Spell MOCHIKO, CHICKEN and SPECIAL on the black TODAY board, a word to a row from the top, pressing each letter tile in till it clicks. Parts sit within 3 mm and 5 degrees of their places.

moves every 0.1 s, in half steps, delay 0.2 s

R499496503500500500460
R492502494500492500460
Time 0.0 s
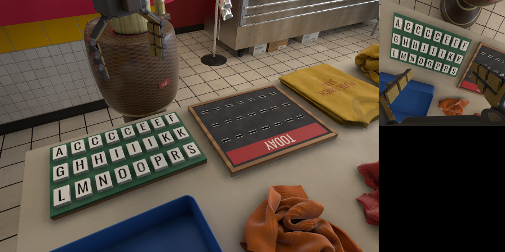C542 R467561370500600500570500571132e448430453

R480510479500480500460
R464524461500468500500
R450536445500458500500
R442544435498452501460
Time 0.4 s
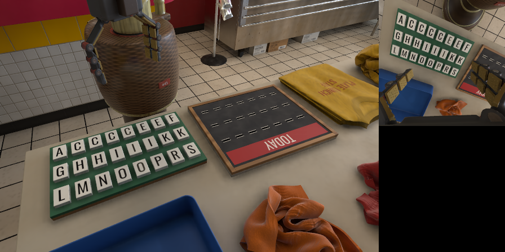C542 R464563367500600500563500578131e448430450

R442548435498452501460
R444550439498452501460
R446554440498450501460
R449558443498450501466
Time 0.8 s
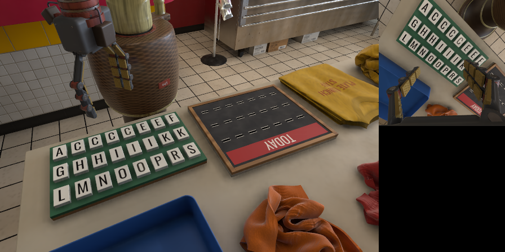C542 R452573353501600501533499594100e445437436

R450562445498452501500
R453566448496452501500
R456570451496450501500
R463570459498454501500
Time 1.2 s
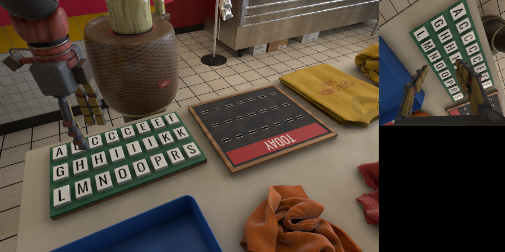C542 R441587341501600501497499600063e441447421

R470566466498460501500
R479556475496468501500
R487542485496478501500
R491526492498488501500
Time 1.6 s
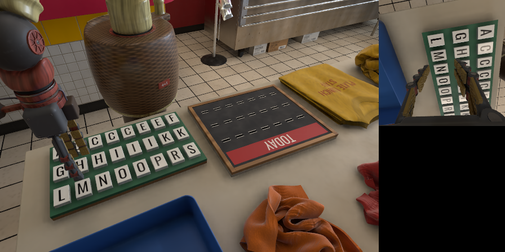C542 R434602332500600501466499594062e437459408

R495514497498494501500
R498506501
hold
hold
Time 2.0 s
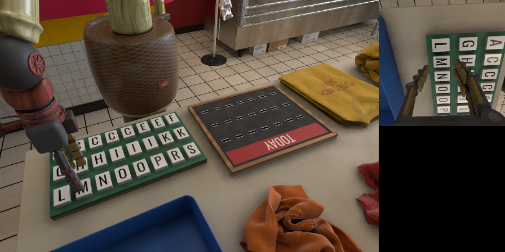C542 R432608330500600500458500591062e436464404

hold
R501496502
hold
R501492504
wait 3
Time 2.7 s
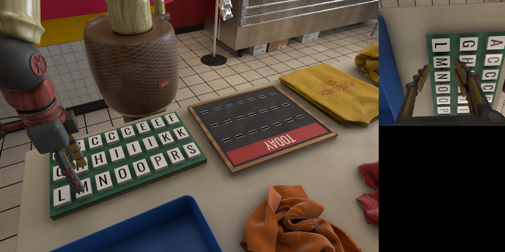C542 R432608330500600500458500591062e436464404

hold
R498514501
R496532501499500498500
R497542503
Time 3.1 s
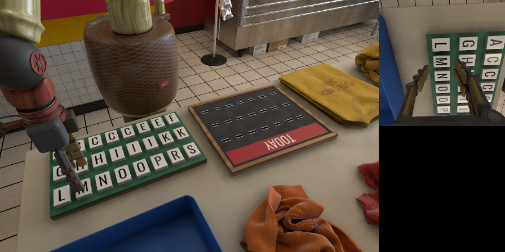C542 R432608330500600500458500591062e436464404

R499538503
R501530502
R501520504500500500476
R499508504
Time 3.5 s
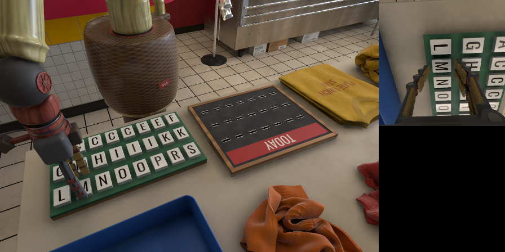C542 R432617330501600500458500591062e435469401

hold
hold
hold
hold
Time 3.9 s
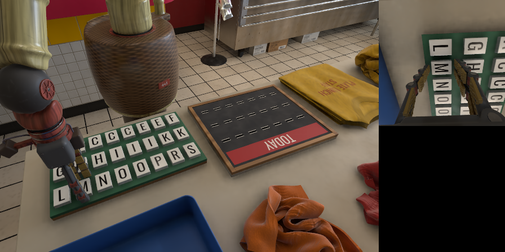C542 R432619330501600500458500591059e435471399

hold
hold
hold
hold
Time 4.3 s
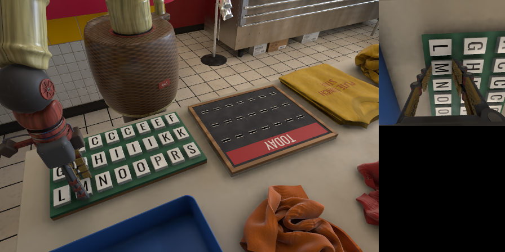C542 R432619330501600500458500591049e435471399

R501494502
R501476502
R504456505500502500500
R525452513500514500500
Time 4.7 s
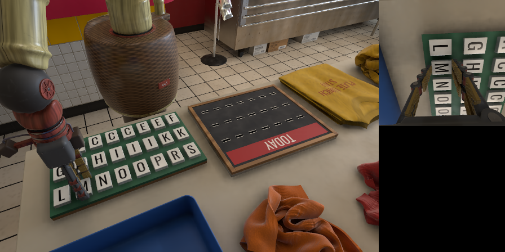C542 R432619330501600500458500591048e435471399

R551462525500528500500
R578474537501542502500
R595482544500552500500
R602490548500558500500
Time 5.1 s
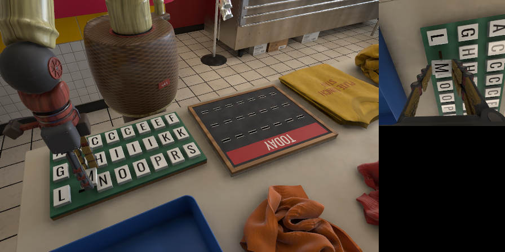C542 R439610333500600500471500596048e438465404

R602492546500558500500
R600494547501558497500
R600496547501558497500
R600496547499560498500
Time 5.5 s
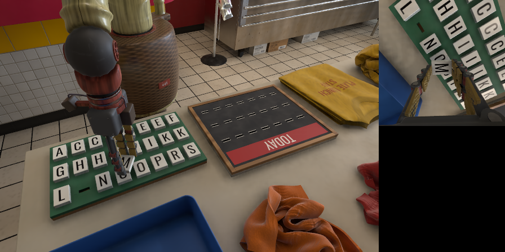C542 R461609342499600500512501599048e450460409

R602496546500560500500
R602496548499558498500
R602496548501558497500
R602498546501558497500
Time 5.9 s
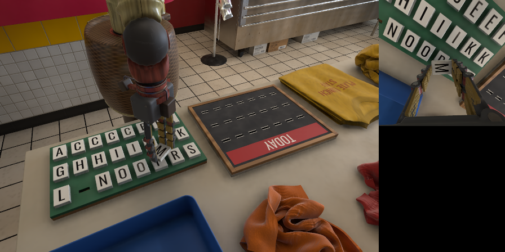C542 R482609352499600500553501585048e461458414

R601498544502558499500
R602498546500558500500
R602496546499558498500
R602496548499558498500
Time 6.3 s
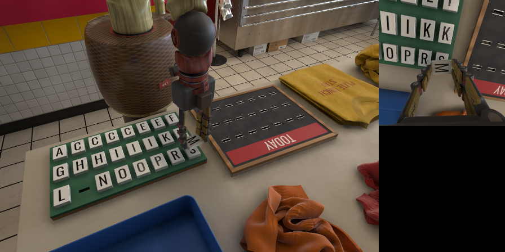C542 R504609361499600500583501555048e473457419

R602496546501558497500
R602496546501558497500
R601496544499560498500
R601496544499560498500
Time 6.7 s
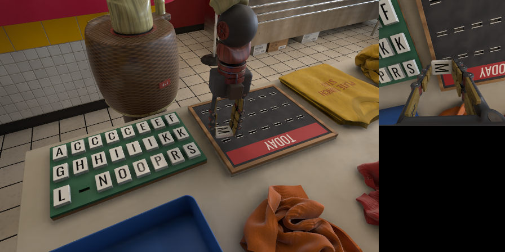C542 R523609370499600500598501521048e485458425

R601496544499558498500
R601496544499558498500
R599498545501558497500
R599496545501558497500
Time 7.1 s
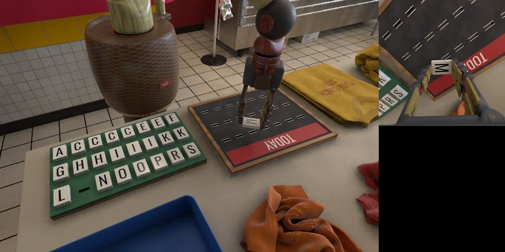C542 R548609381499600499596500473048e496461430

R599496543499558498500
R601496542499560498500
R599496543499558498500
R589498540499552498500
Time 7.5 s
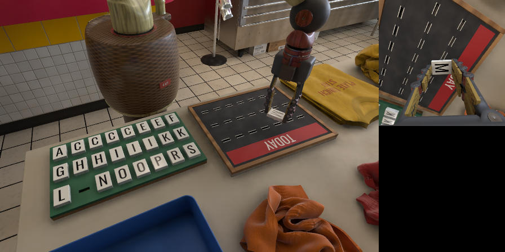C542 R567609389499600500580500440048e507466435

R575502536499546498500
R559504527501536497500
R542506520501526497500
R525508511501516497500
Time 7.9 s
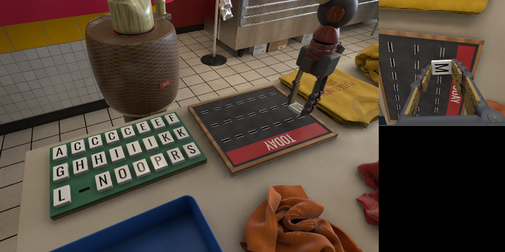C542 R589609399499600500548500412048e518472440

R513506506499510498500
R503502503
hold
hold
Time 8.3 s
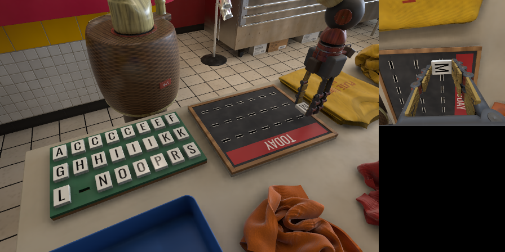C542 R594612401500600500538500407048e521476441

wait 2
R495498497
hold
R493496498
hold
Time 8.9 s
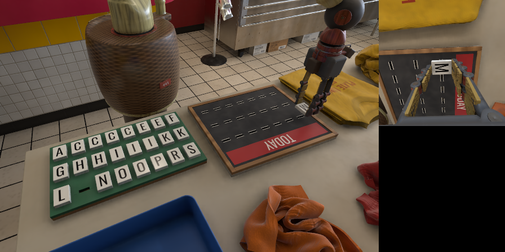C542 R594612401500600500538500408048e522476441

hold
R498496501
R496504501
R495518504
R493528504
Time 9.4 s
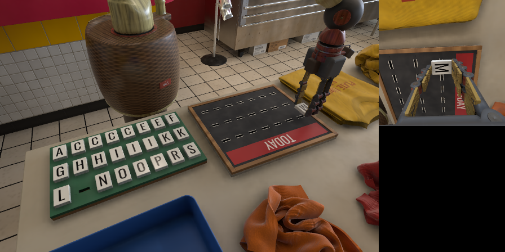C542 R593612401500600500538500408048e521476441

R496524501
R497518499
R496520499
R494526502
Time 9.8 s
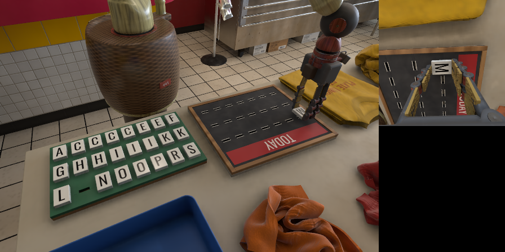C542 R593617401500600500538500408048e523479440

R496530501
R496524499
R496504499
R494490500
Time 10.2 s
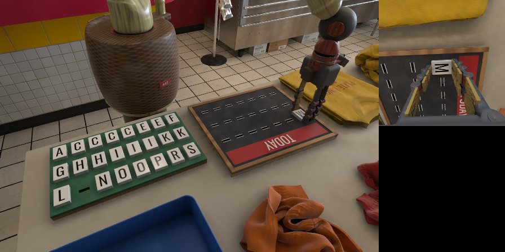C542 R593619401500600499538499408048e524481440

hold
R494488500
hold
hold
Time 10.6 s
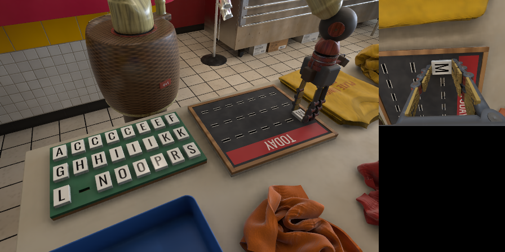C542 R593619401500600500538500408048e523480440

R496488499500500500513
hold
hold
hold
hold
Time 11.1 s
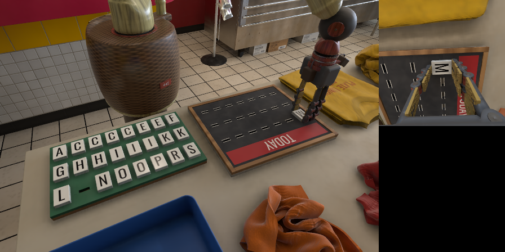C542 R593619401500600499538499408048e523479440

hold
hold
hold
R498490501
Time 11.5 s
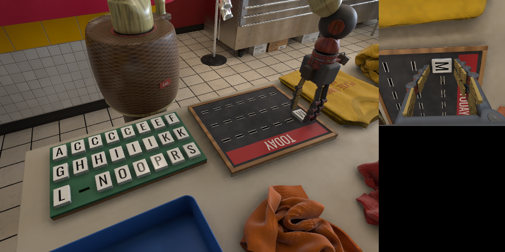C542 R593618401500600499538499408062e523479440

R496472501
R486460496500492500500
R461462485500476500500
R434474473502460499500
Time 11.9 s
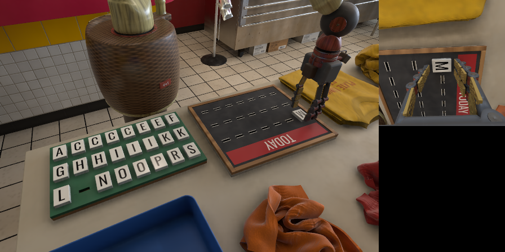C542 R593615401500600499539499408062e522478441

R411482462502444499500
R399488458500436500500
R395492457501434502500
R397494456501432502500
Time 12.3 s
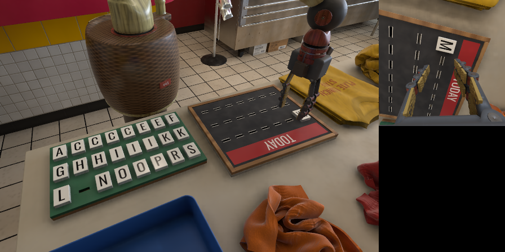C542 R578610395501600500566499425061e514470438

R397496456501432502500
R397498456501432502500
R397496456500432500500
R397496456500432500500
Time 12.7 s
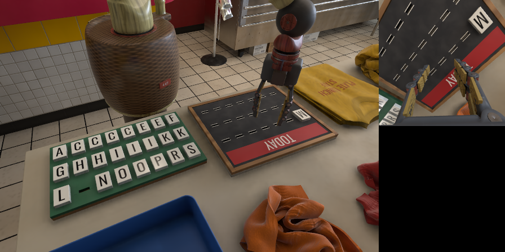C542 R557610385500600500594500466061e503464433

R395498457499434503500
R397498456499434503500
R397496456500432500500
R397496456500432500500
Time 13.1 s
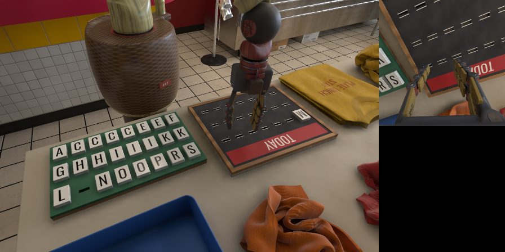C542 R535610376500600500599500514061e492460428

R397496456499432503500
R399498458499432503500
R399498458498432501500
R397498456500432500500
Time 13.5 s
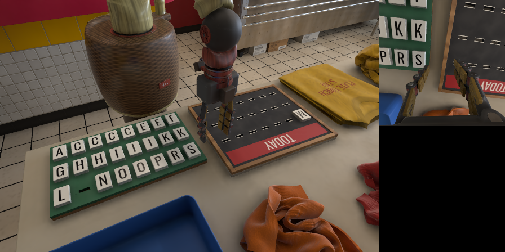C542 R513610366501600500580499560061e480458423

R397496456499432503500
R399496458499432503500
R399496458499432503500
R399496458498432501500
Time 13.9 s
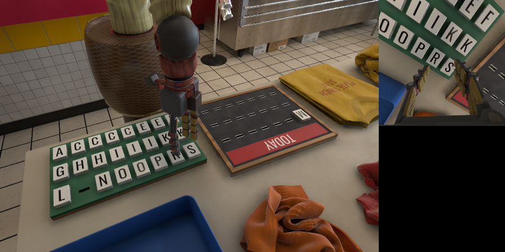C542 R494610358501600500548499588061e469458418

R399498458498434501500
R405498460499436503500
R414500463499442503500
R430502468499452503500
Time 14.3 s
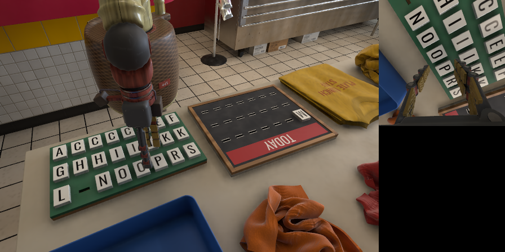C542 R473610348501600500501500600061e457459413

R446508476498462501500
R464512487500474500500
R479514492501484502500
R491508497499492503500
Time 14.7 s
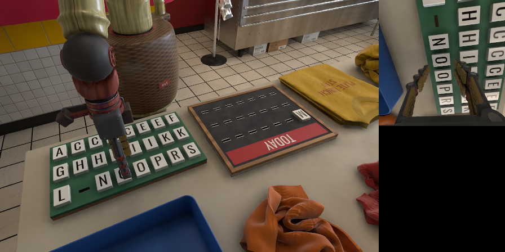C542 R456612341501600500463500593061e449462409

R496504501
hold
hold
hold
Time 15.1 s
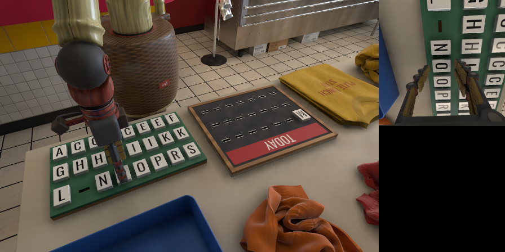C542 R454614340500600500458500591061e448464407

hold
R501496504
R504496505
hold
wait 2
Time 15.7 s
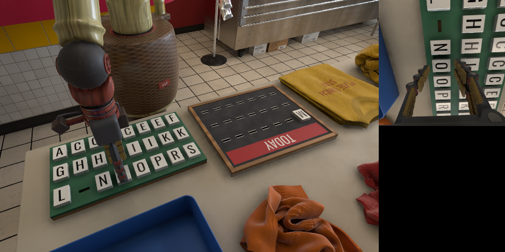C542 R454614340500600500458500591061e448464407

R501508502
R503518501
R503522501
R501516502500500500477
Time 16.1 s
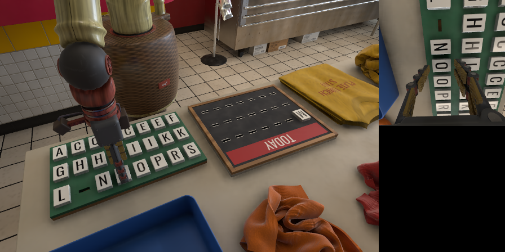C542 R454615340500600500458500591061e448464406

R499508504
hold
R501496502
hold
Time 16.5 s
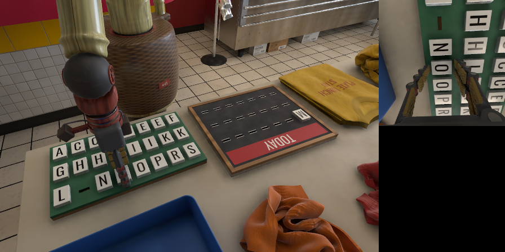C542 R455619340500600500458500591061e448467404

hold
Re501498491
hold
hold
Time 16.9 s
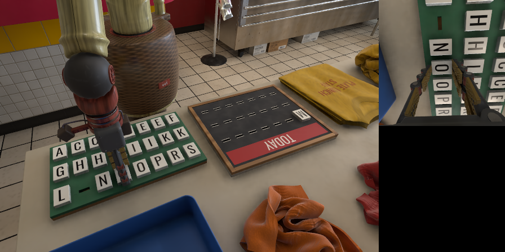C542 R455619340500600500458500591049e448467404

hold
R499494504
R499476503
R503456503500502500500
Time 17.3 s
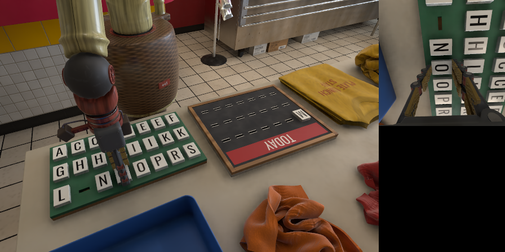C542 R455619340500600500458500591049e448467404

R525450513500518500500
R551460525500536500500
R577472535498554501500
R594480542500566500500
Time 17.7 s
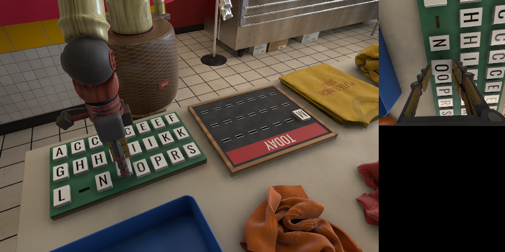C542 R458612342500600500466500594048e449462407

R600488547500572500500
R601494549501572497500
R599498549501572497500
R598498548501574497500
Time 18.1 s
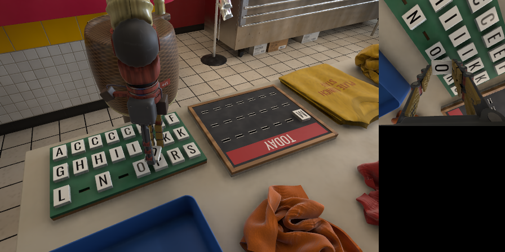C542 R475609349499600499507501600048e459458414

R600498547500574500500
R602496546500574500500
R602498546499574498500
R602496546499572498500
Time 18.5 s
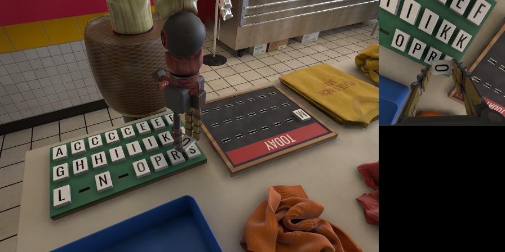C542 R499609360499600500562501578048e470457418

R600496547499572498500
R600496547501574497500
R600498547501574497500
R599498545499574498500
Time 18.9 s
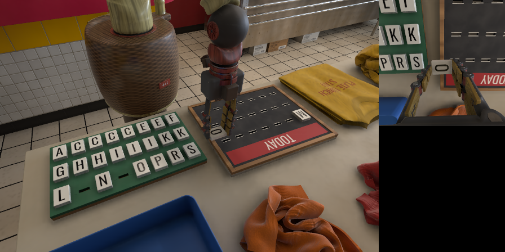C542 R521609369499600499593501536048e482458424

R599498545499574498500
R600498547499572498500
R599496545501572497500
R599496545501574497500
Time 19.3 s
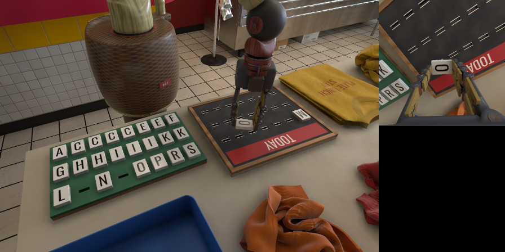C542 R542609379499600499598501482048e493460429

R599498543499574498500
R597498544499572498500
R589498540499566498500
R575502534499558498500
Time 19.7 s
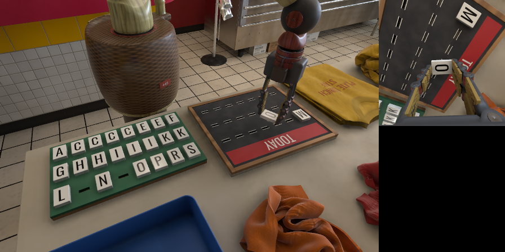C542 R564609389499600500576500435048e505464434

R557508525499546498500
R542512518501534497500
R525514513501520497500
R513514506499510498500
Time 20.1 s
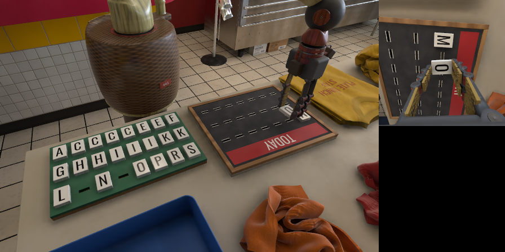C542 R580611396499600500545500411048e514470438

R503506503499504498500
hold
hold
hold
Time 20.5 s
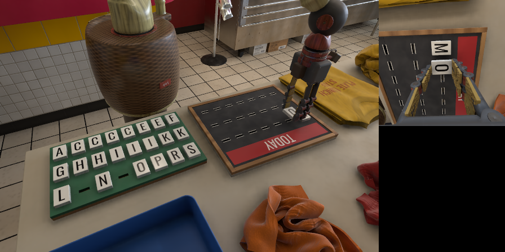C542 R583613397500600500539500408048e516473439

hold
hold
hold
R495496497
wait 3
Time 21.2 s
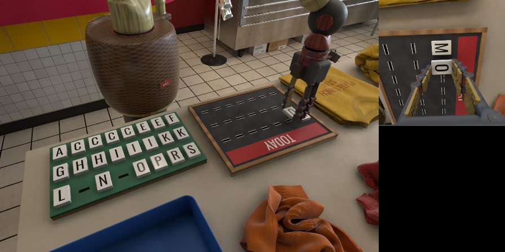C542 R582613397500600500539500408048e516473438

R496508501
R494518500500502500500
R494522500
R497518499
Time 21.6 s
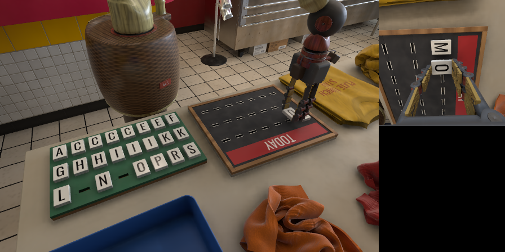C542 R582615397500600500539500408048e516473438

R498520501
R498524501
R498526501
R496532501
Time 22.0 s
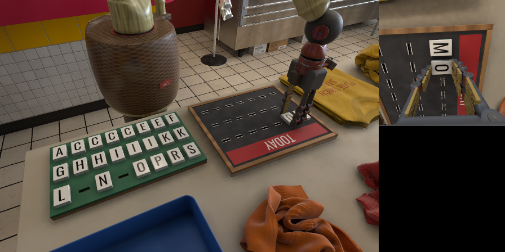C542 R582619396500600500538500407048e518476437

R496514501
R496496501
R496492501
hold
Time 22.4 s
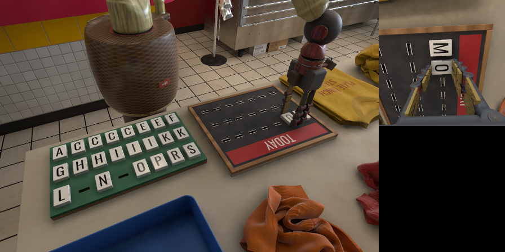C542 R582619396500600500538499407048e518477437

hold
R498490501500500500513
hold
hold
hold
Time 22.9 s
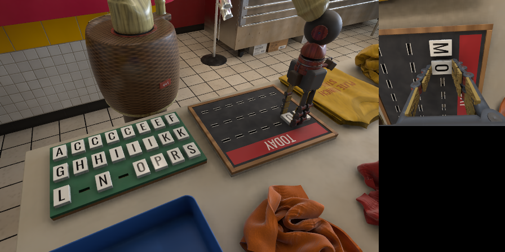C542 R582619396500600499538499407048e518476437

hold
hold
R496490499
R496472499
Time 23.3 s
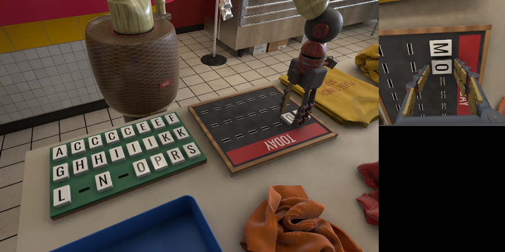C542 R582618397500600499538499407061e517475438

R482460497500490500500
R456464494500474500500
R425476489502458499500
R399482483502444499500
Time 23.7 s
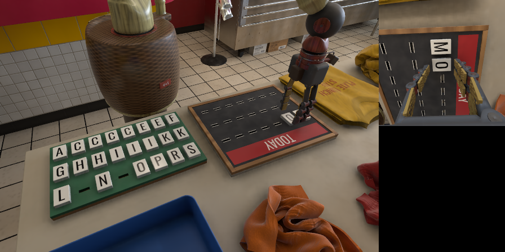C542 R581614396500600499540499408061e516472438

R386488481501436502500
R384492482501434502500
R385498483501432502500
R384498482500432500500
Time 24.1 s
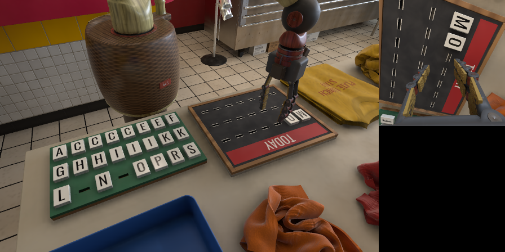C542 R565611394501600500567499426061e505463437

R384498482501432502500
R384496482501432502500
R384498482501432502500
R384496482498432501500
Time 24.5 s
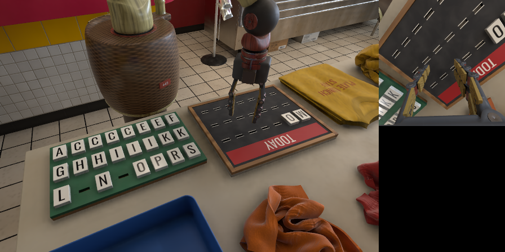C542 R538610389501600500596499472061e492457434

R385498483499432503500
R387496483499432503500
R386498481501432502500
R384498482501434502500
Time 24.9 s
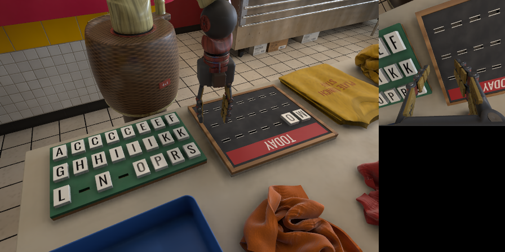C542 R514610385501600500598499521061e480453432

R384498482501434502500
R386496481499432503500
R386496481499432503500
R387498483499432503500
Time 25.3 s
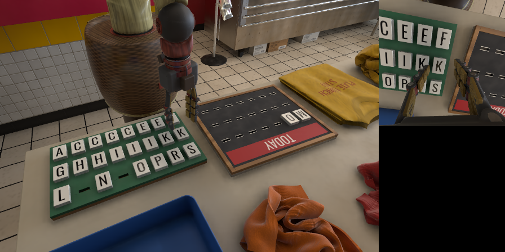C542 R489610381501600500576499565061e467451429

R386498481499432503500
R387498483499432503500
R386496481501432502500
R386496481501432502500
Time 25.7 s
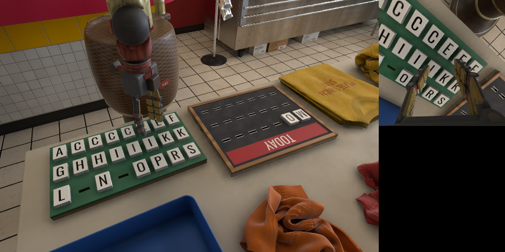C542 R465610377501600500536500593061e454450426

R393498483498436501500
R405500485498444501500
R422504488499454503500
R442508490499464504500
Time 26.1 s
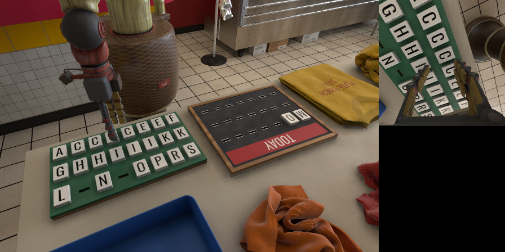C542 R441611373501600500488500599061e440450424

R460512494499474503500
R477512495499486503500
R489508499501494502500
R496502501
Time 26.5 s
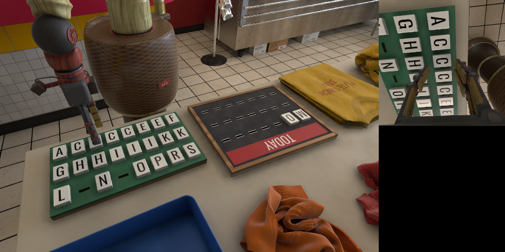C542 R428613370501600500461500592061e433452422

hold
R501496502498500501500
hold
hold
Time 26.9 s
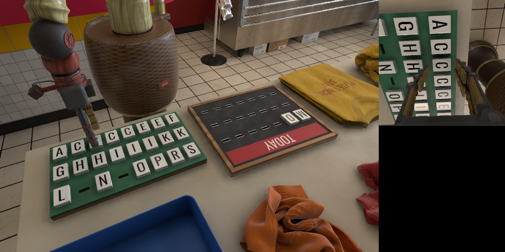C542 R426614370500600501458500591062e432454420

R498508501
R498520501
R499524503
R499518503500500500477
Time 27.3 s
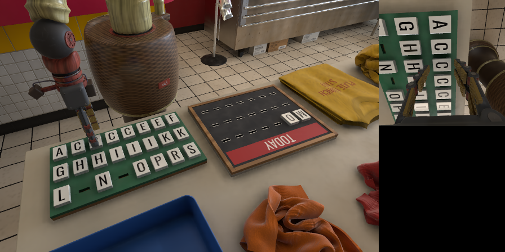C542 R427614370500600500458500591061e432454420

R499508503
hold
R501496502
hold
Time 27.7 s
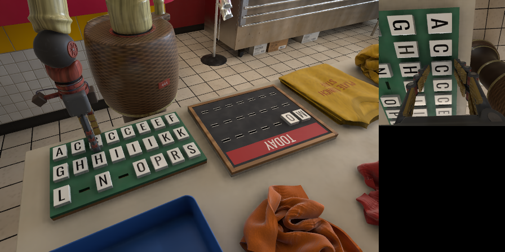C542 R426619370500600500458500591062e432457417

hold
hold
hold
hold
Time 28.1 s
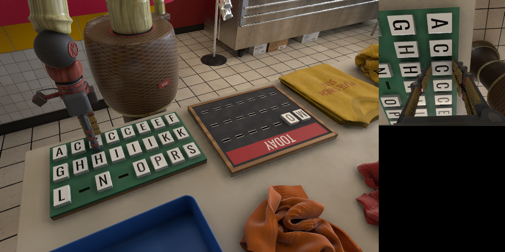C542 R426619370500600500458500591049e432457417

hold
R499492503
R499476503
R505458503500502500500
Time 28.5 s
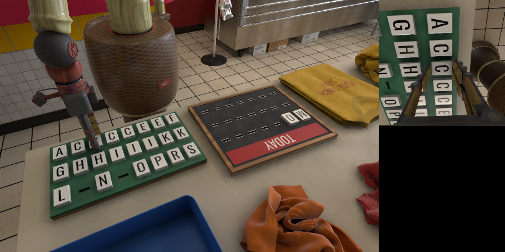C542 R426619370500600500458500591049e432457417

R527454506500516500500
R552462512500534500500
R579474516500550500500
R598482516500560500500
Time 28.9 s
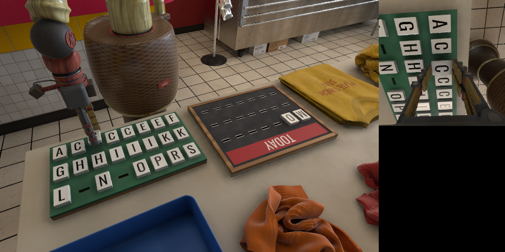C542 R428613370500600500462500593048e434453421

R605490518499566498500
R605494518499568498500
R604498520501568497500
R606498520501568497500
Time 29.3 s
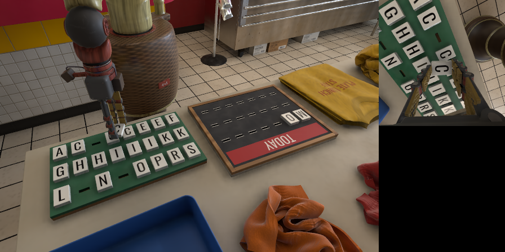C542 R448609373499600499503501600048e445449425

R606498520499568498500
R606498520499568498500
R606498520499568498500
R607498517499568498500
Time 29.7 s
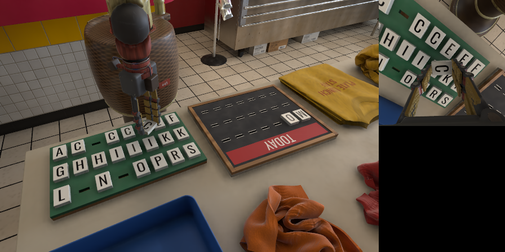C542 R470609376499600500550501586048e457449427

R606498515499568498500
R605498518499568496500
R605496518499566496500
R605496518501566497500
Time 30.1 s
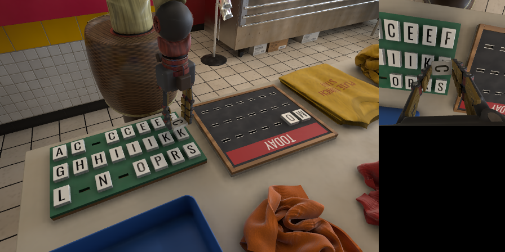C542 R493609380498600500586502552048e469451429

R606498515501568497500
R606500515499568498500
R606498515499568498500
R606496515499568498500
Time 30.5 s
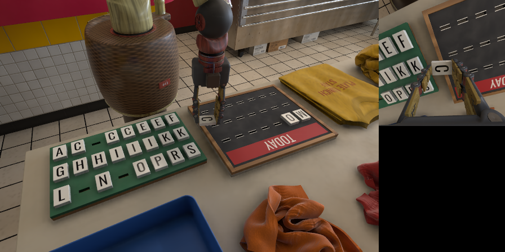C542 R512609383499600500599501512048e481453432

R605496518499568498500
R604498516499568498500
R604498516499568496500
R602498515499566496500
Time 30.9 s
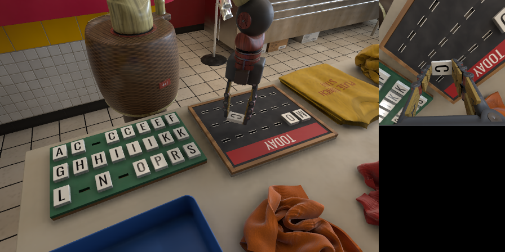C542 R538609387499600500590501457048e493458434

R593500513499560498500
R580502511501552497500
R560510510499542498500
R544512506499532498500
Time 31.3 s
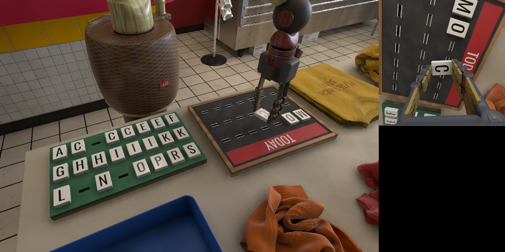C542 R560609390499600500561500421048e504464436

R525514506499520498500
R513512502499510498500
R503506501499504498500
hold
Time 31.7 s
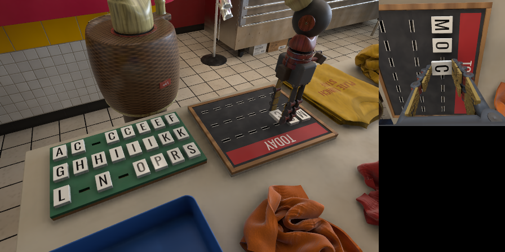C542 R571613392499600500540500408048e510469436

hold
hold
R497506499
R497516499
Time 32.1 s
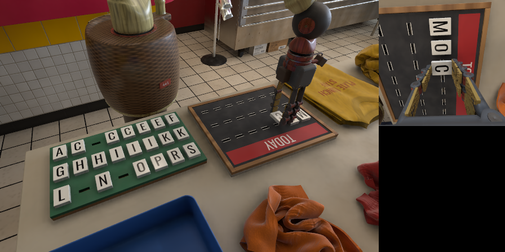C542 R571614392500600500538500408048e511470436

R498520501
R498518501
R496520501
R496522501
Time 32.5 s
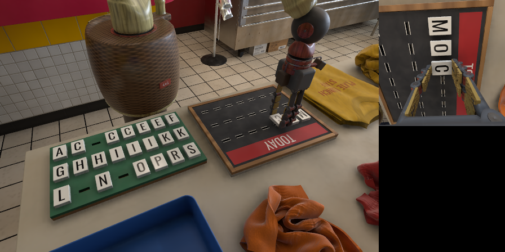C542 R571617392500600500538500408048e512472435

R498526501
R498532501
R498514501
R496496501
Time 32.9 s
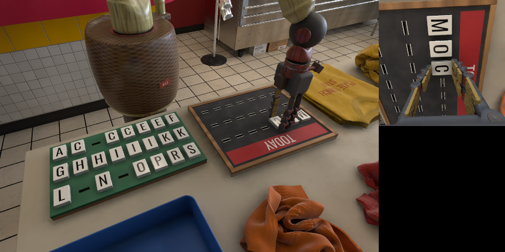C542 R571619392500600499538499408048e513474434

R496492501
hold
hold
R498490501501500502513
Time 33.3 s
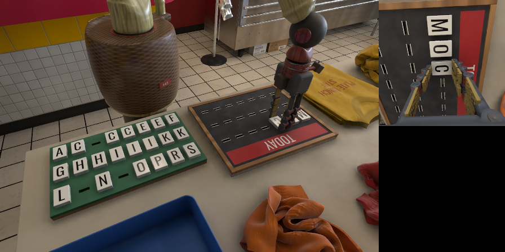C542 R571619392500600499538499408048e512473435

hold
hold
hold
hold
R496498501
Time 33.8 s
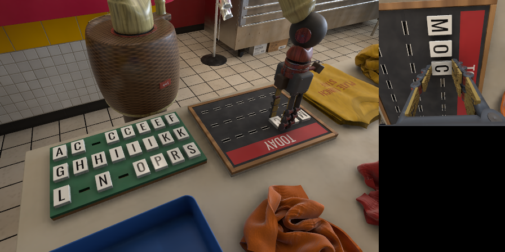C542 R571619392500600499538499408049e512473435

hold
Re509502489
R496488499
R496472501
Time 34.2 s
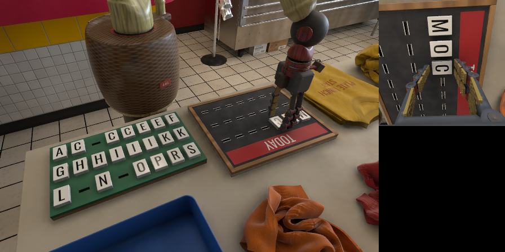C542 R571618392500600500538500408061e512473435

R482462497499492498500
R458464489502476499500
R426474480502458499500
R406482470500442500500
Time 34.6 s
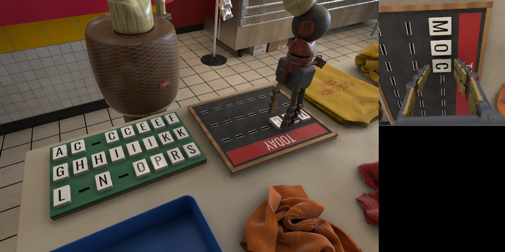C542 R571615392500600499539500408062e510469436

R393490468500434500500
R390494467501434502500
R388496468501434502500
R391496469501432502500
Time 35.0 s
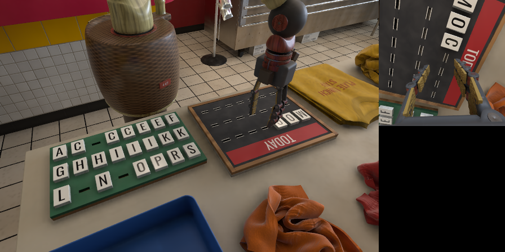C542 R552611386501600500572499430061e500462433

R391498469500432500500
R390496467500432500500
R390496467501432502500
R391498469499432503500
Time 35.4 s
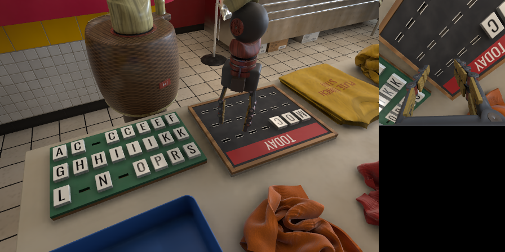C542 R532611380501600500594500466061e488458429

R391498469499432503500
R391496469499432503500
R391496469501432502500
R393498468501432502500
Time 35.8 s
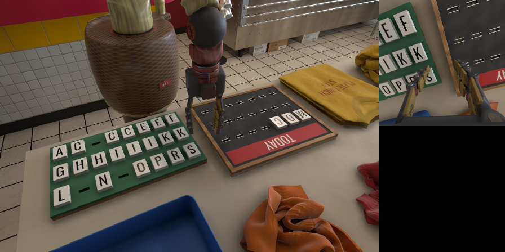C542 R506610372501600500598499521061e476455425

R393498468498432501500
R393498468498432501500
R391496469499434503500
R393496468499434503500
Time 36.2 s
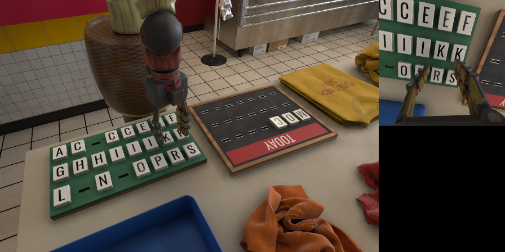C542 R486610366501600501580499560061e463454421

R393498468499432503500
R393498468499432503500
R393496468499432503500
R393496468499432503500
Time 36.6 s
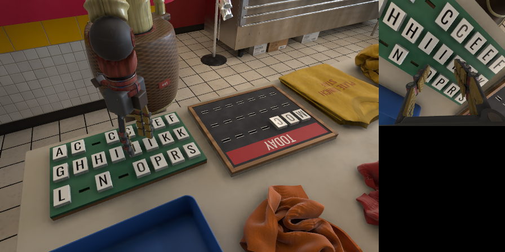C542 R460610358501600500536500593061e451455417

R399498470498436501500
R409500473500442500500
R425502477499452503500
R444508483499464503500
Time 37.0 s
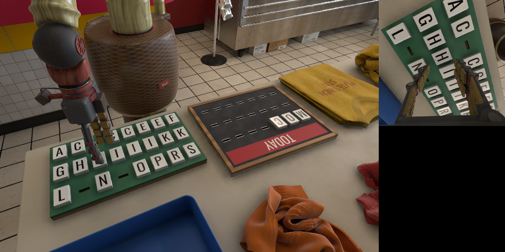C542 R437611352501600500488500599061e438457414

R465512489499476503500
R479512494501486502500
R489508497499492503500
hold
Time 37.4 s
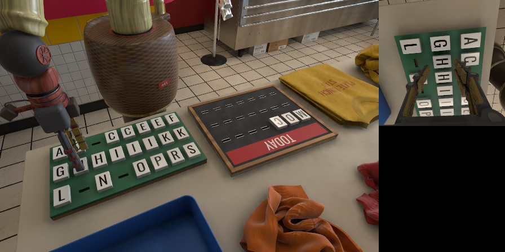C542 R424613347501600500461500592061e431460411

hold
hold
hold
hold
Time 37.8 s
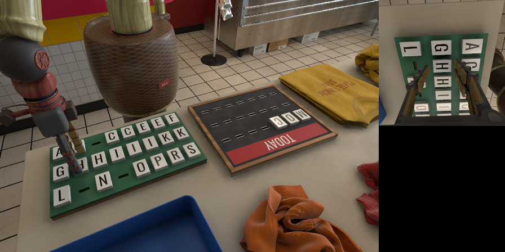C542 R423614347500600500458500591061e431461410

hold
R504496505
hold
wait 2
R499508503
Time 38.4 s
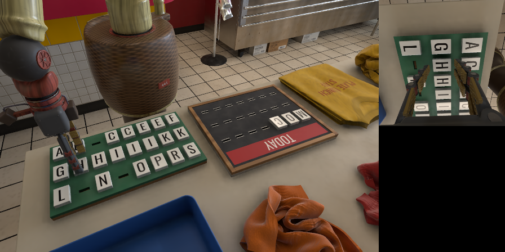C542 R423614347500600500458500591061e431461410

R499520504
R502524506
R501518504499500498477
R501508502
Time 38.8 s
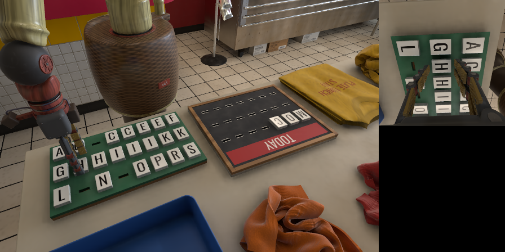C542 R423617347500600500458500591061e431463409

hold
hold
hold
hold
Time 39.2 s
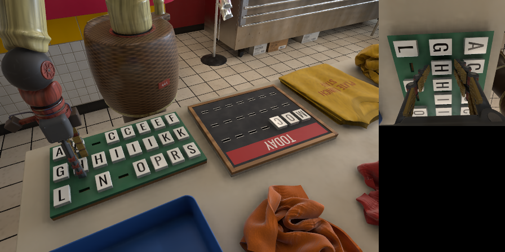C542 R424620347500600500458500591060e431464407

hold
hold
hold
hold
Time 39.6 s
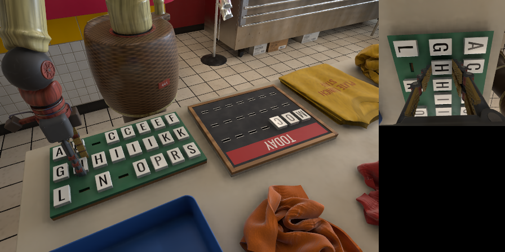C542 R424620347500600500458500591049e431464407

R499492503
R499474503
R503456503500504500500
R527452510500518500500
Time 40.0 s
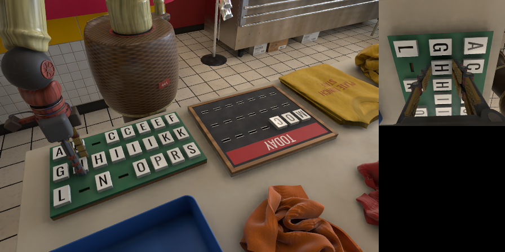C542 R423619347500600500458500591048e431464408

R555462520501536502500
R583474527501554502500
R601482532500566500500
R608490534499572498500
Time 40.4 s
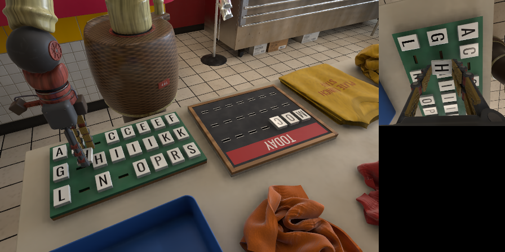C542 R431611350500600500476500597048e434458412

R608494534499572498500
R606498534501572497500
R606496532501574497500
R606496534499574498500
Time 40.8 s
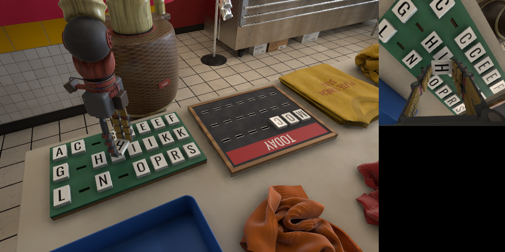C542 R454609356499600499527501596048e446455417

R609498536499574498500
R609498536499572498500
R610498533501572497500
R610496533501574497500
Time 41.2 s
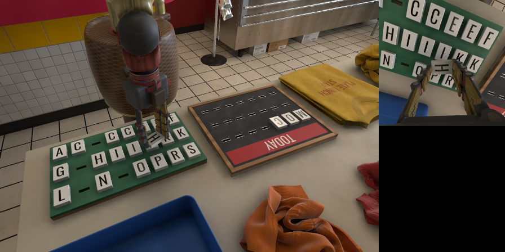C542 R477609363499600499573501569048e459454420

R608496534499574498500
R608498534499574498500
R608498534499574498500
R608498534499574498500
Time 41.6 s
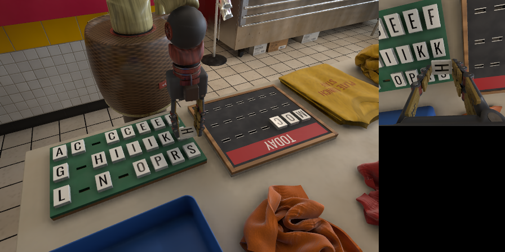C542 R500609370499600499598501522048e471454424

R607498532499572498500
R607498532501572497500
R609496531501574497500
R609496531499574498500
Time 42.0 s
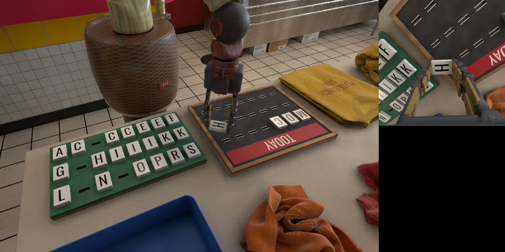C542 R523609377499600499595501469048e483456428

R606498532499572498500
R596500529499566498500
R584502525499558496500
R563510519499546498500
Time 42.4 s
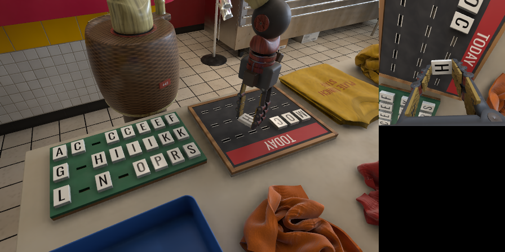C542 R546609384499600500567501425048e495460432

R544514513499534498500
R528514508499520498500
R514512504499510498500
R504506501501504497500
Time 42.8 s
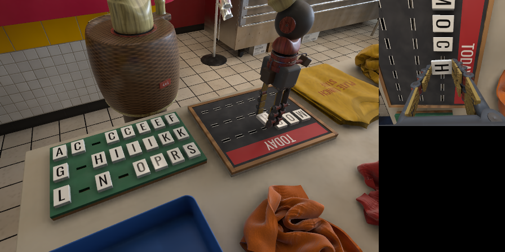C542 R559612387499600500541500409048e504465433

hold
hold
Re511500494
hold
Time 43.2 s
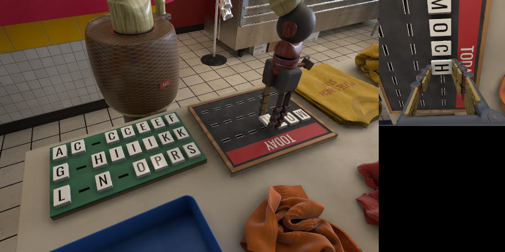C542 R561614388500600500538500408048e505467433

hold
R494506500
R491516499
R493520498
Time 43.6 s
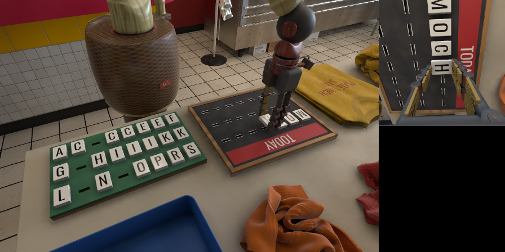C542 R561614388500600500538500408048e505467433

R497518499
R500520500
R501524502
R501526502
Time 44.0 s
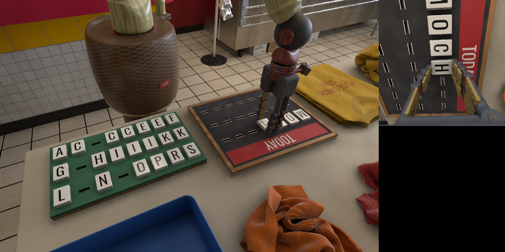C542 R560619387500600500538500408048e507469431

R501530502
R501514502
R501496502500500500500
R499490503
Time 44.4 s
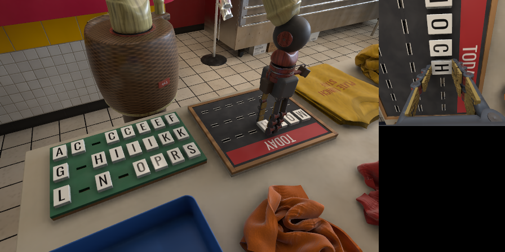C542 R560619387500600500538500408048e508471430

hold
hold
R501490502500500500513
hold
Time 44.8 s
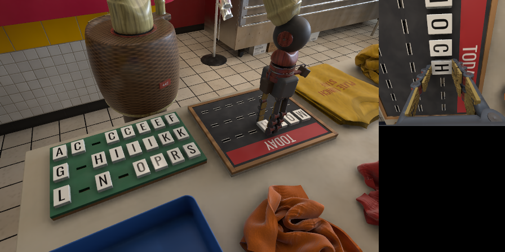C542 R560619387500600500538500408048e507470431

hold
hold
hold
hold
hold
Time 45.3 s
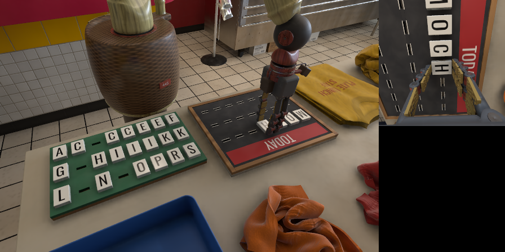C542 R560619387500600499538499408055e507470432

hold
R497494499
R498480501
R494464500500498500500
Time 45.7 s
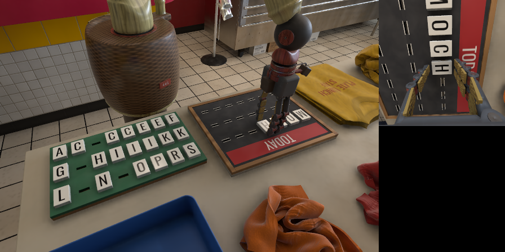C542 R560619387500600500538500408061e507470432

R470462493500480500500
R441470486502456499500
R413478478502434499500
R399484475500420500500
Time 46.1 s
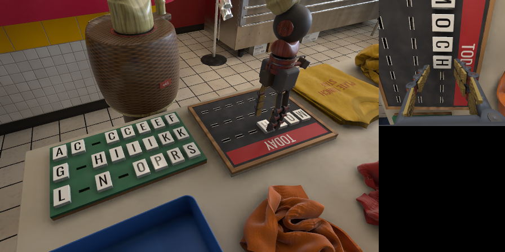C542 R557613386500600499547500412061e504466433

R391492475500414500500
R390496473501412502500
R388498474501412502500
R390496473501412502500
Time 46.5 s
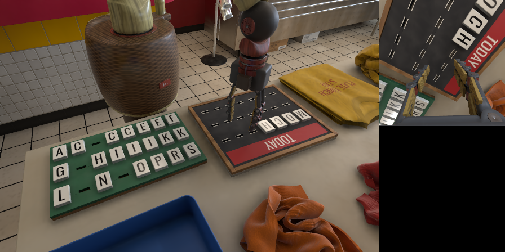C542 R535611381501600500588499452061e493459430

R390496473501412502500
R390498473500410500500
R390498473498410501500
R390498473499412503500
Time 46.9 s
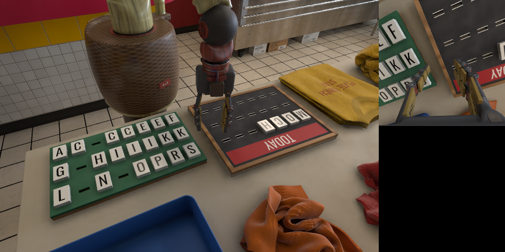C542 R515611376501600500600499506061e480456427

R392496473499412503500
R392496473501412502500
R393498475501410502500
R393498475499410503500
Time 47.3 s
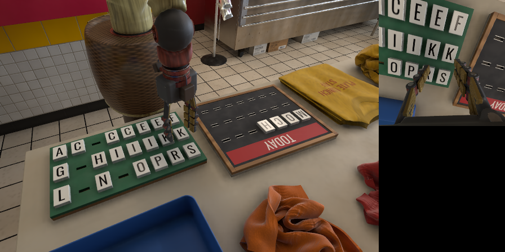C542 R489610369501600500570499571061e468454423

R393498475498412501500
R393496475498414501500
R402498478499420503500
R417502479499430503500
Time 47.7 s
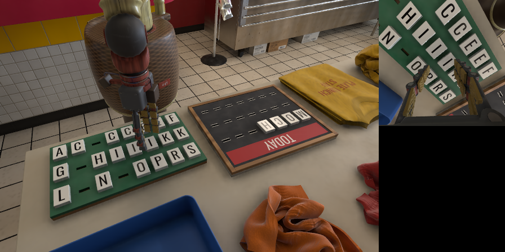C542 R466611363501600500513499599061e455454420

R436508485499446503500
R452510489499460503500
R470510493499474503500
R484508497499486503500
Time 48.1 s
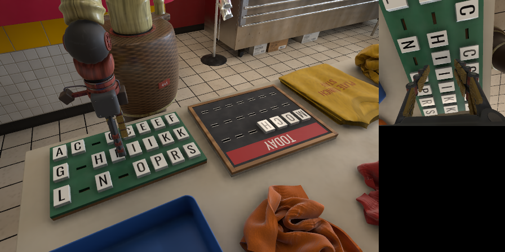C542 R450612359501600500471500596061e446455417

R494506502500494500500
hold
hold
R501496502
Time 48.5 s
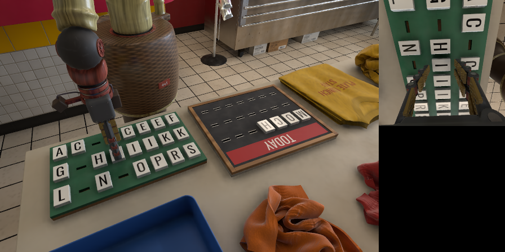C542 R446614358501600500458500591061e443457415

R501498502
R501508502
R500518500
R500520500
R500516500498500501477
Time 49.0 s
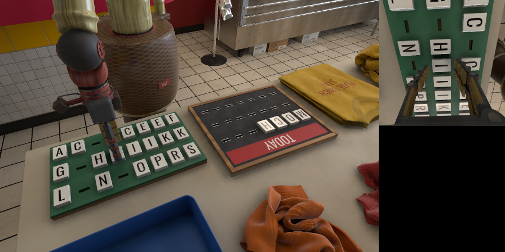C542 R446616358500600500458500591061e443458414

R501508502
hold
hold
R499496504
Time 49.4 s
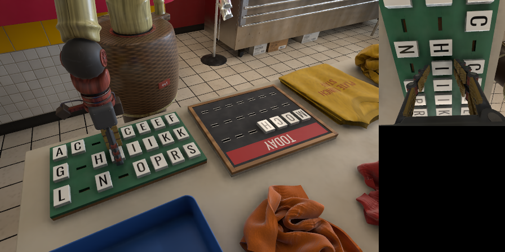C542 R446620357500600500458500591058e444460412

hold
hold
hold
hold
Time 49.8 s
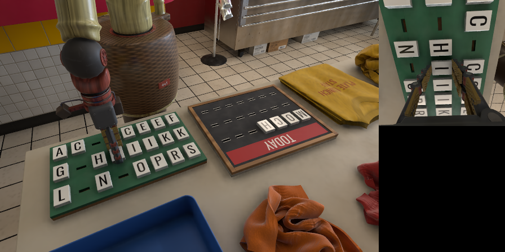C542 R446619358500600500458500591049e444460412

hold
R501494502
R501476502
R505458503500504500500
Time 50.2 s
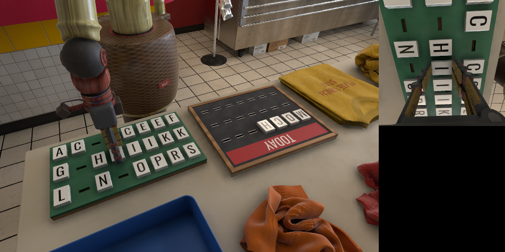C542 R446619358500600500458500591048e444460412

R526452508500524500500
R554460516500548500500
R582472523500572500500
R601482525500590500500
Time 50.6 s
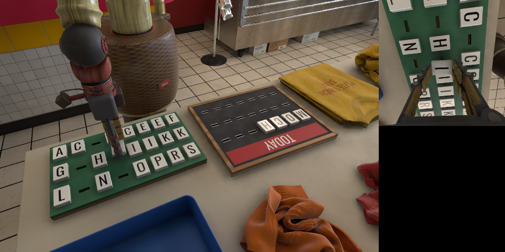C542 R450612359500600499469501595048e445456416

R609490529502598499500
R609494529501598497500
R608496527499598498500
R608498527499598498500
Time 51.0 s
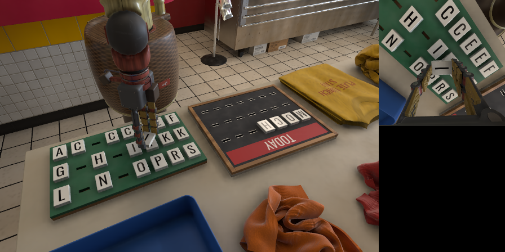C542 R471609364499600500533500594048e456453420

R609498529499598498500
R609498529499598498500
R609496529499598498500
R609498529499598498500
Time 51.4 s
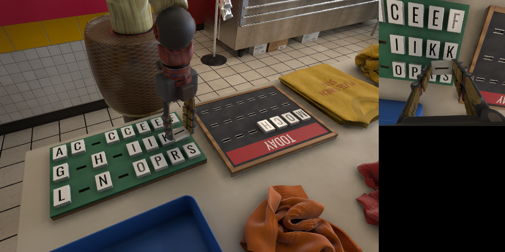C542 R494609369499600499587501549048e468454423

R609498529499598498500
R610498527499598498500
R610498527501600497500
R607498525499598496500
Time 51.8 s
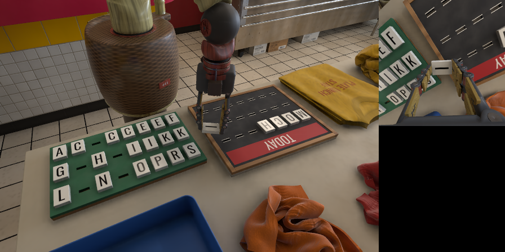C542 R518609375499600499598501480048e480456427

R597500525499588496500
R583502521499576498500
R564508516499562498500
R548514511499546498500
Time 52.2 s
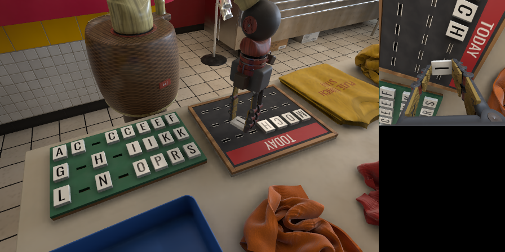C542 R540610380499600500565500424048e492459430

R528516508499528498500
R514514504501516497500
hold
hold
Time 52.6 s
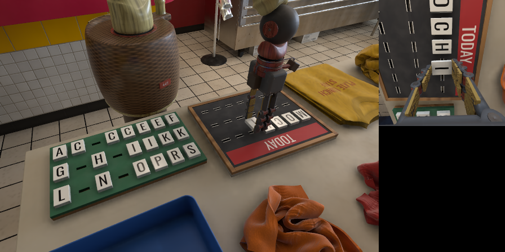C542 R549613383499600500541500409048e499464431

hold
hold
hold
hold
R496498499
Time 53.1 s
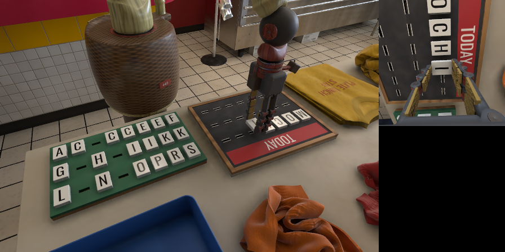C542 R550614383500600500538500407048e499465430

hold
hold
hold
R496506499
R494516500
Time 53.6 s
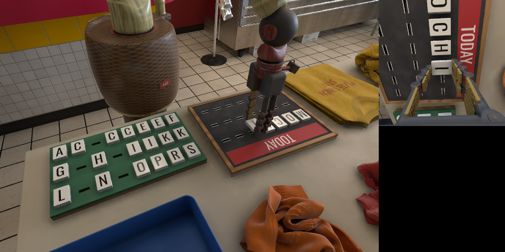C542 R549614383500600500538500407048e499465430

R494522500
R497518499
R499518498
R497524499
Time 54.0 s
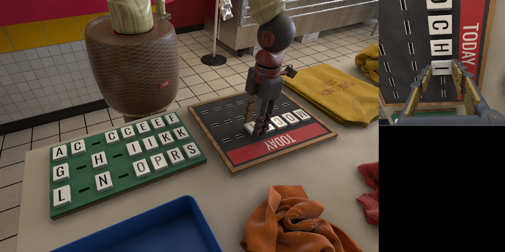C542 R549618382500600500538500407048e500467429

R498528501
R496532499
R496516499
R496498499
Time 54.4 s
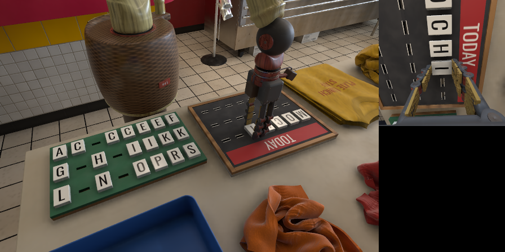C542 R549619382500600500538500407048e501469428

R496494501
R496492501
hold
hold
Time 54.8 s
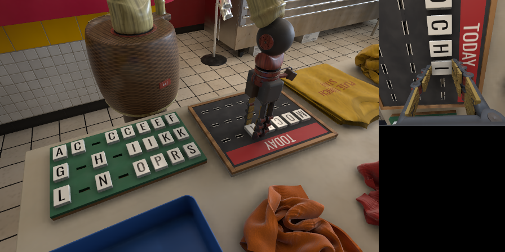C542 R549619382500600500538500408048e501468428

R496492499500500500513
hold
hold
hold
hold
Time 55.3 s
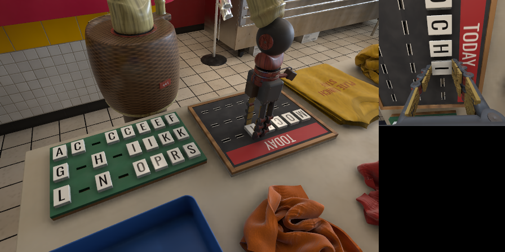C542 R549619382500600500538500408049e501468429

hold
R500490500
R500472500
R489462499500488500500
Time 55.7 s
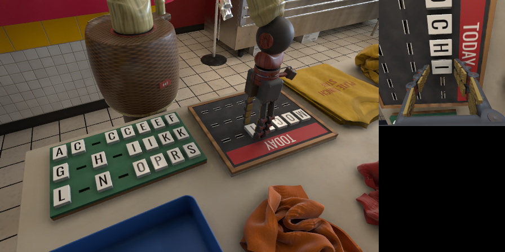C542 R549619382500600500538500407061e500468429

R470464497500464500500
R448476496500438500500
R436482492500418500500
R427490490501406502500
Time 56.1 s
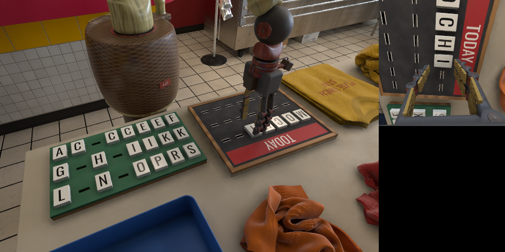C542 R545612382500600500554500416061e497463430

R425494491501402502500
R423496492500402500500
R423496492500402500500
R425496491501402502500
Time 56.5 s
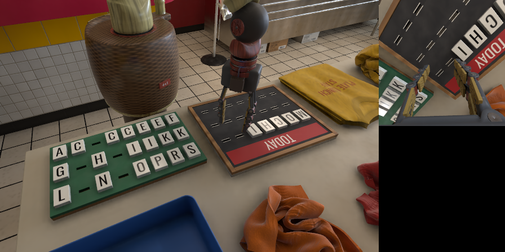C542 R532611380500600500591500460061e489459430

R425498491501402502500
R425498491501402502500
R425498491500402500500
R427496490500402500500
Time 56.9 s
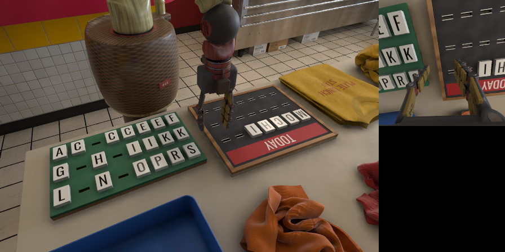C542 R514611378501600500593500538061e481456428

R426498493501402502500
R426496493499402503500
R426498493498400501500
R430498494500406500500
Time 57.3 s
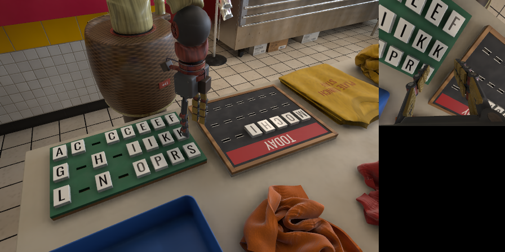C542 R501611376501600500553499585061e473454427

R439500493500416500500
R450504496499432503500
R461508498499448503500
R474510498501464502500
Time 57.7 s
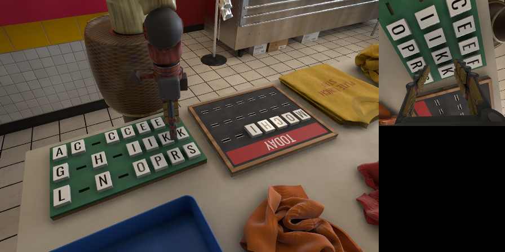C542 R485611374501600500481500598061e465453425

R485510501500478500500
R494508500498490501500
hold
hold
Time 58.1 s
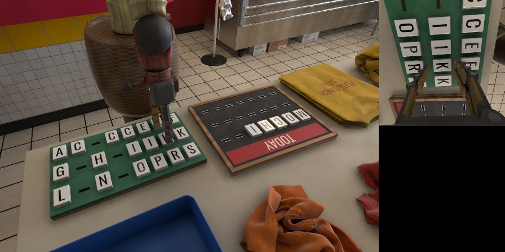C542 R480614373500600500459500591061e462454423

R499496504500500500500
hold
hold
R501508504
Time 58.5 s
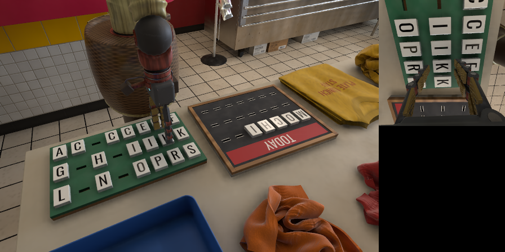C542 R480614373500600500458500591061e462454423

R503518503
R501522504
R501518502500500500477
R499510503
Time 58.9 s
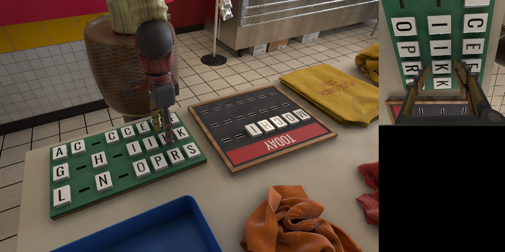C542 R480617373500600500458500591061e463456422

hold
hold
R501496504
hold
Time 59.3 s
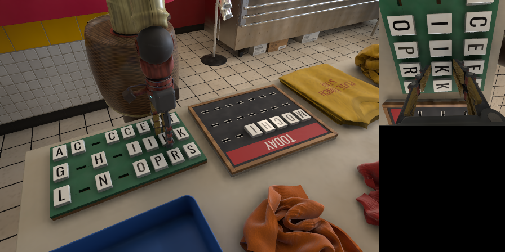C542 R480620373500600500458500591051e464458420

hold
hold
hold
hold
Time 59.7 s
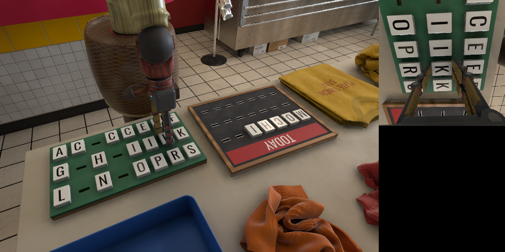C542 R480620374500600500458500591049e464458420

R499494503
R499476503
R503456501500504500500
R515452501500524500500
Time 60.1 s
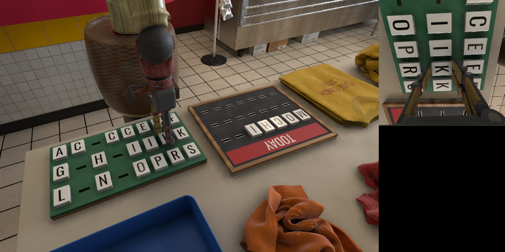C542 R480619374500600500458500591048e464458420

R529462505500548500500
R546474506500572500500
R557482506500588500500
R561490505500596500500
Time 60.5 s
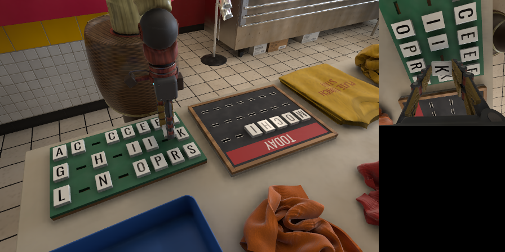C542 R483611374500600500475500597048e464453425

R561496505500598500500
R559498506499598498500
R559496506499598498500
R559496508499598498500
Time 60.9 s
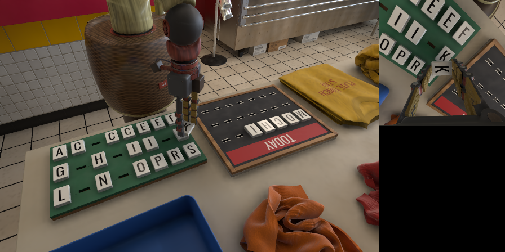C542 R498609375499600500549500587048e470453427

R561496507500600500500
R559498506500600500500
R559496506499598498500
R559496506499598498500
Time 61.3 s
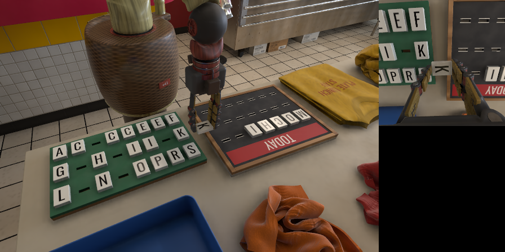C542 R511609376499600500594501533048e477455427

R561496505499598498500
R559498506500598500500
R558498504500596500500
R552498504499588498500
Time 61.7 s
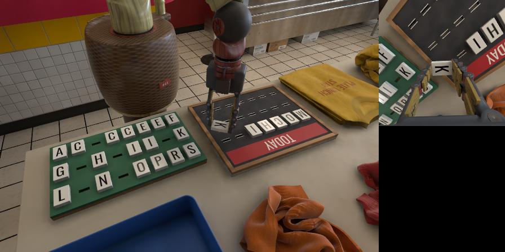C542 R522609377500600500596500471048e484457428

R546502504497578499500
R535508503497562499500
R527512504499544498500
R514516504499528498500
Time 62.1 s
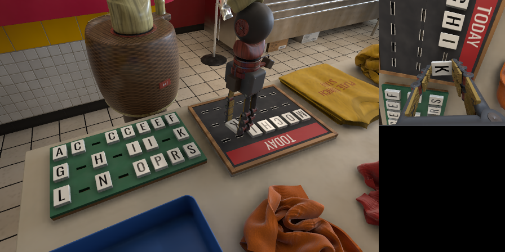C542 R535610377499600500554500416048e490460429

R506514500500516500500
hold
hold
R498496501499500498500
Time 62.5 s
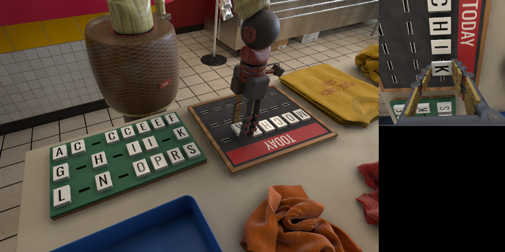C542 R538614378500600500538500408048e493463428

hold
hold
R499508503
R501518504
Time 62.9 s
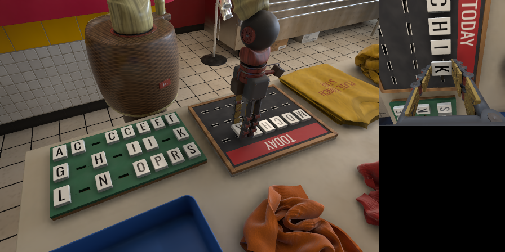C542 R538614378500600500538500407048e493463428

R501522504
R500516500
R498520501
R496524501
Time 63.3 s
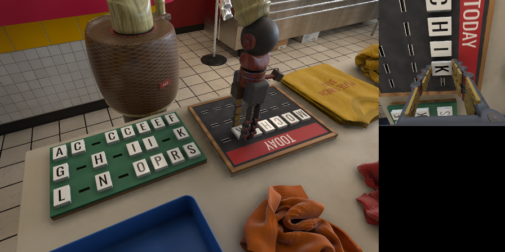C542 R538618378500600500538500407048e495465426

R498528501
R498532501
R498516501
R498496501
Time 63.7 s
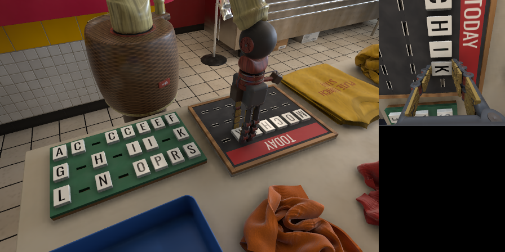C542 R538619378500600499538499407048e495467425

R498492501
hold
R498492501
hold
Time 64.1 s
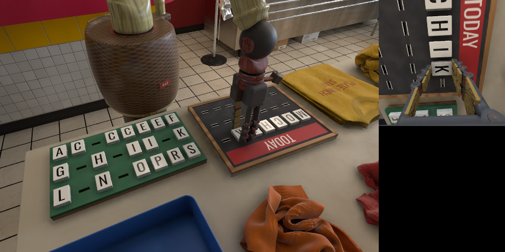C542 R538619378500600499538499407048e495467426

R498492501501500502513
hold
hold
hold
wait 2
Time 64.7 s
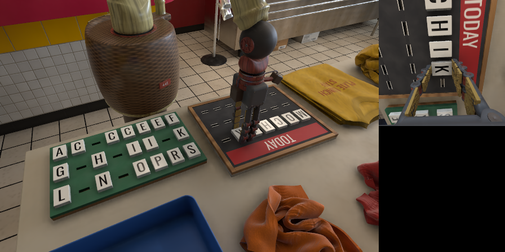C542 R538619378500600499538499407048e495466426

hold
hold
R498494501
R498480501
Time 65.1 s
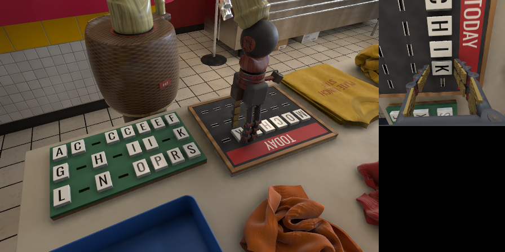C542 R538619378500600500538500407061e495466426

R496464499499496498500
R479462492500476500500
R457470485502452499500
R439480474502428499500
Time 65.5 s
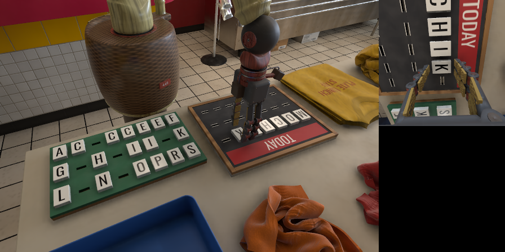C542 R538615378500600499539499408061e494464427

R426486468500412500500
R421490465500404500500
R422494467500402500500
R422498467501400502500
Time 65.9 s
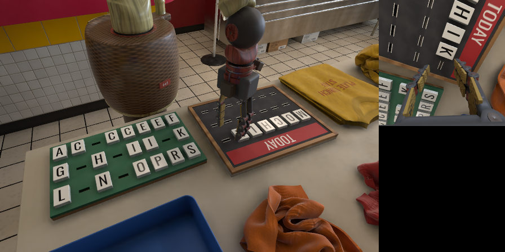C542 R527611373500600500577499436061e486460426

R422498467501400502500
R422498467500402500500
R422496467498402501500
R422498467498402501500
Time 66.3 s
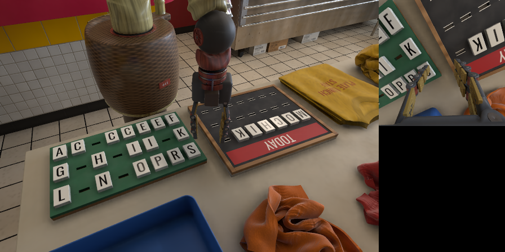C542 R510611365501600500600499503061e477459422

R423496466499402503500
R424498468499402503500
R424496468500400500500
R422498469500400500500
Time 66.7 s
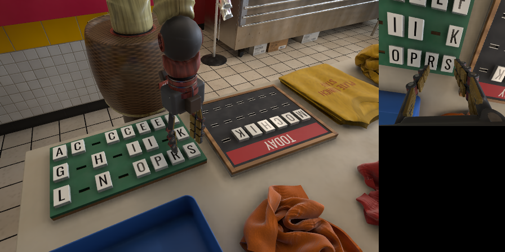C542 R494611358501600500573499568061e469459418

R424496468498404501500
R432498472498412501500
R441500475499422503500
R454506482499440503500
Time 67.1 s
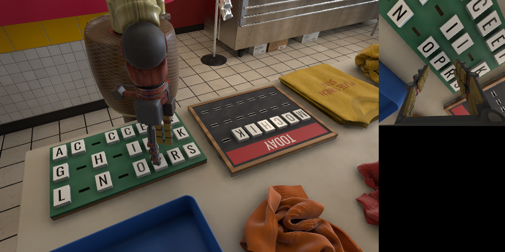C542 R477611351501600500511500599061e460459414

R468510485498456501500
R481510494500472500500
R489508497500484500500
hold
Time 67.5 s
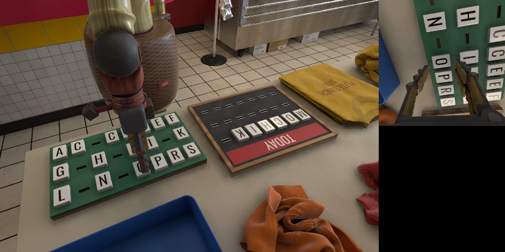C542 R468612346500600500468500595061e455461411

R499500503
hold
hold
hold
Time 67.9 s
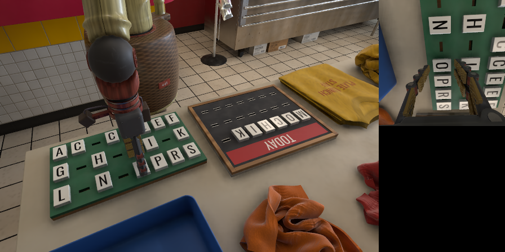C542 R466614345501600500458500591061e454463410

hold
R501496504
hold
R501496504
Re506494487
hold
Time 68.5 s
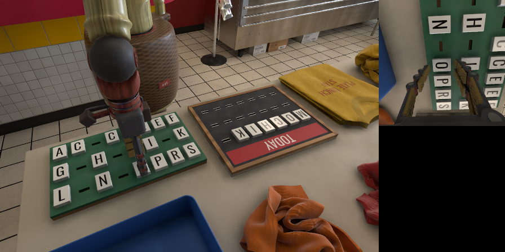C542 R466614345500600500458500591061e454463410

hold
R501506502
R501516502
R501522502
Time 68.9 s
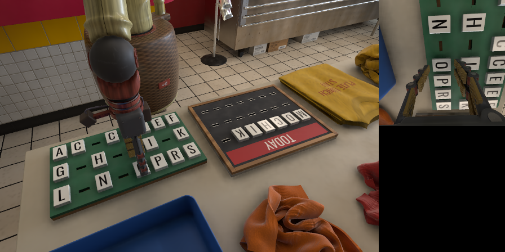C542 R466614345500600500458500591061e454462409

R501518502498500501477
R499508504
hold
hold
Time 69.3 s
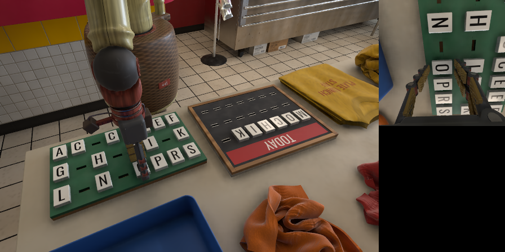C542 R466619345500600500458500591061e455465407

hold
R501498502
hold
hold
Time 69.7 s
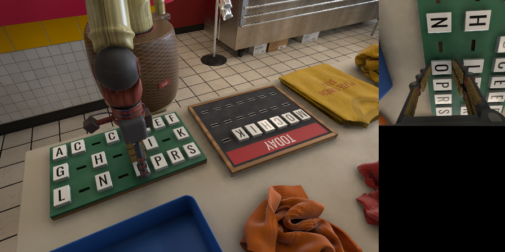C542 R466619346500600500459500591050e455465407

hold
hold
hold
hold
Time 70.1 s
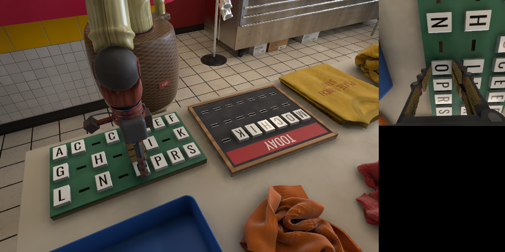C542 R466619345500600500459500591049e455465407

R499494503
R499476503
R503458503500504500500
R516452509500524500500
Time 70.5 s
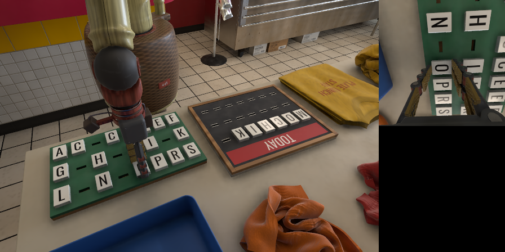C542 R466619346500600500458500591048e455465407

R532462519500548500500
R550472523500572500500
R560482529500588500500
R564490529500596500500
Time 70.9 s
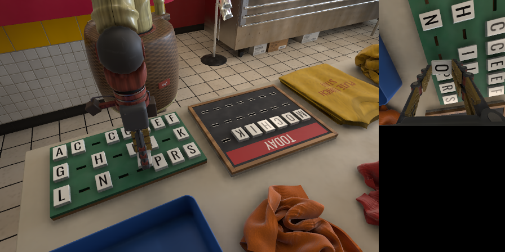C542 R470611348500600499482501598048e456460412

R563494532500598500500
R564496534500598500500
R564496534499598498500
R563496532499598498500
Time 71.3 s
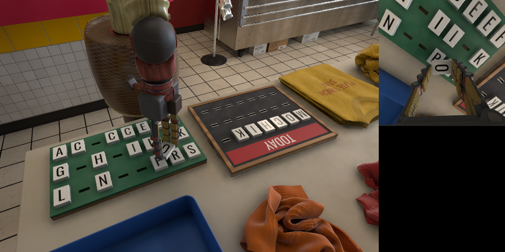C542 R484609354499600499549501587048e463458416

R563496532501598497500
R563498532501598497500
R563498532500600500500
R563496532500600500500
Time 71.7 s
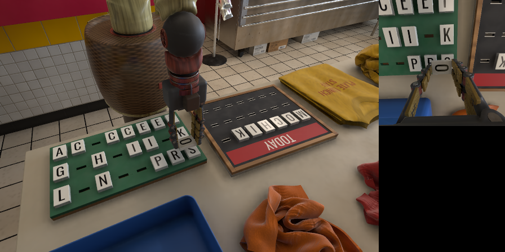C542 R498609360500600500594500533048e470457419

R565496531499598498500
R563496532499598498500
R561498532500596500500
R556500530500588500500
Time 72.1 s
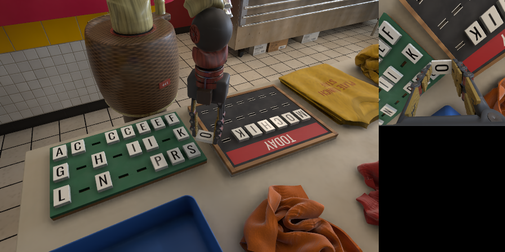C542 R512609366500600500593500463048e478457422

R550502523499578498500
R540508518499562498500
R528514514499544498500
R514516510499528498500
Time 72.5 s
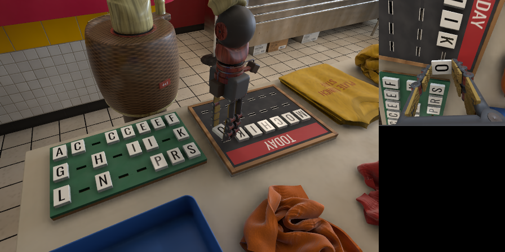C542 R524610372500600500554500416048e484459425

R506512506499516498500
R501506502
R500500500
R498496501500500500500
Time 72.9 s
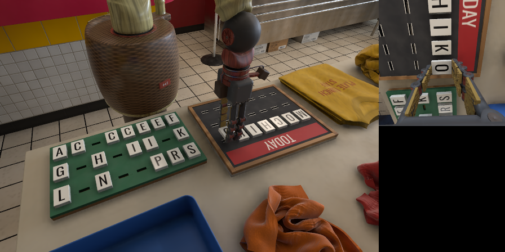C542 R527614374500600500538500407048e487461425

hold
R498498501
R497506499
R495514497
R496518499
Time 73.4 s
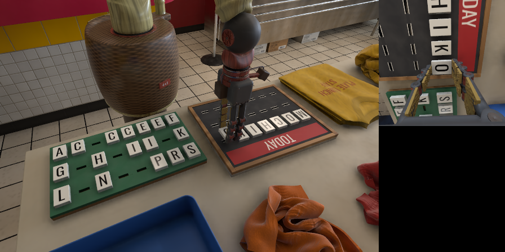C542 R527614373500600500538500407048e488461425

R498516501
R501518502
R501522502
R501526502
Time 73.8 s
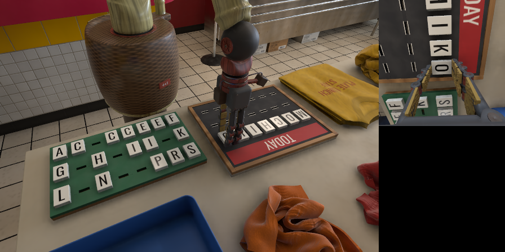C542 R527618373500600500538500407048e489464423

R501532502
R501514502
R501494502
R501490502
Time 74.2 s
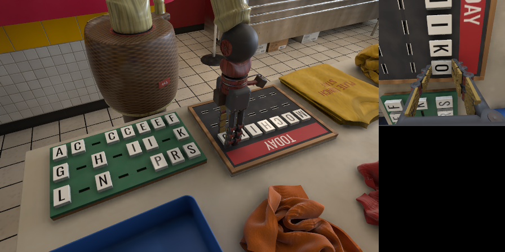C542 R527619373500600500538499407048e490466422

hold
hold
R501490502500500500513
hold
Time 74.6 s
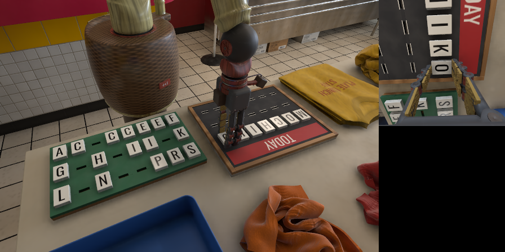C542 R527619373500600500538500407048e489465423

hold
hold
hold
hold
R500488500
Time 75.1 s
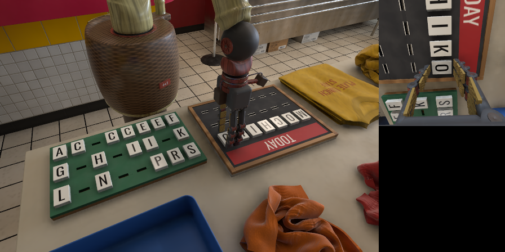C542 R527618373500600500538500407061e489464423

R498470501
R485460501500488500500
R460464499500468500500
R429476496500446500500
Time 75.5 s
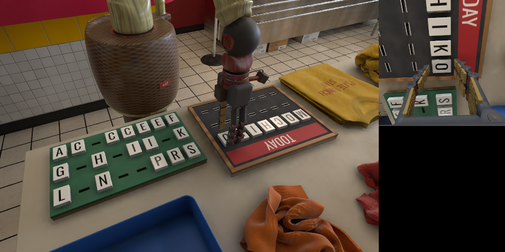C542 R527615373500600500539500408062e488463424

R407484493502426499500
R394490493503416501500
R391494494501412502500
R393498495500412500500
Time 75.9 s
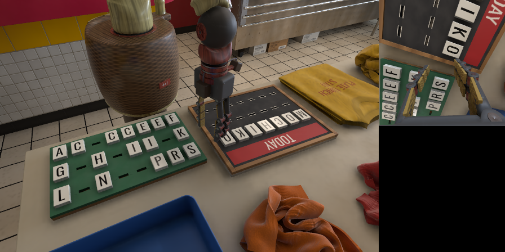C542 R511610372501600500574499433061e480457425

R393496495500412500500
R392496494499410503500
R394496493499410503500
R393500495501412502500
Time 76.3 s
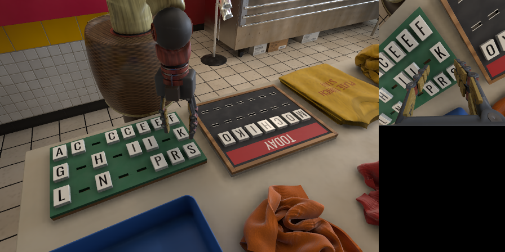C542 R488610370501600500600499490061e467454424

R392498494501412502500
R392498494499412503500
R394496493498412501500
R395496495499410503500
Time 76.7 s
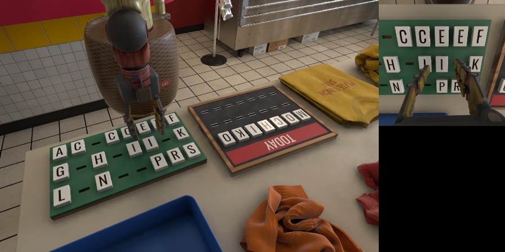C542 R466610369501600500585499553061e455452423

R395496495499410503500
R395498495499412503500
R394498493501412502500
R399498494501416502500
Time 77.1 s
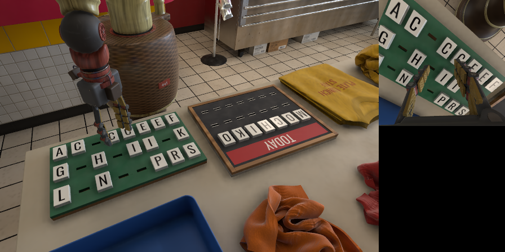C542 R443610367501600500536500593061e443451422

R410500494499424503500
R427504497499438503500
R444510497499452503500
R463512497499468503500
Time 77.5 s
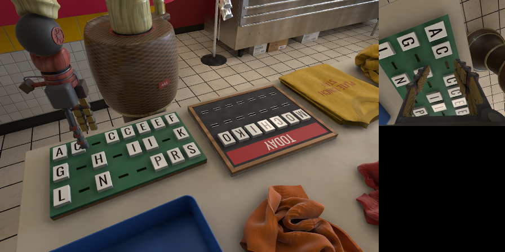C542 R423611366501600500479500598061e431453421

R478512499501482502500
R489508499500490500500
R496502501
hold
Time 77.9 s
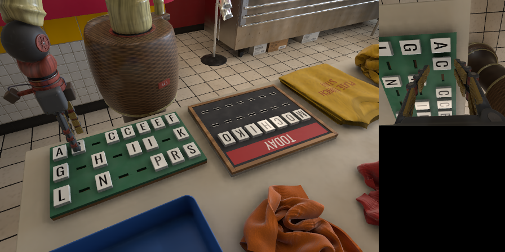C542 R415614365500600501459500591061e427455419

hold
hold
R499508503
R499520504
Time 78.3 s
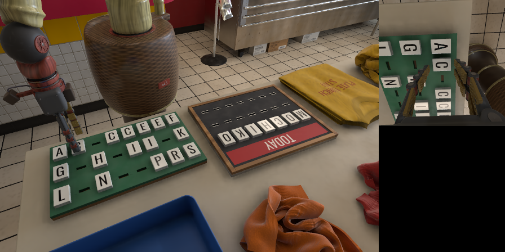C542 R415614365500600500458500591061e426456419

R499524504
R501518502498502501477
R501508502
R499500504500500500500
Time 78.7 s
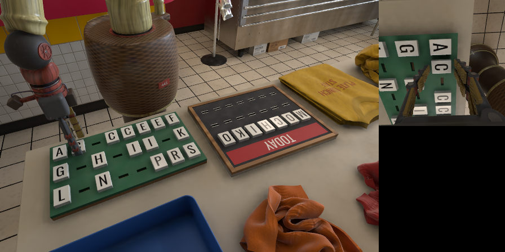C542 R415618365500600500458500591061e426458416

hold
hold
hold
hold
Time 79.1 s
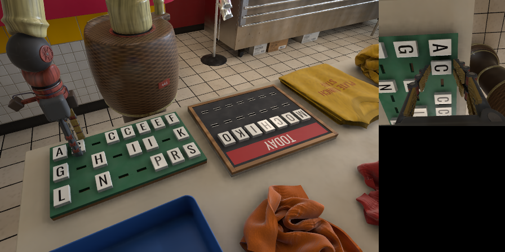C542 R415619365500600500459500591057e425459416

hold
hold
hold
R501494502
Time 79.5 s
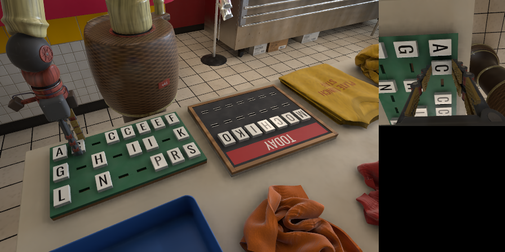C542 R415619365500600500459500591049e425459416

R501476502
R505458503500502500500
R527452510500514500500
R553462520500528500500
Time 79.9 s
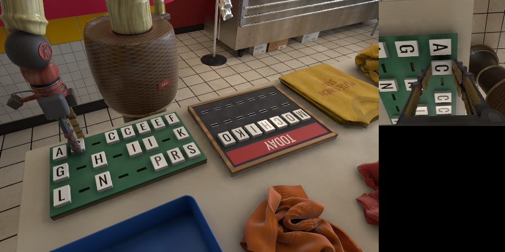C542 R415617365500600500459500591048e426458417

R581474528500544500500
R600482534500554500500
R607490536500556500500
R607494536500558500500
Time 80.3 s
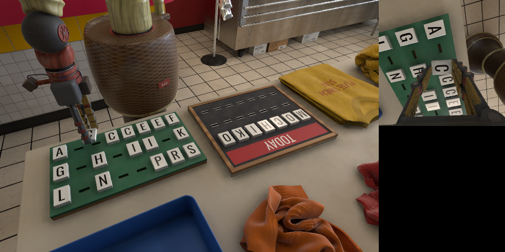C542 R428610369500600500482500598048e432452423

R607498536501558497500
R607498538501558497500
R607498538499558498500
R609496536499558498500
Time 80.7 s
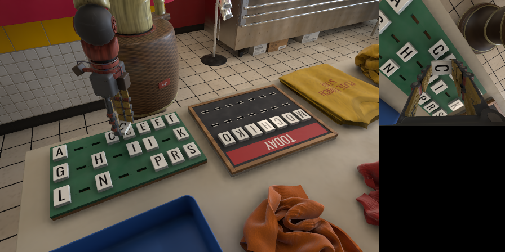C542 R448609375499600500519500598048e445449427

R609496536499558496500
R609498536499558496500
R607498536501560497500
R607498536501560497500
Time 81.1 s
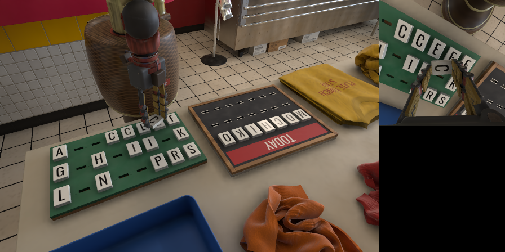C542 R471609383499600499558501582048e457448431

R609498536501558497500
R609498536499558498500
R608498534499558498500
R608498534501558497500
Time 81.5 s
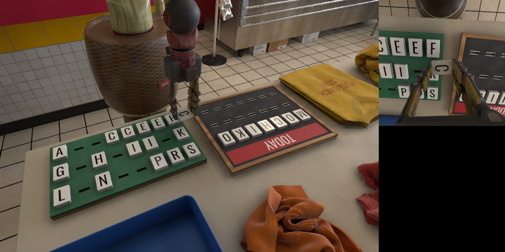C542 R497609391499600500589501546048e470449435

R608498534501558496500
R608496534499558496500
R608496534499558498500
R608498534501560497500
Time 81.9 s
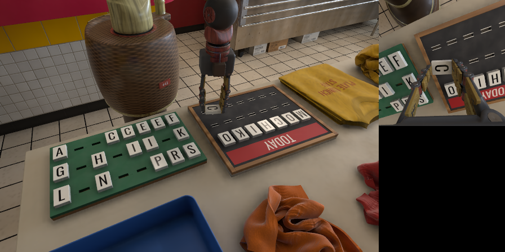C542 R520609398499600499600501505048e482451439

R608498534501560497500
R608498534501558497500
R608498534499558498500
R607498532499558498500
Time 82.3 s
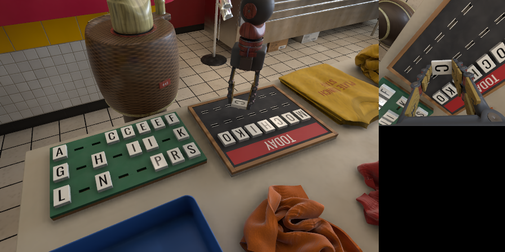C542 R543609406499600500593501462048e494454443

R607498532499558496500
R604498533501558496500
R594498530501552497500
R582502525499546498500
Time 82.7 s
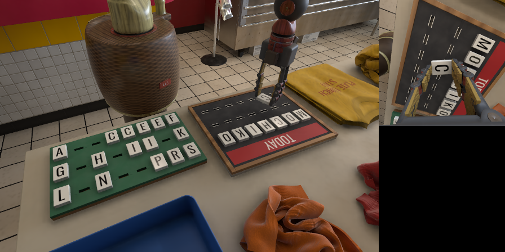C542 R567609413499600499569500427048e506460447

R565508518499536498500
R545514515499526498500
R528514508501516497500
R512512504501510497500
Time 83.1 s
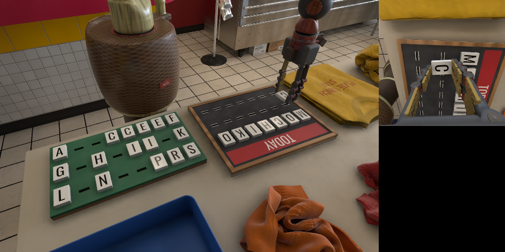C542 R583611418499600500544500410048e516466450

R503506501499504498500
hold
hold
R498496501
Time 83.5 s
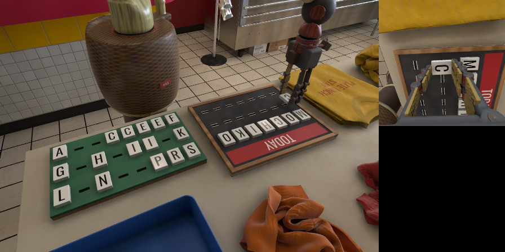C542 R586614419500600500538500407048e519470450

hold
R497496499
hold
hold
R496496499
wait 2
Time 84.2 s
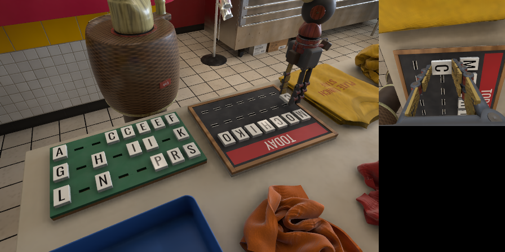C542 R586614419500600500538500408048e519470450

R496506499
R496514501
R496518501
R498516501
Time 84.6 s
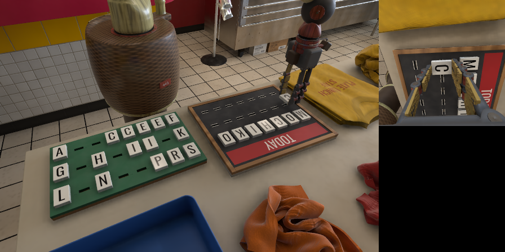C542 R586614419500600500538500408048e519470450

R496520501
R498524501
R497528499
R497532499
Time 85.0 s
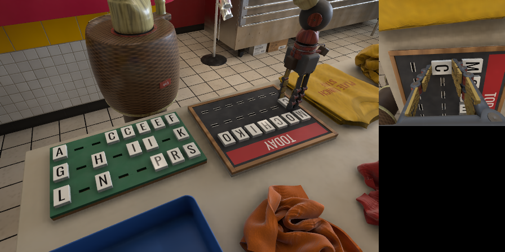C542 R586619419500600500538500408048e520473449

R497516499
R497498499
R496492499
hold
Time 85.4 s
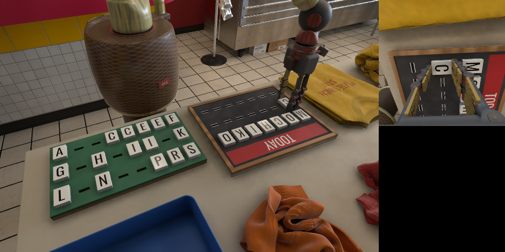C542 R586619419500600500538500407048e521474449

hold
R497492499500500500513
hold
hold
hold
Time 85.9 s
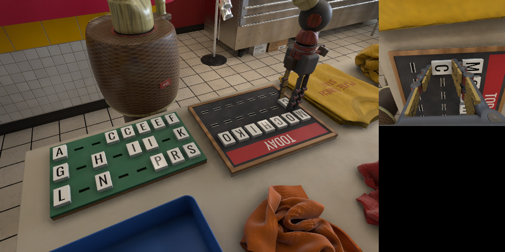C542 R586619419500600500538500407048e520473449

hold
hold
R498494501
R498480501
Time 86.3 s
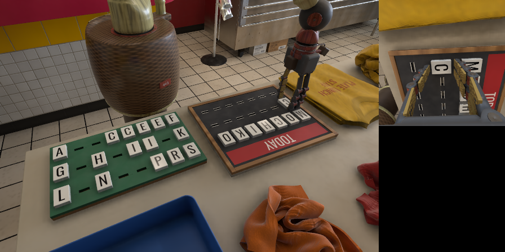C542 R586618418500600500538500407062e520472449

R494464500500498500500
R472462490500484500500
R444468478500468500500
R418478464502454499500
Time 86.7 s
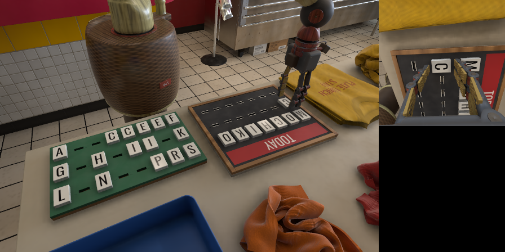C542 R586615419500600500538500408061e519470450

R401484457502444499500
R394492455500438500500
R395496457501438502500
R395498457501438502500
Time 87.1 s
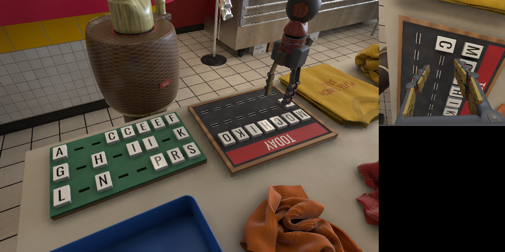C542 R574611413501600500560500420061e509463447

R397496456501438502500
R395496457498436501500
R395496457498436501500
R394498455499438503500
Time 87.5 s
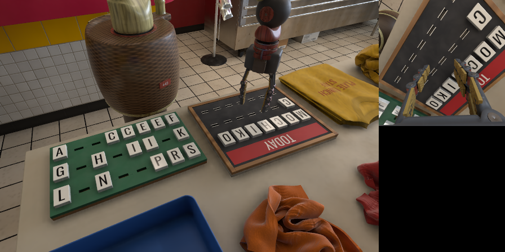C542 R549610402501600501592500460061e498458441

R396498454501438502500
R396498454501438502500
R396496454498436501500
R395496457498436501500
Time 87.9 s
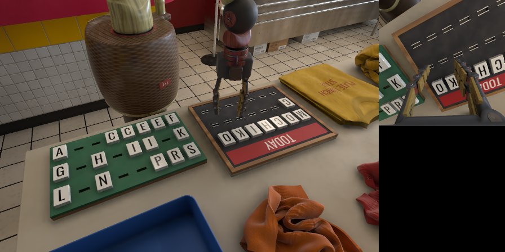C542 R527611393501600500600499505061e487454436

R395496457499438503500
R397498456499438503500
R396498454499438503500
R397498456499438503500
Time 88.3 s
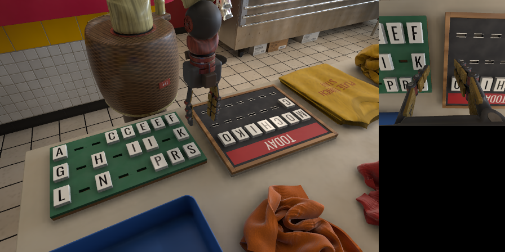C542 R505610383501600500587499549061e475452431

R397496456499436503500
R397496456501436502500
R396496454500438500500
R398498454498438501500
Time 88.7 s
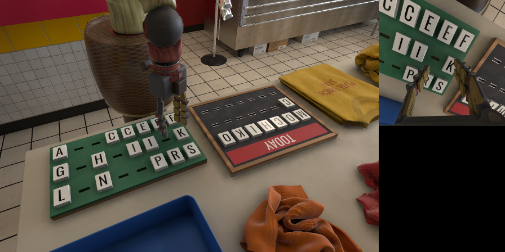C542 R483610374501600500556499583061e463452426

R399498456499438503500
R399498458499438503500
R399498458499438503500
R408498459498444501500
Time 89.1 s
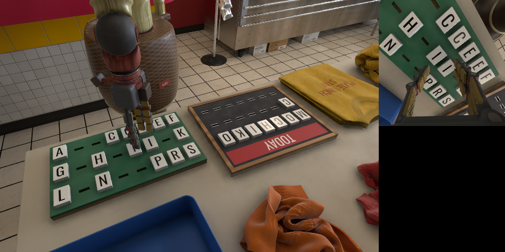C542 R461610364501600501514499599061e451454420

R421502465498450501500
R438506472499460503500
R454510482499472503500
R473510488499482503500
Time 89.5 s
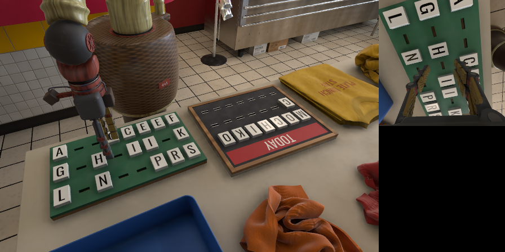C542 R442611355501600500473500596061e441456416

R485510494499490503500
R495506497
hold
hold
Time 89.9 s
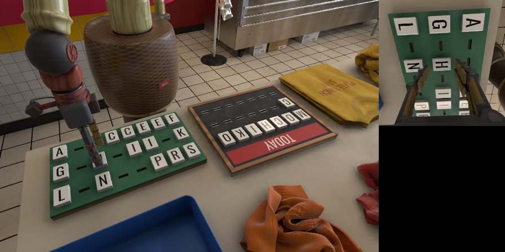C542 R435614352500600501459500591061e437459413

hold
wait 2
R502496506
hold
hold
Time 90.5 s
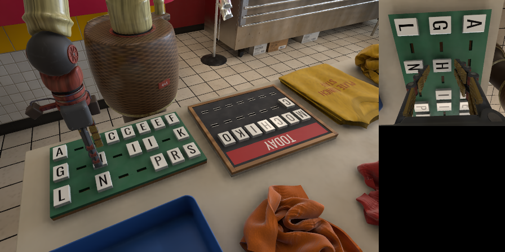C542 R435614352500600500458500591061e437460413

hold
R499508503
R499518503
R499522504
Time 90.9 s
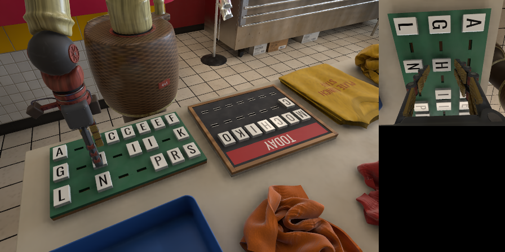C542 R435614352500600500458500591062e437459413

R501516502499500498477
R501508502
hold
hold
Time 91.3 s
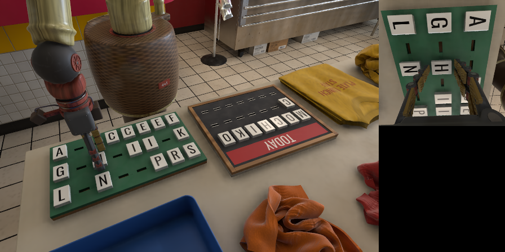C542 R435619352500600500458500591061e437462411

hold
hold
hold
hold
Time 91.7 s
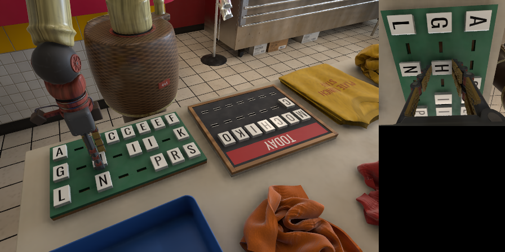C542 R435619352500600500458500591049e437463410

hold
hold
R499494504
R499476504
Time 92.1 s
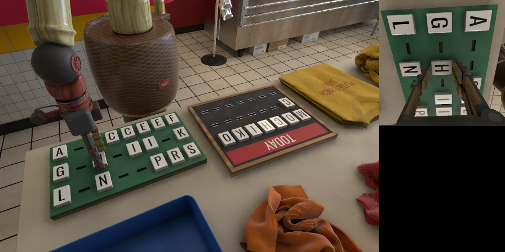C542 R435619352500600500458500591049e437463410

R504458505500502500500
R525452513500516500500
R552462525501534502500
R577474535501550502500
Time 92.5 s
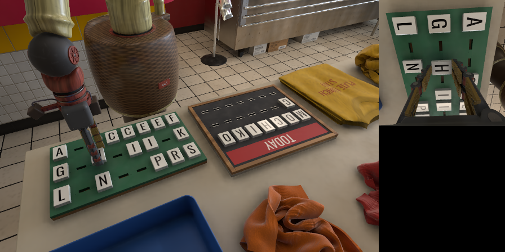C542 R435615353501600500459500591048e437460413

R595482544500560500500
R601490549499566498500
R602494546499568498500
R602496546501568497500
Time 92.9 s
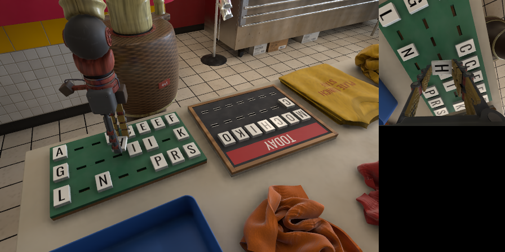C542 R453609360499600500497500600048e446454419

R602498548501568497500
R602498548499568498500
R602498548499568498500
R602496548501566497500
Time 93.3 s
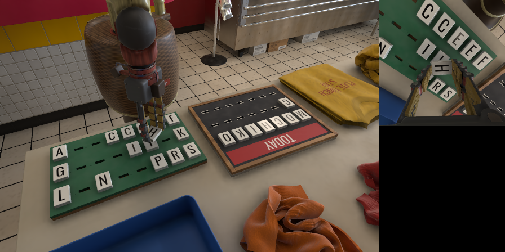C542 R474609370499600500545501589048e457452424

R602498546501566497500
R602498546501568497500
R602498546499568498500
R602496546499568498500
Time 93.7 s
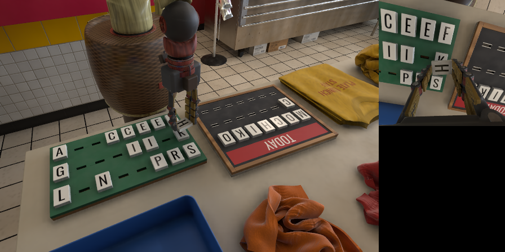C542 R496609380499600499582501557048e469452429

R602498546501568497500
R604498546501568497500
R604498546501568497500
R602498546499568498500
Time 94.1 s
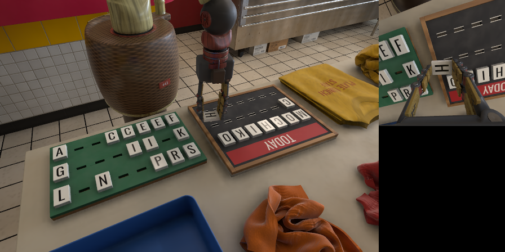C542 R518609389499600500599501511048e480453435

R602496546499568498500
R601496544501568497500
R603498544501568497500
R601500544501568497500
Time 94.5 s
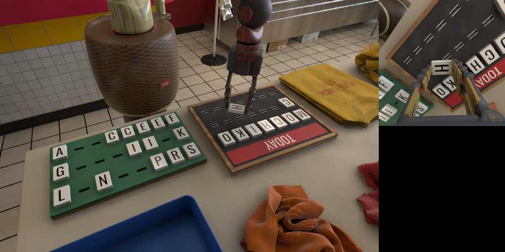C542 R540609399499600499593501463048e492455440

R599498543499566498500
R591498539499560496500
R577502535499552498500
R559508527501542497500
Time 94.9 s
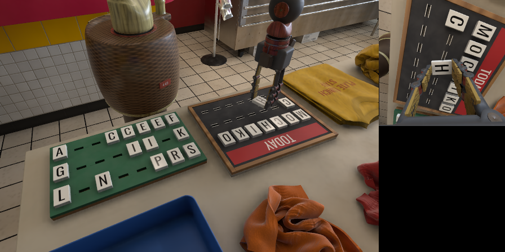C542 R562609409499600500565501424048e503459445

R544514517501532497500
R525516511499520498500
R513514506499510498500
hold
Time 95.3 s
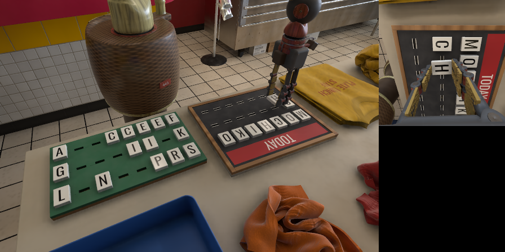C542 R574612414499600500541500409048e511464448

hold
R498496501
R498498501
hold
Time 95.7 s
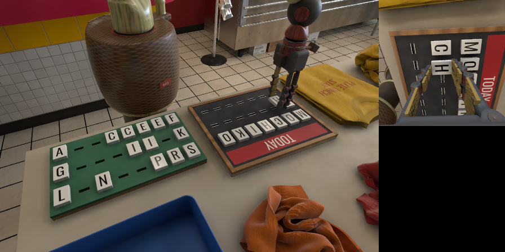C542 R575614414500600500538500408048e513466448

hold
R496496499
R493496498
hold
hold
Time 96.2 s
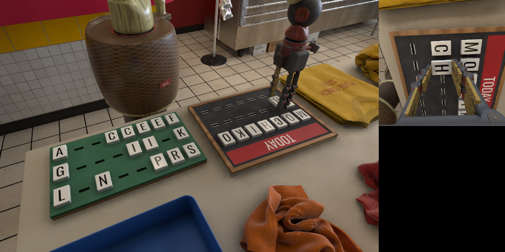C542 R575614414500600500538500408048e513466448

hold
R497506499
R497514499
R496518499
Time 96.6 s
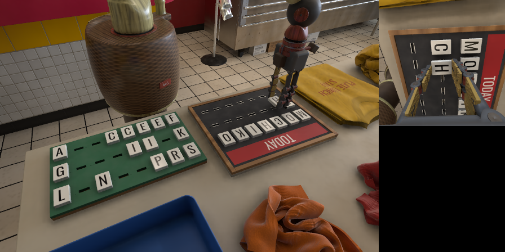C542 R575614414500600500538500408048e513466448

R498516501
R498520501
R497524499
R496528499
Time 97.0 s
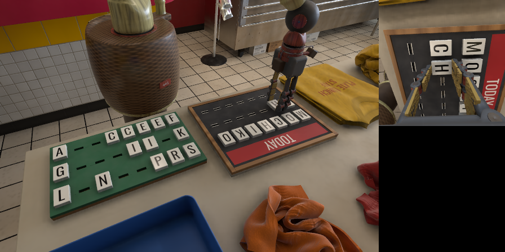C542 R575619414500600500538500408048e514469447

R496532499
R496516499
R496496499
R496492499
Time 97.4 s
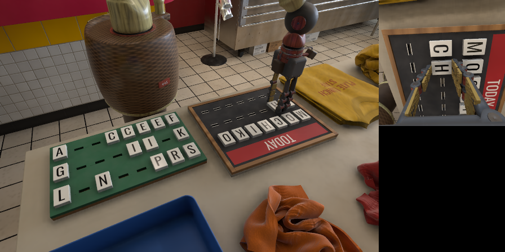C542 R575619414500600500538500408048e516471446

hold
hold
R496492499500500500513
hold
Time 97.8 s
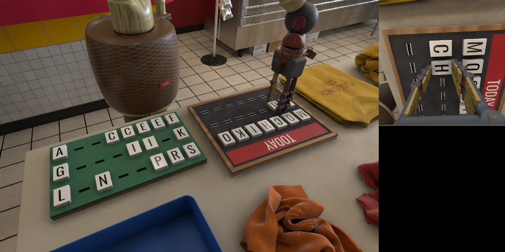C542 R575619414500600500538500408048e515469447

hold
hold
hold
hold
R500488500
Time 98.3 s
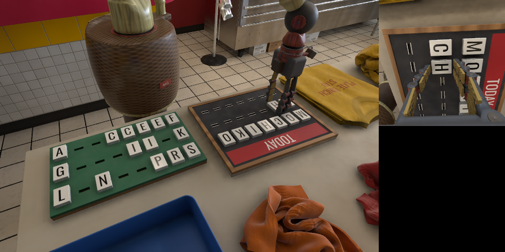C542 R575619414500600500538500408061e514469447

R498470501
R484460495500490500500
R459464484500468500500
R432476472502444499500
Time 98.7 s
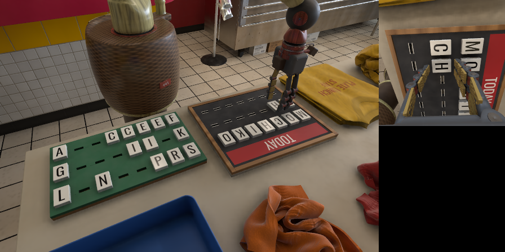C542 R575615414500600500539500408061e513467447

R411482462502426499500
R401488457500416500500
R397494456501412502500
R396496459501412502500
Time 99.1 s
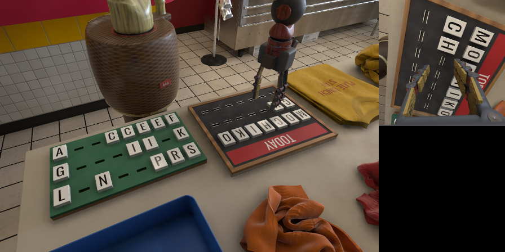C542 R560611407501600500574499433061e505461445

R398496458500412500500
R398498458498412501500
R398498458499412503500
R398496458499412503500
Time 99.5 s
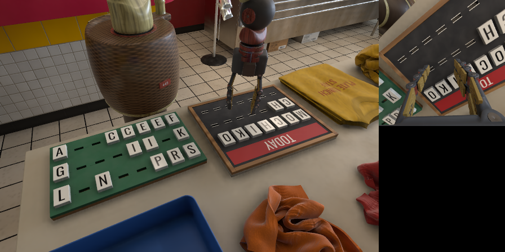C542 R538610398501600500600499491061e493456440

R397496456501410502500
R397498456501410502500
R397498456498412501500
R398498458498412501500
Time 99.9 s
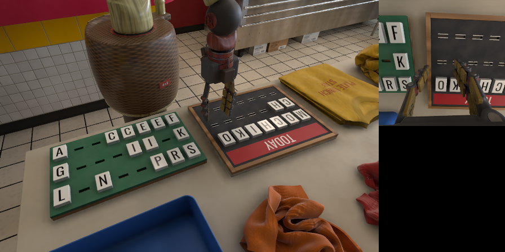C542 R517610389501600501585499553061e482454435

R398496458498412501500
R399496456499412503500
R399498458499412503500
R405500460499416503500
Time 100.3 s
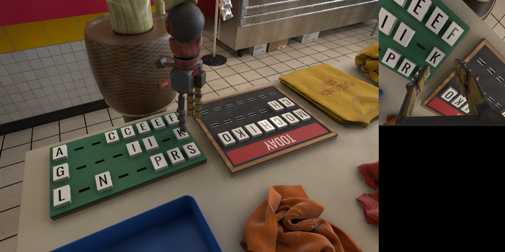C542 R495610380501600500536499593061e471452430

R413502466499424503500
R429504471499438503500
R448508477499452503500
R465512484499468503500
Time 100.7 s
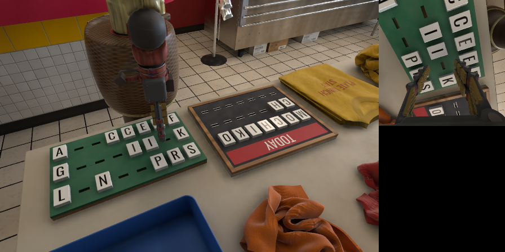C542 R476611372501600500479500598061e460453425

R480512492498480501500
R491508499
R496502501500498500500
hold
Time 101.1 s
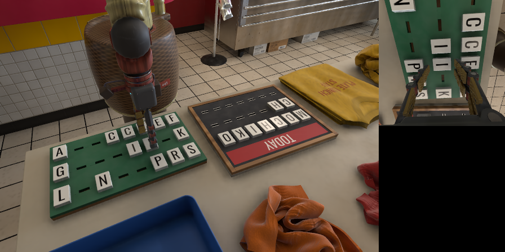C542 R469614368501600500459500591061e456455421

hold
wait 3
R502496506
hold
hold
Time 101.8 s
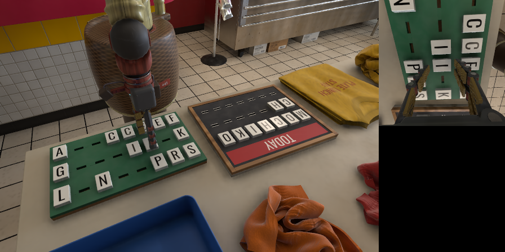C542 R469614368500600500459500591061e456455421

hold
R501508502
R501520504
R501524504
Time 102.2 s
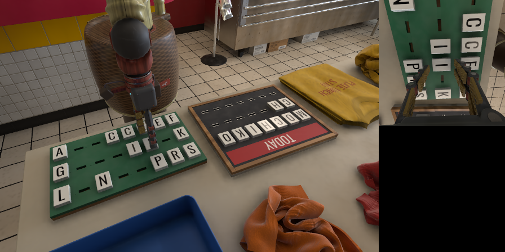C542 R469614368500600500459500591061e456455421

R501518502498500501477
hold
Re507498477
R501496502500500500500
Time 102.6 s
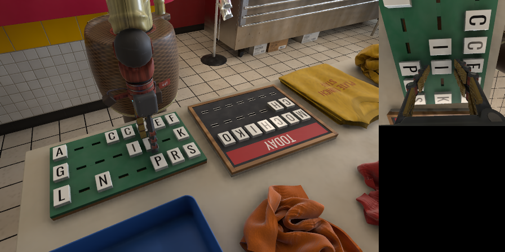C542 R469619369500600500458500591061e457458418

hold
hold
hold
R499496503
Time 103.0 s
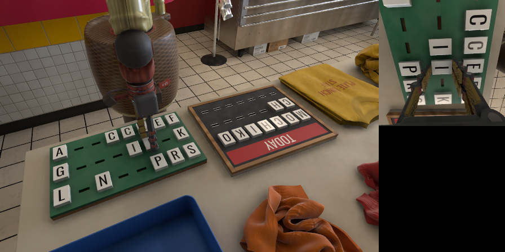C542 R469620369500600500458500591049e457458417

hold
hold
R501492502
R501474502
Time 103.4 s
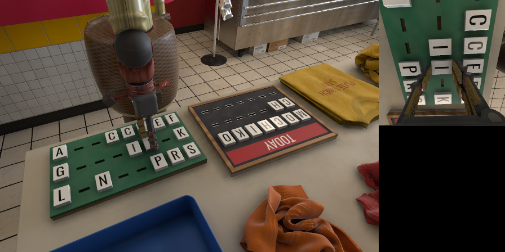C542 R469619369500600500458500591049e457458417

R503458503500504500500
R523454513500524500500
R551462525500548500500
R577474534500572500500
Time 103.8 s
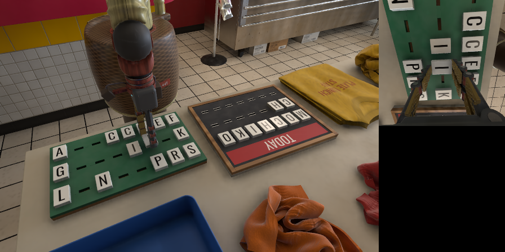C542 R470614369500600500461500592048e457455420

R594482541500588500500
R600490547500596500500
R600494547500598500500
R598498548501598497500
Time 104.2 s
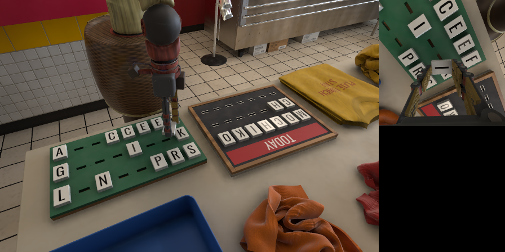C542 R487609376499600499515501599048e464451426

R599498545501598497500
R599498545499598498500
R599498545499598498500
R600498547499598498500
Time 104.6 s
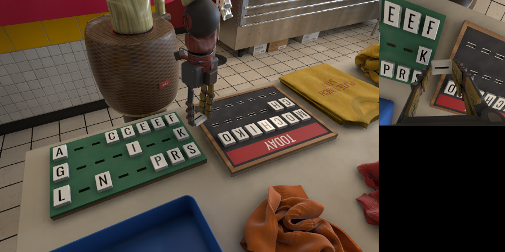C542 R506609384499600500570501571048e476451432

R599498545501600497500
R601498544501600496500
R601498544499598498500
R601498542499598498500
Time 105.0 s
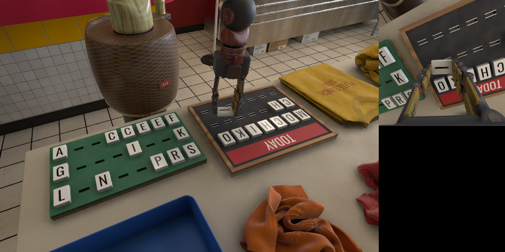C542 R530609395499600500600501498048e487453437

R597498544499596498500
R587500539501588497500
R577502534501578497500
R559510525499562498500
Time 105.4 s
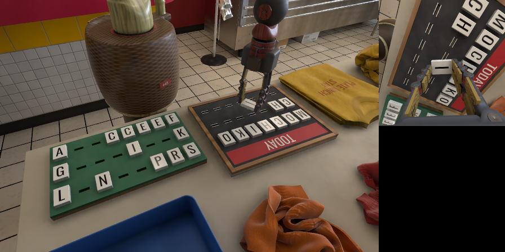C542 R551609404499600499575501434048e498457442

R542514518499546498500
R525516513499528498500
R513512506499516498500
R503506503
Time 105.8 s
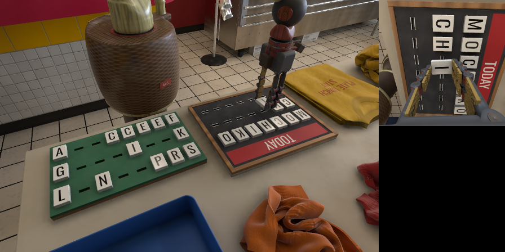C542 R563612409499600500542500409048e506461445

hold
hold
hold
hold
R496496499
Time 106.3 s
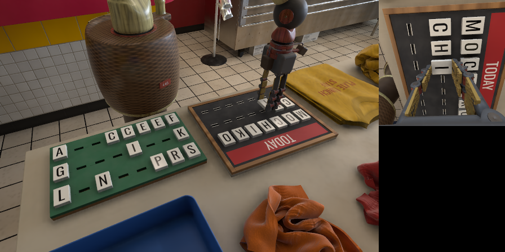C542 R564614410500600500538500407048e508463445

R495496497
hold
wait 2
R496508499
R493518498
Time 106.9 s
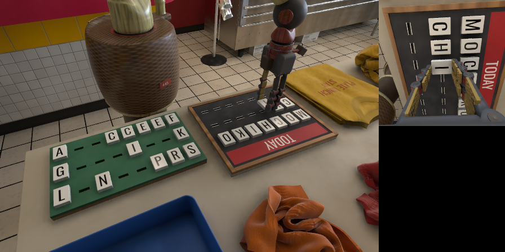C542 R564614409500600500538500407048e508463445

R493520498
R496518499
R496520499
R496524499
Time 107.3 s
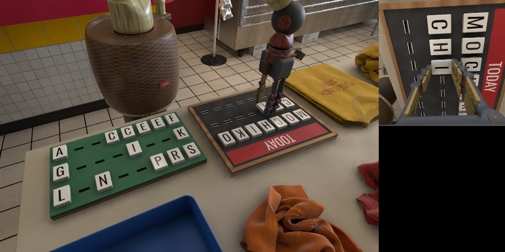C542 R564617409499600500538500407048e509465444

R497526499
R497532499
R497514499500500500500
R496496499
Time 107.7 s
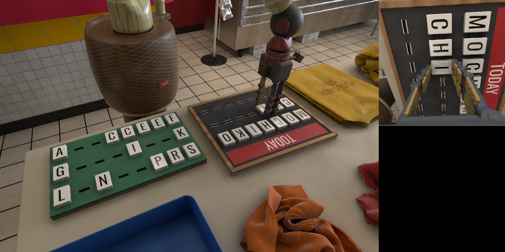C542 R564619409500600500538500407048e510467443

R496490499
hold
hold
R497490499500500500513
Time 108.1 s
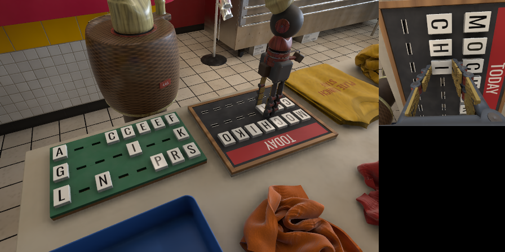C542 R564619409500600500538500407048e510466443

hold
hold
hold
hold
hold
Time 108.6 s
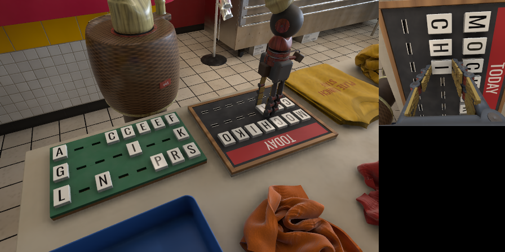C542 R564619409500600500538500407053e509466443

hold
hold
R496488499
R496470499
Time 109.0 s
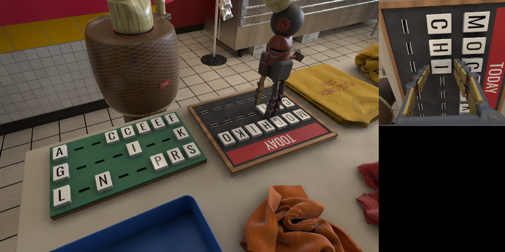C542 R564619409500600500538500407061e509466443

R484460495500490500500
R459466490500472500500
R427476482502450499500
R403482475502432499500
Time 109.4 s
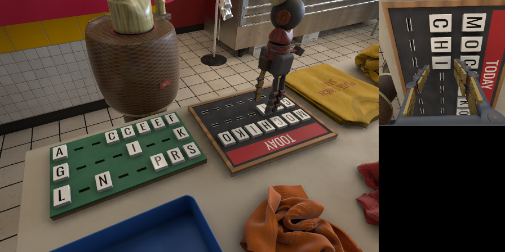C542 R562613408500600499543500410061e507462444

R391488471500424500500
R387494472501420502500
R390496473501420502500
R391496471500420500500
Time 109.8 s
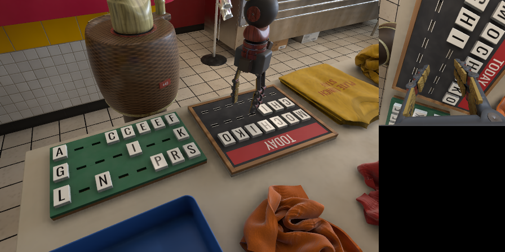C542 R544611404501600500576499435061e496456442

R389498471500420500500
R389498471499420503500
R389498471499420503500
R389498471499420503500
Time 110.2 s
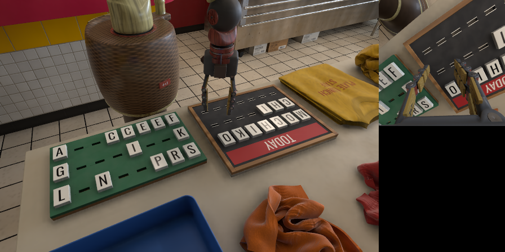C542 R518610397501600500600499495061e484452438

R389498471501420502500
R391496471501418502500
R391498471498418501500
R391498471498420501500
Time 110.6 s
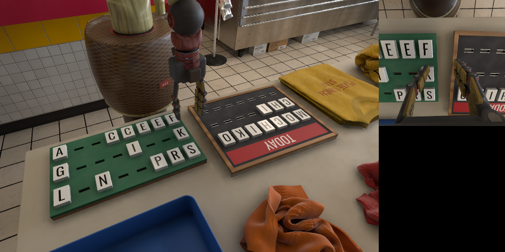C542 R495611391501600501586499551061e471449434

R390498473499420503500
R389496471499420503500
R391498471499420503500
R391498471499420503500
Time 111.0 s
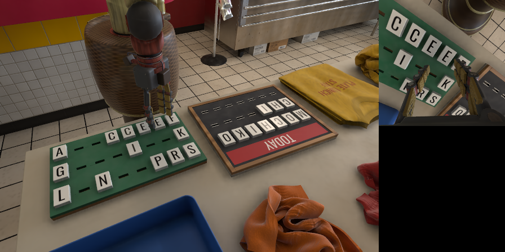C542 R472610384501600500543499590061e459448431

R396498473499424503500
R408500476499432503500
R424504481499444503500
R442508485499458503500
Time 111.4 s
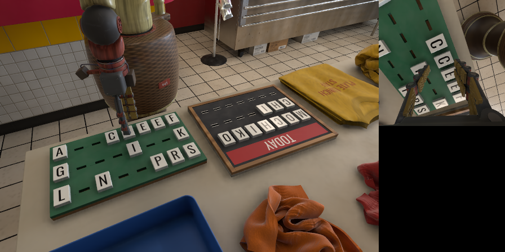C542 R452611379501600500494500600061e446449427

R461510490499470503500
R479512494499482503500
R491508499501492502500
R496502501
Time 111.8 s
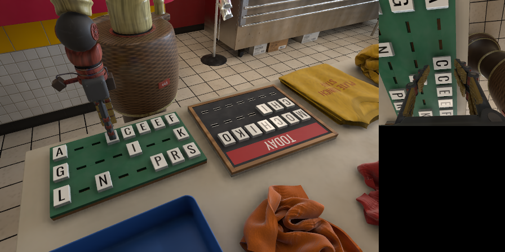C542 R439613375501600500462500592061e439451424

hold
hold
hold
hold
hold
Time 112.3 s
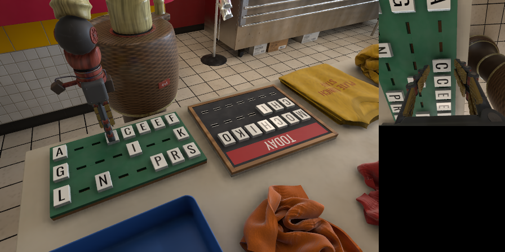C542 R437614375500600500459500591061e439452423

R503498503
hold
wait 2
R501508504
R502520506
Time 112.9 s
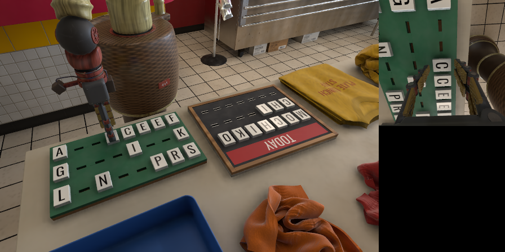C542 R438614375500600500459500591061e439452423

R501524504
R501518502497500499477
R501508502
hold
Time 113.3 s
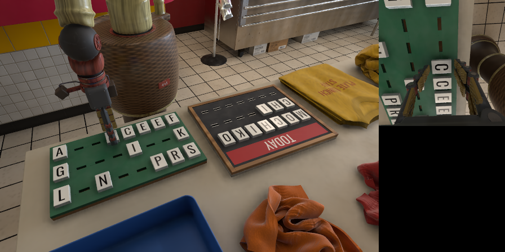C542 R438619375500600500459500591061e439455420

hold
hold
hold
hold
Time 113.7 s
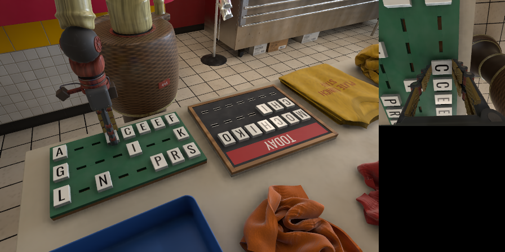C542 R438620375500600500459500591049e439456420

hold
hold
hold
R501494502
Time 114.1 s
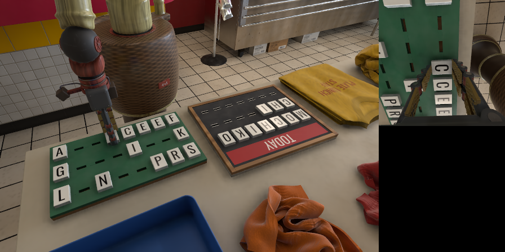C542 R438620375500600500459500591049e439456420

R501476502
R503456503500504500500
R527452510500522500500
R554462518501542502500
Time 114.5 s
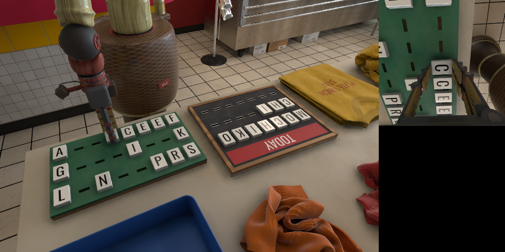C542 R438618375500600500459500591048e439454421

R583474523501564502500
R601482525500580500500
R607490530501588497500
R607494532501588497500
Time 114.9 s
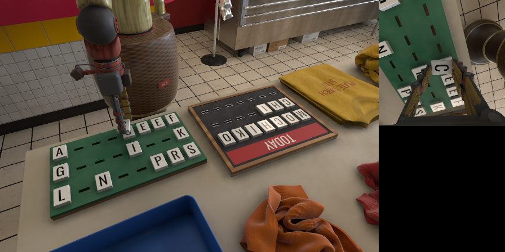C542 R451610379499600499494500600048e445449427

R607496532499588498500
R609498529499588498500
R609498529499588496500
R611498529499590496500
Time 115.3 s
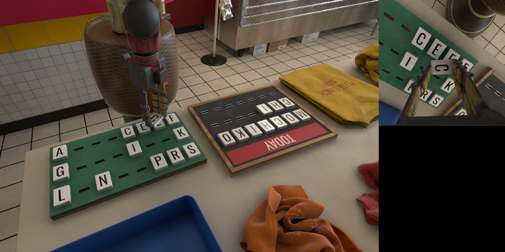C542 R475609385498600500555501584048e458448431

R609498531499590498500
R609498531501588497500
R609498529501588497500
R608498527501588496500
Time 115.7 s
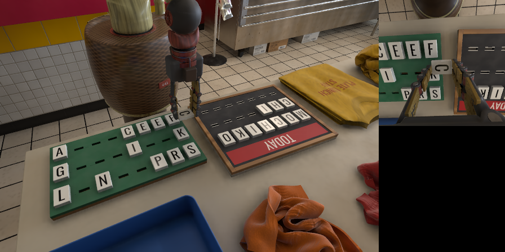C542 R498609391499600499594502534048e470449435

R610498527499590496500
R610496527499590498500
R609496529499588498500
R608498527501586497500
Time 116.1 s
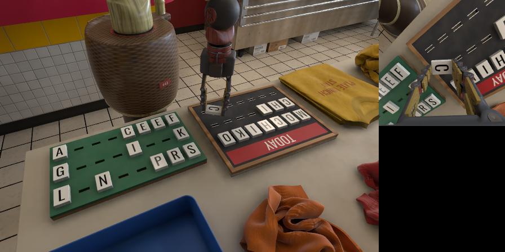C542 R521609397499600499595501470048e482451438

R599500524501580496500
R585504520501570497500
R564510516499556498500
R546514512499540498500
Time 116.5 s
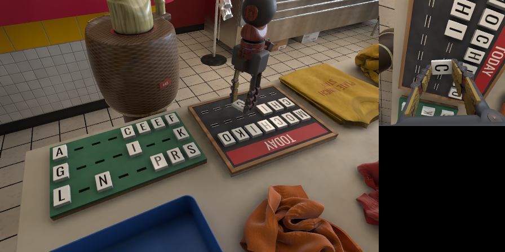C542 R543610402499600500562500421048e494455442

R528514508499526498500
R514512504499514498500
R504506501
hold
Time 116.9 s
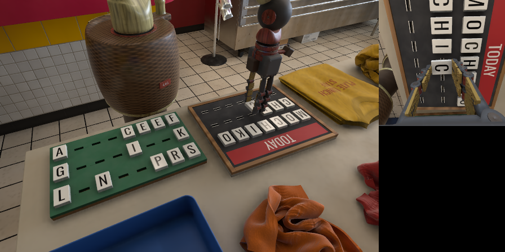C542 R553613405499600500539500408048e501459442

hold
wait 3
R496498499
R495498497
hold
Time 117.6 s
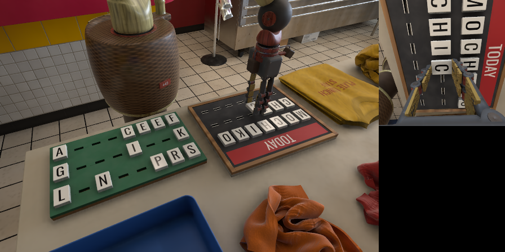C542 R553614405500600500538500408048e502460442

Re511496488
hold
hold
R496506501
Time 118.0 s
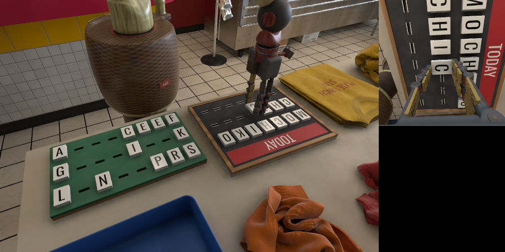C542 R553614404500600500538500408048e502460442

R494516502500502500500
R494520500
R497518499
R497518499
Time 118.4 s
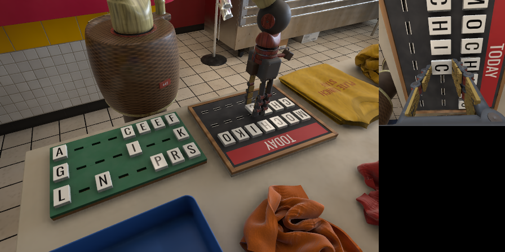C542 R553616405499600500538500407048e503461441

R498522501
R498526501
R497530499
R497514499
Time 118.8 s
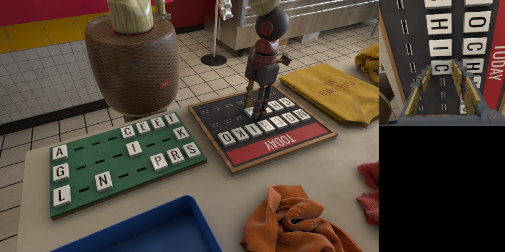C542 R553619405500600500537500407048e505464440

R498494501500500500500
R498490501
hold
hold
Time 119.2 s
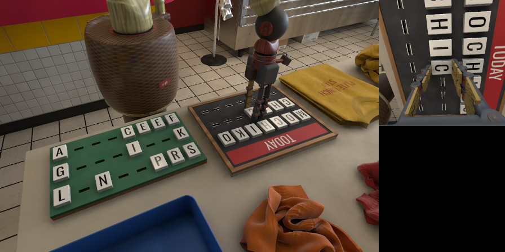C542 R553619405500600500537500407048e505464439

R497490499500500500513
hold
hold
hold
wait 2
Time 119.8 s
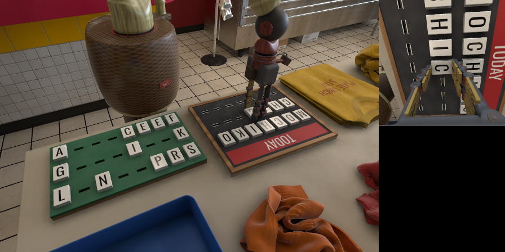C542 R553619405500600500537500407048e504463440

hold
hold
R498488501
R498470501
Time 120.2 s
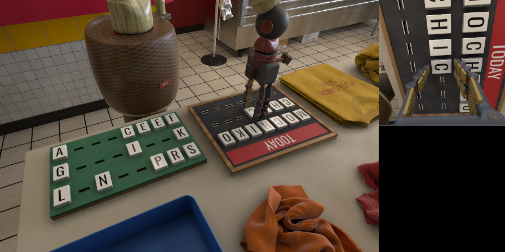C542 R553618404500600500537500407061e504463440

R489460497500486500500
R472466492500464500500
R456476483502438499500
R444484477502418499500
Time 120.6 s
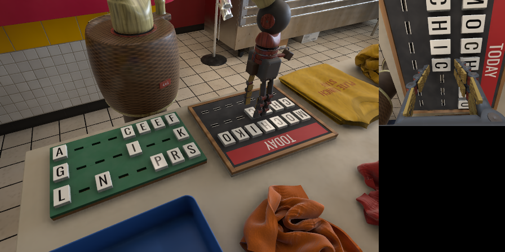C542 R552614404500600500541500409061e502460441

R434488473500406500500
R432494474500402500500
R432496474500402500500
R432498474501402502500
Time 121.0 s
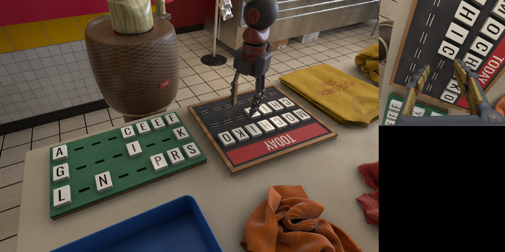C542 R541611400500600500583500444061e495456440

R434498473501402502500
R434498473500402500500
R432496474500402500500
R432496474498400501500
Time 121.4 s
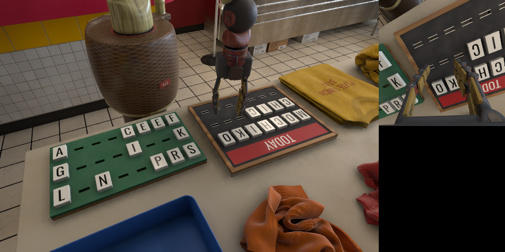C542 R528610394500600500599500512061e488454436

R434496473498400501500
R435498475500402500500
R434496473500402500500
R434498473499402503500
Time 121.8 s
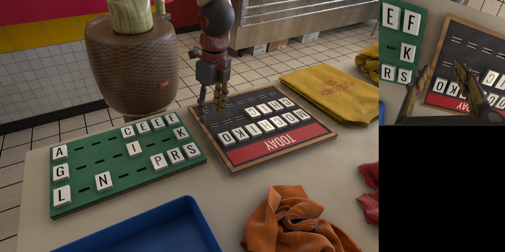C542 R515610389501600500573500568061e480452433

R437498477499406503500
R445502480500416500500
R454504484500432500500
R465510489498448501500
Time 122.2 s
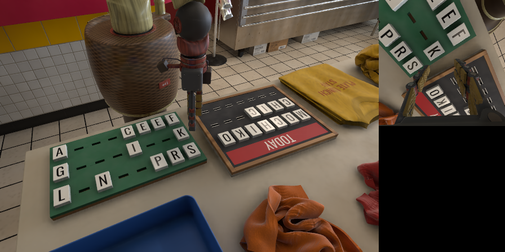C542 R500610382500600500502500600061e473452430

R477512493498464501500
R486512496499478503500
R493506498499490503500
R498500501500496500500
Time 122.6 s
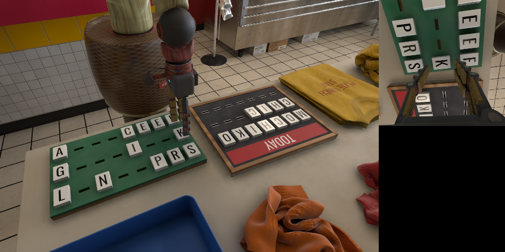C542 R493612379501600500465500594061e469453427

hold
hold
R499498503
hold
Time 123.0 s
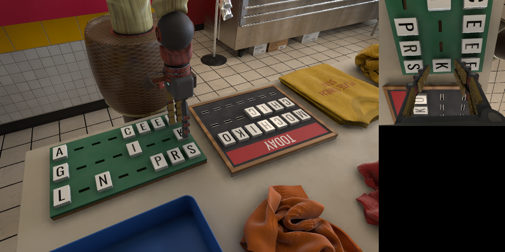C542 R492614379500600500458500591061e469454426

hold
R501498504
hold
hold
hold
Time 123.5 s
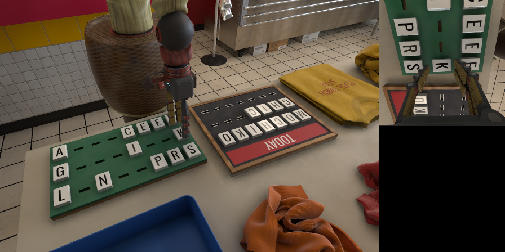C542 R492614379500600500458500591061e469454426

R501508502
R501520502
R501526504
R501520502500500500477
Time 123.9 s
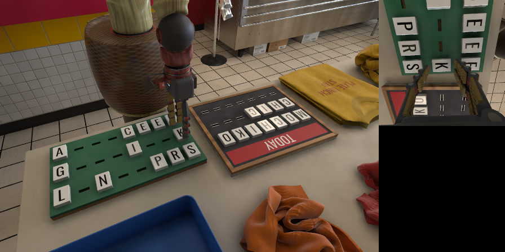C542 R492616379500600500458500591061e470454425

R499508503
hold
hold
hold
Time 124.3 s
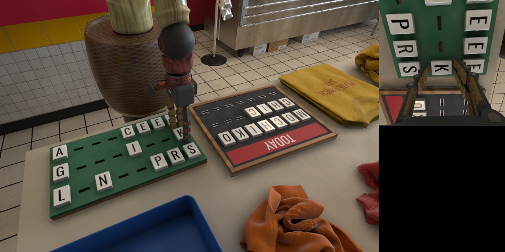C542 R492620379500600500458500591061e471458423

hold
hold
hold
hold
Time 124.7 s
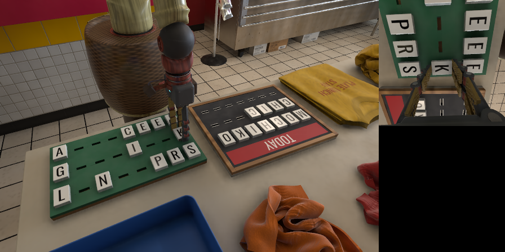C542 R492620379500600500458500591049e471457423

hold
R499494503
R499476503
R501458502498504501500
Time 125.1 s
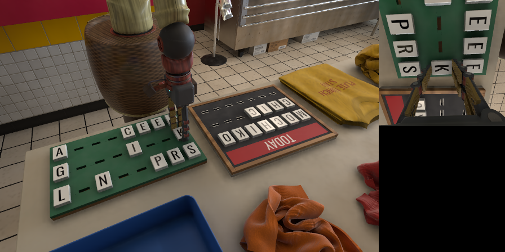C542 R492620379500600500458500591048e471457423

R513452506498524501500
R525460513500550500500
R540472518500574500500
R549482522500588500500
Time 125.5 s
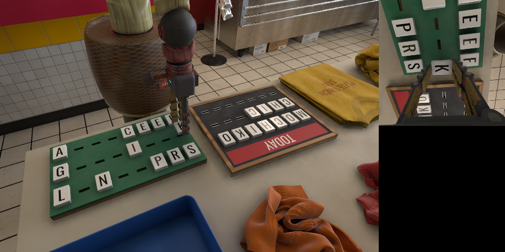C542 R494612380500600499469501595048e470453427

R554490522500596500500
R554494522499598498500
R552496523499598498500
R550496523501598497500
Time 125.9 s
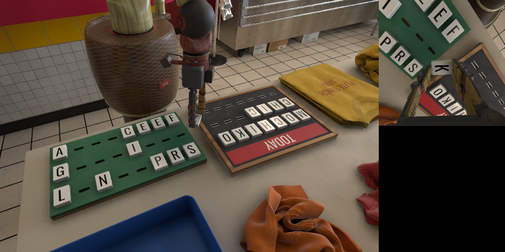C542 R504609384499600499533501594048e474451431

R550498523501598497500
R552498523500598500500
R552498523500598500500
R550496523499598498500
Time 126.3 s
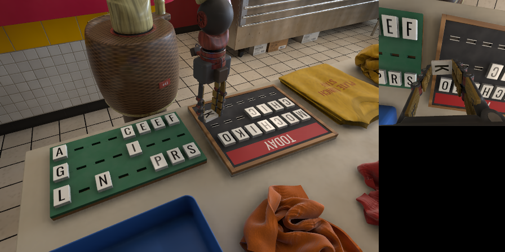C542 R515609389500600500587500549048e480452434

R550496523499600498500
R550496523499600498500
R552498523499598498500
R549498522499596498500
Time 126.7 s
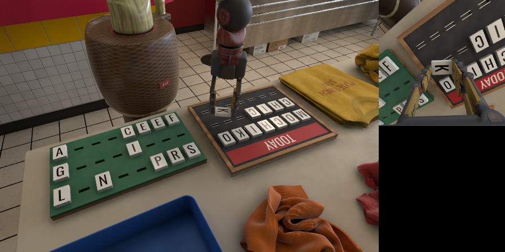C542 R527609394499600500598500479048e486453437

R544498519500588500500
R537502517502576499500
R530508513501560497500
R522514510499546498500
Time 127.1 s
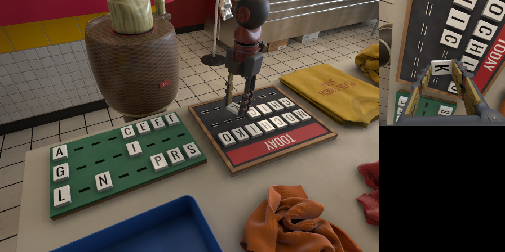C542 R537610398499600500564500423048e492455439

R513514506499530498500
R506512504499516498500
R501506502
hold
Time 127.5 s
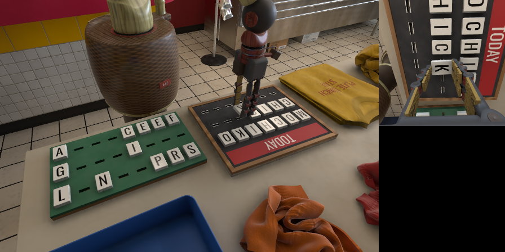C542 R542613400500600500539500408048e496457439

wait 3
R497496497
hold
hold
R496496499
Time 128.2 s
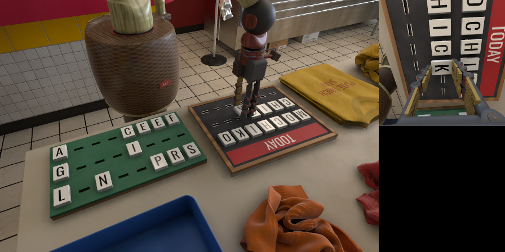C542 R542614400500600500538500407048e496458439

hold
hold
R496508501
R494518502
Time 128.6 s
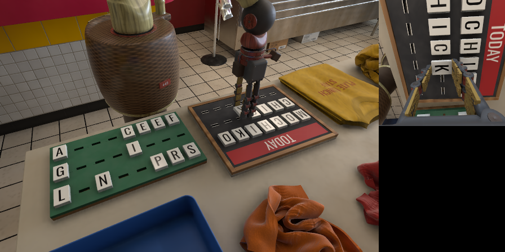C542 R542614400500600500538500407048e496458439

R494522502
R496518499
R496520499
R498524501
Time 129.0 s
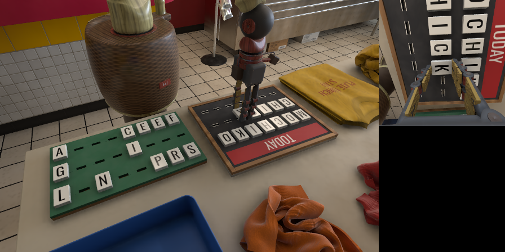C542 R542616400500600500538500407048e497460438

R498526501
R498530501
R498512501
R498494501
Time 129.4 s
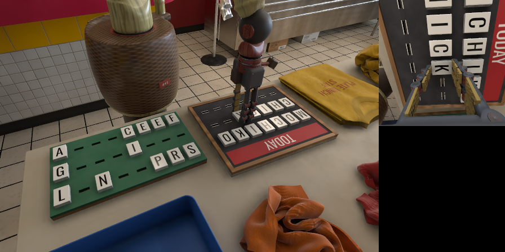C542 R542620400501600499538499407048e499462437

R496490501
hold
hold
R498490501501500502513
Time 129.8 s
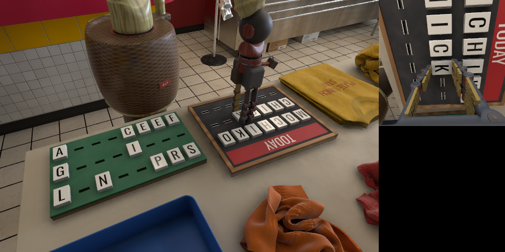C542 R542620400500600499538499407048e498462437

Re511496488
hold
hold
hold
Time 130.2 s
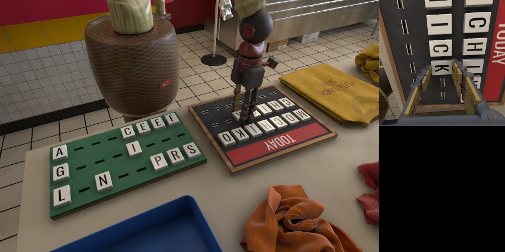C542 R542620400500600499538499407048e498461437

hold
R497490499
R497472499
R485462499499488498500
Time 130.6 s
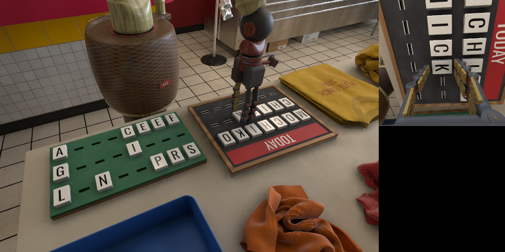C542 R542618400500600500538500407061e499461437

R465464495502464499500
R442474492502438499500
R426482487500418500500
R413490487500408500500
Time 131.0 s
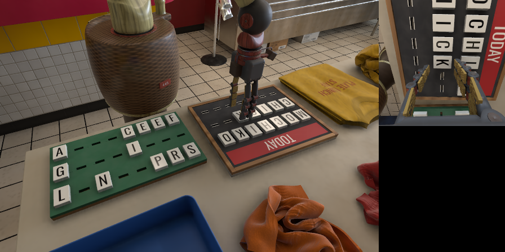C542 R538613400500600500548500412061e494456438

R411494487501402502500
R413496487501402502500
R413498487501402502500
R413498485500402500500
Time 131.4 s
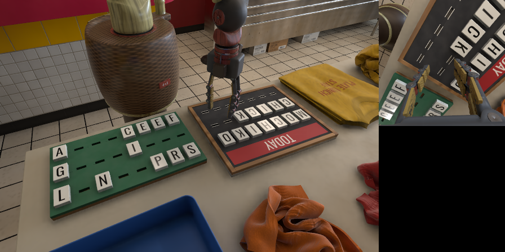C542 R522610397501600500591499459061e485452437

R411498487500400500500
R413496487500400500500
R413496487499402503500
R413498487499402503500
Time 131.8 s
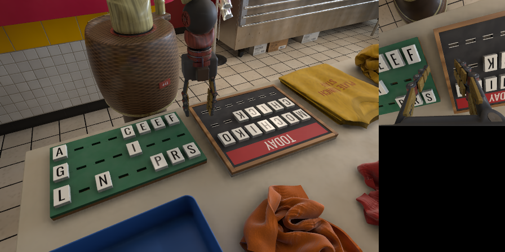C542 R504611393501600500596499529061e475449435

R413498487499402503500
R415498486500402500500
R415496486500400500500
R418498487499406503500
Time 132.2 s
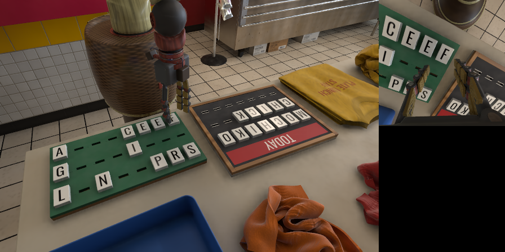C542 R488611391501600500560500580061e465448433

R427500490499416503500
R441504492499432503500
R456508494498446501500
R469510496498464501500
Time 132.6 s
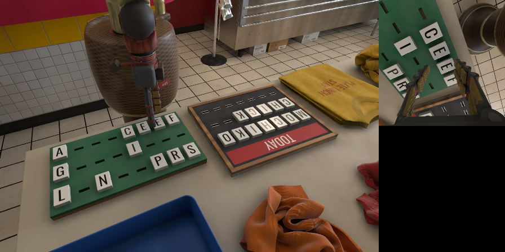C542 R468611387501600500488500599061e456447431

R483512499501478502500
R492508501501490502500e503508482
Re504504488
hold
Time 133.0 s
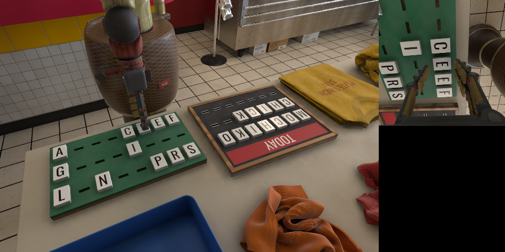C542 R461613386501600500460500592061e452449428

hold
hold
hold
hold
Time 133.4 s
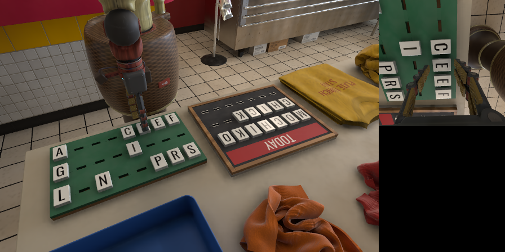C542 R461614386500600500459500591061e452449427

R504498505
hold
hold
hold
R498508501
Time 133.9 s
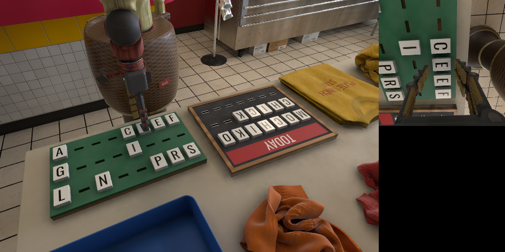C542 R461614386500600500459500591061e453449427

R498520501
R499524503
R501518502500500500477
R501508502
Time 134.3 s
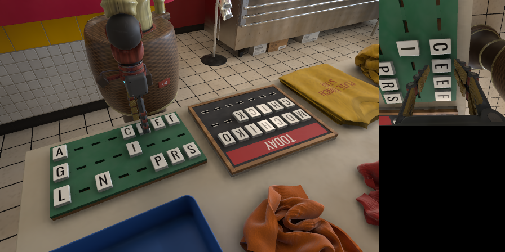C542 R461617386500600500459500591061e453451425

R499500503
hold
hold
hold
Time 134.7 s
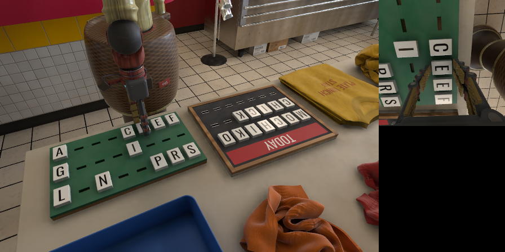C542 R461619386500600500459500591052e453453423

hold
hold
hold
hold
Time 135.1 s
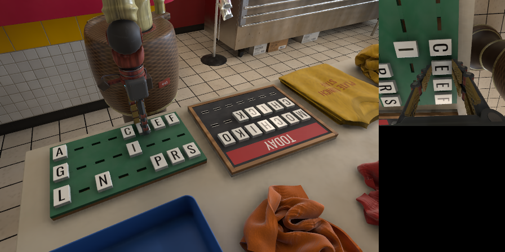C542 R461619386500600500459500591049e453453423

R501494502
R501476502
R503458503498504501500
R518452504498524501500
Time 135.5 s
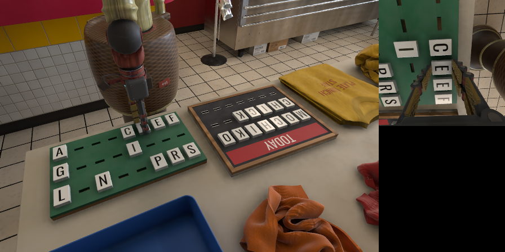C542 R461619386500600500459500591048e453453423

R537460509500548500500
R556472509500572500500
R569482511500588500500
R573490510500596500500
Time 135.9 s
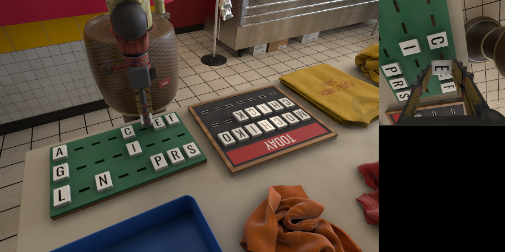C542 R466610387500600500482500598048e454447430

R573494511501598497500
R573498511499598498500
R573498511499598498500
R573498511499600498500
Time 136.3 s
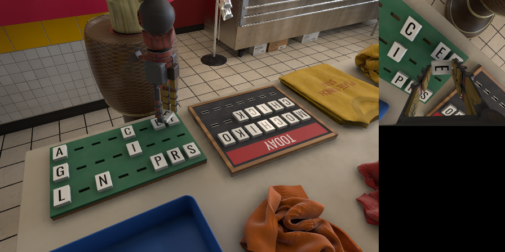C542 R482609389499600500549500587048e462447433

R573496511499600498500
R573496511499598498500
R571498512499598498500
R571498512499598498500
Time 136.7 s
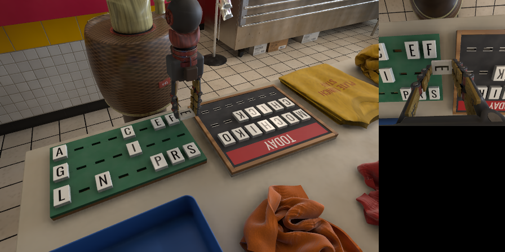C542 R496609391499600500591501541048e471448434

R573498510499600498500
R573496510499600498500
R571498510499596498500
R565500510499588498500
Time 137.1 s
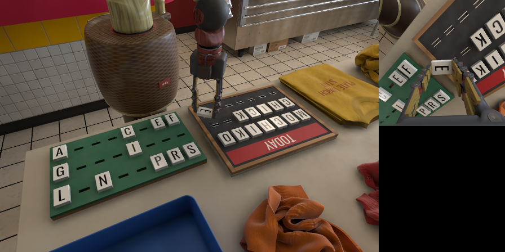C542 R513609393499600500593501462048e479450436

R556504509499578498500
R542508507499560498500
R531512504499544498500
R518514503499528498500
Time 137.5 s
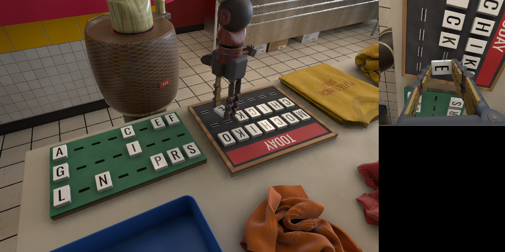C542 R527610395499600500554500416048e487453437

R509512501499516498500
R501508502
hold
hold
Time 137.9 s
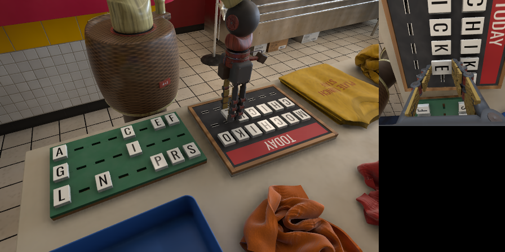C542 R531613396500600500538500407048e491456436

hold
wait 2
R497496497
R495496497
hold
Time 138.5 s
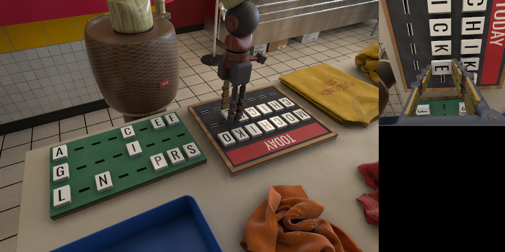C542 R531614396500600500538500408048e491456436

hold
hold
R496508501
R496520499
R496522499
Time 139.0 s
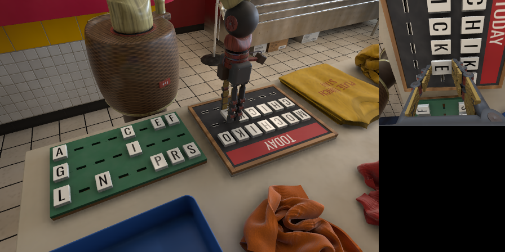C542 R531614395500600500538500408048e491456436

R497518499
R498520501
R496524501
R496528501
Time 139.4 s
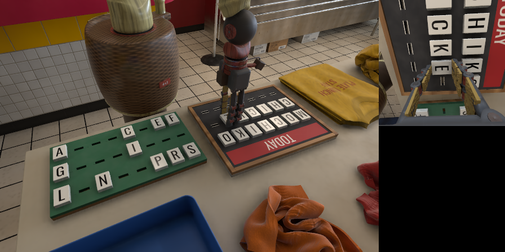C542 R530619395500600500538500408048e492459434

R496532501
R496516501
R496498501
R496492501
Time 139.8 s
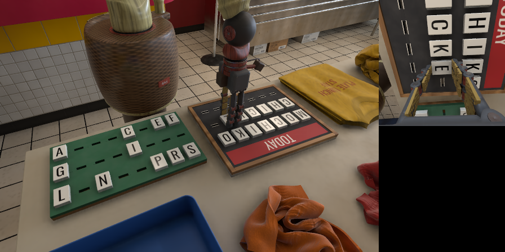C542 R530619395500600499538499408048e493460433

hold
hold
R496492501503500501513
hold
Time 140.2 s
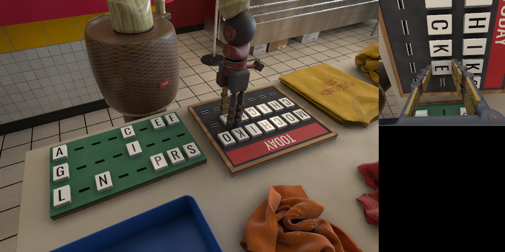C542 R530619395500600499538499408048e493459434

hold
hold
hold
hold
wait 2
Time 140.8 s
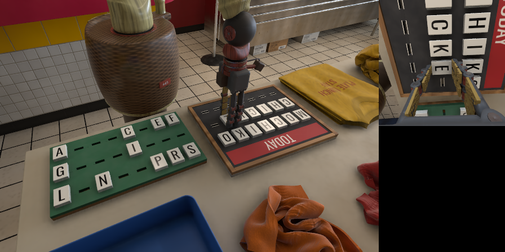C542 R530619395500600499538499408050e492459434

hold
hold
R499494498
R497480499
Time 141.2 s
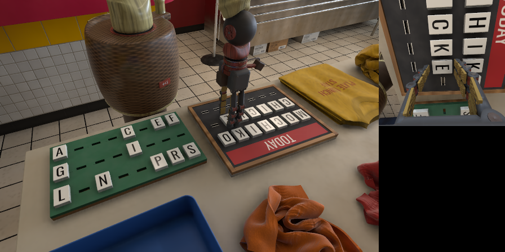C542 R530619395500600500538500408062e492459434

R493464498499498498500
R474462485499478498500
R452472470500452500500
R429482452501426502500
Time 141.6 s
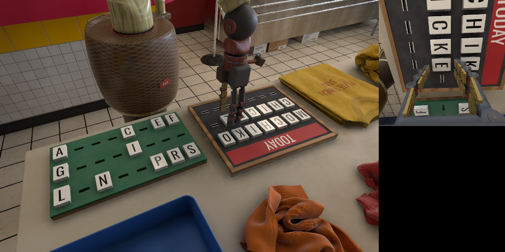C542 R530614395500600500540500408061e491457435

R413486440500410500500
R405490437500404500500
R403494437500402500500
R406498439501400502500
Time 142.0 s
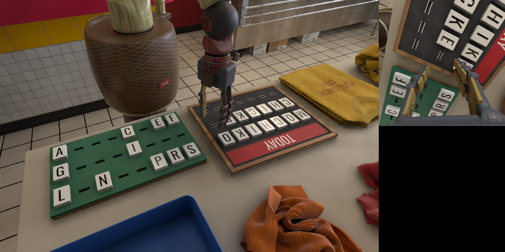C542 R514611384501600500582499443061e482454431

R406498439499402503500
R407498436498402501500
R407498436498400501500
R408498438499400503500
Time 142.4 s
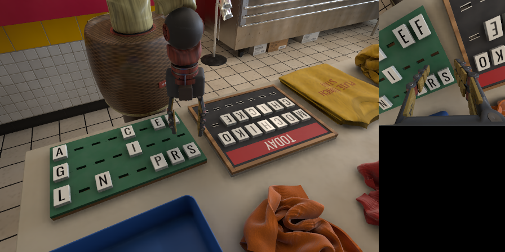C542 R494610370501600500599499511061e471454424

R408498438499402503500
R408496438498402501500
R408498438498402501500
R408496438498402501500
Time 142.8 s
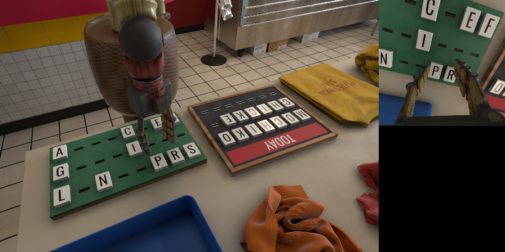C542 R475611357501600501567499574061e460456417

R410498439499402503500
R418498443499410503500
R429502452498422501500
R446506463498440501500
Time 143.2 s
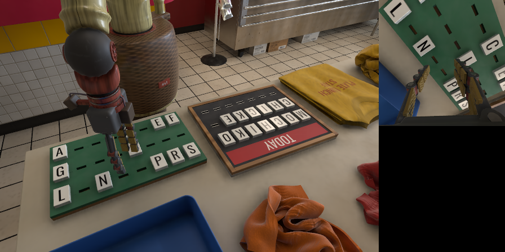C542 R455611343501600501503499600061e449460410

R460508473498456501500
R476510485499472503500
R487508492498484501500
R496504499
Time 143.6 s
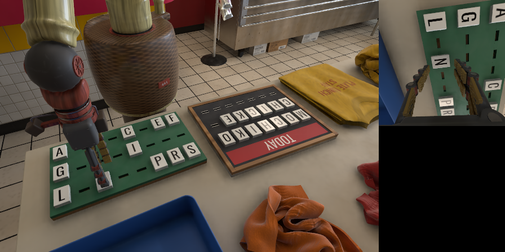C542 R444613335501600501463500593061e442464405

R499500503498498501500
hold
R501496502
hold
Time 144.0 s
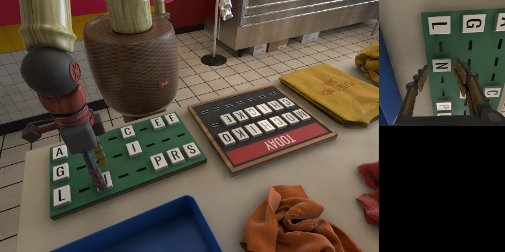C542 R443614335500600500458500591061e441466404

hold
R503496503
hold
hold
hold
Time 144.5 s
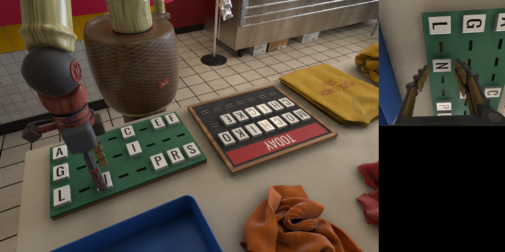C542 R443614335500600500458500591062e442466404

R499506504
R499516504
R499522504
R501518502500500500477
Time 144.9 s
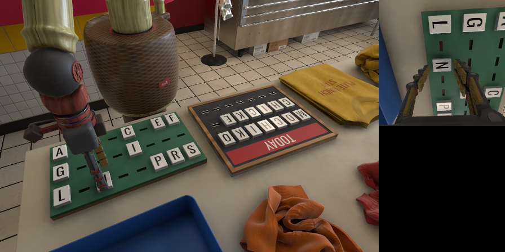C542 R443615335500600500458500591061e442466404

hold
R501500502
hold
hold
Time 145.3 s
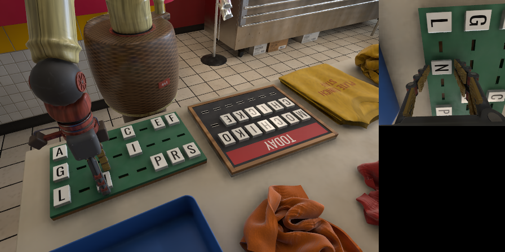C542 R443619335500600500458500591061e442469402

hold
hold
hold
hold
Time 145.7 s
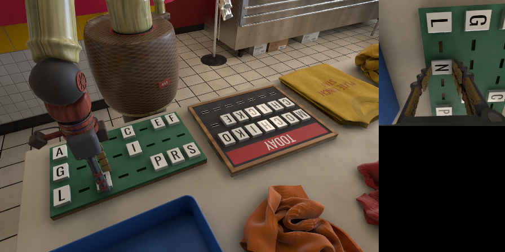C542 R443619335500600500458500591049e442469402

hold
R499492503
R499474503
R504456505500504500500
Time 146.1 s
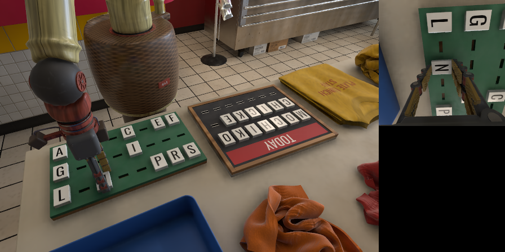C542 R443619335500600500458500591048e442469402

R520452516500524500500
R540464533500548500500
R560474547500572500500
R576482557500588500500
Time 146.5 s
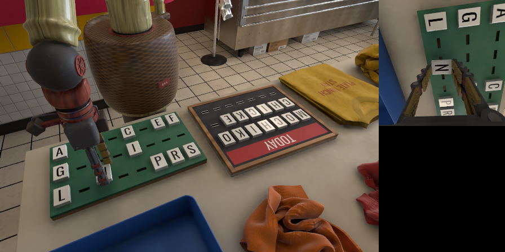C542 R446612337500600500470500595048e443464405

R582488561500596500500
R580494564502598499500
R580498562502598499500
R580498562500598500500
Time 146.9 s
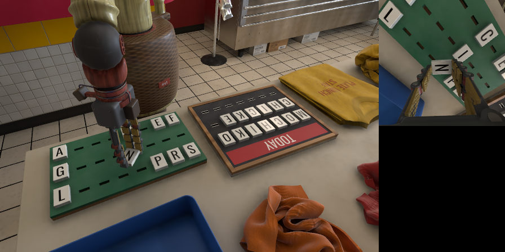C542 R462609348500600499533501594048e451458413

R580498562499598498500
R580496564501600497500
R582496561501600497500
R580498562500598500500
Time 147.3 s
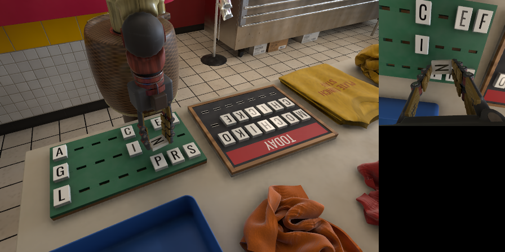C542 R479609361499600499587501549048e460455419

R579498560500598500500
R580496562499598498500
R582496561499598498500
R579496560501598497500
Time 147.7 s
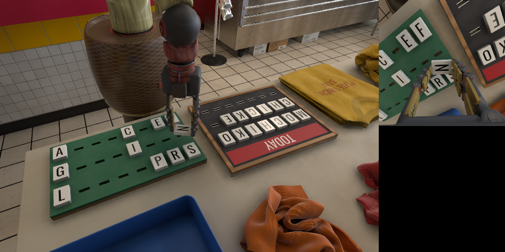C542 R496609374499600499598501480048e469453425

R573500554501590497500
R562504547499578498500
R548510537499560498500
R534512527501544497500
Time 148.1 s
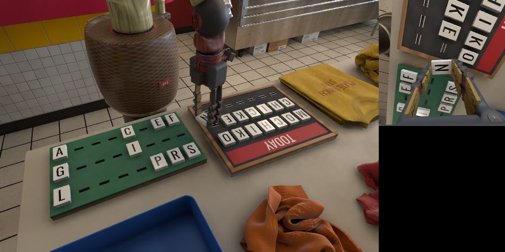C542 R512609386499600500564500423048e478452432

R520514516501528497500
R509514509499516498500
Re516508484
R499500503500502500500
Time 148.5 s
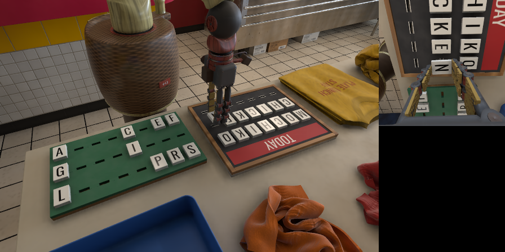C542 R520613391500600500539500408048e484454434

hold
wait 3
R497498499
R496498499
R496498499
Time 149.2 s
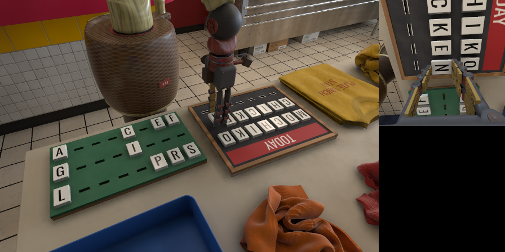C542 R520614391500600500538500407048e485454433

hold
hold
R497508499
R496518499
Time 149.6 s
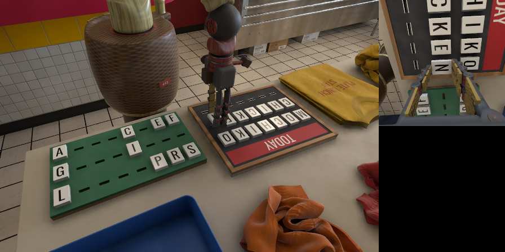C542 R519614391500600500538500407048e485455433

R496520499
R497518499
R498518501
R498524501
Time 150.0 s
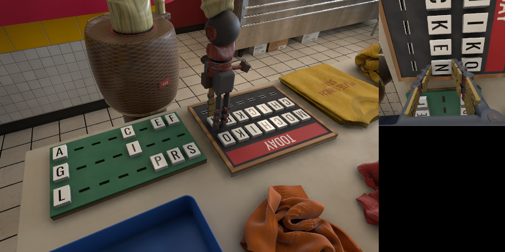C542 R519617390500600500538500407048e486457431

R498528501
R498532501
R497516499
R497496499
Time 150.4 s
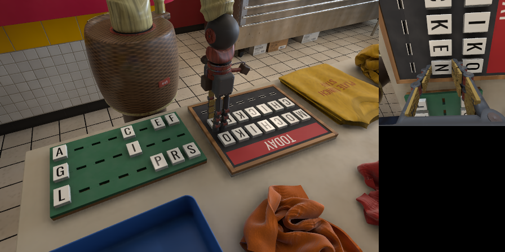C542 R519619390500600499538499407048e487459430

R498492501
hold
hold
R497492499502500499513
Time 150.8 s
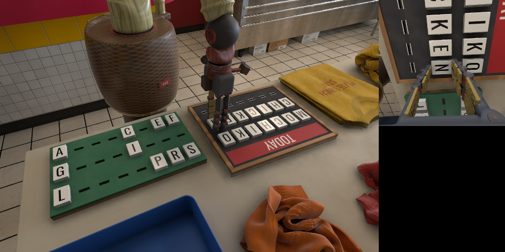C542 R519619390500600499538499407048e487458430

hold
hold
hold
hold
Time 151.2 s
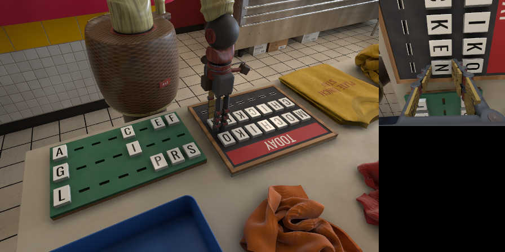C542 R519619390500600499538499407048e486458430

hold
hold
hold
R499488503
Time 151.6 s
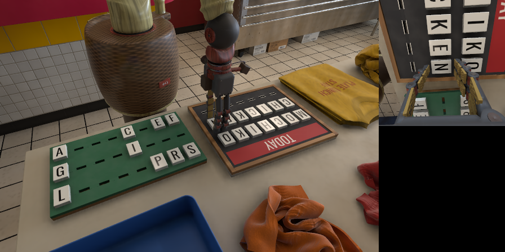C542 R519619390500600500538500407061e486458430

R498470501
R495462497500488500500
R491466491500464500500
R485476482500438500500
R482482472500418500500
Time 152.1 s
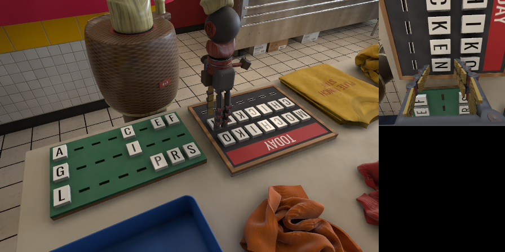C542 R519614390500600500541500409061e484455432

R479490469500406500500
R477494470500402500500
R478496472500402500500
R478496472500402500500
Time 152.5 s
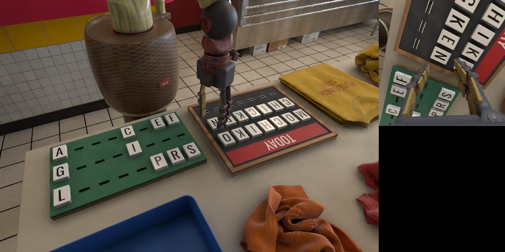C542 R516611385500600500583500444061e481453431

R478498472500402500500
R479498469500402500500
R479498469500402500500
R480496471498402501500
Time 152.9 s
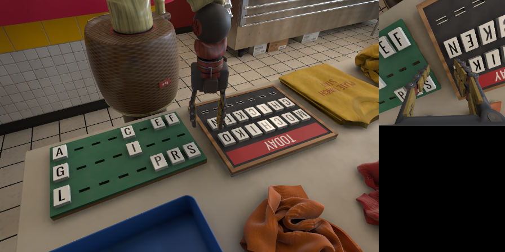C542 R511610378500600500599500512061e479454428

R478496472498402501500
R478496472500402500500
R478498472500402500500
R480498471500402500500
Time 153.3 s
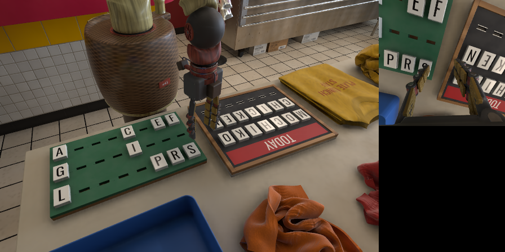C542 R507610372500600500567500574061e476456424

R480498473500408500500
R482500477500416500500
R485504482497432499500
R489508485497448499500
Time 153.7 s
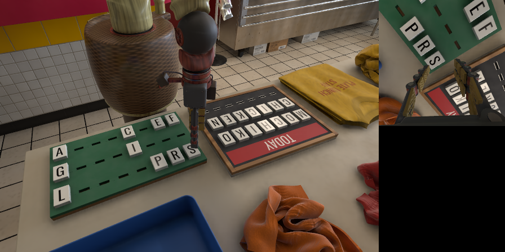C542 R503611365500600501503499600061e474457421

R493510492500464500500
R497512497500478500500
R497508499498490501500
hold
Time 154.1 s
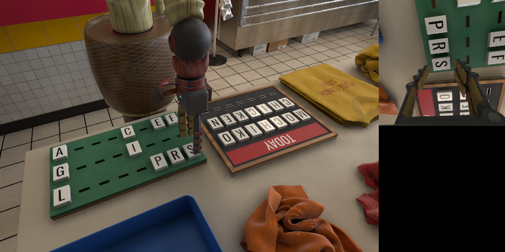C542 R500613362500600500463500593061e473459418

R499498503500500500500
hold
hold
R501506502
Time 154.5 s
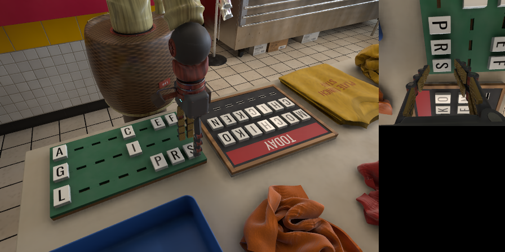C542 R500614361500600500459500591061e473460417

R501518502
R499522504
R499518503500500500477
hold
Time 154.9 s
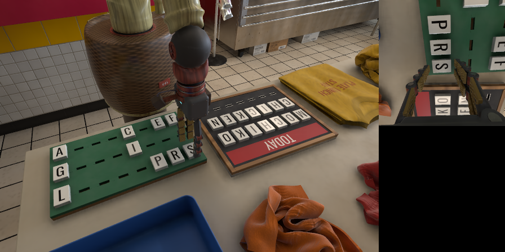C542 R500617361500600500459500591061e474462416

R499500503
hold
hold
hold
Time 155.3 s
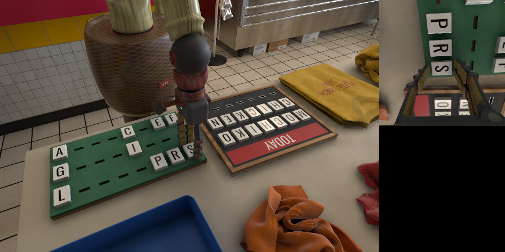C542 R500619361500600500459500591061e474463415

hold
hold
hold
hold
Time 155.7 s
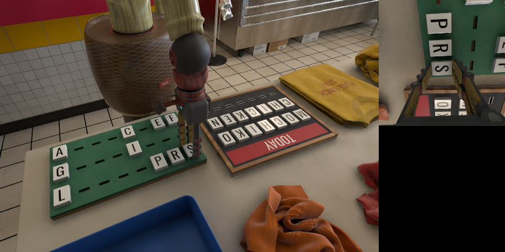C542 R500619361500600500459500591049e474463415

R501494502
R501476502
R504458505498504501500
R520454523498524501500
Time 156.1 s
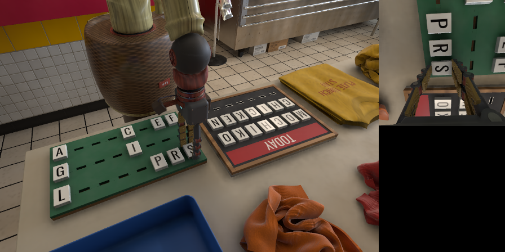C542 R500619361500600500459500591048e474463415

R542462543500548500500
R563474561500572500500
R577482573500588500500
R582490582500596500500
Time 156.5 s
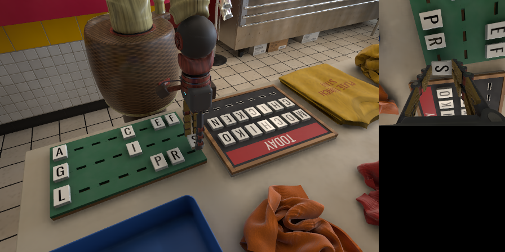C542 R504611366500600500476500597048e475458421

R582494582501598497500
R582496580501598497500
R581496578501598497500
R583496580501598497500
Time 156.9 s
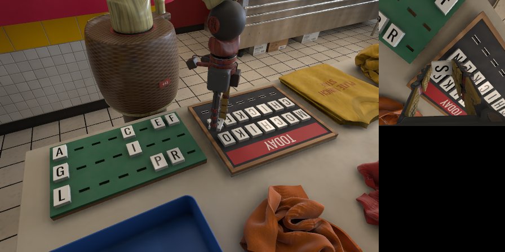C542 R521609382499600499541501591048e484455431

R583498580501600497500
R582498580502600499500
R582498580502598499500
R583496578499598498500
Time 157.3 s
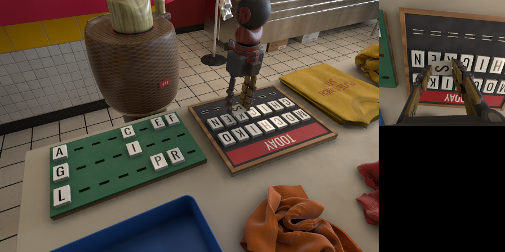C542 R539609398500600499591501541048e493455440

R583496578499598498500
R581498578501598497500
R580498577501598497500
R572500571499590498500
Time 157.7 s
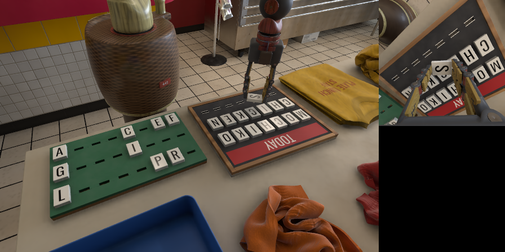C542 R557609415499600499596501471048e503456449

R563502561499578498500
R549508547501560497500
R537512534501544497500
R520514521501528497500
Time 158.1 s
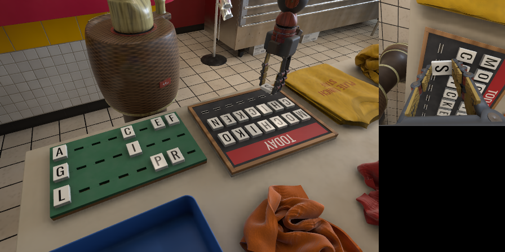C542 R573610431499600499559500419048e511460457

R508512512499516498500
R502506506
hold
hold
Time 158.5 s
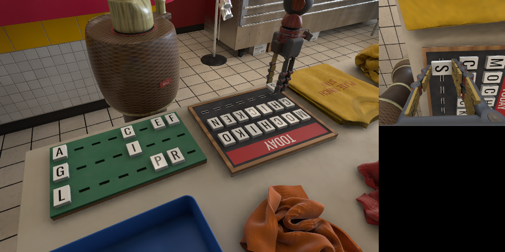C542 R579613436500600500539500408048e515463459

hold
R497506499
R498516501
R498520501
R498518501
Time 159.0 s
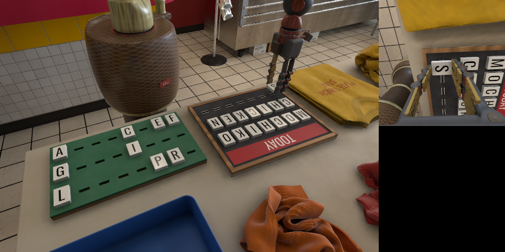C542 R579614436500600500538500407048e516464459

R498518501
R498522501
R498528501
R498532501
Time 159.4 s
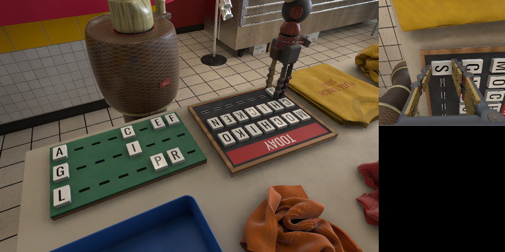C542 R579619436500600500538500407048e518467458

R498516501
R498496501
R498492501
hold
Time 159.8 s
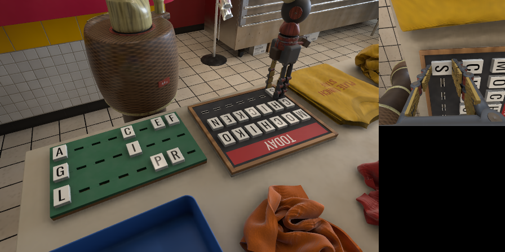C542 R579619436500600499538499407048e519468458

hold
R498492501500500500513
hold
hold
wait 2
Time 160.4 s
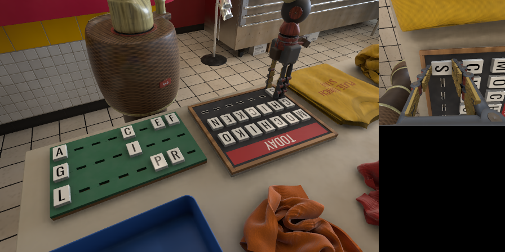C542 R579619436500600499538499407048e518466459

hold
hold
hold
R498488501
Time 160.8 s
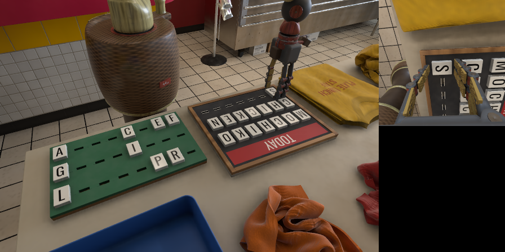C542 R579618437500600499538499407061e518466459

R498470501
R486460490502490499500
R465464472502470499500
R440476453500450500500
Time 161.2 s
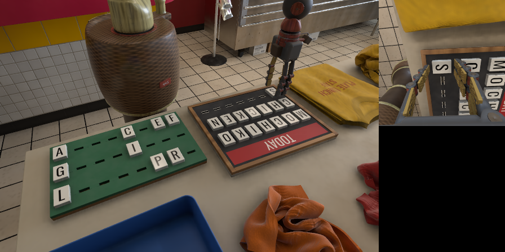C542 R579615436500600499539500408062e517465459

R422482437500434500500
R411488428501424502500
R408494425501420502500
R408498427500420500500
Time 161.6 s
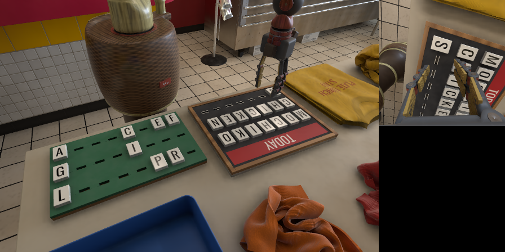C542 R566611425501600500571500430061e509459455

R411496428500420500500
R410496427498420501500
R410496427499420503500
R408498427499420503500
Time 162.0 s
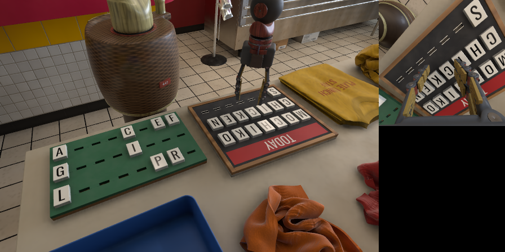C542 R548610410501600501598499481061e499455446

R410498427498418501500
R408498425498418501500
R410496425498420501500
R410496427499420503500
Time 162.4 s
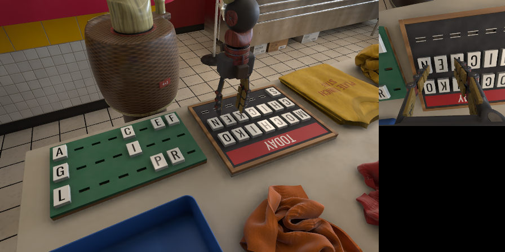C542 R529611394501600500592499539061e489454437

R410498427499420503500
R410498427499420503500
R412498424498420501500
R412496424498420501500
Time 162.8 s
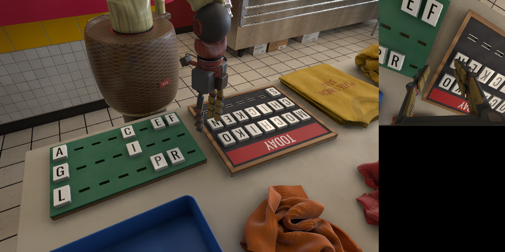C542 R512610380501600500562499579061e479454429

R410498427498420501500
R416498431499424503500
R426500436499432503500
R439504449499444503500
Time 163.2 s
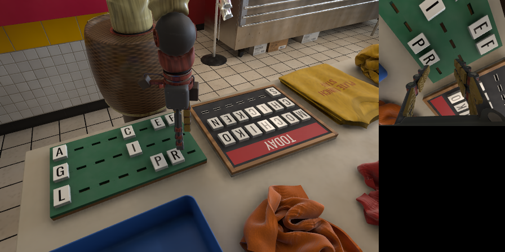C542 R491611362501600500501500600061e468456421

R454508463498456501500
R469510477498470501500
R483510487498482501500
R492508494
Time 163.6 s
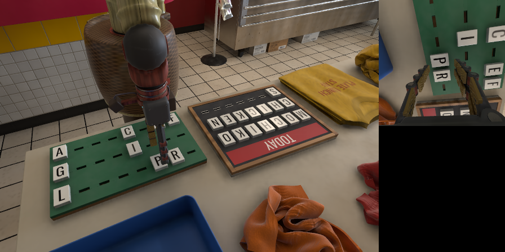C542 R479612352501600501464500593061e461459414

hold
hold
hold
hold
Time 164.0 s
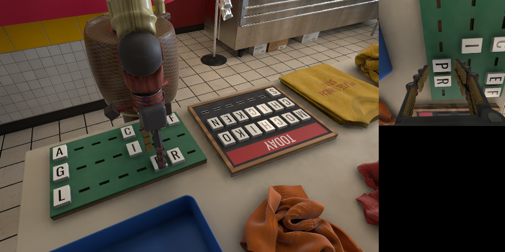C542 R477614350500600500459500591061e460461412

hold
hold
R501496504
hold
R501496504
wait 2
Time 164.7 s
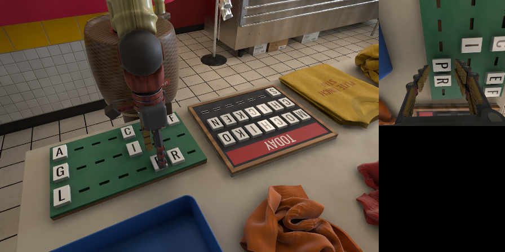C542 R477614351500600500459500591061e460461412

R501508504
R501520504
R501524504
R501518502500498500477
R499508503
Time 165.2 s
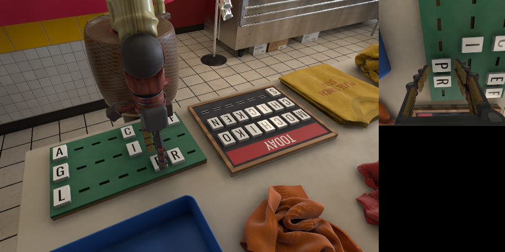C542 R477616351500600500459500591061e461463411

R499500503
hold
hold
hold
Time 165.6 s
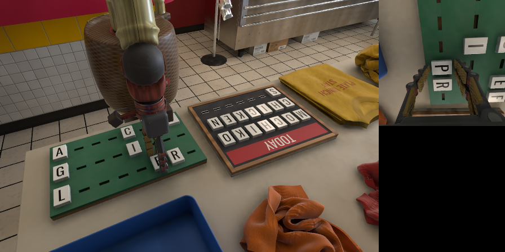C542 R477619351500600500458500591061e461464410

hold
hold
hold
hold
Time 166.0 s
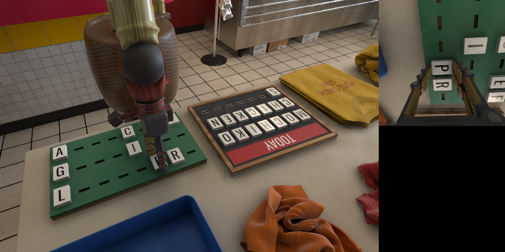C542 R477619351500600500458500591049e461464410

R499494503
R499476503
R504456505498504501500
R521452520498522501500
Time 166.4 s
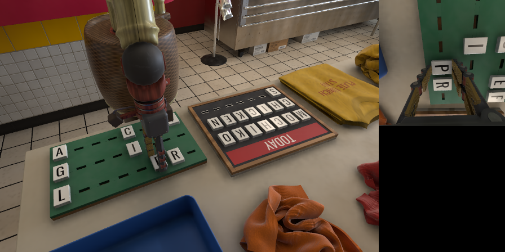C542 R477619351500600500458500591048e461464410

R544462542500544500500
R565474563502566499500
R581482572500580500500
R585490579500586500500
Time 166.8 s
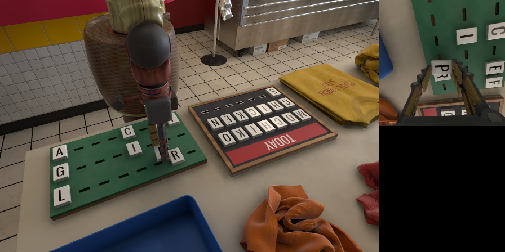C542 R480612353500600499468501595048e463458416

R586494581502588499500
R585496579501588497500
R585498579501588497500
R585498579501588497500
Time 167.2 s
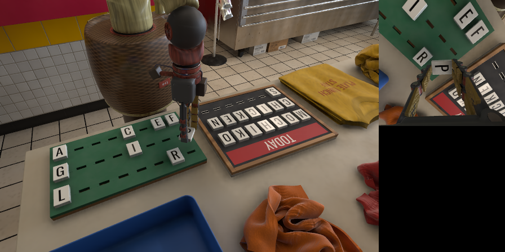C542 R497609368499600499526501597048e472454425

R585498579502588499500
R585498579502588499500
R585498577499588498500
R585498577499588498500
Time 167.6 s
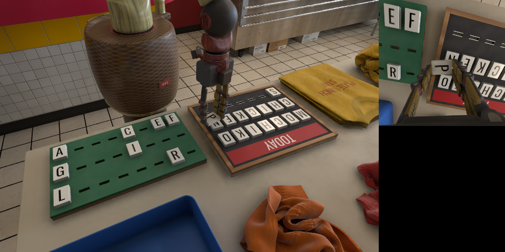C542 R518609387499600500583501555048e482453434

R587496577501588497500
R587496577501588497500
R587498577501590497500
R585498577501590497500
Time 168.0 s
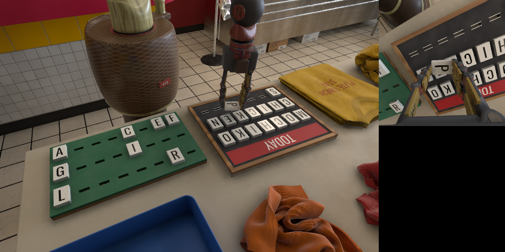C542 R536609404499600499600501494048e492453442

R584498575499586498500
R576500570499578498500
R564504561501570497500
R551508546501556497500
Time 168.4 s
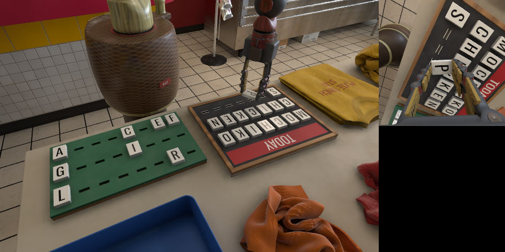C542 R555609420499600499576500436048e502455451

R539512534501540497500
R522516522501524497500
R510512511499514498500
R501506504
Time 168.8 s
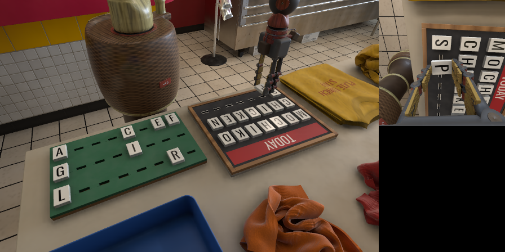C542 R567612431499600500544500410048e509458456

hold
hold
Re516502491
hold
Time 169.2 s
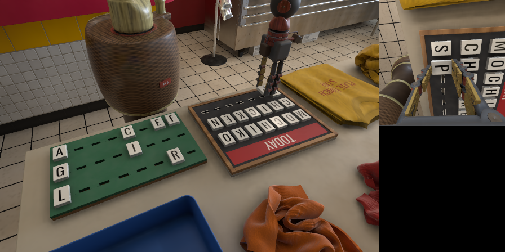C542 R568614432500600500538500408048e510460457

R497502499
R493512498
R492518496
R495518497
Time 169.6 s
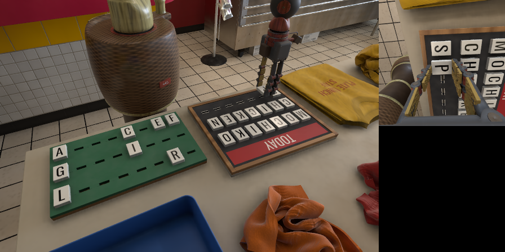C542 R568614432500600500538500408048e511460456

R498518501
R499522503
R499526503
R501532502
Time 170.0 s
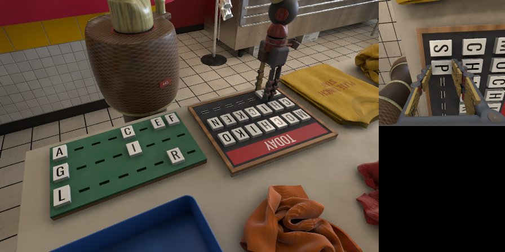C542 R568619432500600500538500408048e513463455

R501524502
R501504502
R499492503
hold
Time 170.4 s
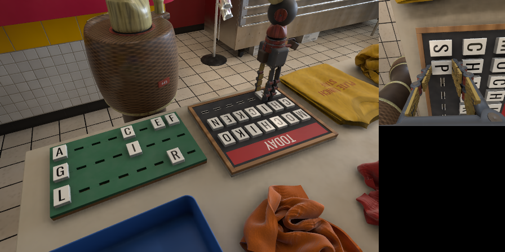C542 R568619432500600499538499408048e514464455

R499490503
hold
hold
R501490502502500499513
hold
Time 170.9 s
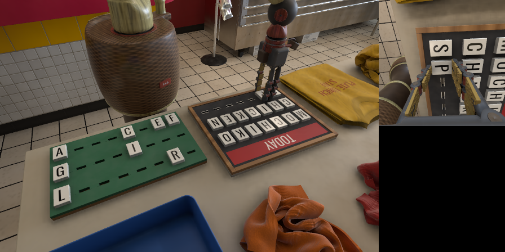C542 R568619432500600499538499408048e513463455

hold
hold
hold
hold
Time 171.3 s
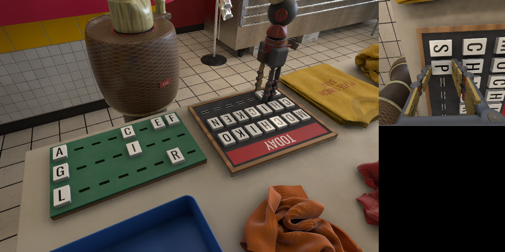C542 R568619432500600500538500408051e513463456

hold
hold
R496488501
R496472501
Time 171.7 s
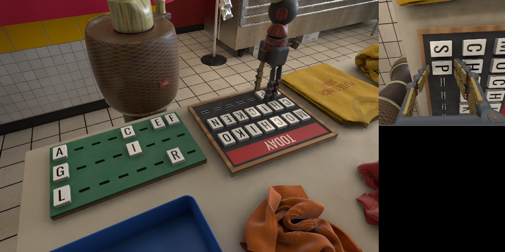C542 R568618432500600500538500408062e513463455

R484462495500488500500
R461464484500464500500
R432474472500440500500
R411482462500418500500
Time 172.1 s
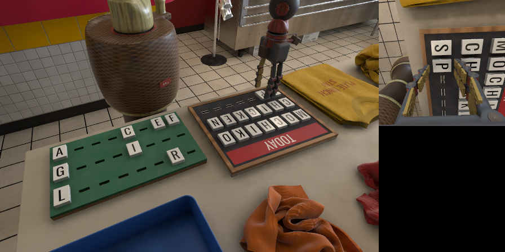C542 R567614432500600500541500409061e510459456

R398488460501406502500
R398492458501402502500
R398496458500402500500
R398498458500402500500
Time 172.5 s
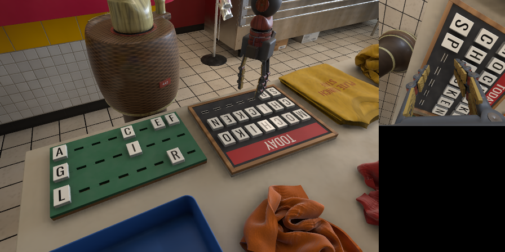C542 R550611424500600500583500444061e500453453

R396498459499402503500
R396498459499400503500
R397496456500400500500
R397496456500402500500
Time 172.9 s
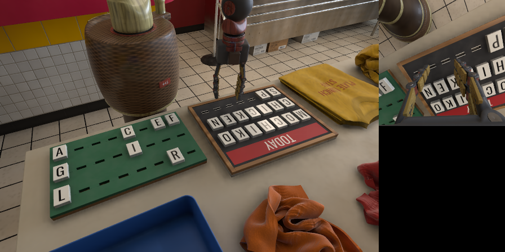C542 R532610416501600500600499503061e489449447

R398498458499404503500
R398498460499404503500
R402498459498404501500
R402498459498406501500
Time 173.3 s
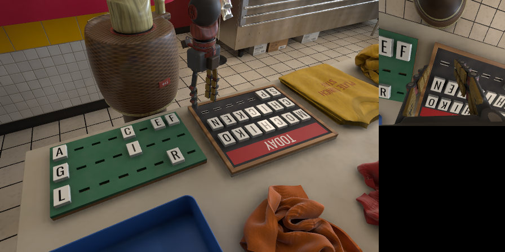C542 R507610406501600501567499574061e477447441

R405498462499410503500
R414500463499416503500
R427502470498428501500
R443508475498444501500
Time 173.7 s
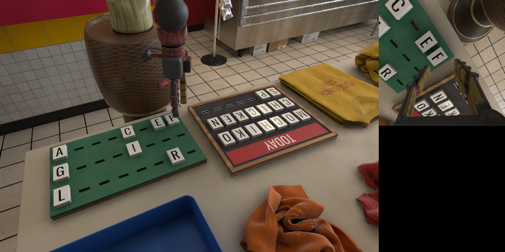C542 R487611398501600501506499600061e466446436

R460512482499460503500
R476512491499476503500
R489510497499488503500
hold
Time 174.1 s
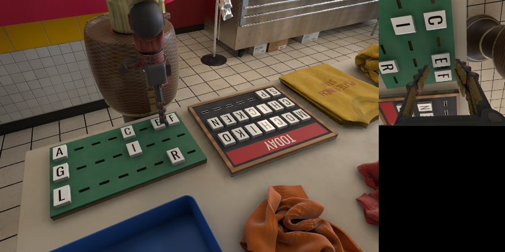C542 R474613392501600501464500593061e459448432

hold
hold
hold
R498508501
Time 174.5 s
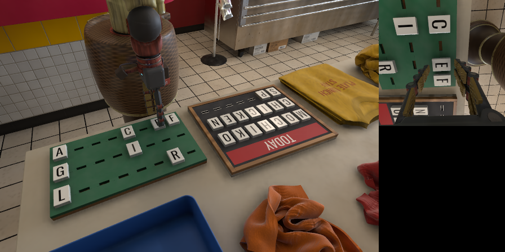C542 R472614391500600500459500591061e459449430

R500520500
R500524500
R500518500500500500477
R499508503
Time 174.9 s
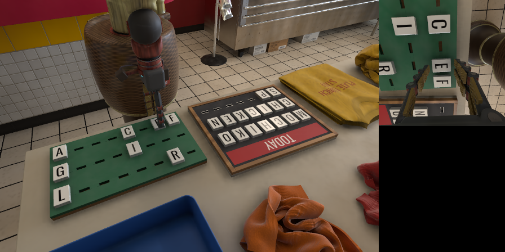C542 R472616391500600500459500591061e460451429

hold
hold
hold
hold
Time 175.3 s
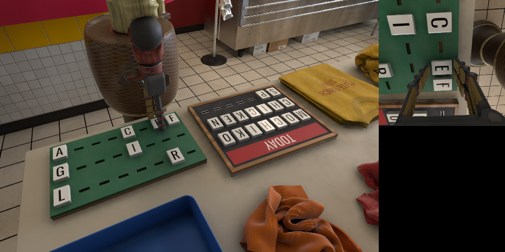C542 R472619391500600500459499591055e460453427

hold
hold
hold
hold
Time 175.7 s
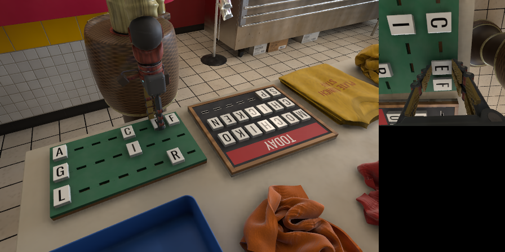C542 R472619391500600500459500591049e460453427

R500494500
R500476500
R503458503499504498500
R521454512498524501500
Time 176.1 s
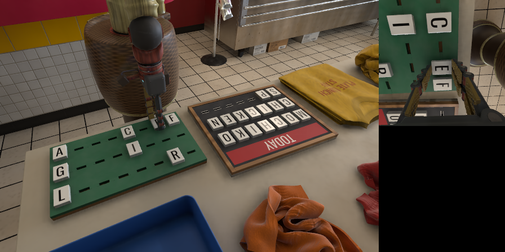C542 R472619391500600500459499591048e460452427

R543462522500548500500
R569474530500572500500
R583482535500588500500
R589490540500596500500
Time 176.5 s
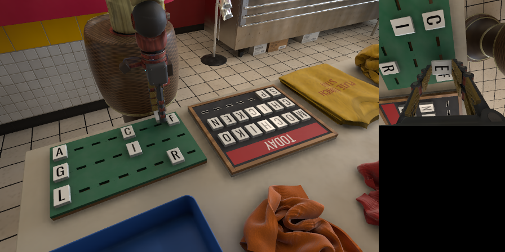C542 R475612393500600500470500595048e461447434

R589494540499598498500
R589498540501598497500
R589498538501598497500
R589498538501598497500
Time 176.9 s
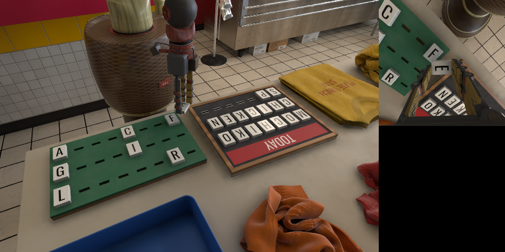C542 R493609400499600499533501594048e471446440

R589498538499598498500
R589498538499600498500
R589498540499600498500
R589498538501598496500
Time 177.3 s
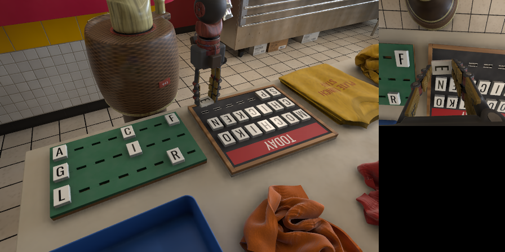C542 R514609409499600499591501542048e481447444

R589496538501598496500
R589496538501598497500
R588498536499596498500
R578502533499588498500
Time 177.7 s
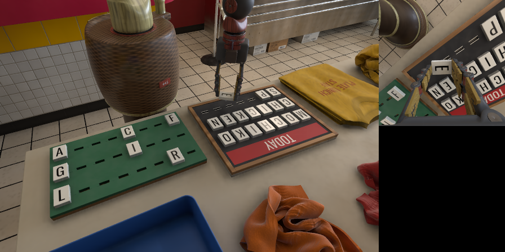C542 R533609417499600500596500471048e491450449

R569504530499578498500
R552508523501562497500
R537512517501546497500
R520514510501528497500
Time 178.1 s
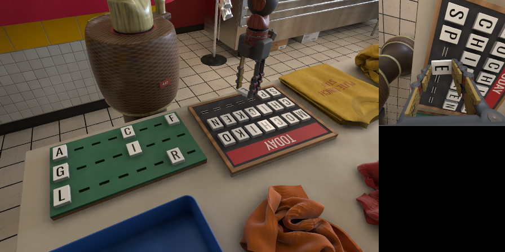C542 R551610425499600499559500420048e500453453

R510514505499516498500
hold
hold
R498496501
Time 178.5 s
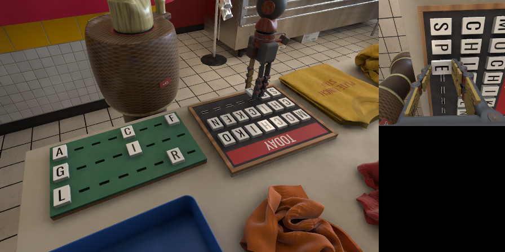C542 R557613427500600500538500408048e505457454

hold
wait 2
R495496497
hold
hold
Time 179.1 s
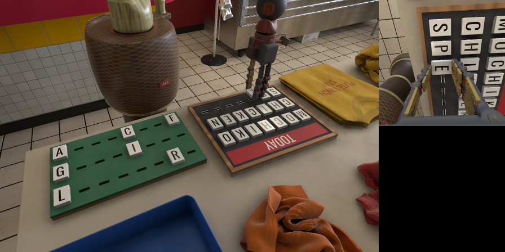C542 R557614427500600500538500407048e505457454

hold
R496508499
R493518498
R494520500
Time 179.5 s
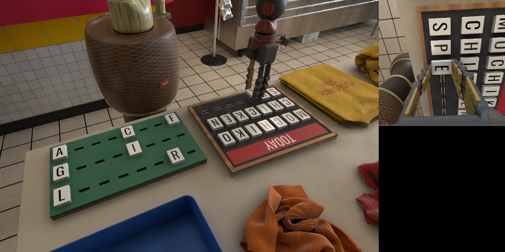C542 R557614427500600500538500407048e505457454

R497516499
R499518498
R499530498
R499542498
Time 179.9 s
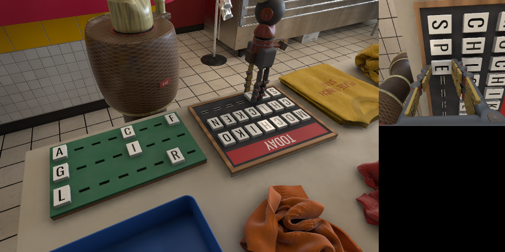C542 R556617427499600500538500407048e507459453

R497548499
R495524497
R499498498500500500500
hold
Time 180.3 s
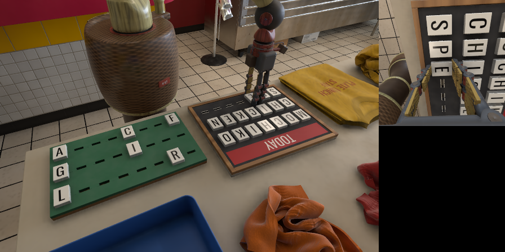C542 R557620427500600500538500408049e509462451

hold
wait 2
R499496498
R499494498
hold
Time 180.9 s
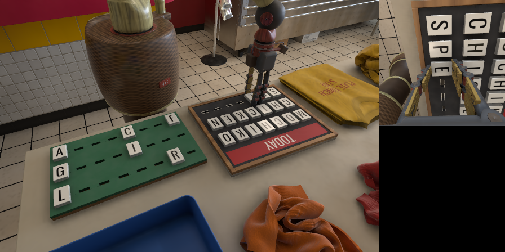C542 R557620427500600500538501408048e508462452

hold
R499494498499500498513
hold
hold
hold
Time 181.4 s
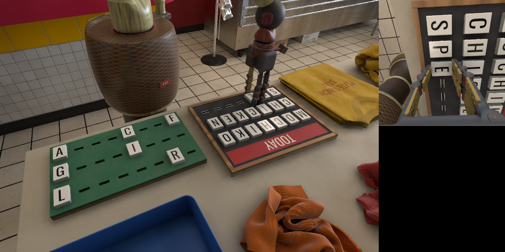C542 R557620427500600500538501408048e508461452

hold
hold
R496488501
R496472501
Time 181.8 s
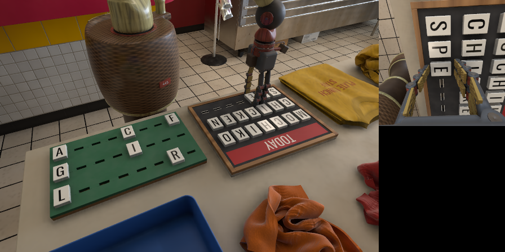C542 R557620426500600500538500407062e508461452

R484460495500488500500
R461462484500468500500
R433470470500446500500
R410480463500426500500
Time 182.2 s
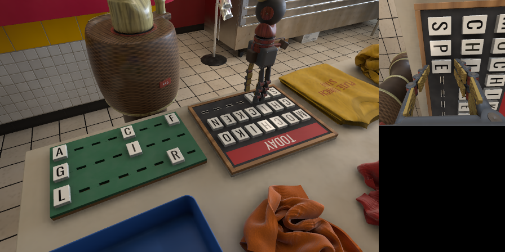C542 R556615426500600500541500409061e505458453

R398486458501416502500
R393494458501412502500
R397496456501412502500
R397498456501412502500
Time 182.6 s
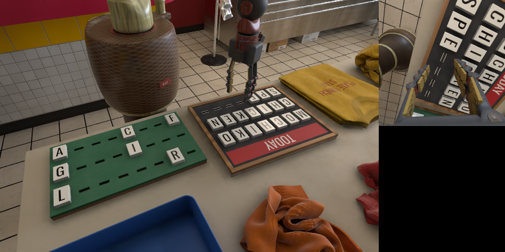C542 R542611420500600500574500433061e494452449

R395498457500412500500
R393498458500410500500
R395496457499410503500
R397498456499412503500
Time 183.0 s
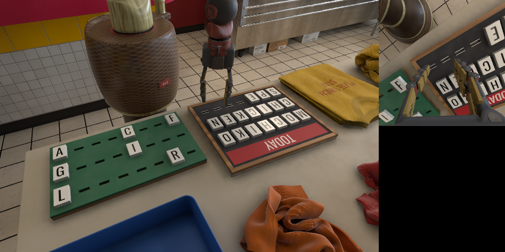C542 R518611410501600501600499499061e483449444

R397498456498412501500
R395498457500412500500
R394498455499412503500
R394498455499412503500
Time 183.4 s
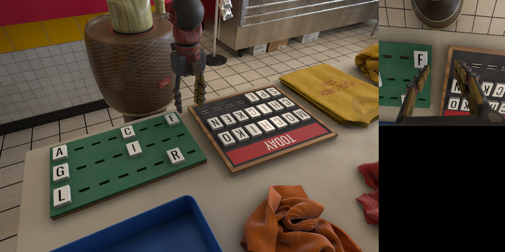C542 R496611400501600500580499559061e471447438

R397498456499412503500
R397498456499412503500
R403498461499416503500
R412500464499424503500
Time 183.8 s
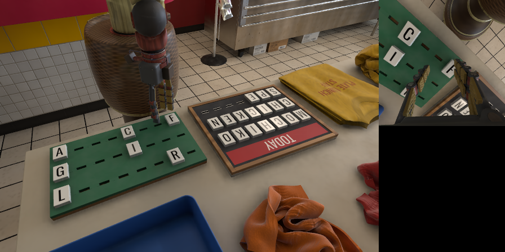C542 R474611391501600501529499596061e459447433

R429504469499438503500
R446508476499452503500
R463512485499468503500
R479512492498480501500
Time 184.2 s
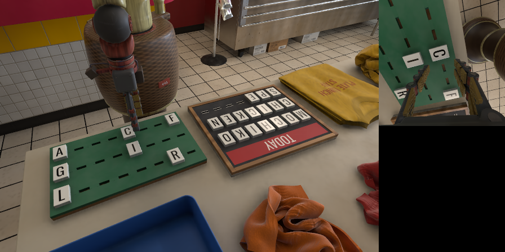C542 R457611383501600501479500598061e448448428

R491506497498490501500
hold
R501498502
R501498502
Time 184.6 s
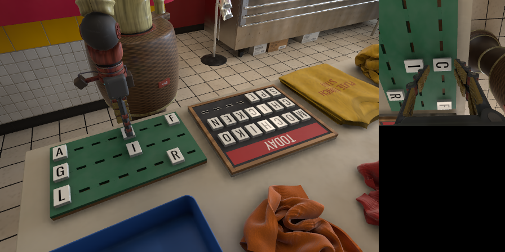C542 R449614380500600500458500591061e445450425

hold
hold
hold
R502496506
hold
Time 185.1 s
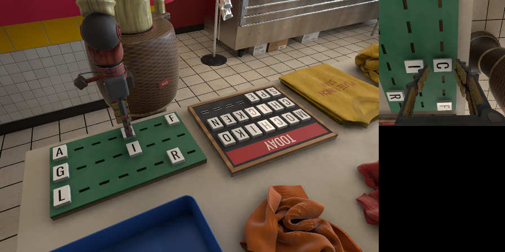C542 R449614380500600500458500591061e446451425

hold
hold
R499508503
R497520505
R497524505
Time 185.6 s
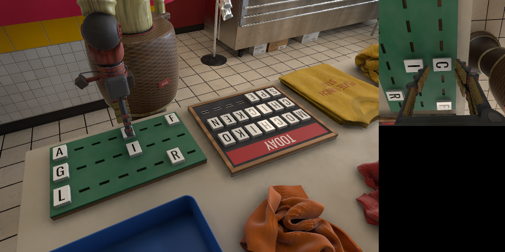C542 R450614380500600500458500591061e446450425

R499518503500500500477
R501508502
hold
hold
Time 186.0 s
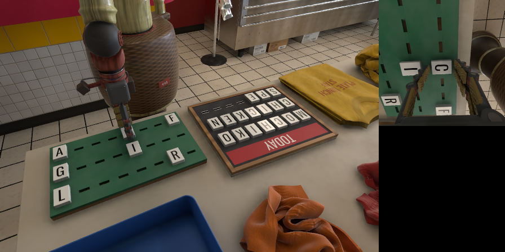C542 R449619381500600500458500591061e446454422

R499496503
hold
hold
hold
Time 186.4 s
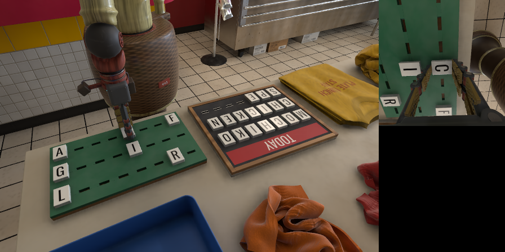C542 R449620381500600500458500591049e446454421

hold
hold
R501494502
R501476502
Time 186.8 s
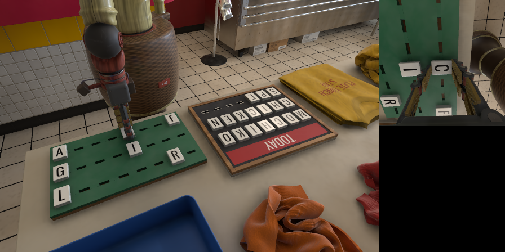C542 R449620381500600500458500591049e446454421

R503458503500504500500
R525454513500524500500
R551462527500548500500
R575474534500570500500
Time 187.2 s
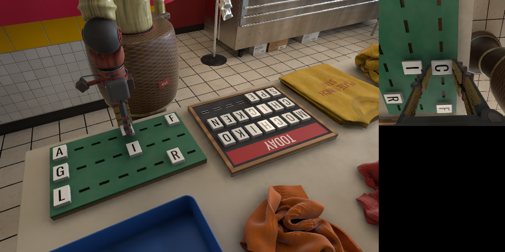C542 R450615380500600500459500591048e446451424

R589482540502586499500
R597490544502592499500
R597494546500594500500
R597498546499594498500
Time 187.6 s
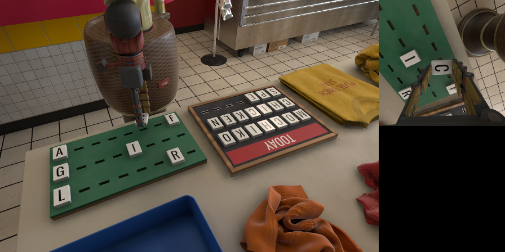C542 R464610387499600500506500600048e454447431

R597498544499594498500
R597498544501594497500
R597496544501592497500
R597498544499594498500
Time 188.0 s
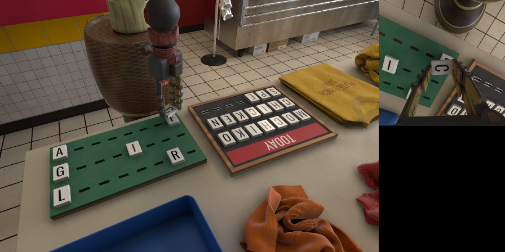C542 R485610396499600500568501574048e465446437

R599498545499598498500
R601498544499598498500
R603498544499598498500
R601498544501598497500
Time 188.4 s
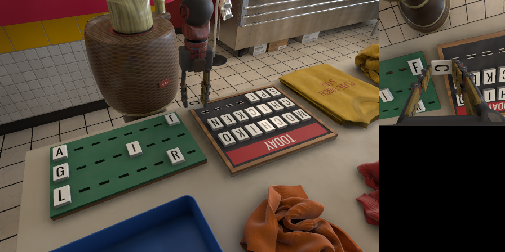C542 R506609405498600500599502514048e477447442

R601498544501598497500
R596500542499592498500
R586502537499584498500
R569506530501568496500
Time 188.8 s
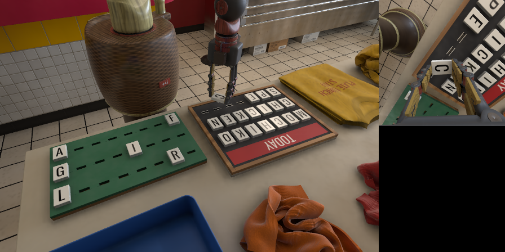C542 R525609413499600500588501453048e488449447

R550512523501552497500
R532516515499534498500
R518516509499520498500
R508510504499510498500
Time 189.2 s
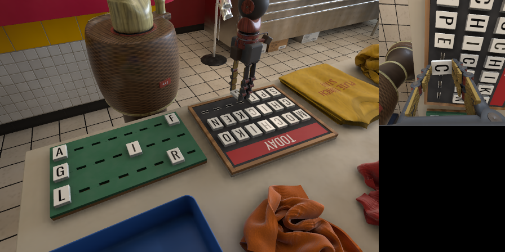C542 R542611421499600500550501413048e497453451

hold
hold
hold
hold
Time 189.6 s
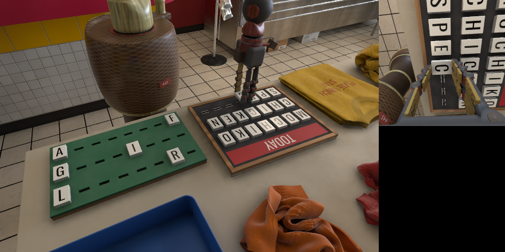C542 R546614422499600500537500407048e500455451

hold
R495496497
hold
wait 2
R498500501
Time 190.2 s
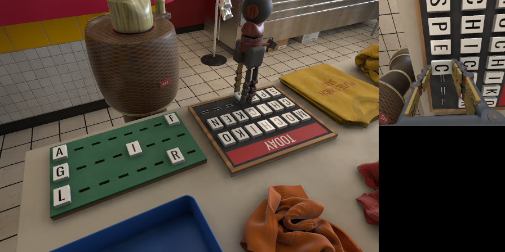C542 R546614422500600500538500407048e499455450

R498508501
R496516501
R496518501
R497516499
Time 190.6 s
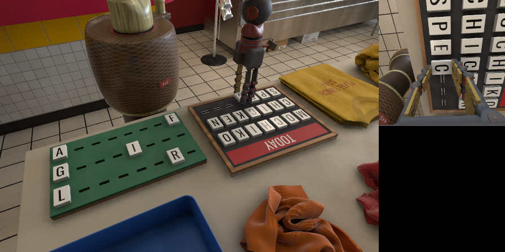C542 R545616422499600500538500407048e500456450

R497518499
R496522501
R496526501
R496530501
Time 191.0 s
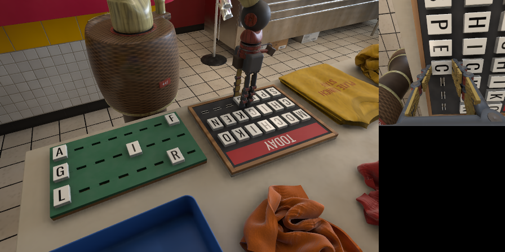C542 R545619422500600500538500407048e502458449

R496514501
R496496501
R496492501
hold
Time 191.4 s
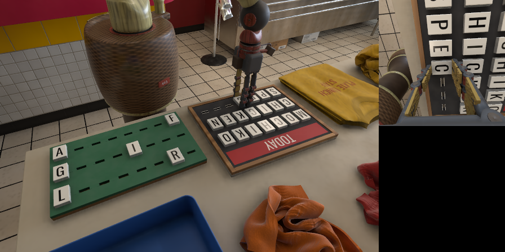C542 R545619422500600500538500407048e503459448

hold
R498492501502500499513
hold
hold
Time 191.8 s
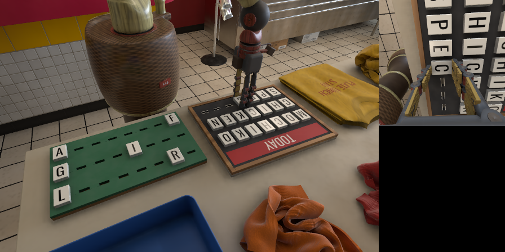C542 R545619422500600500538500407048e502458449

hold
R496498499
hold
R497488499
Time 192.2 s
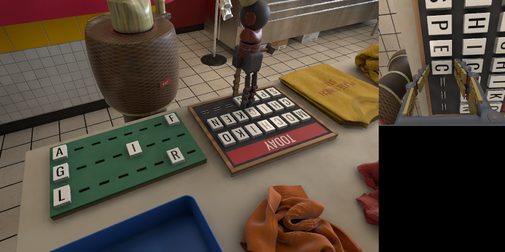C542 R545619422500600500538500407061e501458449

R498470501
R485460492500486500500
R463466478500464500500
R438476459500440500500
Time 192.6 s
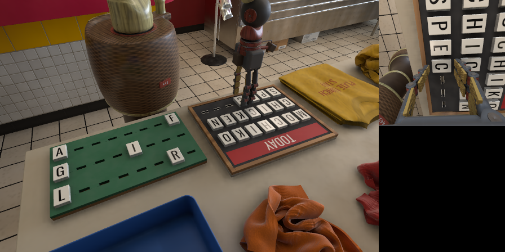C542 R545615422500600500538500408061e500456449

R418482445500418500500
R406488440500406500500
R406494439500402500500
R404498439501402502500
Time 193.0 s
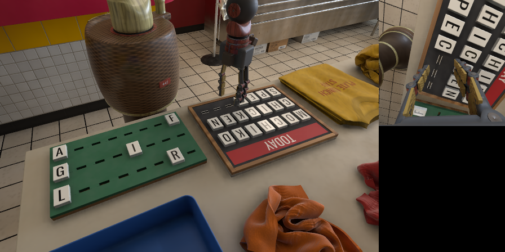C542 R532611413501600500577500436061e491452447

R406498439499400503500
R404498439498400501500
R404498439500402500500
R406498439500402500500
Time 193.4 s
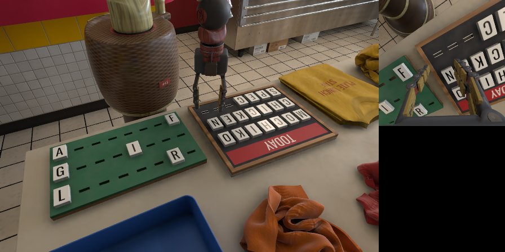C542 R512611399501600501600499503061e481450439

R405498437498402501500
R405498437498402501500
R406498439499402503500
R406498440499400503500
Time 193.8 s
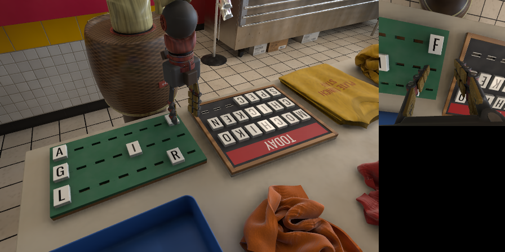C542 R492611386501600501573498568061e469450432

R406500439498400501500
R413500440498406501500
R422502448498418501500
R437502458496432501500
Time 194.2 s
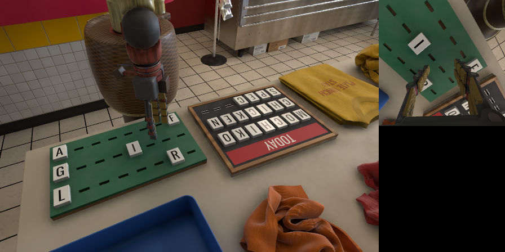C542 R472611373501600501510499599061e458451425

R451508468497446503500
R468510479499464503500
R482512489499478503500
R490508495498490501500
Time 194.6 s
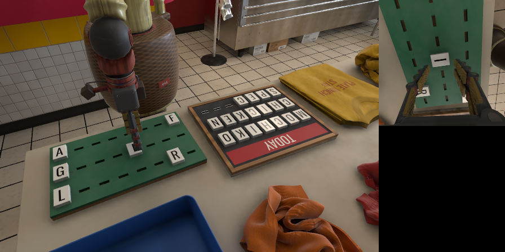C542 R459613364500600501465500594061e451454420

hold
hold
hold
hold
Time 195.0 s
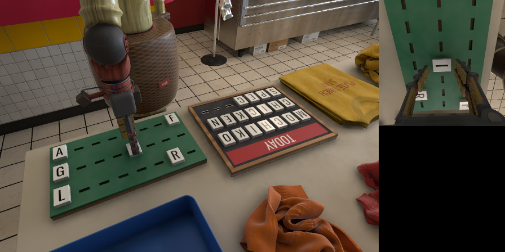C542 R457614363500600500459500591061e450456417

hold
R503496503
R504496505
hold
hold
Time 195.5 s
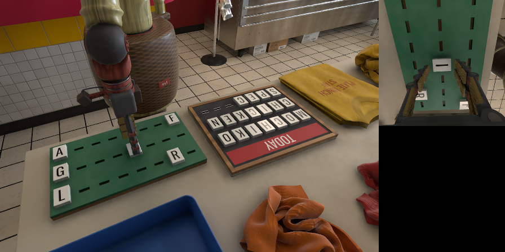C542 R458614363500600500459500591061e450456417

hold
R499508503
R498518501
R499522503
R499518503500500500477
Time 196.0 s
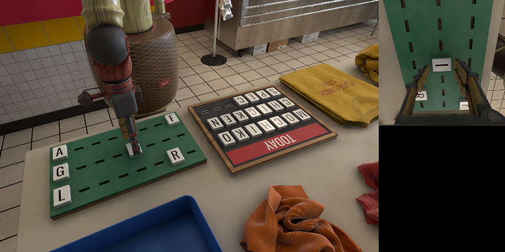C542 R458616363500600500459500591061e450456417

R499510504
hold
hold
hold
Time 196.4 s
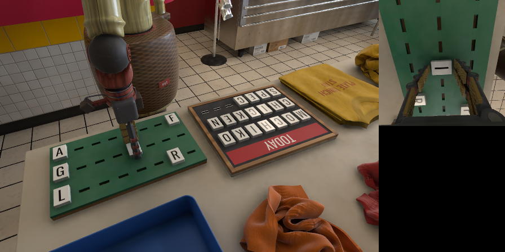C542 R458620363500600500459500591059e450459415

hold
hold
hold
hold
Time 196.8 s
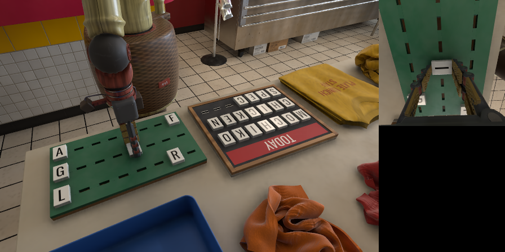C542 R458619363500600500459500591049e450459415

hold
R501494502
R501476502
R503456503500504500500
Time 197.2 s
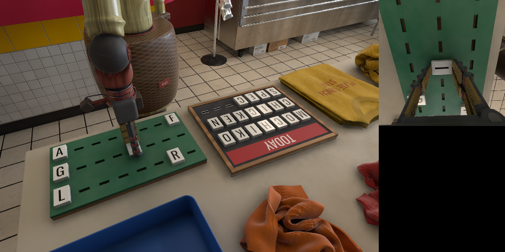C542 R458619363500600500459500591048e450459415

R520452516500524500500
R540462533500548500500
R561474545501572502500
R575482555500588500500
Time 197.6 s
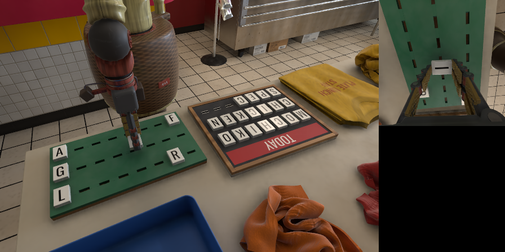C542 R461612365500600500470500595048e451455419

R581490560500596500500
R579494560500598500500
R579496560501598497500
R581498560499598498500
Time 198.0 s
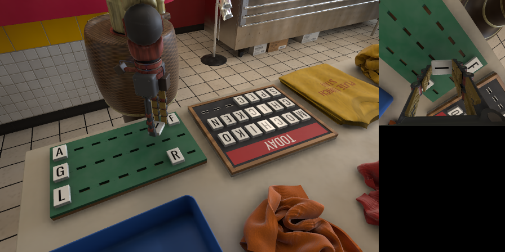C542 R474609375499600500524501597048e459450427

R582498561499598498500
R582498561499598498500
R581496560501600497500
R579498560501600497500
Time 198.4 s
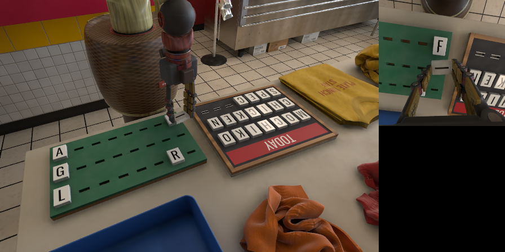C542 R494609389499600499587501550048e468449433

R580498558501598497500
R581498560501598497500
R581498560501598497500
R578498558502596499500
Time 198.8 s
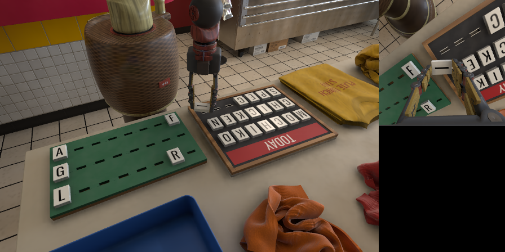C542 R511609401499600499598501480048e478449440

R572500552502588499500
R563504544499578498500
R547510535499562498500
R534514525501546497500
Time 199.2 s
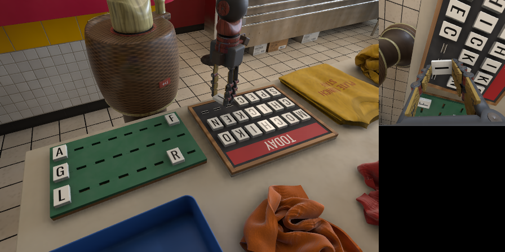C542 R528610413499600500565501424048e487449446

R520514515501528497500
R509514509499516498500
hold
hold
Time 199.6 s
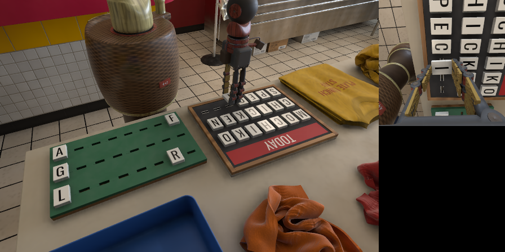C542 R535613418500600500540500408048e492452448

hold
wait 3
R497498499
R495498497
hold
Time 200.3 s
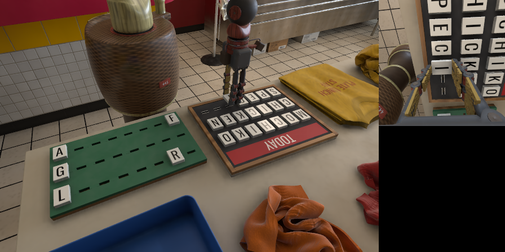C542 R535614418500600500538500407048e493453448

hold
hold
R496508499
R496518499
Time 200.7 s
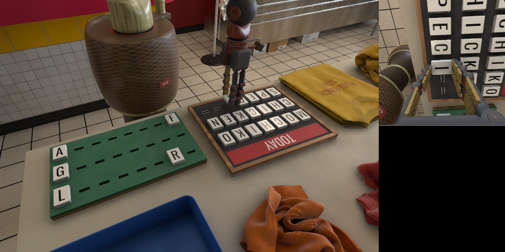C542 R534614418500600500538500407048e493453448

R496520499
R497516499
R496520499
R496524501
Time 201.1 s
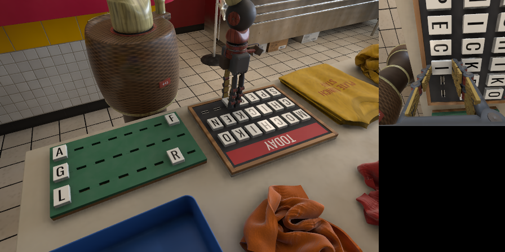C542 R534618417500600500538500408048e495455446

R496526501
R496530499
R497514499
R496496499
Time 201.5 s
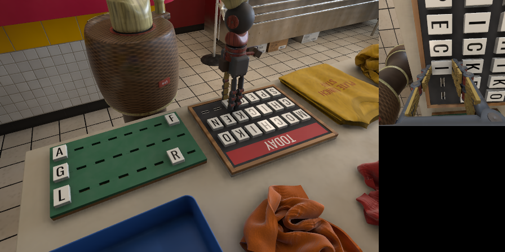C542 R534619417501600499538499408048e496457445

R496492499
hold
hold
R497492499503500501513
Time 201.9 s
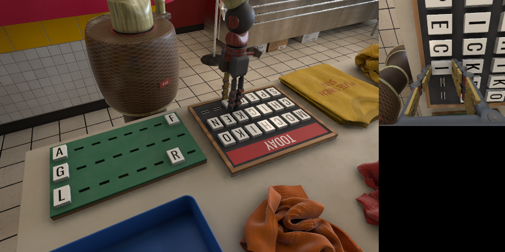C542 R534619417500600499538499408048e496457446

hold
hold
hold
hold
hold
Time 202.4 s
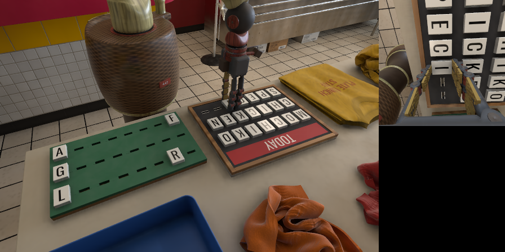C542 R534619417500600500538500408052e496457446

hold
hold
R496488501
R496470501
R484462495500492500500
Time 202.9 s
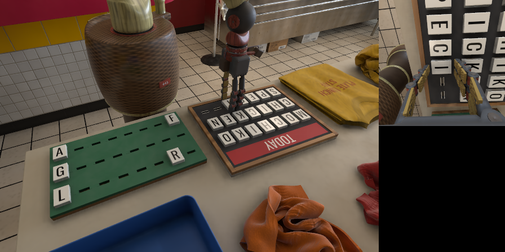C542 R534619417500600500538501408061e496456445

R461466484500474500500
R433476470500454500500
R409482461500438500500
R397488456500430500500
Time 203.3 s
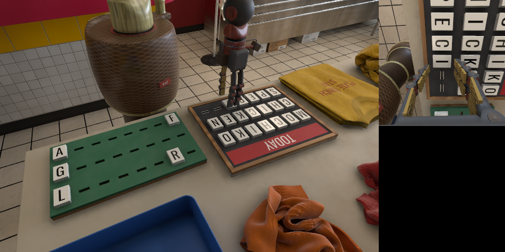C542 R531613416500600500546500411061e491452447

R394494455500428500500
R394498455500426500500
R394498455500426500500
R394498455499426503500
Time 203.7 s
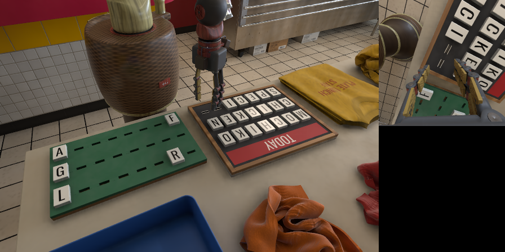C542 R511611407501600500582500442061e479448442

R393498458499426503500
R394498455499426503500
R396498454499428503500
R396498454499428503500
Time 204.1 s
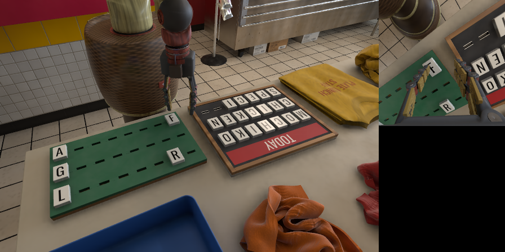C542 R489611397501600501600499493061e467447437

R394498455498426501500
R394498455498426501500
R396498454499426503500
R396498454499426503500
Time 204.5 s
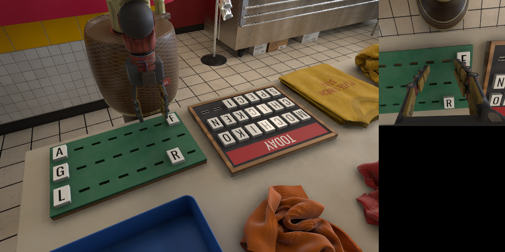C542 R469611389501600501592499538061e454448431

R396498454499428503500
R395498457499428503500
R396498454499426503500
R396496454499426503500
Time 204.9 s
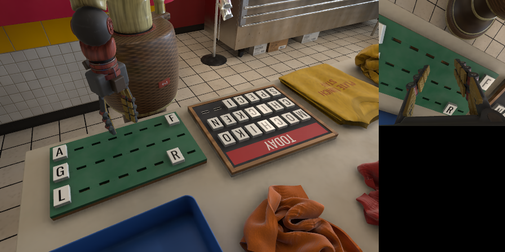C542 R444611378501600501554499584061e442449426

R396496454499426503500
R402498459499432503500
R411500462499438503500
R429504469499448503500
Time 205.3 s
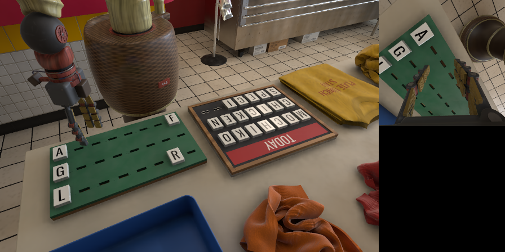C542 R422611368501600501503499600061e430452422

R446510476498460501500
R463512483498474501500
R479512492499484503500
R491506497499492503500
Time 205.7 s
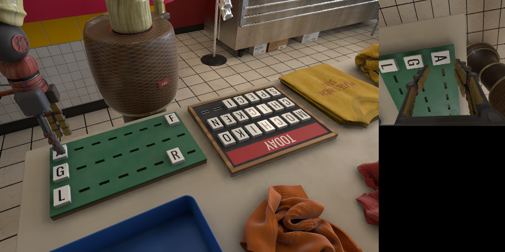C542 R406612361501600500465500594061e422457418

hold
hold
hold
hold
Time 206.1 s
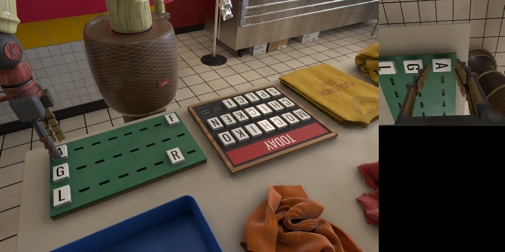C542 R403614359500600500458500591061e420459416

hold
R501496504
hold
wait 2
R501508502
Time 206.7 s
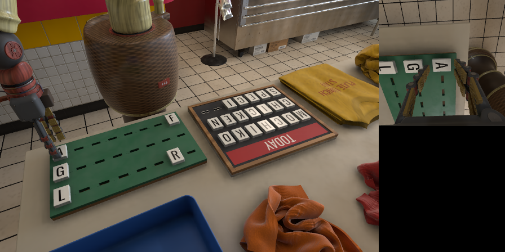C542 R404614360500600500459500591061e420458416

R501518504
R501522504
R499518503500500500477
R499510503
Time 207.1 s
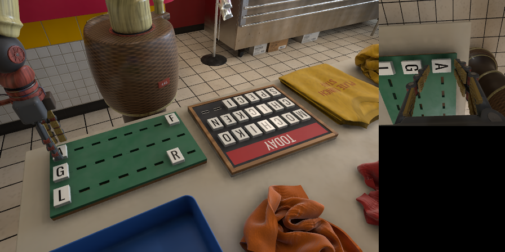C542 R404617360500600500459500591061e420460415

hold
hold
hold
hold
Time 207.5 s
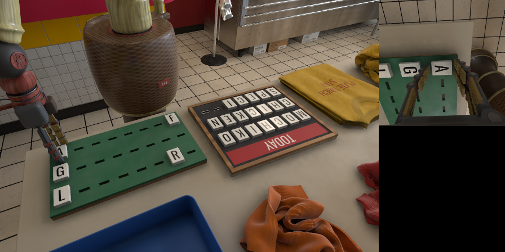C542 R403620359500600500459500591058e419462414

hold
hold
hold
hold
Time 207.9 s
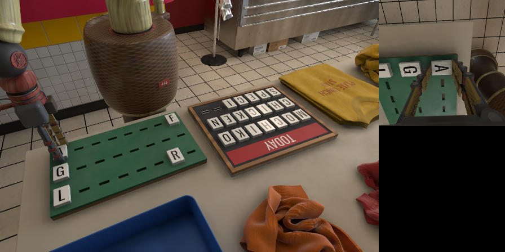C542 R404619360500600500459500591049e419462414

R501494502
R501476502
R504456505500502500500
R526452515500520500500
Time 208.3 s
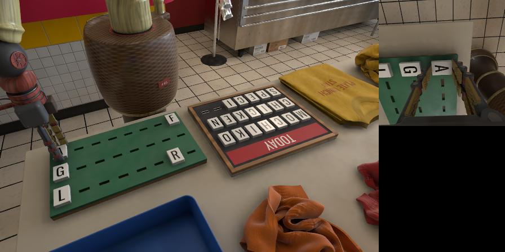C542 R404619360500600500459500591048e419462414

R553462527500540500500
R580474537500558500500
R595482544500572500500
R602490548500578500500
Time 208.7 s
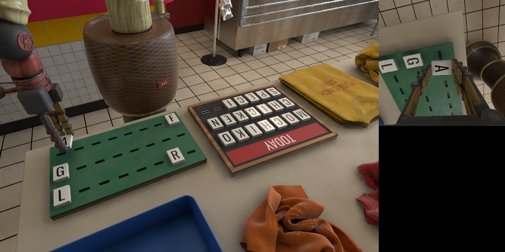C542 R411611363500600500477500597048e424455419

R603494550499580498500
R602496548501580497500
R601498549501580497500
R603498550501580497500
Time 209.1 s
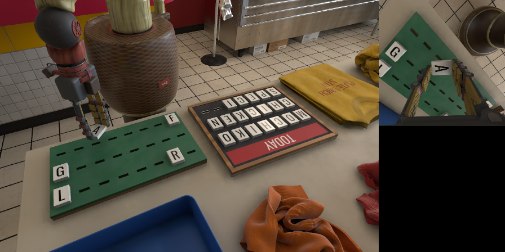C542 R433609373499600500533501594048e435450425

R605498549499580498500
R604496548499580498500
R603498550501580497500
R602498548501580497500
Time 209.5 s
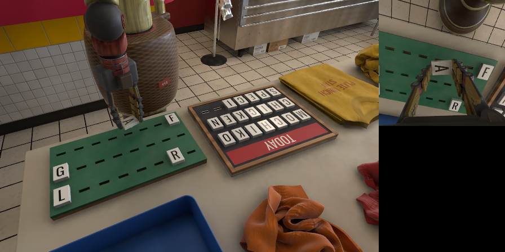C542 R452609381499600500575501566048e447447430

R602498548499580498500
R604496548499580498500
R604496548501580497500
R602498548501580497500
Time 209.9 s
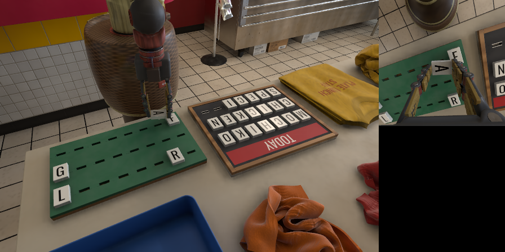C542 R474609391499600500599501513048e459446435

R604498548501582497500
R604498548499582498500
R602498546499578498500
R592500541501572497500
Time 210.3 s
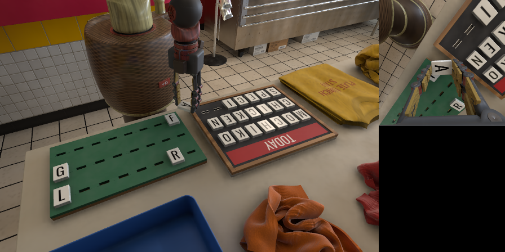C542 R499609402499600500586501449048e471446440

R580504537501564497500
R564510527501550497500
R547514520499536498500
R529514511499524498500
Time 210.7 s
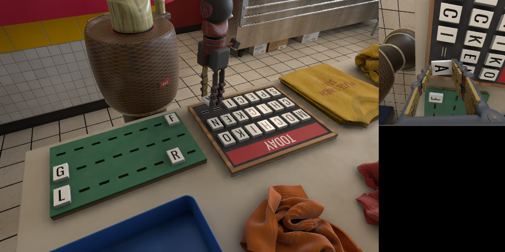C542 R518610411499600500551501414048e482448445

R513514506501512497500
R503508503501504497500
hold
R498496501
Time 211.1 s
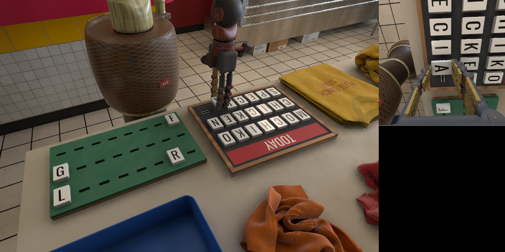C542 R524613413499600500538500408048e487451445

hold
hold
hold
R496498499
R495498497
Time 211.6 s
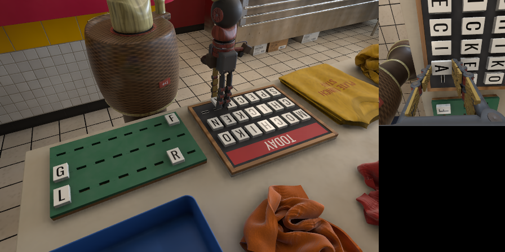C542 R524614413500600500538500408048e487451445

hold
hold
hold
R497508499
R496518499
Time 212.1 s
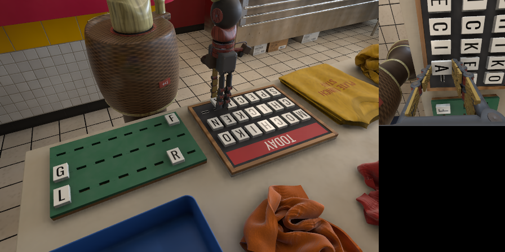C542 R523614413500600500538500408048e487452445

R496522499
R497518499
R498518501
R498524501
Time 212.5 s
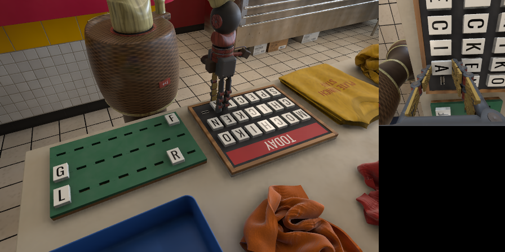C542 R523617413500600501538501408048e489454443

R497526499
R497530499
R497514499
R497496499
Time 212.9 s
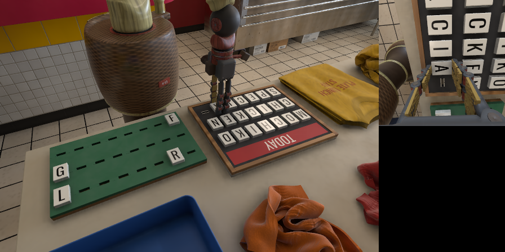C542 R523620413500600500538500408048e491456442

R497492499
hold
hold
R497492499500500500513
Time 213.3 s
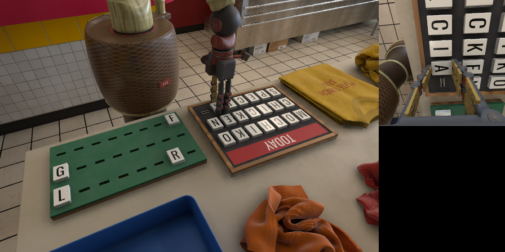C542 R523620413500600500538500408048e490455442

hold
hold
hold
hold
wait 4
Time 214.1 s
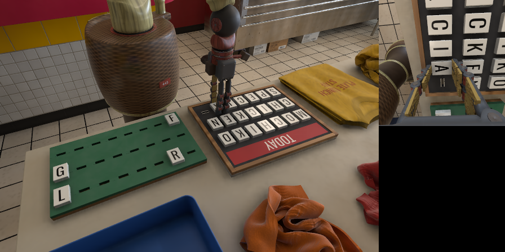C542 R523619413500600500538500408051e490455442

hold
R498488501
R498470501
R487462492500492500500
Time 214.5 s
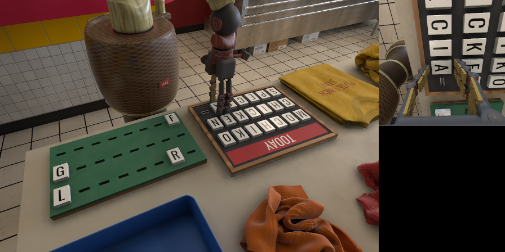C542 R523619413500600500538500408062e490455442

R466466475500474500500
R445476455500454500500
R429482439502438499500
R418488432502430499500
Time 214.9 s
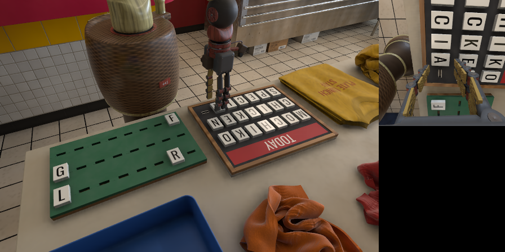C542 R519612409500600500550500413061e485451444

R416494431500428500500
R416498431498426501500
R416498431498426501500
R418498430498426501500
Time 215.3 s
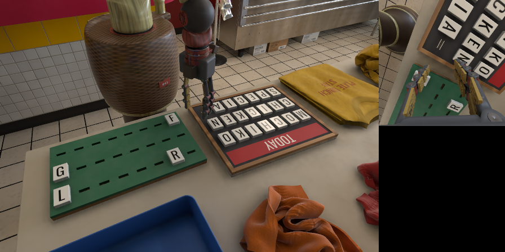C542 R502611395501600501585500448061e475449437

R418498430499426503500
R418498430499426503500
R418498430498426501500
R418498430498426501500
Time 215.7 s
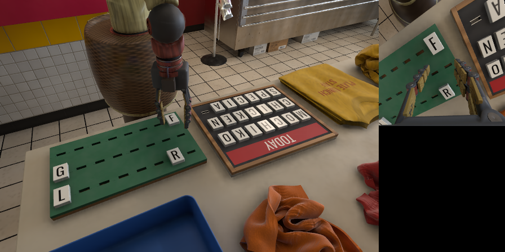C542 R485611380501600501600499499061e465451429

R418498432498428501500
R418496430498428501500
R418498432499426503500
R420498432497426503500
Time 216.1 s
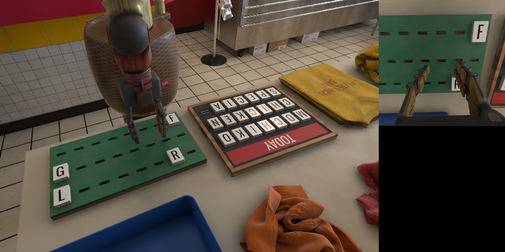C542 R467611365501600501586498550061e456453421

R420498432498426501500
R418496430498426501500
R418498430498426501500
R418498432498426501500
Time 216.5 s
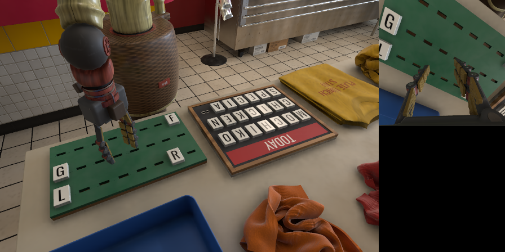C542 R452611352501600501554499584061e446458414

R420496432498428501500
R424498437498432501500
R432500442496438501500
R444504453496448501500
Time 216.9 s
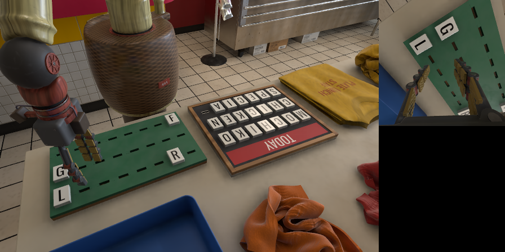C542 R433611335501600501497499600061e437464406

R457506466499460503500
R472510480499472503500
R485510488498484501500
R494506494498494501500
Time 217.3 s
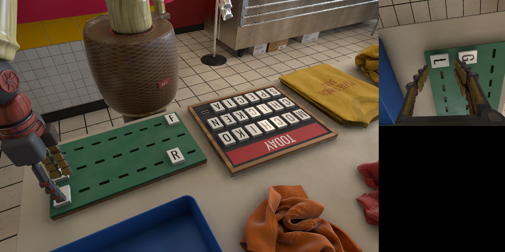C542 R422612326501600501465499594061e430470401

hold
hold
hold
hold
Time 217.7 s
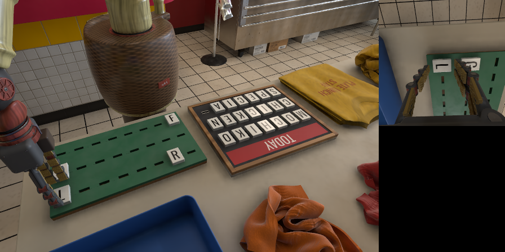C542 R420614324500600500459500591061e429472399

hold
hold
R502496506
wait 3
R501506502
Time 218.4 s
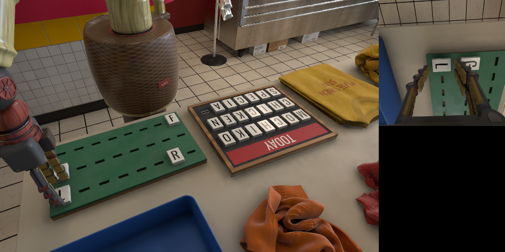C542 R420614324500600500459500591061e430472400

R501516504
R502522506500498500500
R501518504500498500477
hold
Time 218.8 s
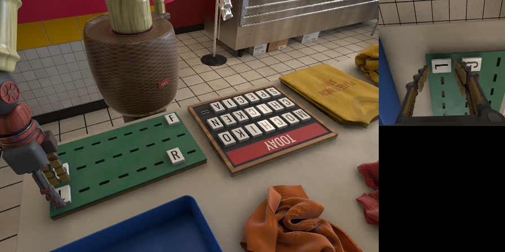C542 R420616324500600500459500591061e430473399

R499500503
hold
hold
hold
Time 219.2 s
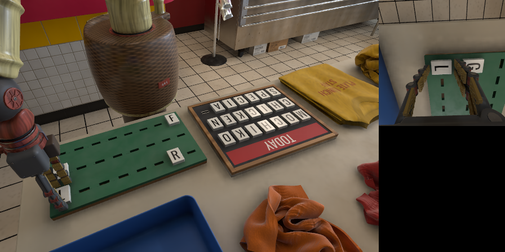C542 R420619325500600501458499591060e429475398

hold
hold
hold
hold
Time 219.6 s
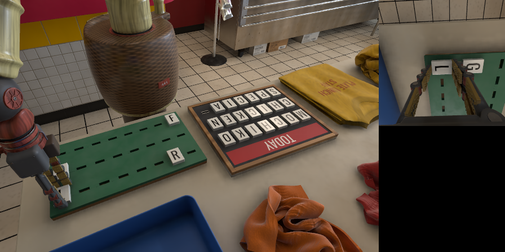C542 R420619325500600501458499591049e429475398

R501494502
R501476502
R504456505500504500500
R520450521500520500500
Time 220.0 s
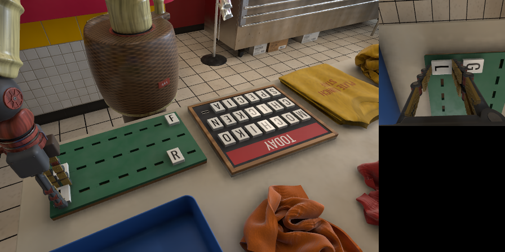C542 R420619325500600501458499591048e429475398

R539460540500540500500
R561472558500560500500
R574482570500572500500
R580490575500578500500
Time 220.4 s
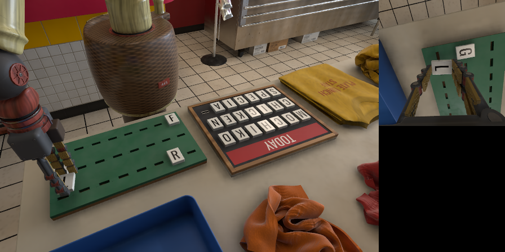C542 R426611330500600500477500597048e432468403

R580494575500580500500
R577496573502580499500
R578496575502580499500
R578496575501580497500
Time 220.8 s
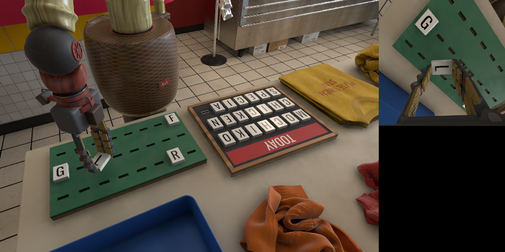C542 R443609345499600499534501594048e441459411

R578496575499580498500
R580496575500580500500
R580496575502580499500
R579498573501580497500
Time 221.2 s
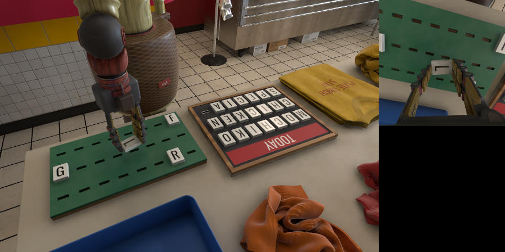C542 R458609358500600499575501566048e450454419

R579498573499580498500
R578498575499580498500
R578496575501580497500
R579496573501580497500
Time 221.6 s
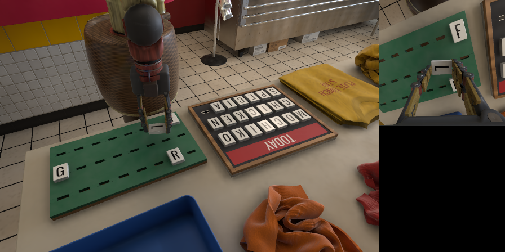C542 R477609376499600499600501506048e459451427

R579496573502580499500
R580498575502580499500
R579498573499578498500
R570500565499572498500
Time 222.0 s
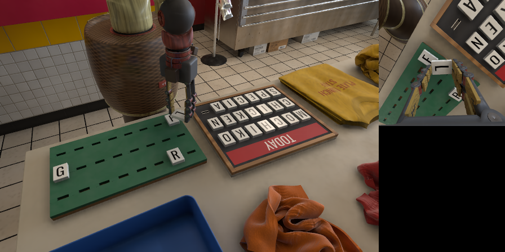C542 R494609391499600500586501450048e468449435

R561502556501564497500
R548508543501550497500
R536514532501536497500
R521516520501524497500
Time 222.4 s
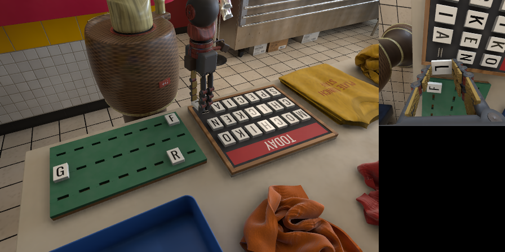C542 R507610403499600499556500417048e476448442

R510514511501514497500
hold
hold
hold
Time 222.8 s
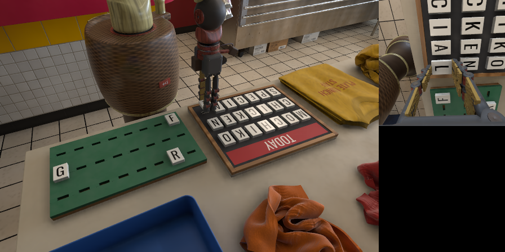C542 R513614408500600500538500407048e481450442

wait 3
R497498499
hold
R497498499
hold
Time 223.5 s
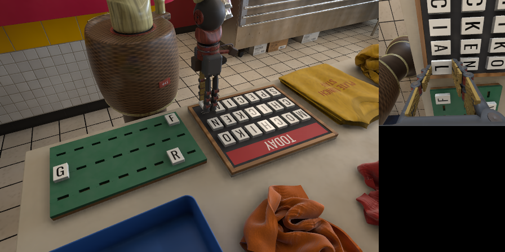C542 R512614408500600500538500407048e481450442

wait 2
R496508501
R494520500
R494524500
R496518499
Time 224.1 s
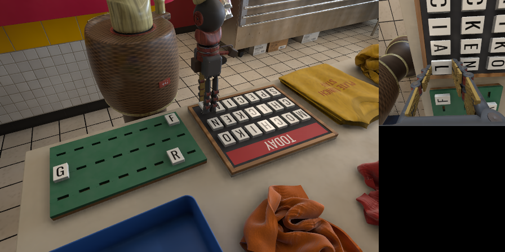C542 R512615408500600500538500407048e481451442

R498518501e518516484
R498522501e520518483
R498526501e520522483
R498532501e518526484
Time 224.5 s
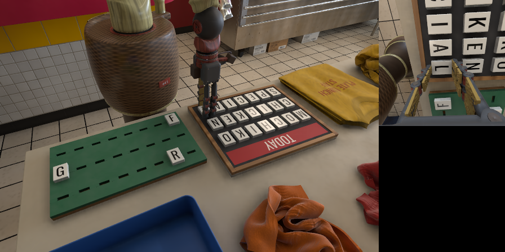C542 R512619408500600500538500407048e483454439

R498514501e510512492
R498496501
R498492501
hold
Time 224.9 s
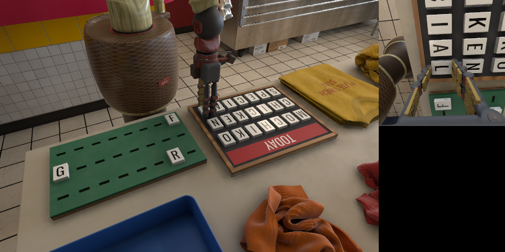C542 R512620408500600500538500407048e484455438

hold
R498492501501500502513
hold
hold
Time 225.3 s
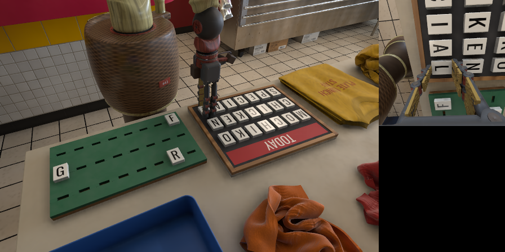C542 R512620408500600500538500407048e484454439

hold
hold
hold
hold
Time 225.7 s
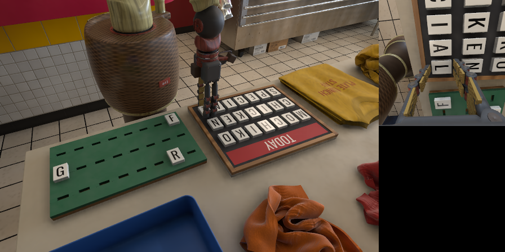C542 R512619408500600500538500407057e484454439

hold
R497488499
R497470499
R510462505499500498465
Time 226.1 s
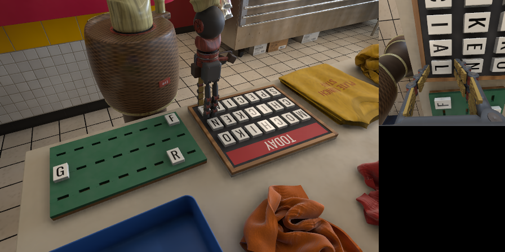C542 R512619408499600500538500407061e484454439

R528468516
R552480525
R573486530
R583492535
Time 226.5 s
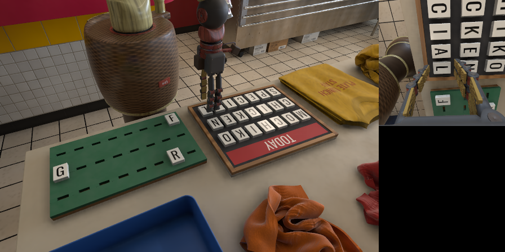C542 R516612410500600500538499407061e482450443

R586494537
R584496537
R584496537
R579498535
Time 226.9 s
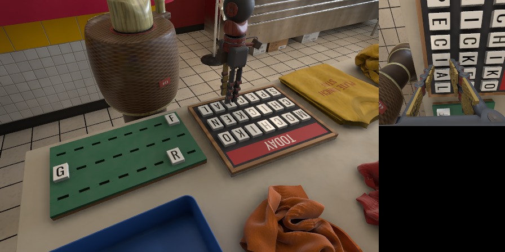C542 R534611417499600499538500407033e491451448

R570500532
R557504525
R544508519
R527510512
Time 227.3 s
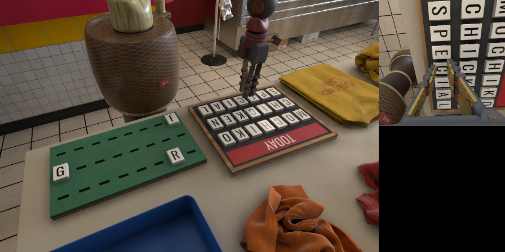C542 R551612424500600500538500407026e500454452

R515508508
R505508503
R500510500
R498510501
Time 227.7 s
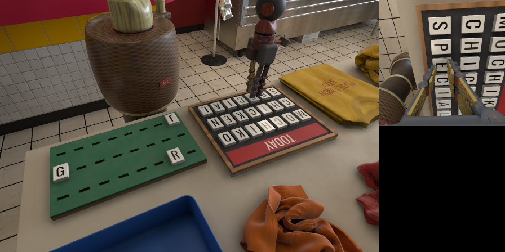C542 R557614427500600500538500407026e505457453

R498510501500500500500
R498508501
R496508501
R496508501
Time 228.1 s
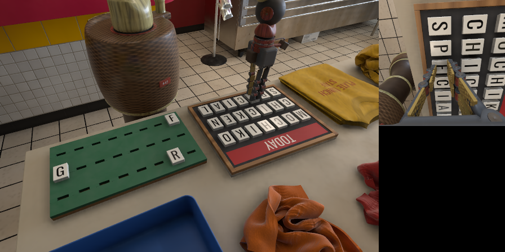C542 R557617427500600500538500407027e506459453

R496514499
R496518499
R496522499
R496524499
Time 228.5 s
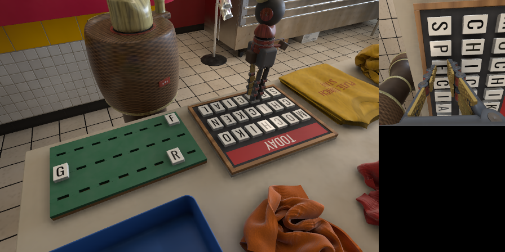C542 R557617427500600500538500407026e507460453

R496528501
R496532501
R496538501
R496526501
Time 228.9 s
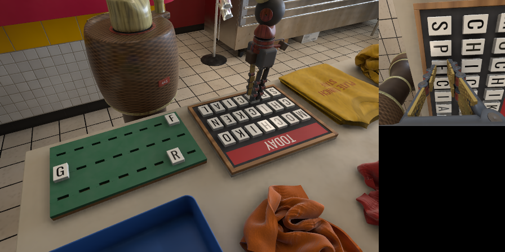C542 R557618427500600500538500407027e507460452

R496504501
R496492499
R496490499
hold
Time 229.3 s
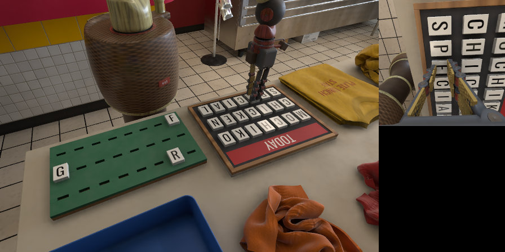C542 R557617427500600500538500408026e507460452

hold
hold
hold
R498478501500500500535
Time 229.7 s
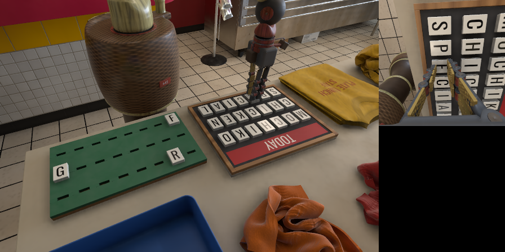C542 R557617427500600500538500407026e506459453

R498456501
R491428503
R480412509
R460404520
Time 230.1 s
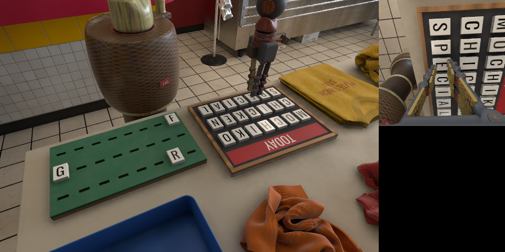C542 R557611427500600500538500407027e504456454

R444408529
R432420535
R430436538
R444458529
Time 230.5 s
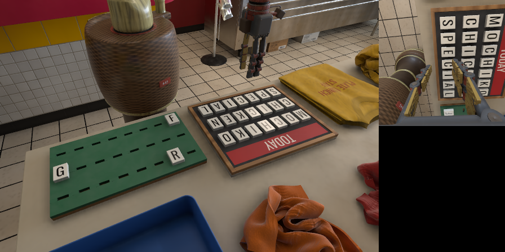C542 R549594431501600499538499407051e490443461

R464476518
R482490508
hold
hold
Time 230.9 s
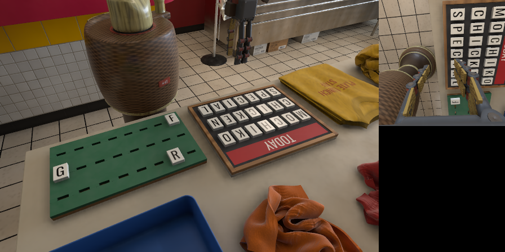C542 R538584437501600500538499407061e478435468

hold
hold
R494496502
hold
R496496501
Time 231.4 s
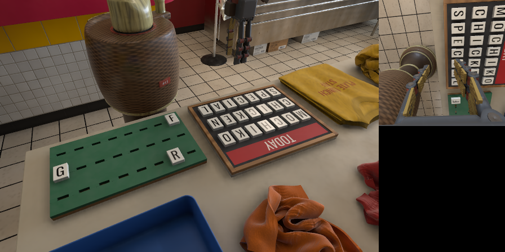C542 R538584437500600500538500407061e477435468

hold
hold
hold
hold
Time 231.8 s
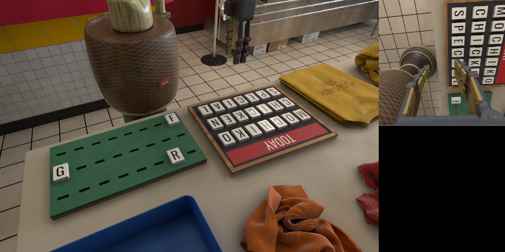C542 R537584438500600500538500407061e477435468

hold
hold
hold
hold
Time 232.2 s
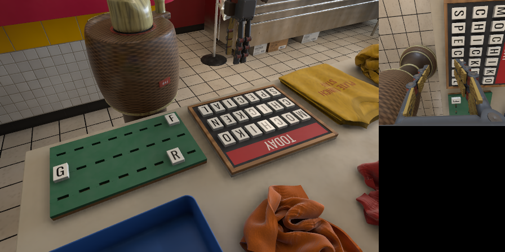C542 R537584438500600500538500407061e477435468

hold
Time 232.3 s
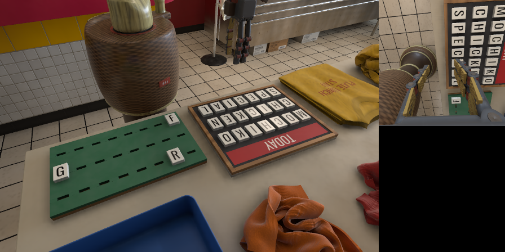C542 R537584438500600500538500407061e477435468

hold
hold
hold
hold
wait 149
done
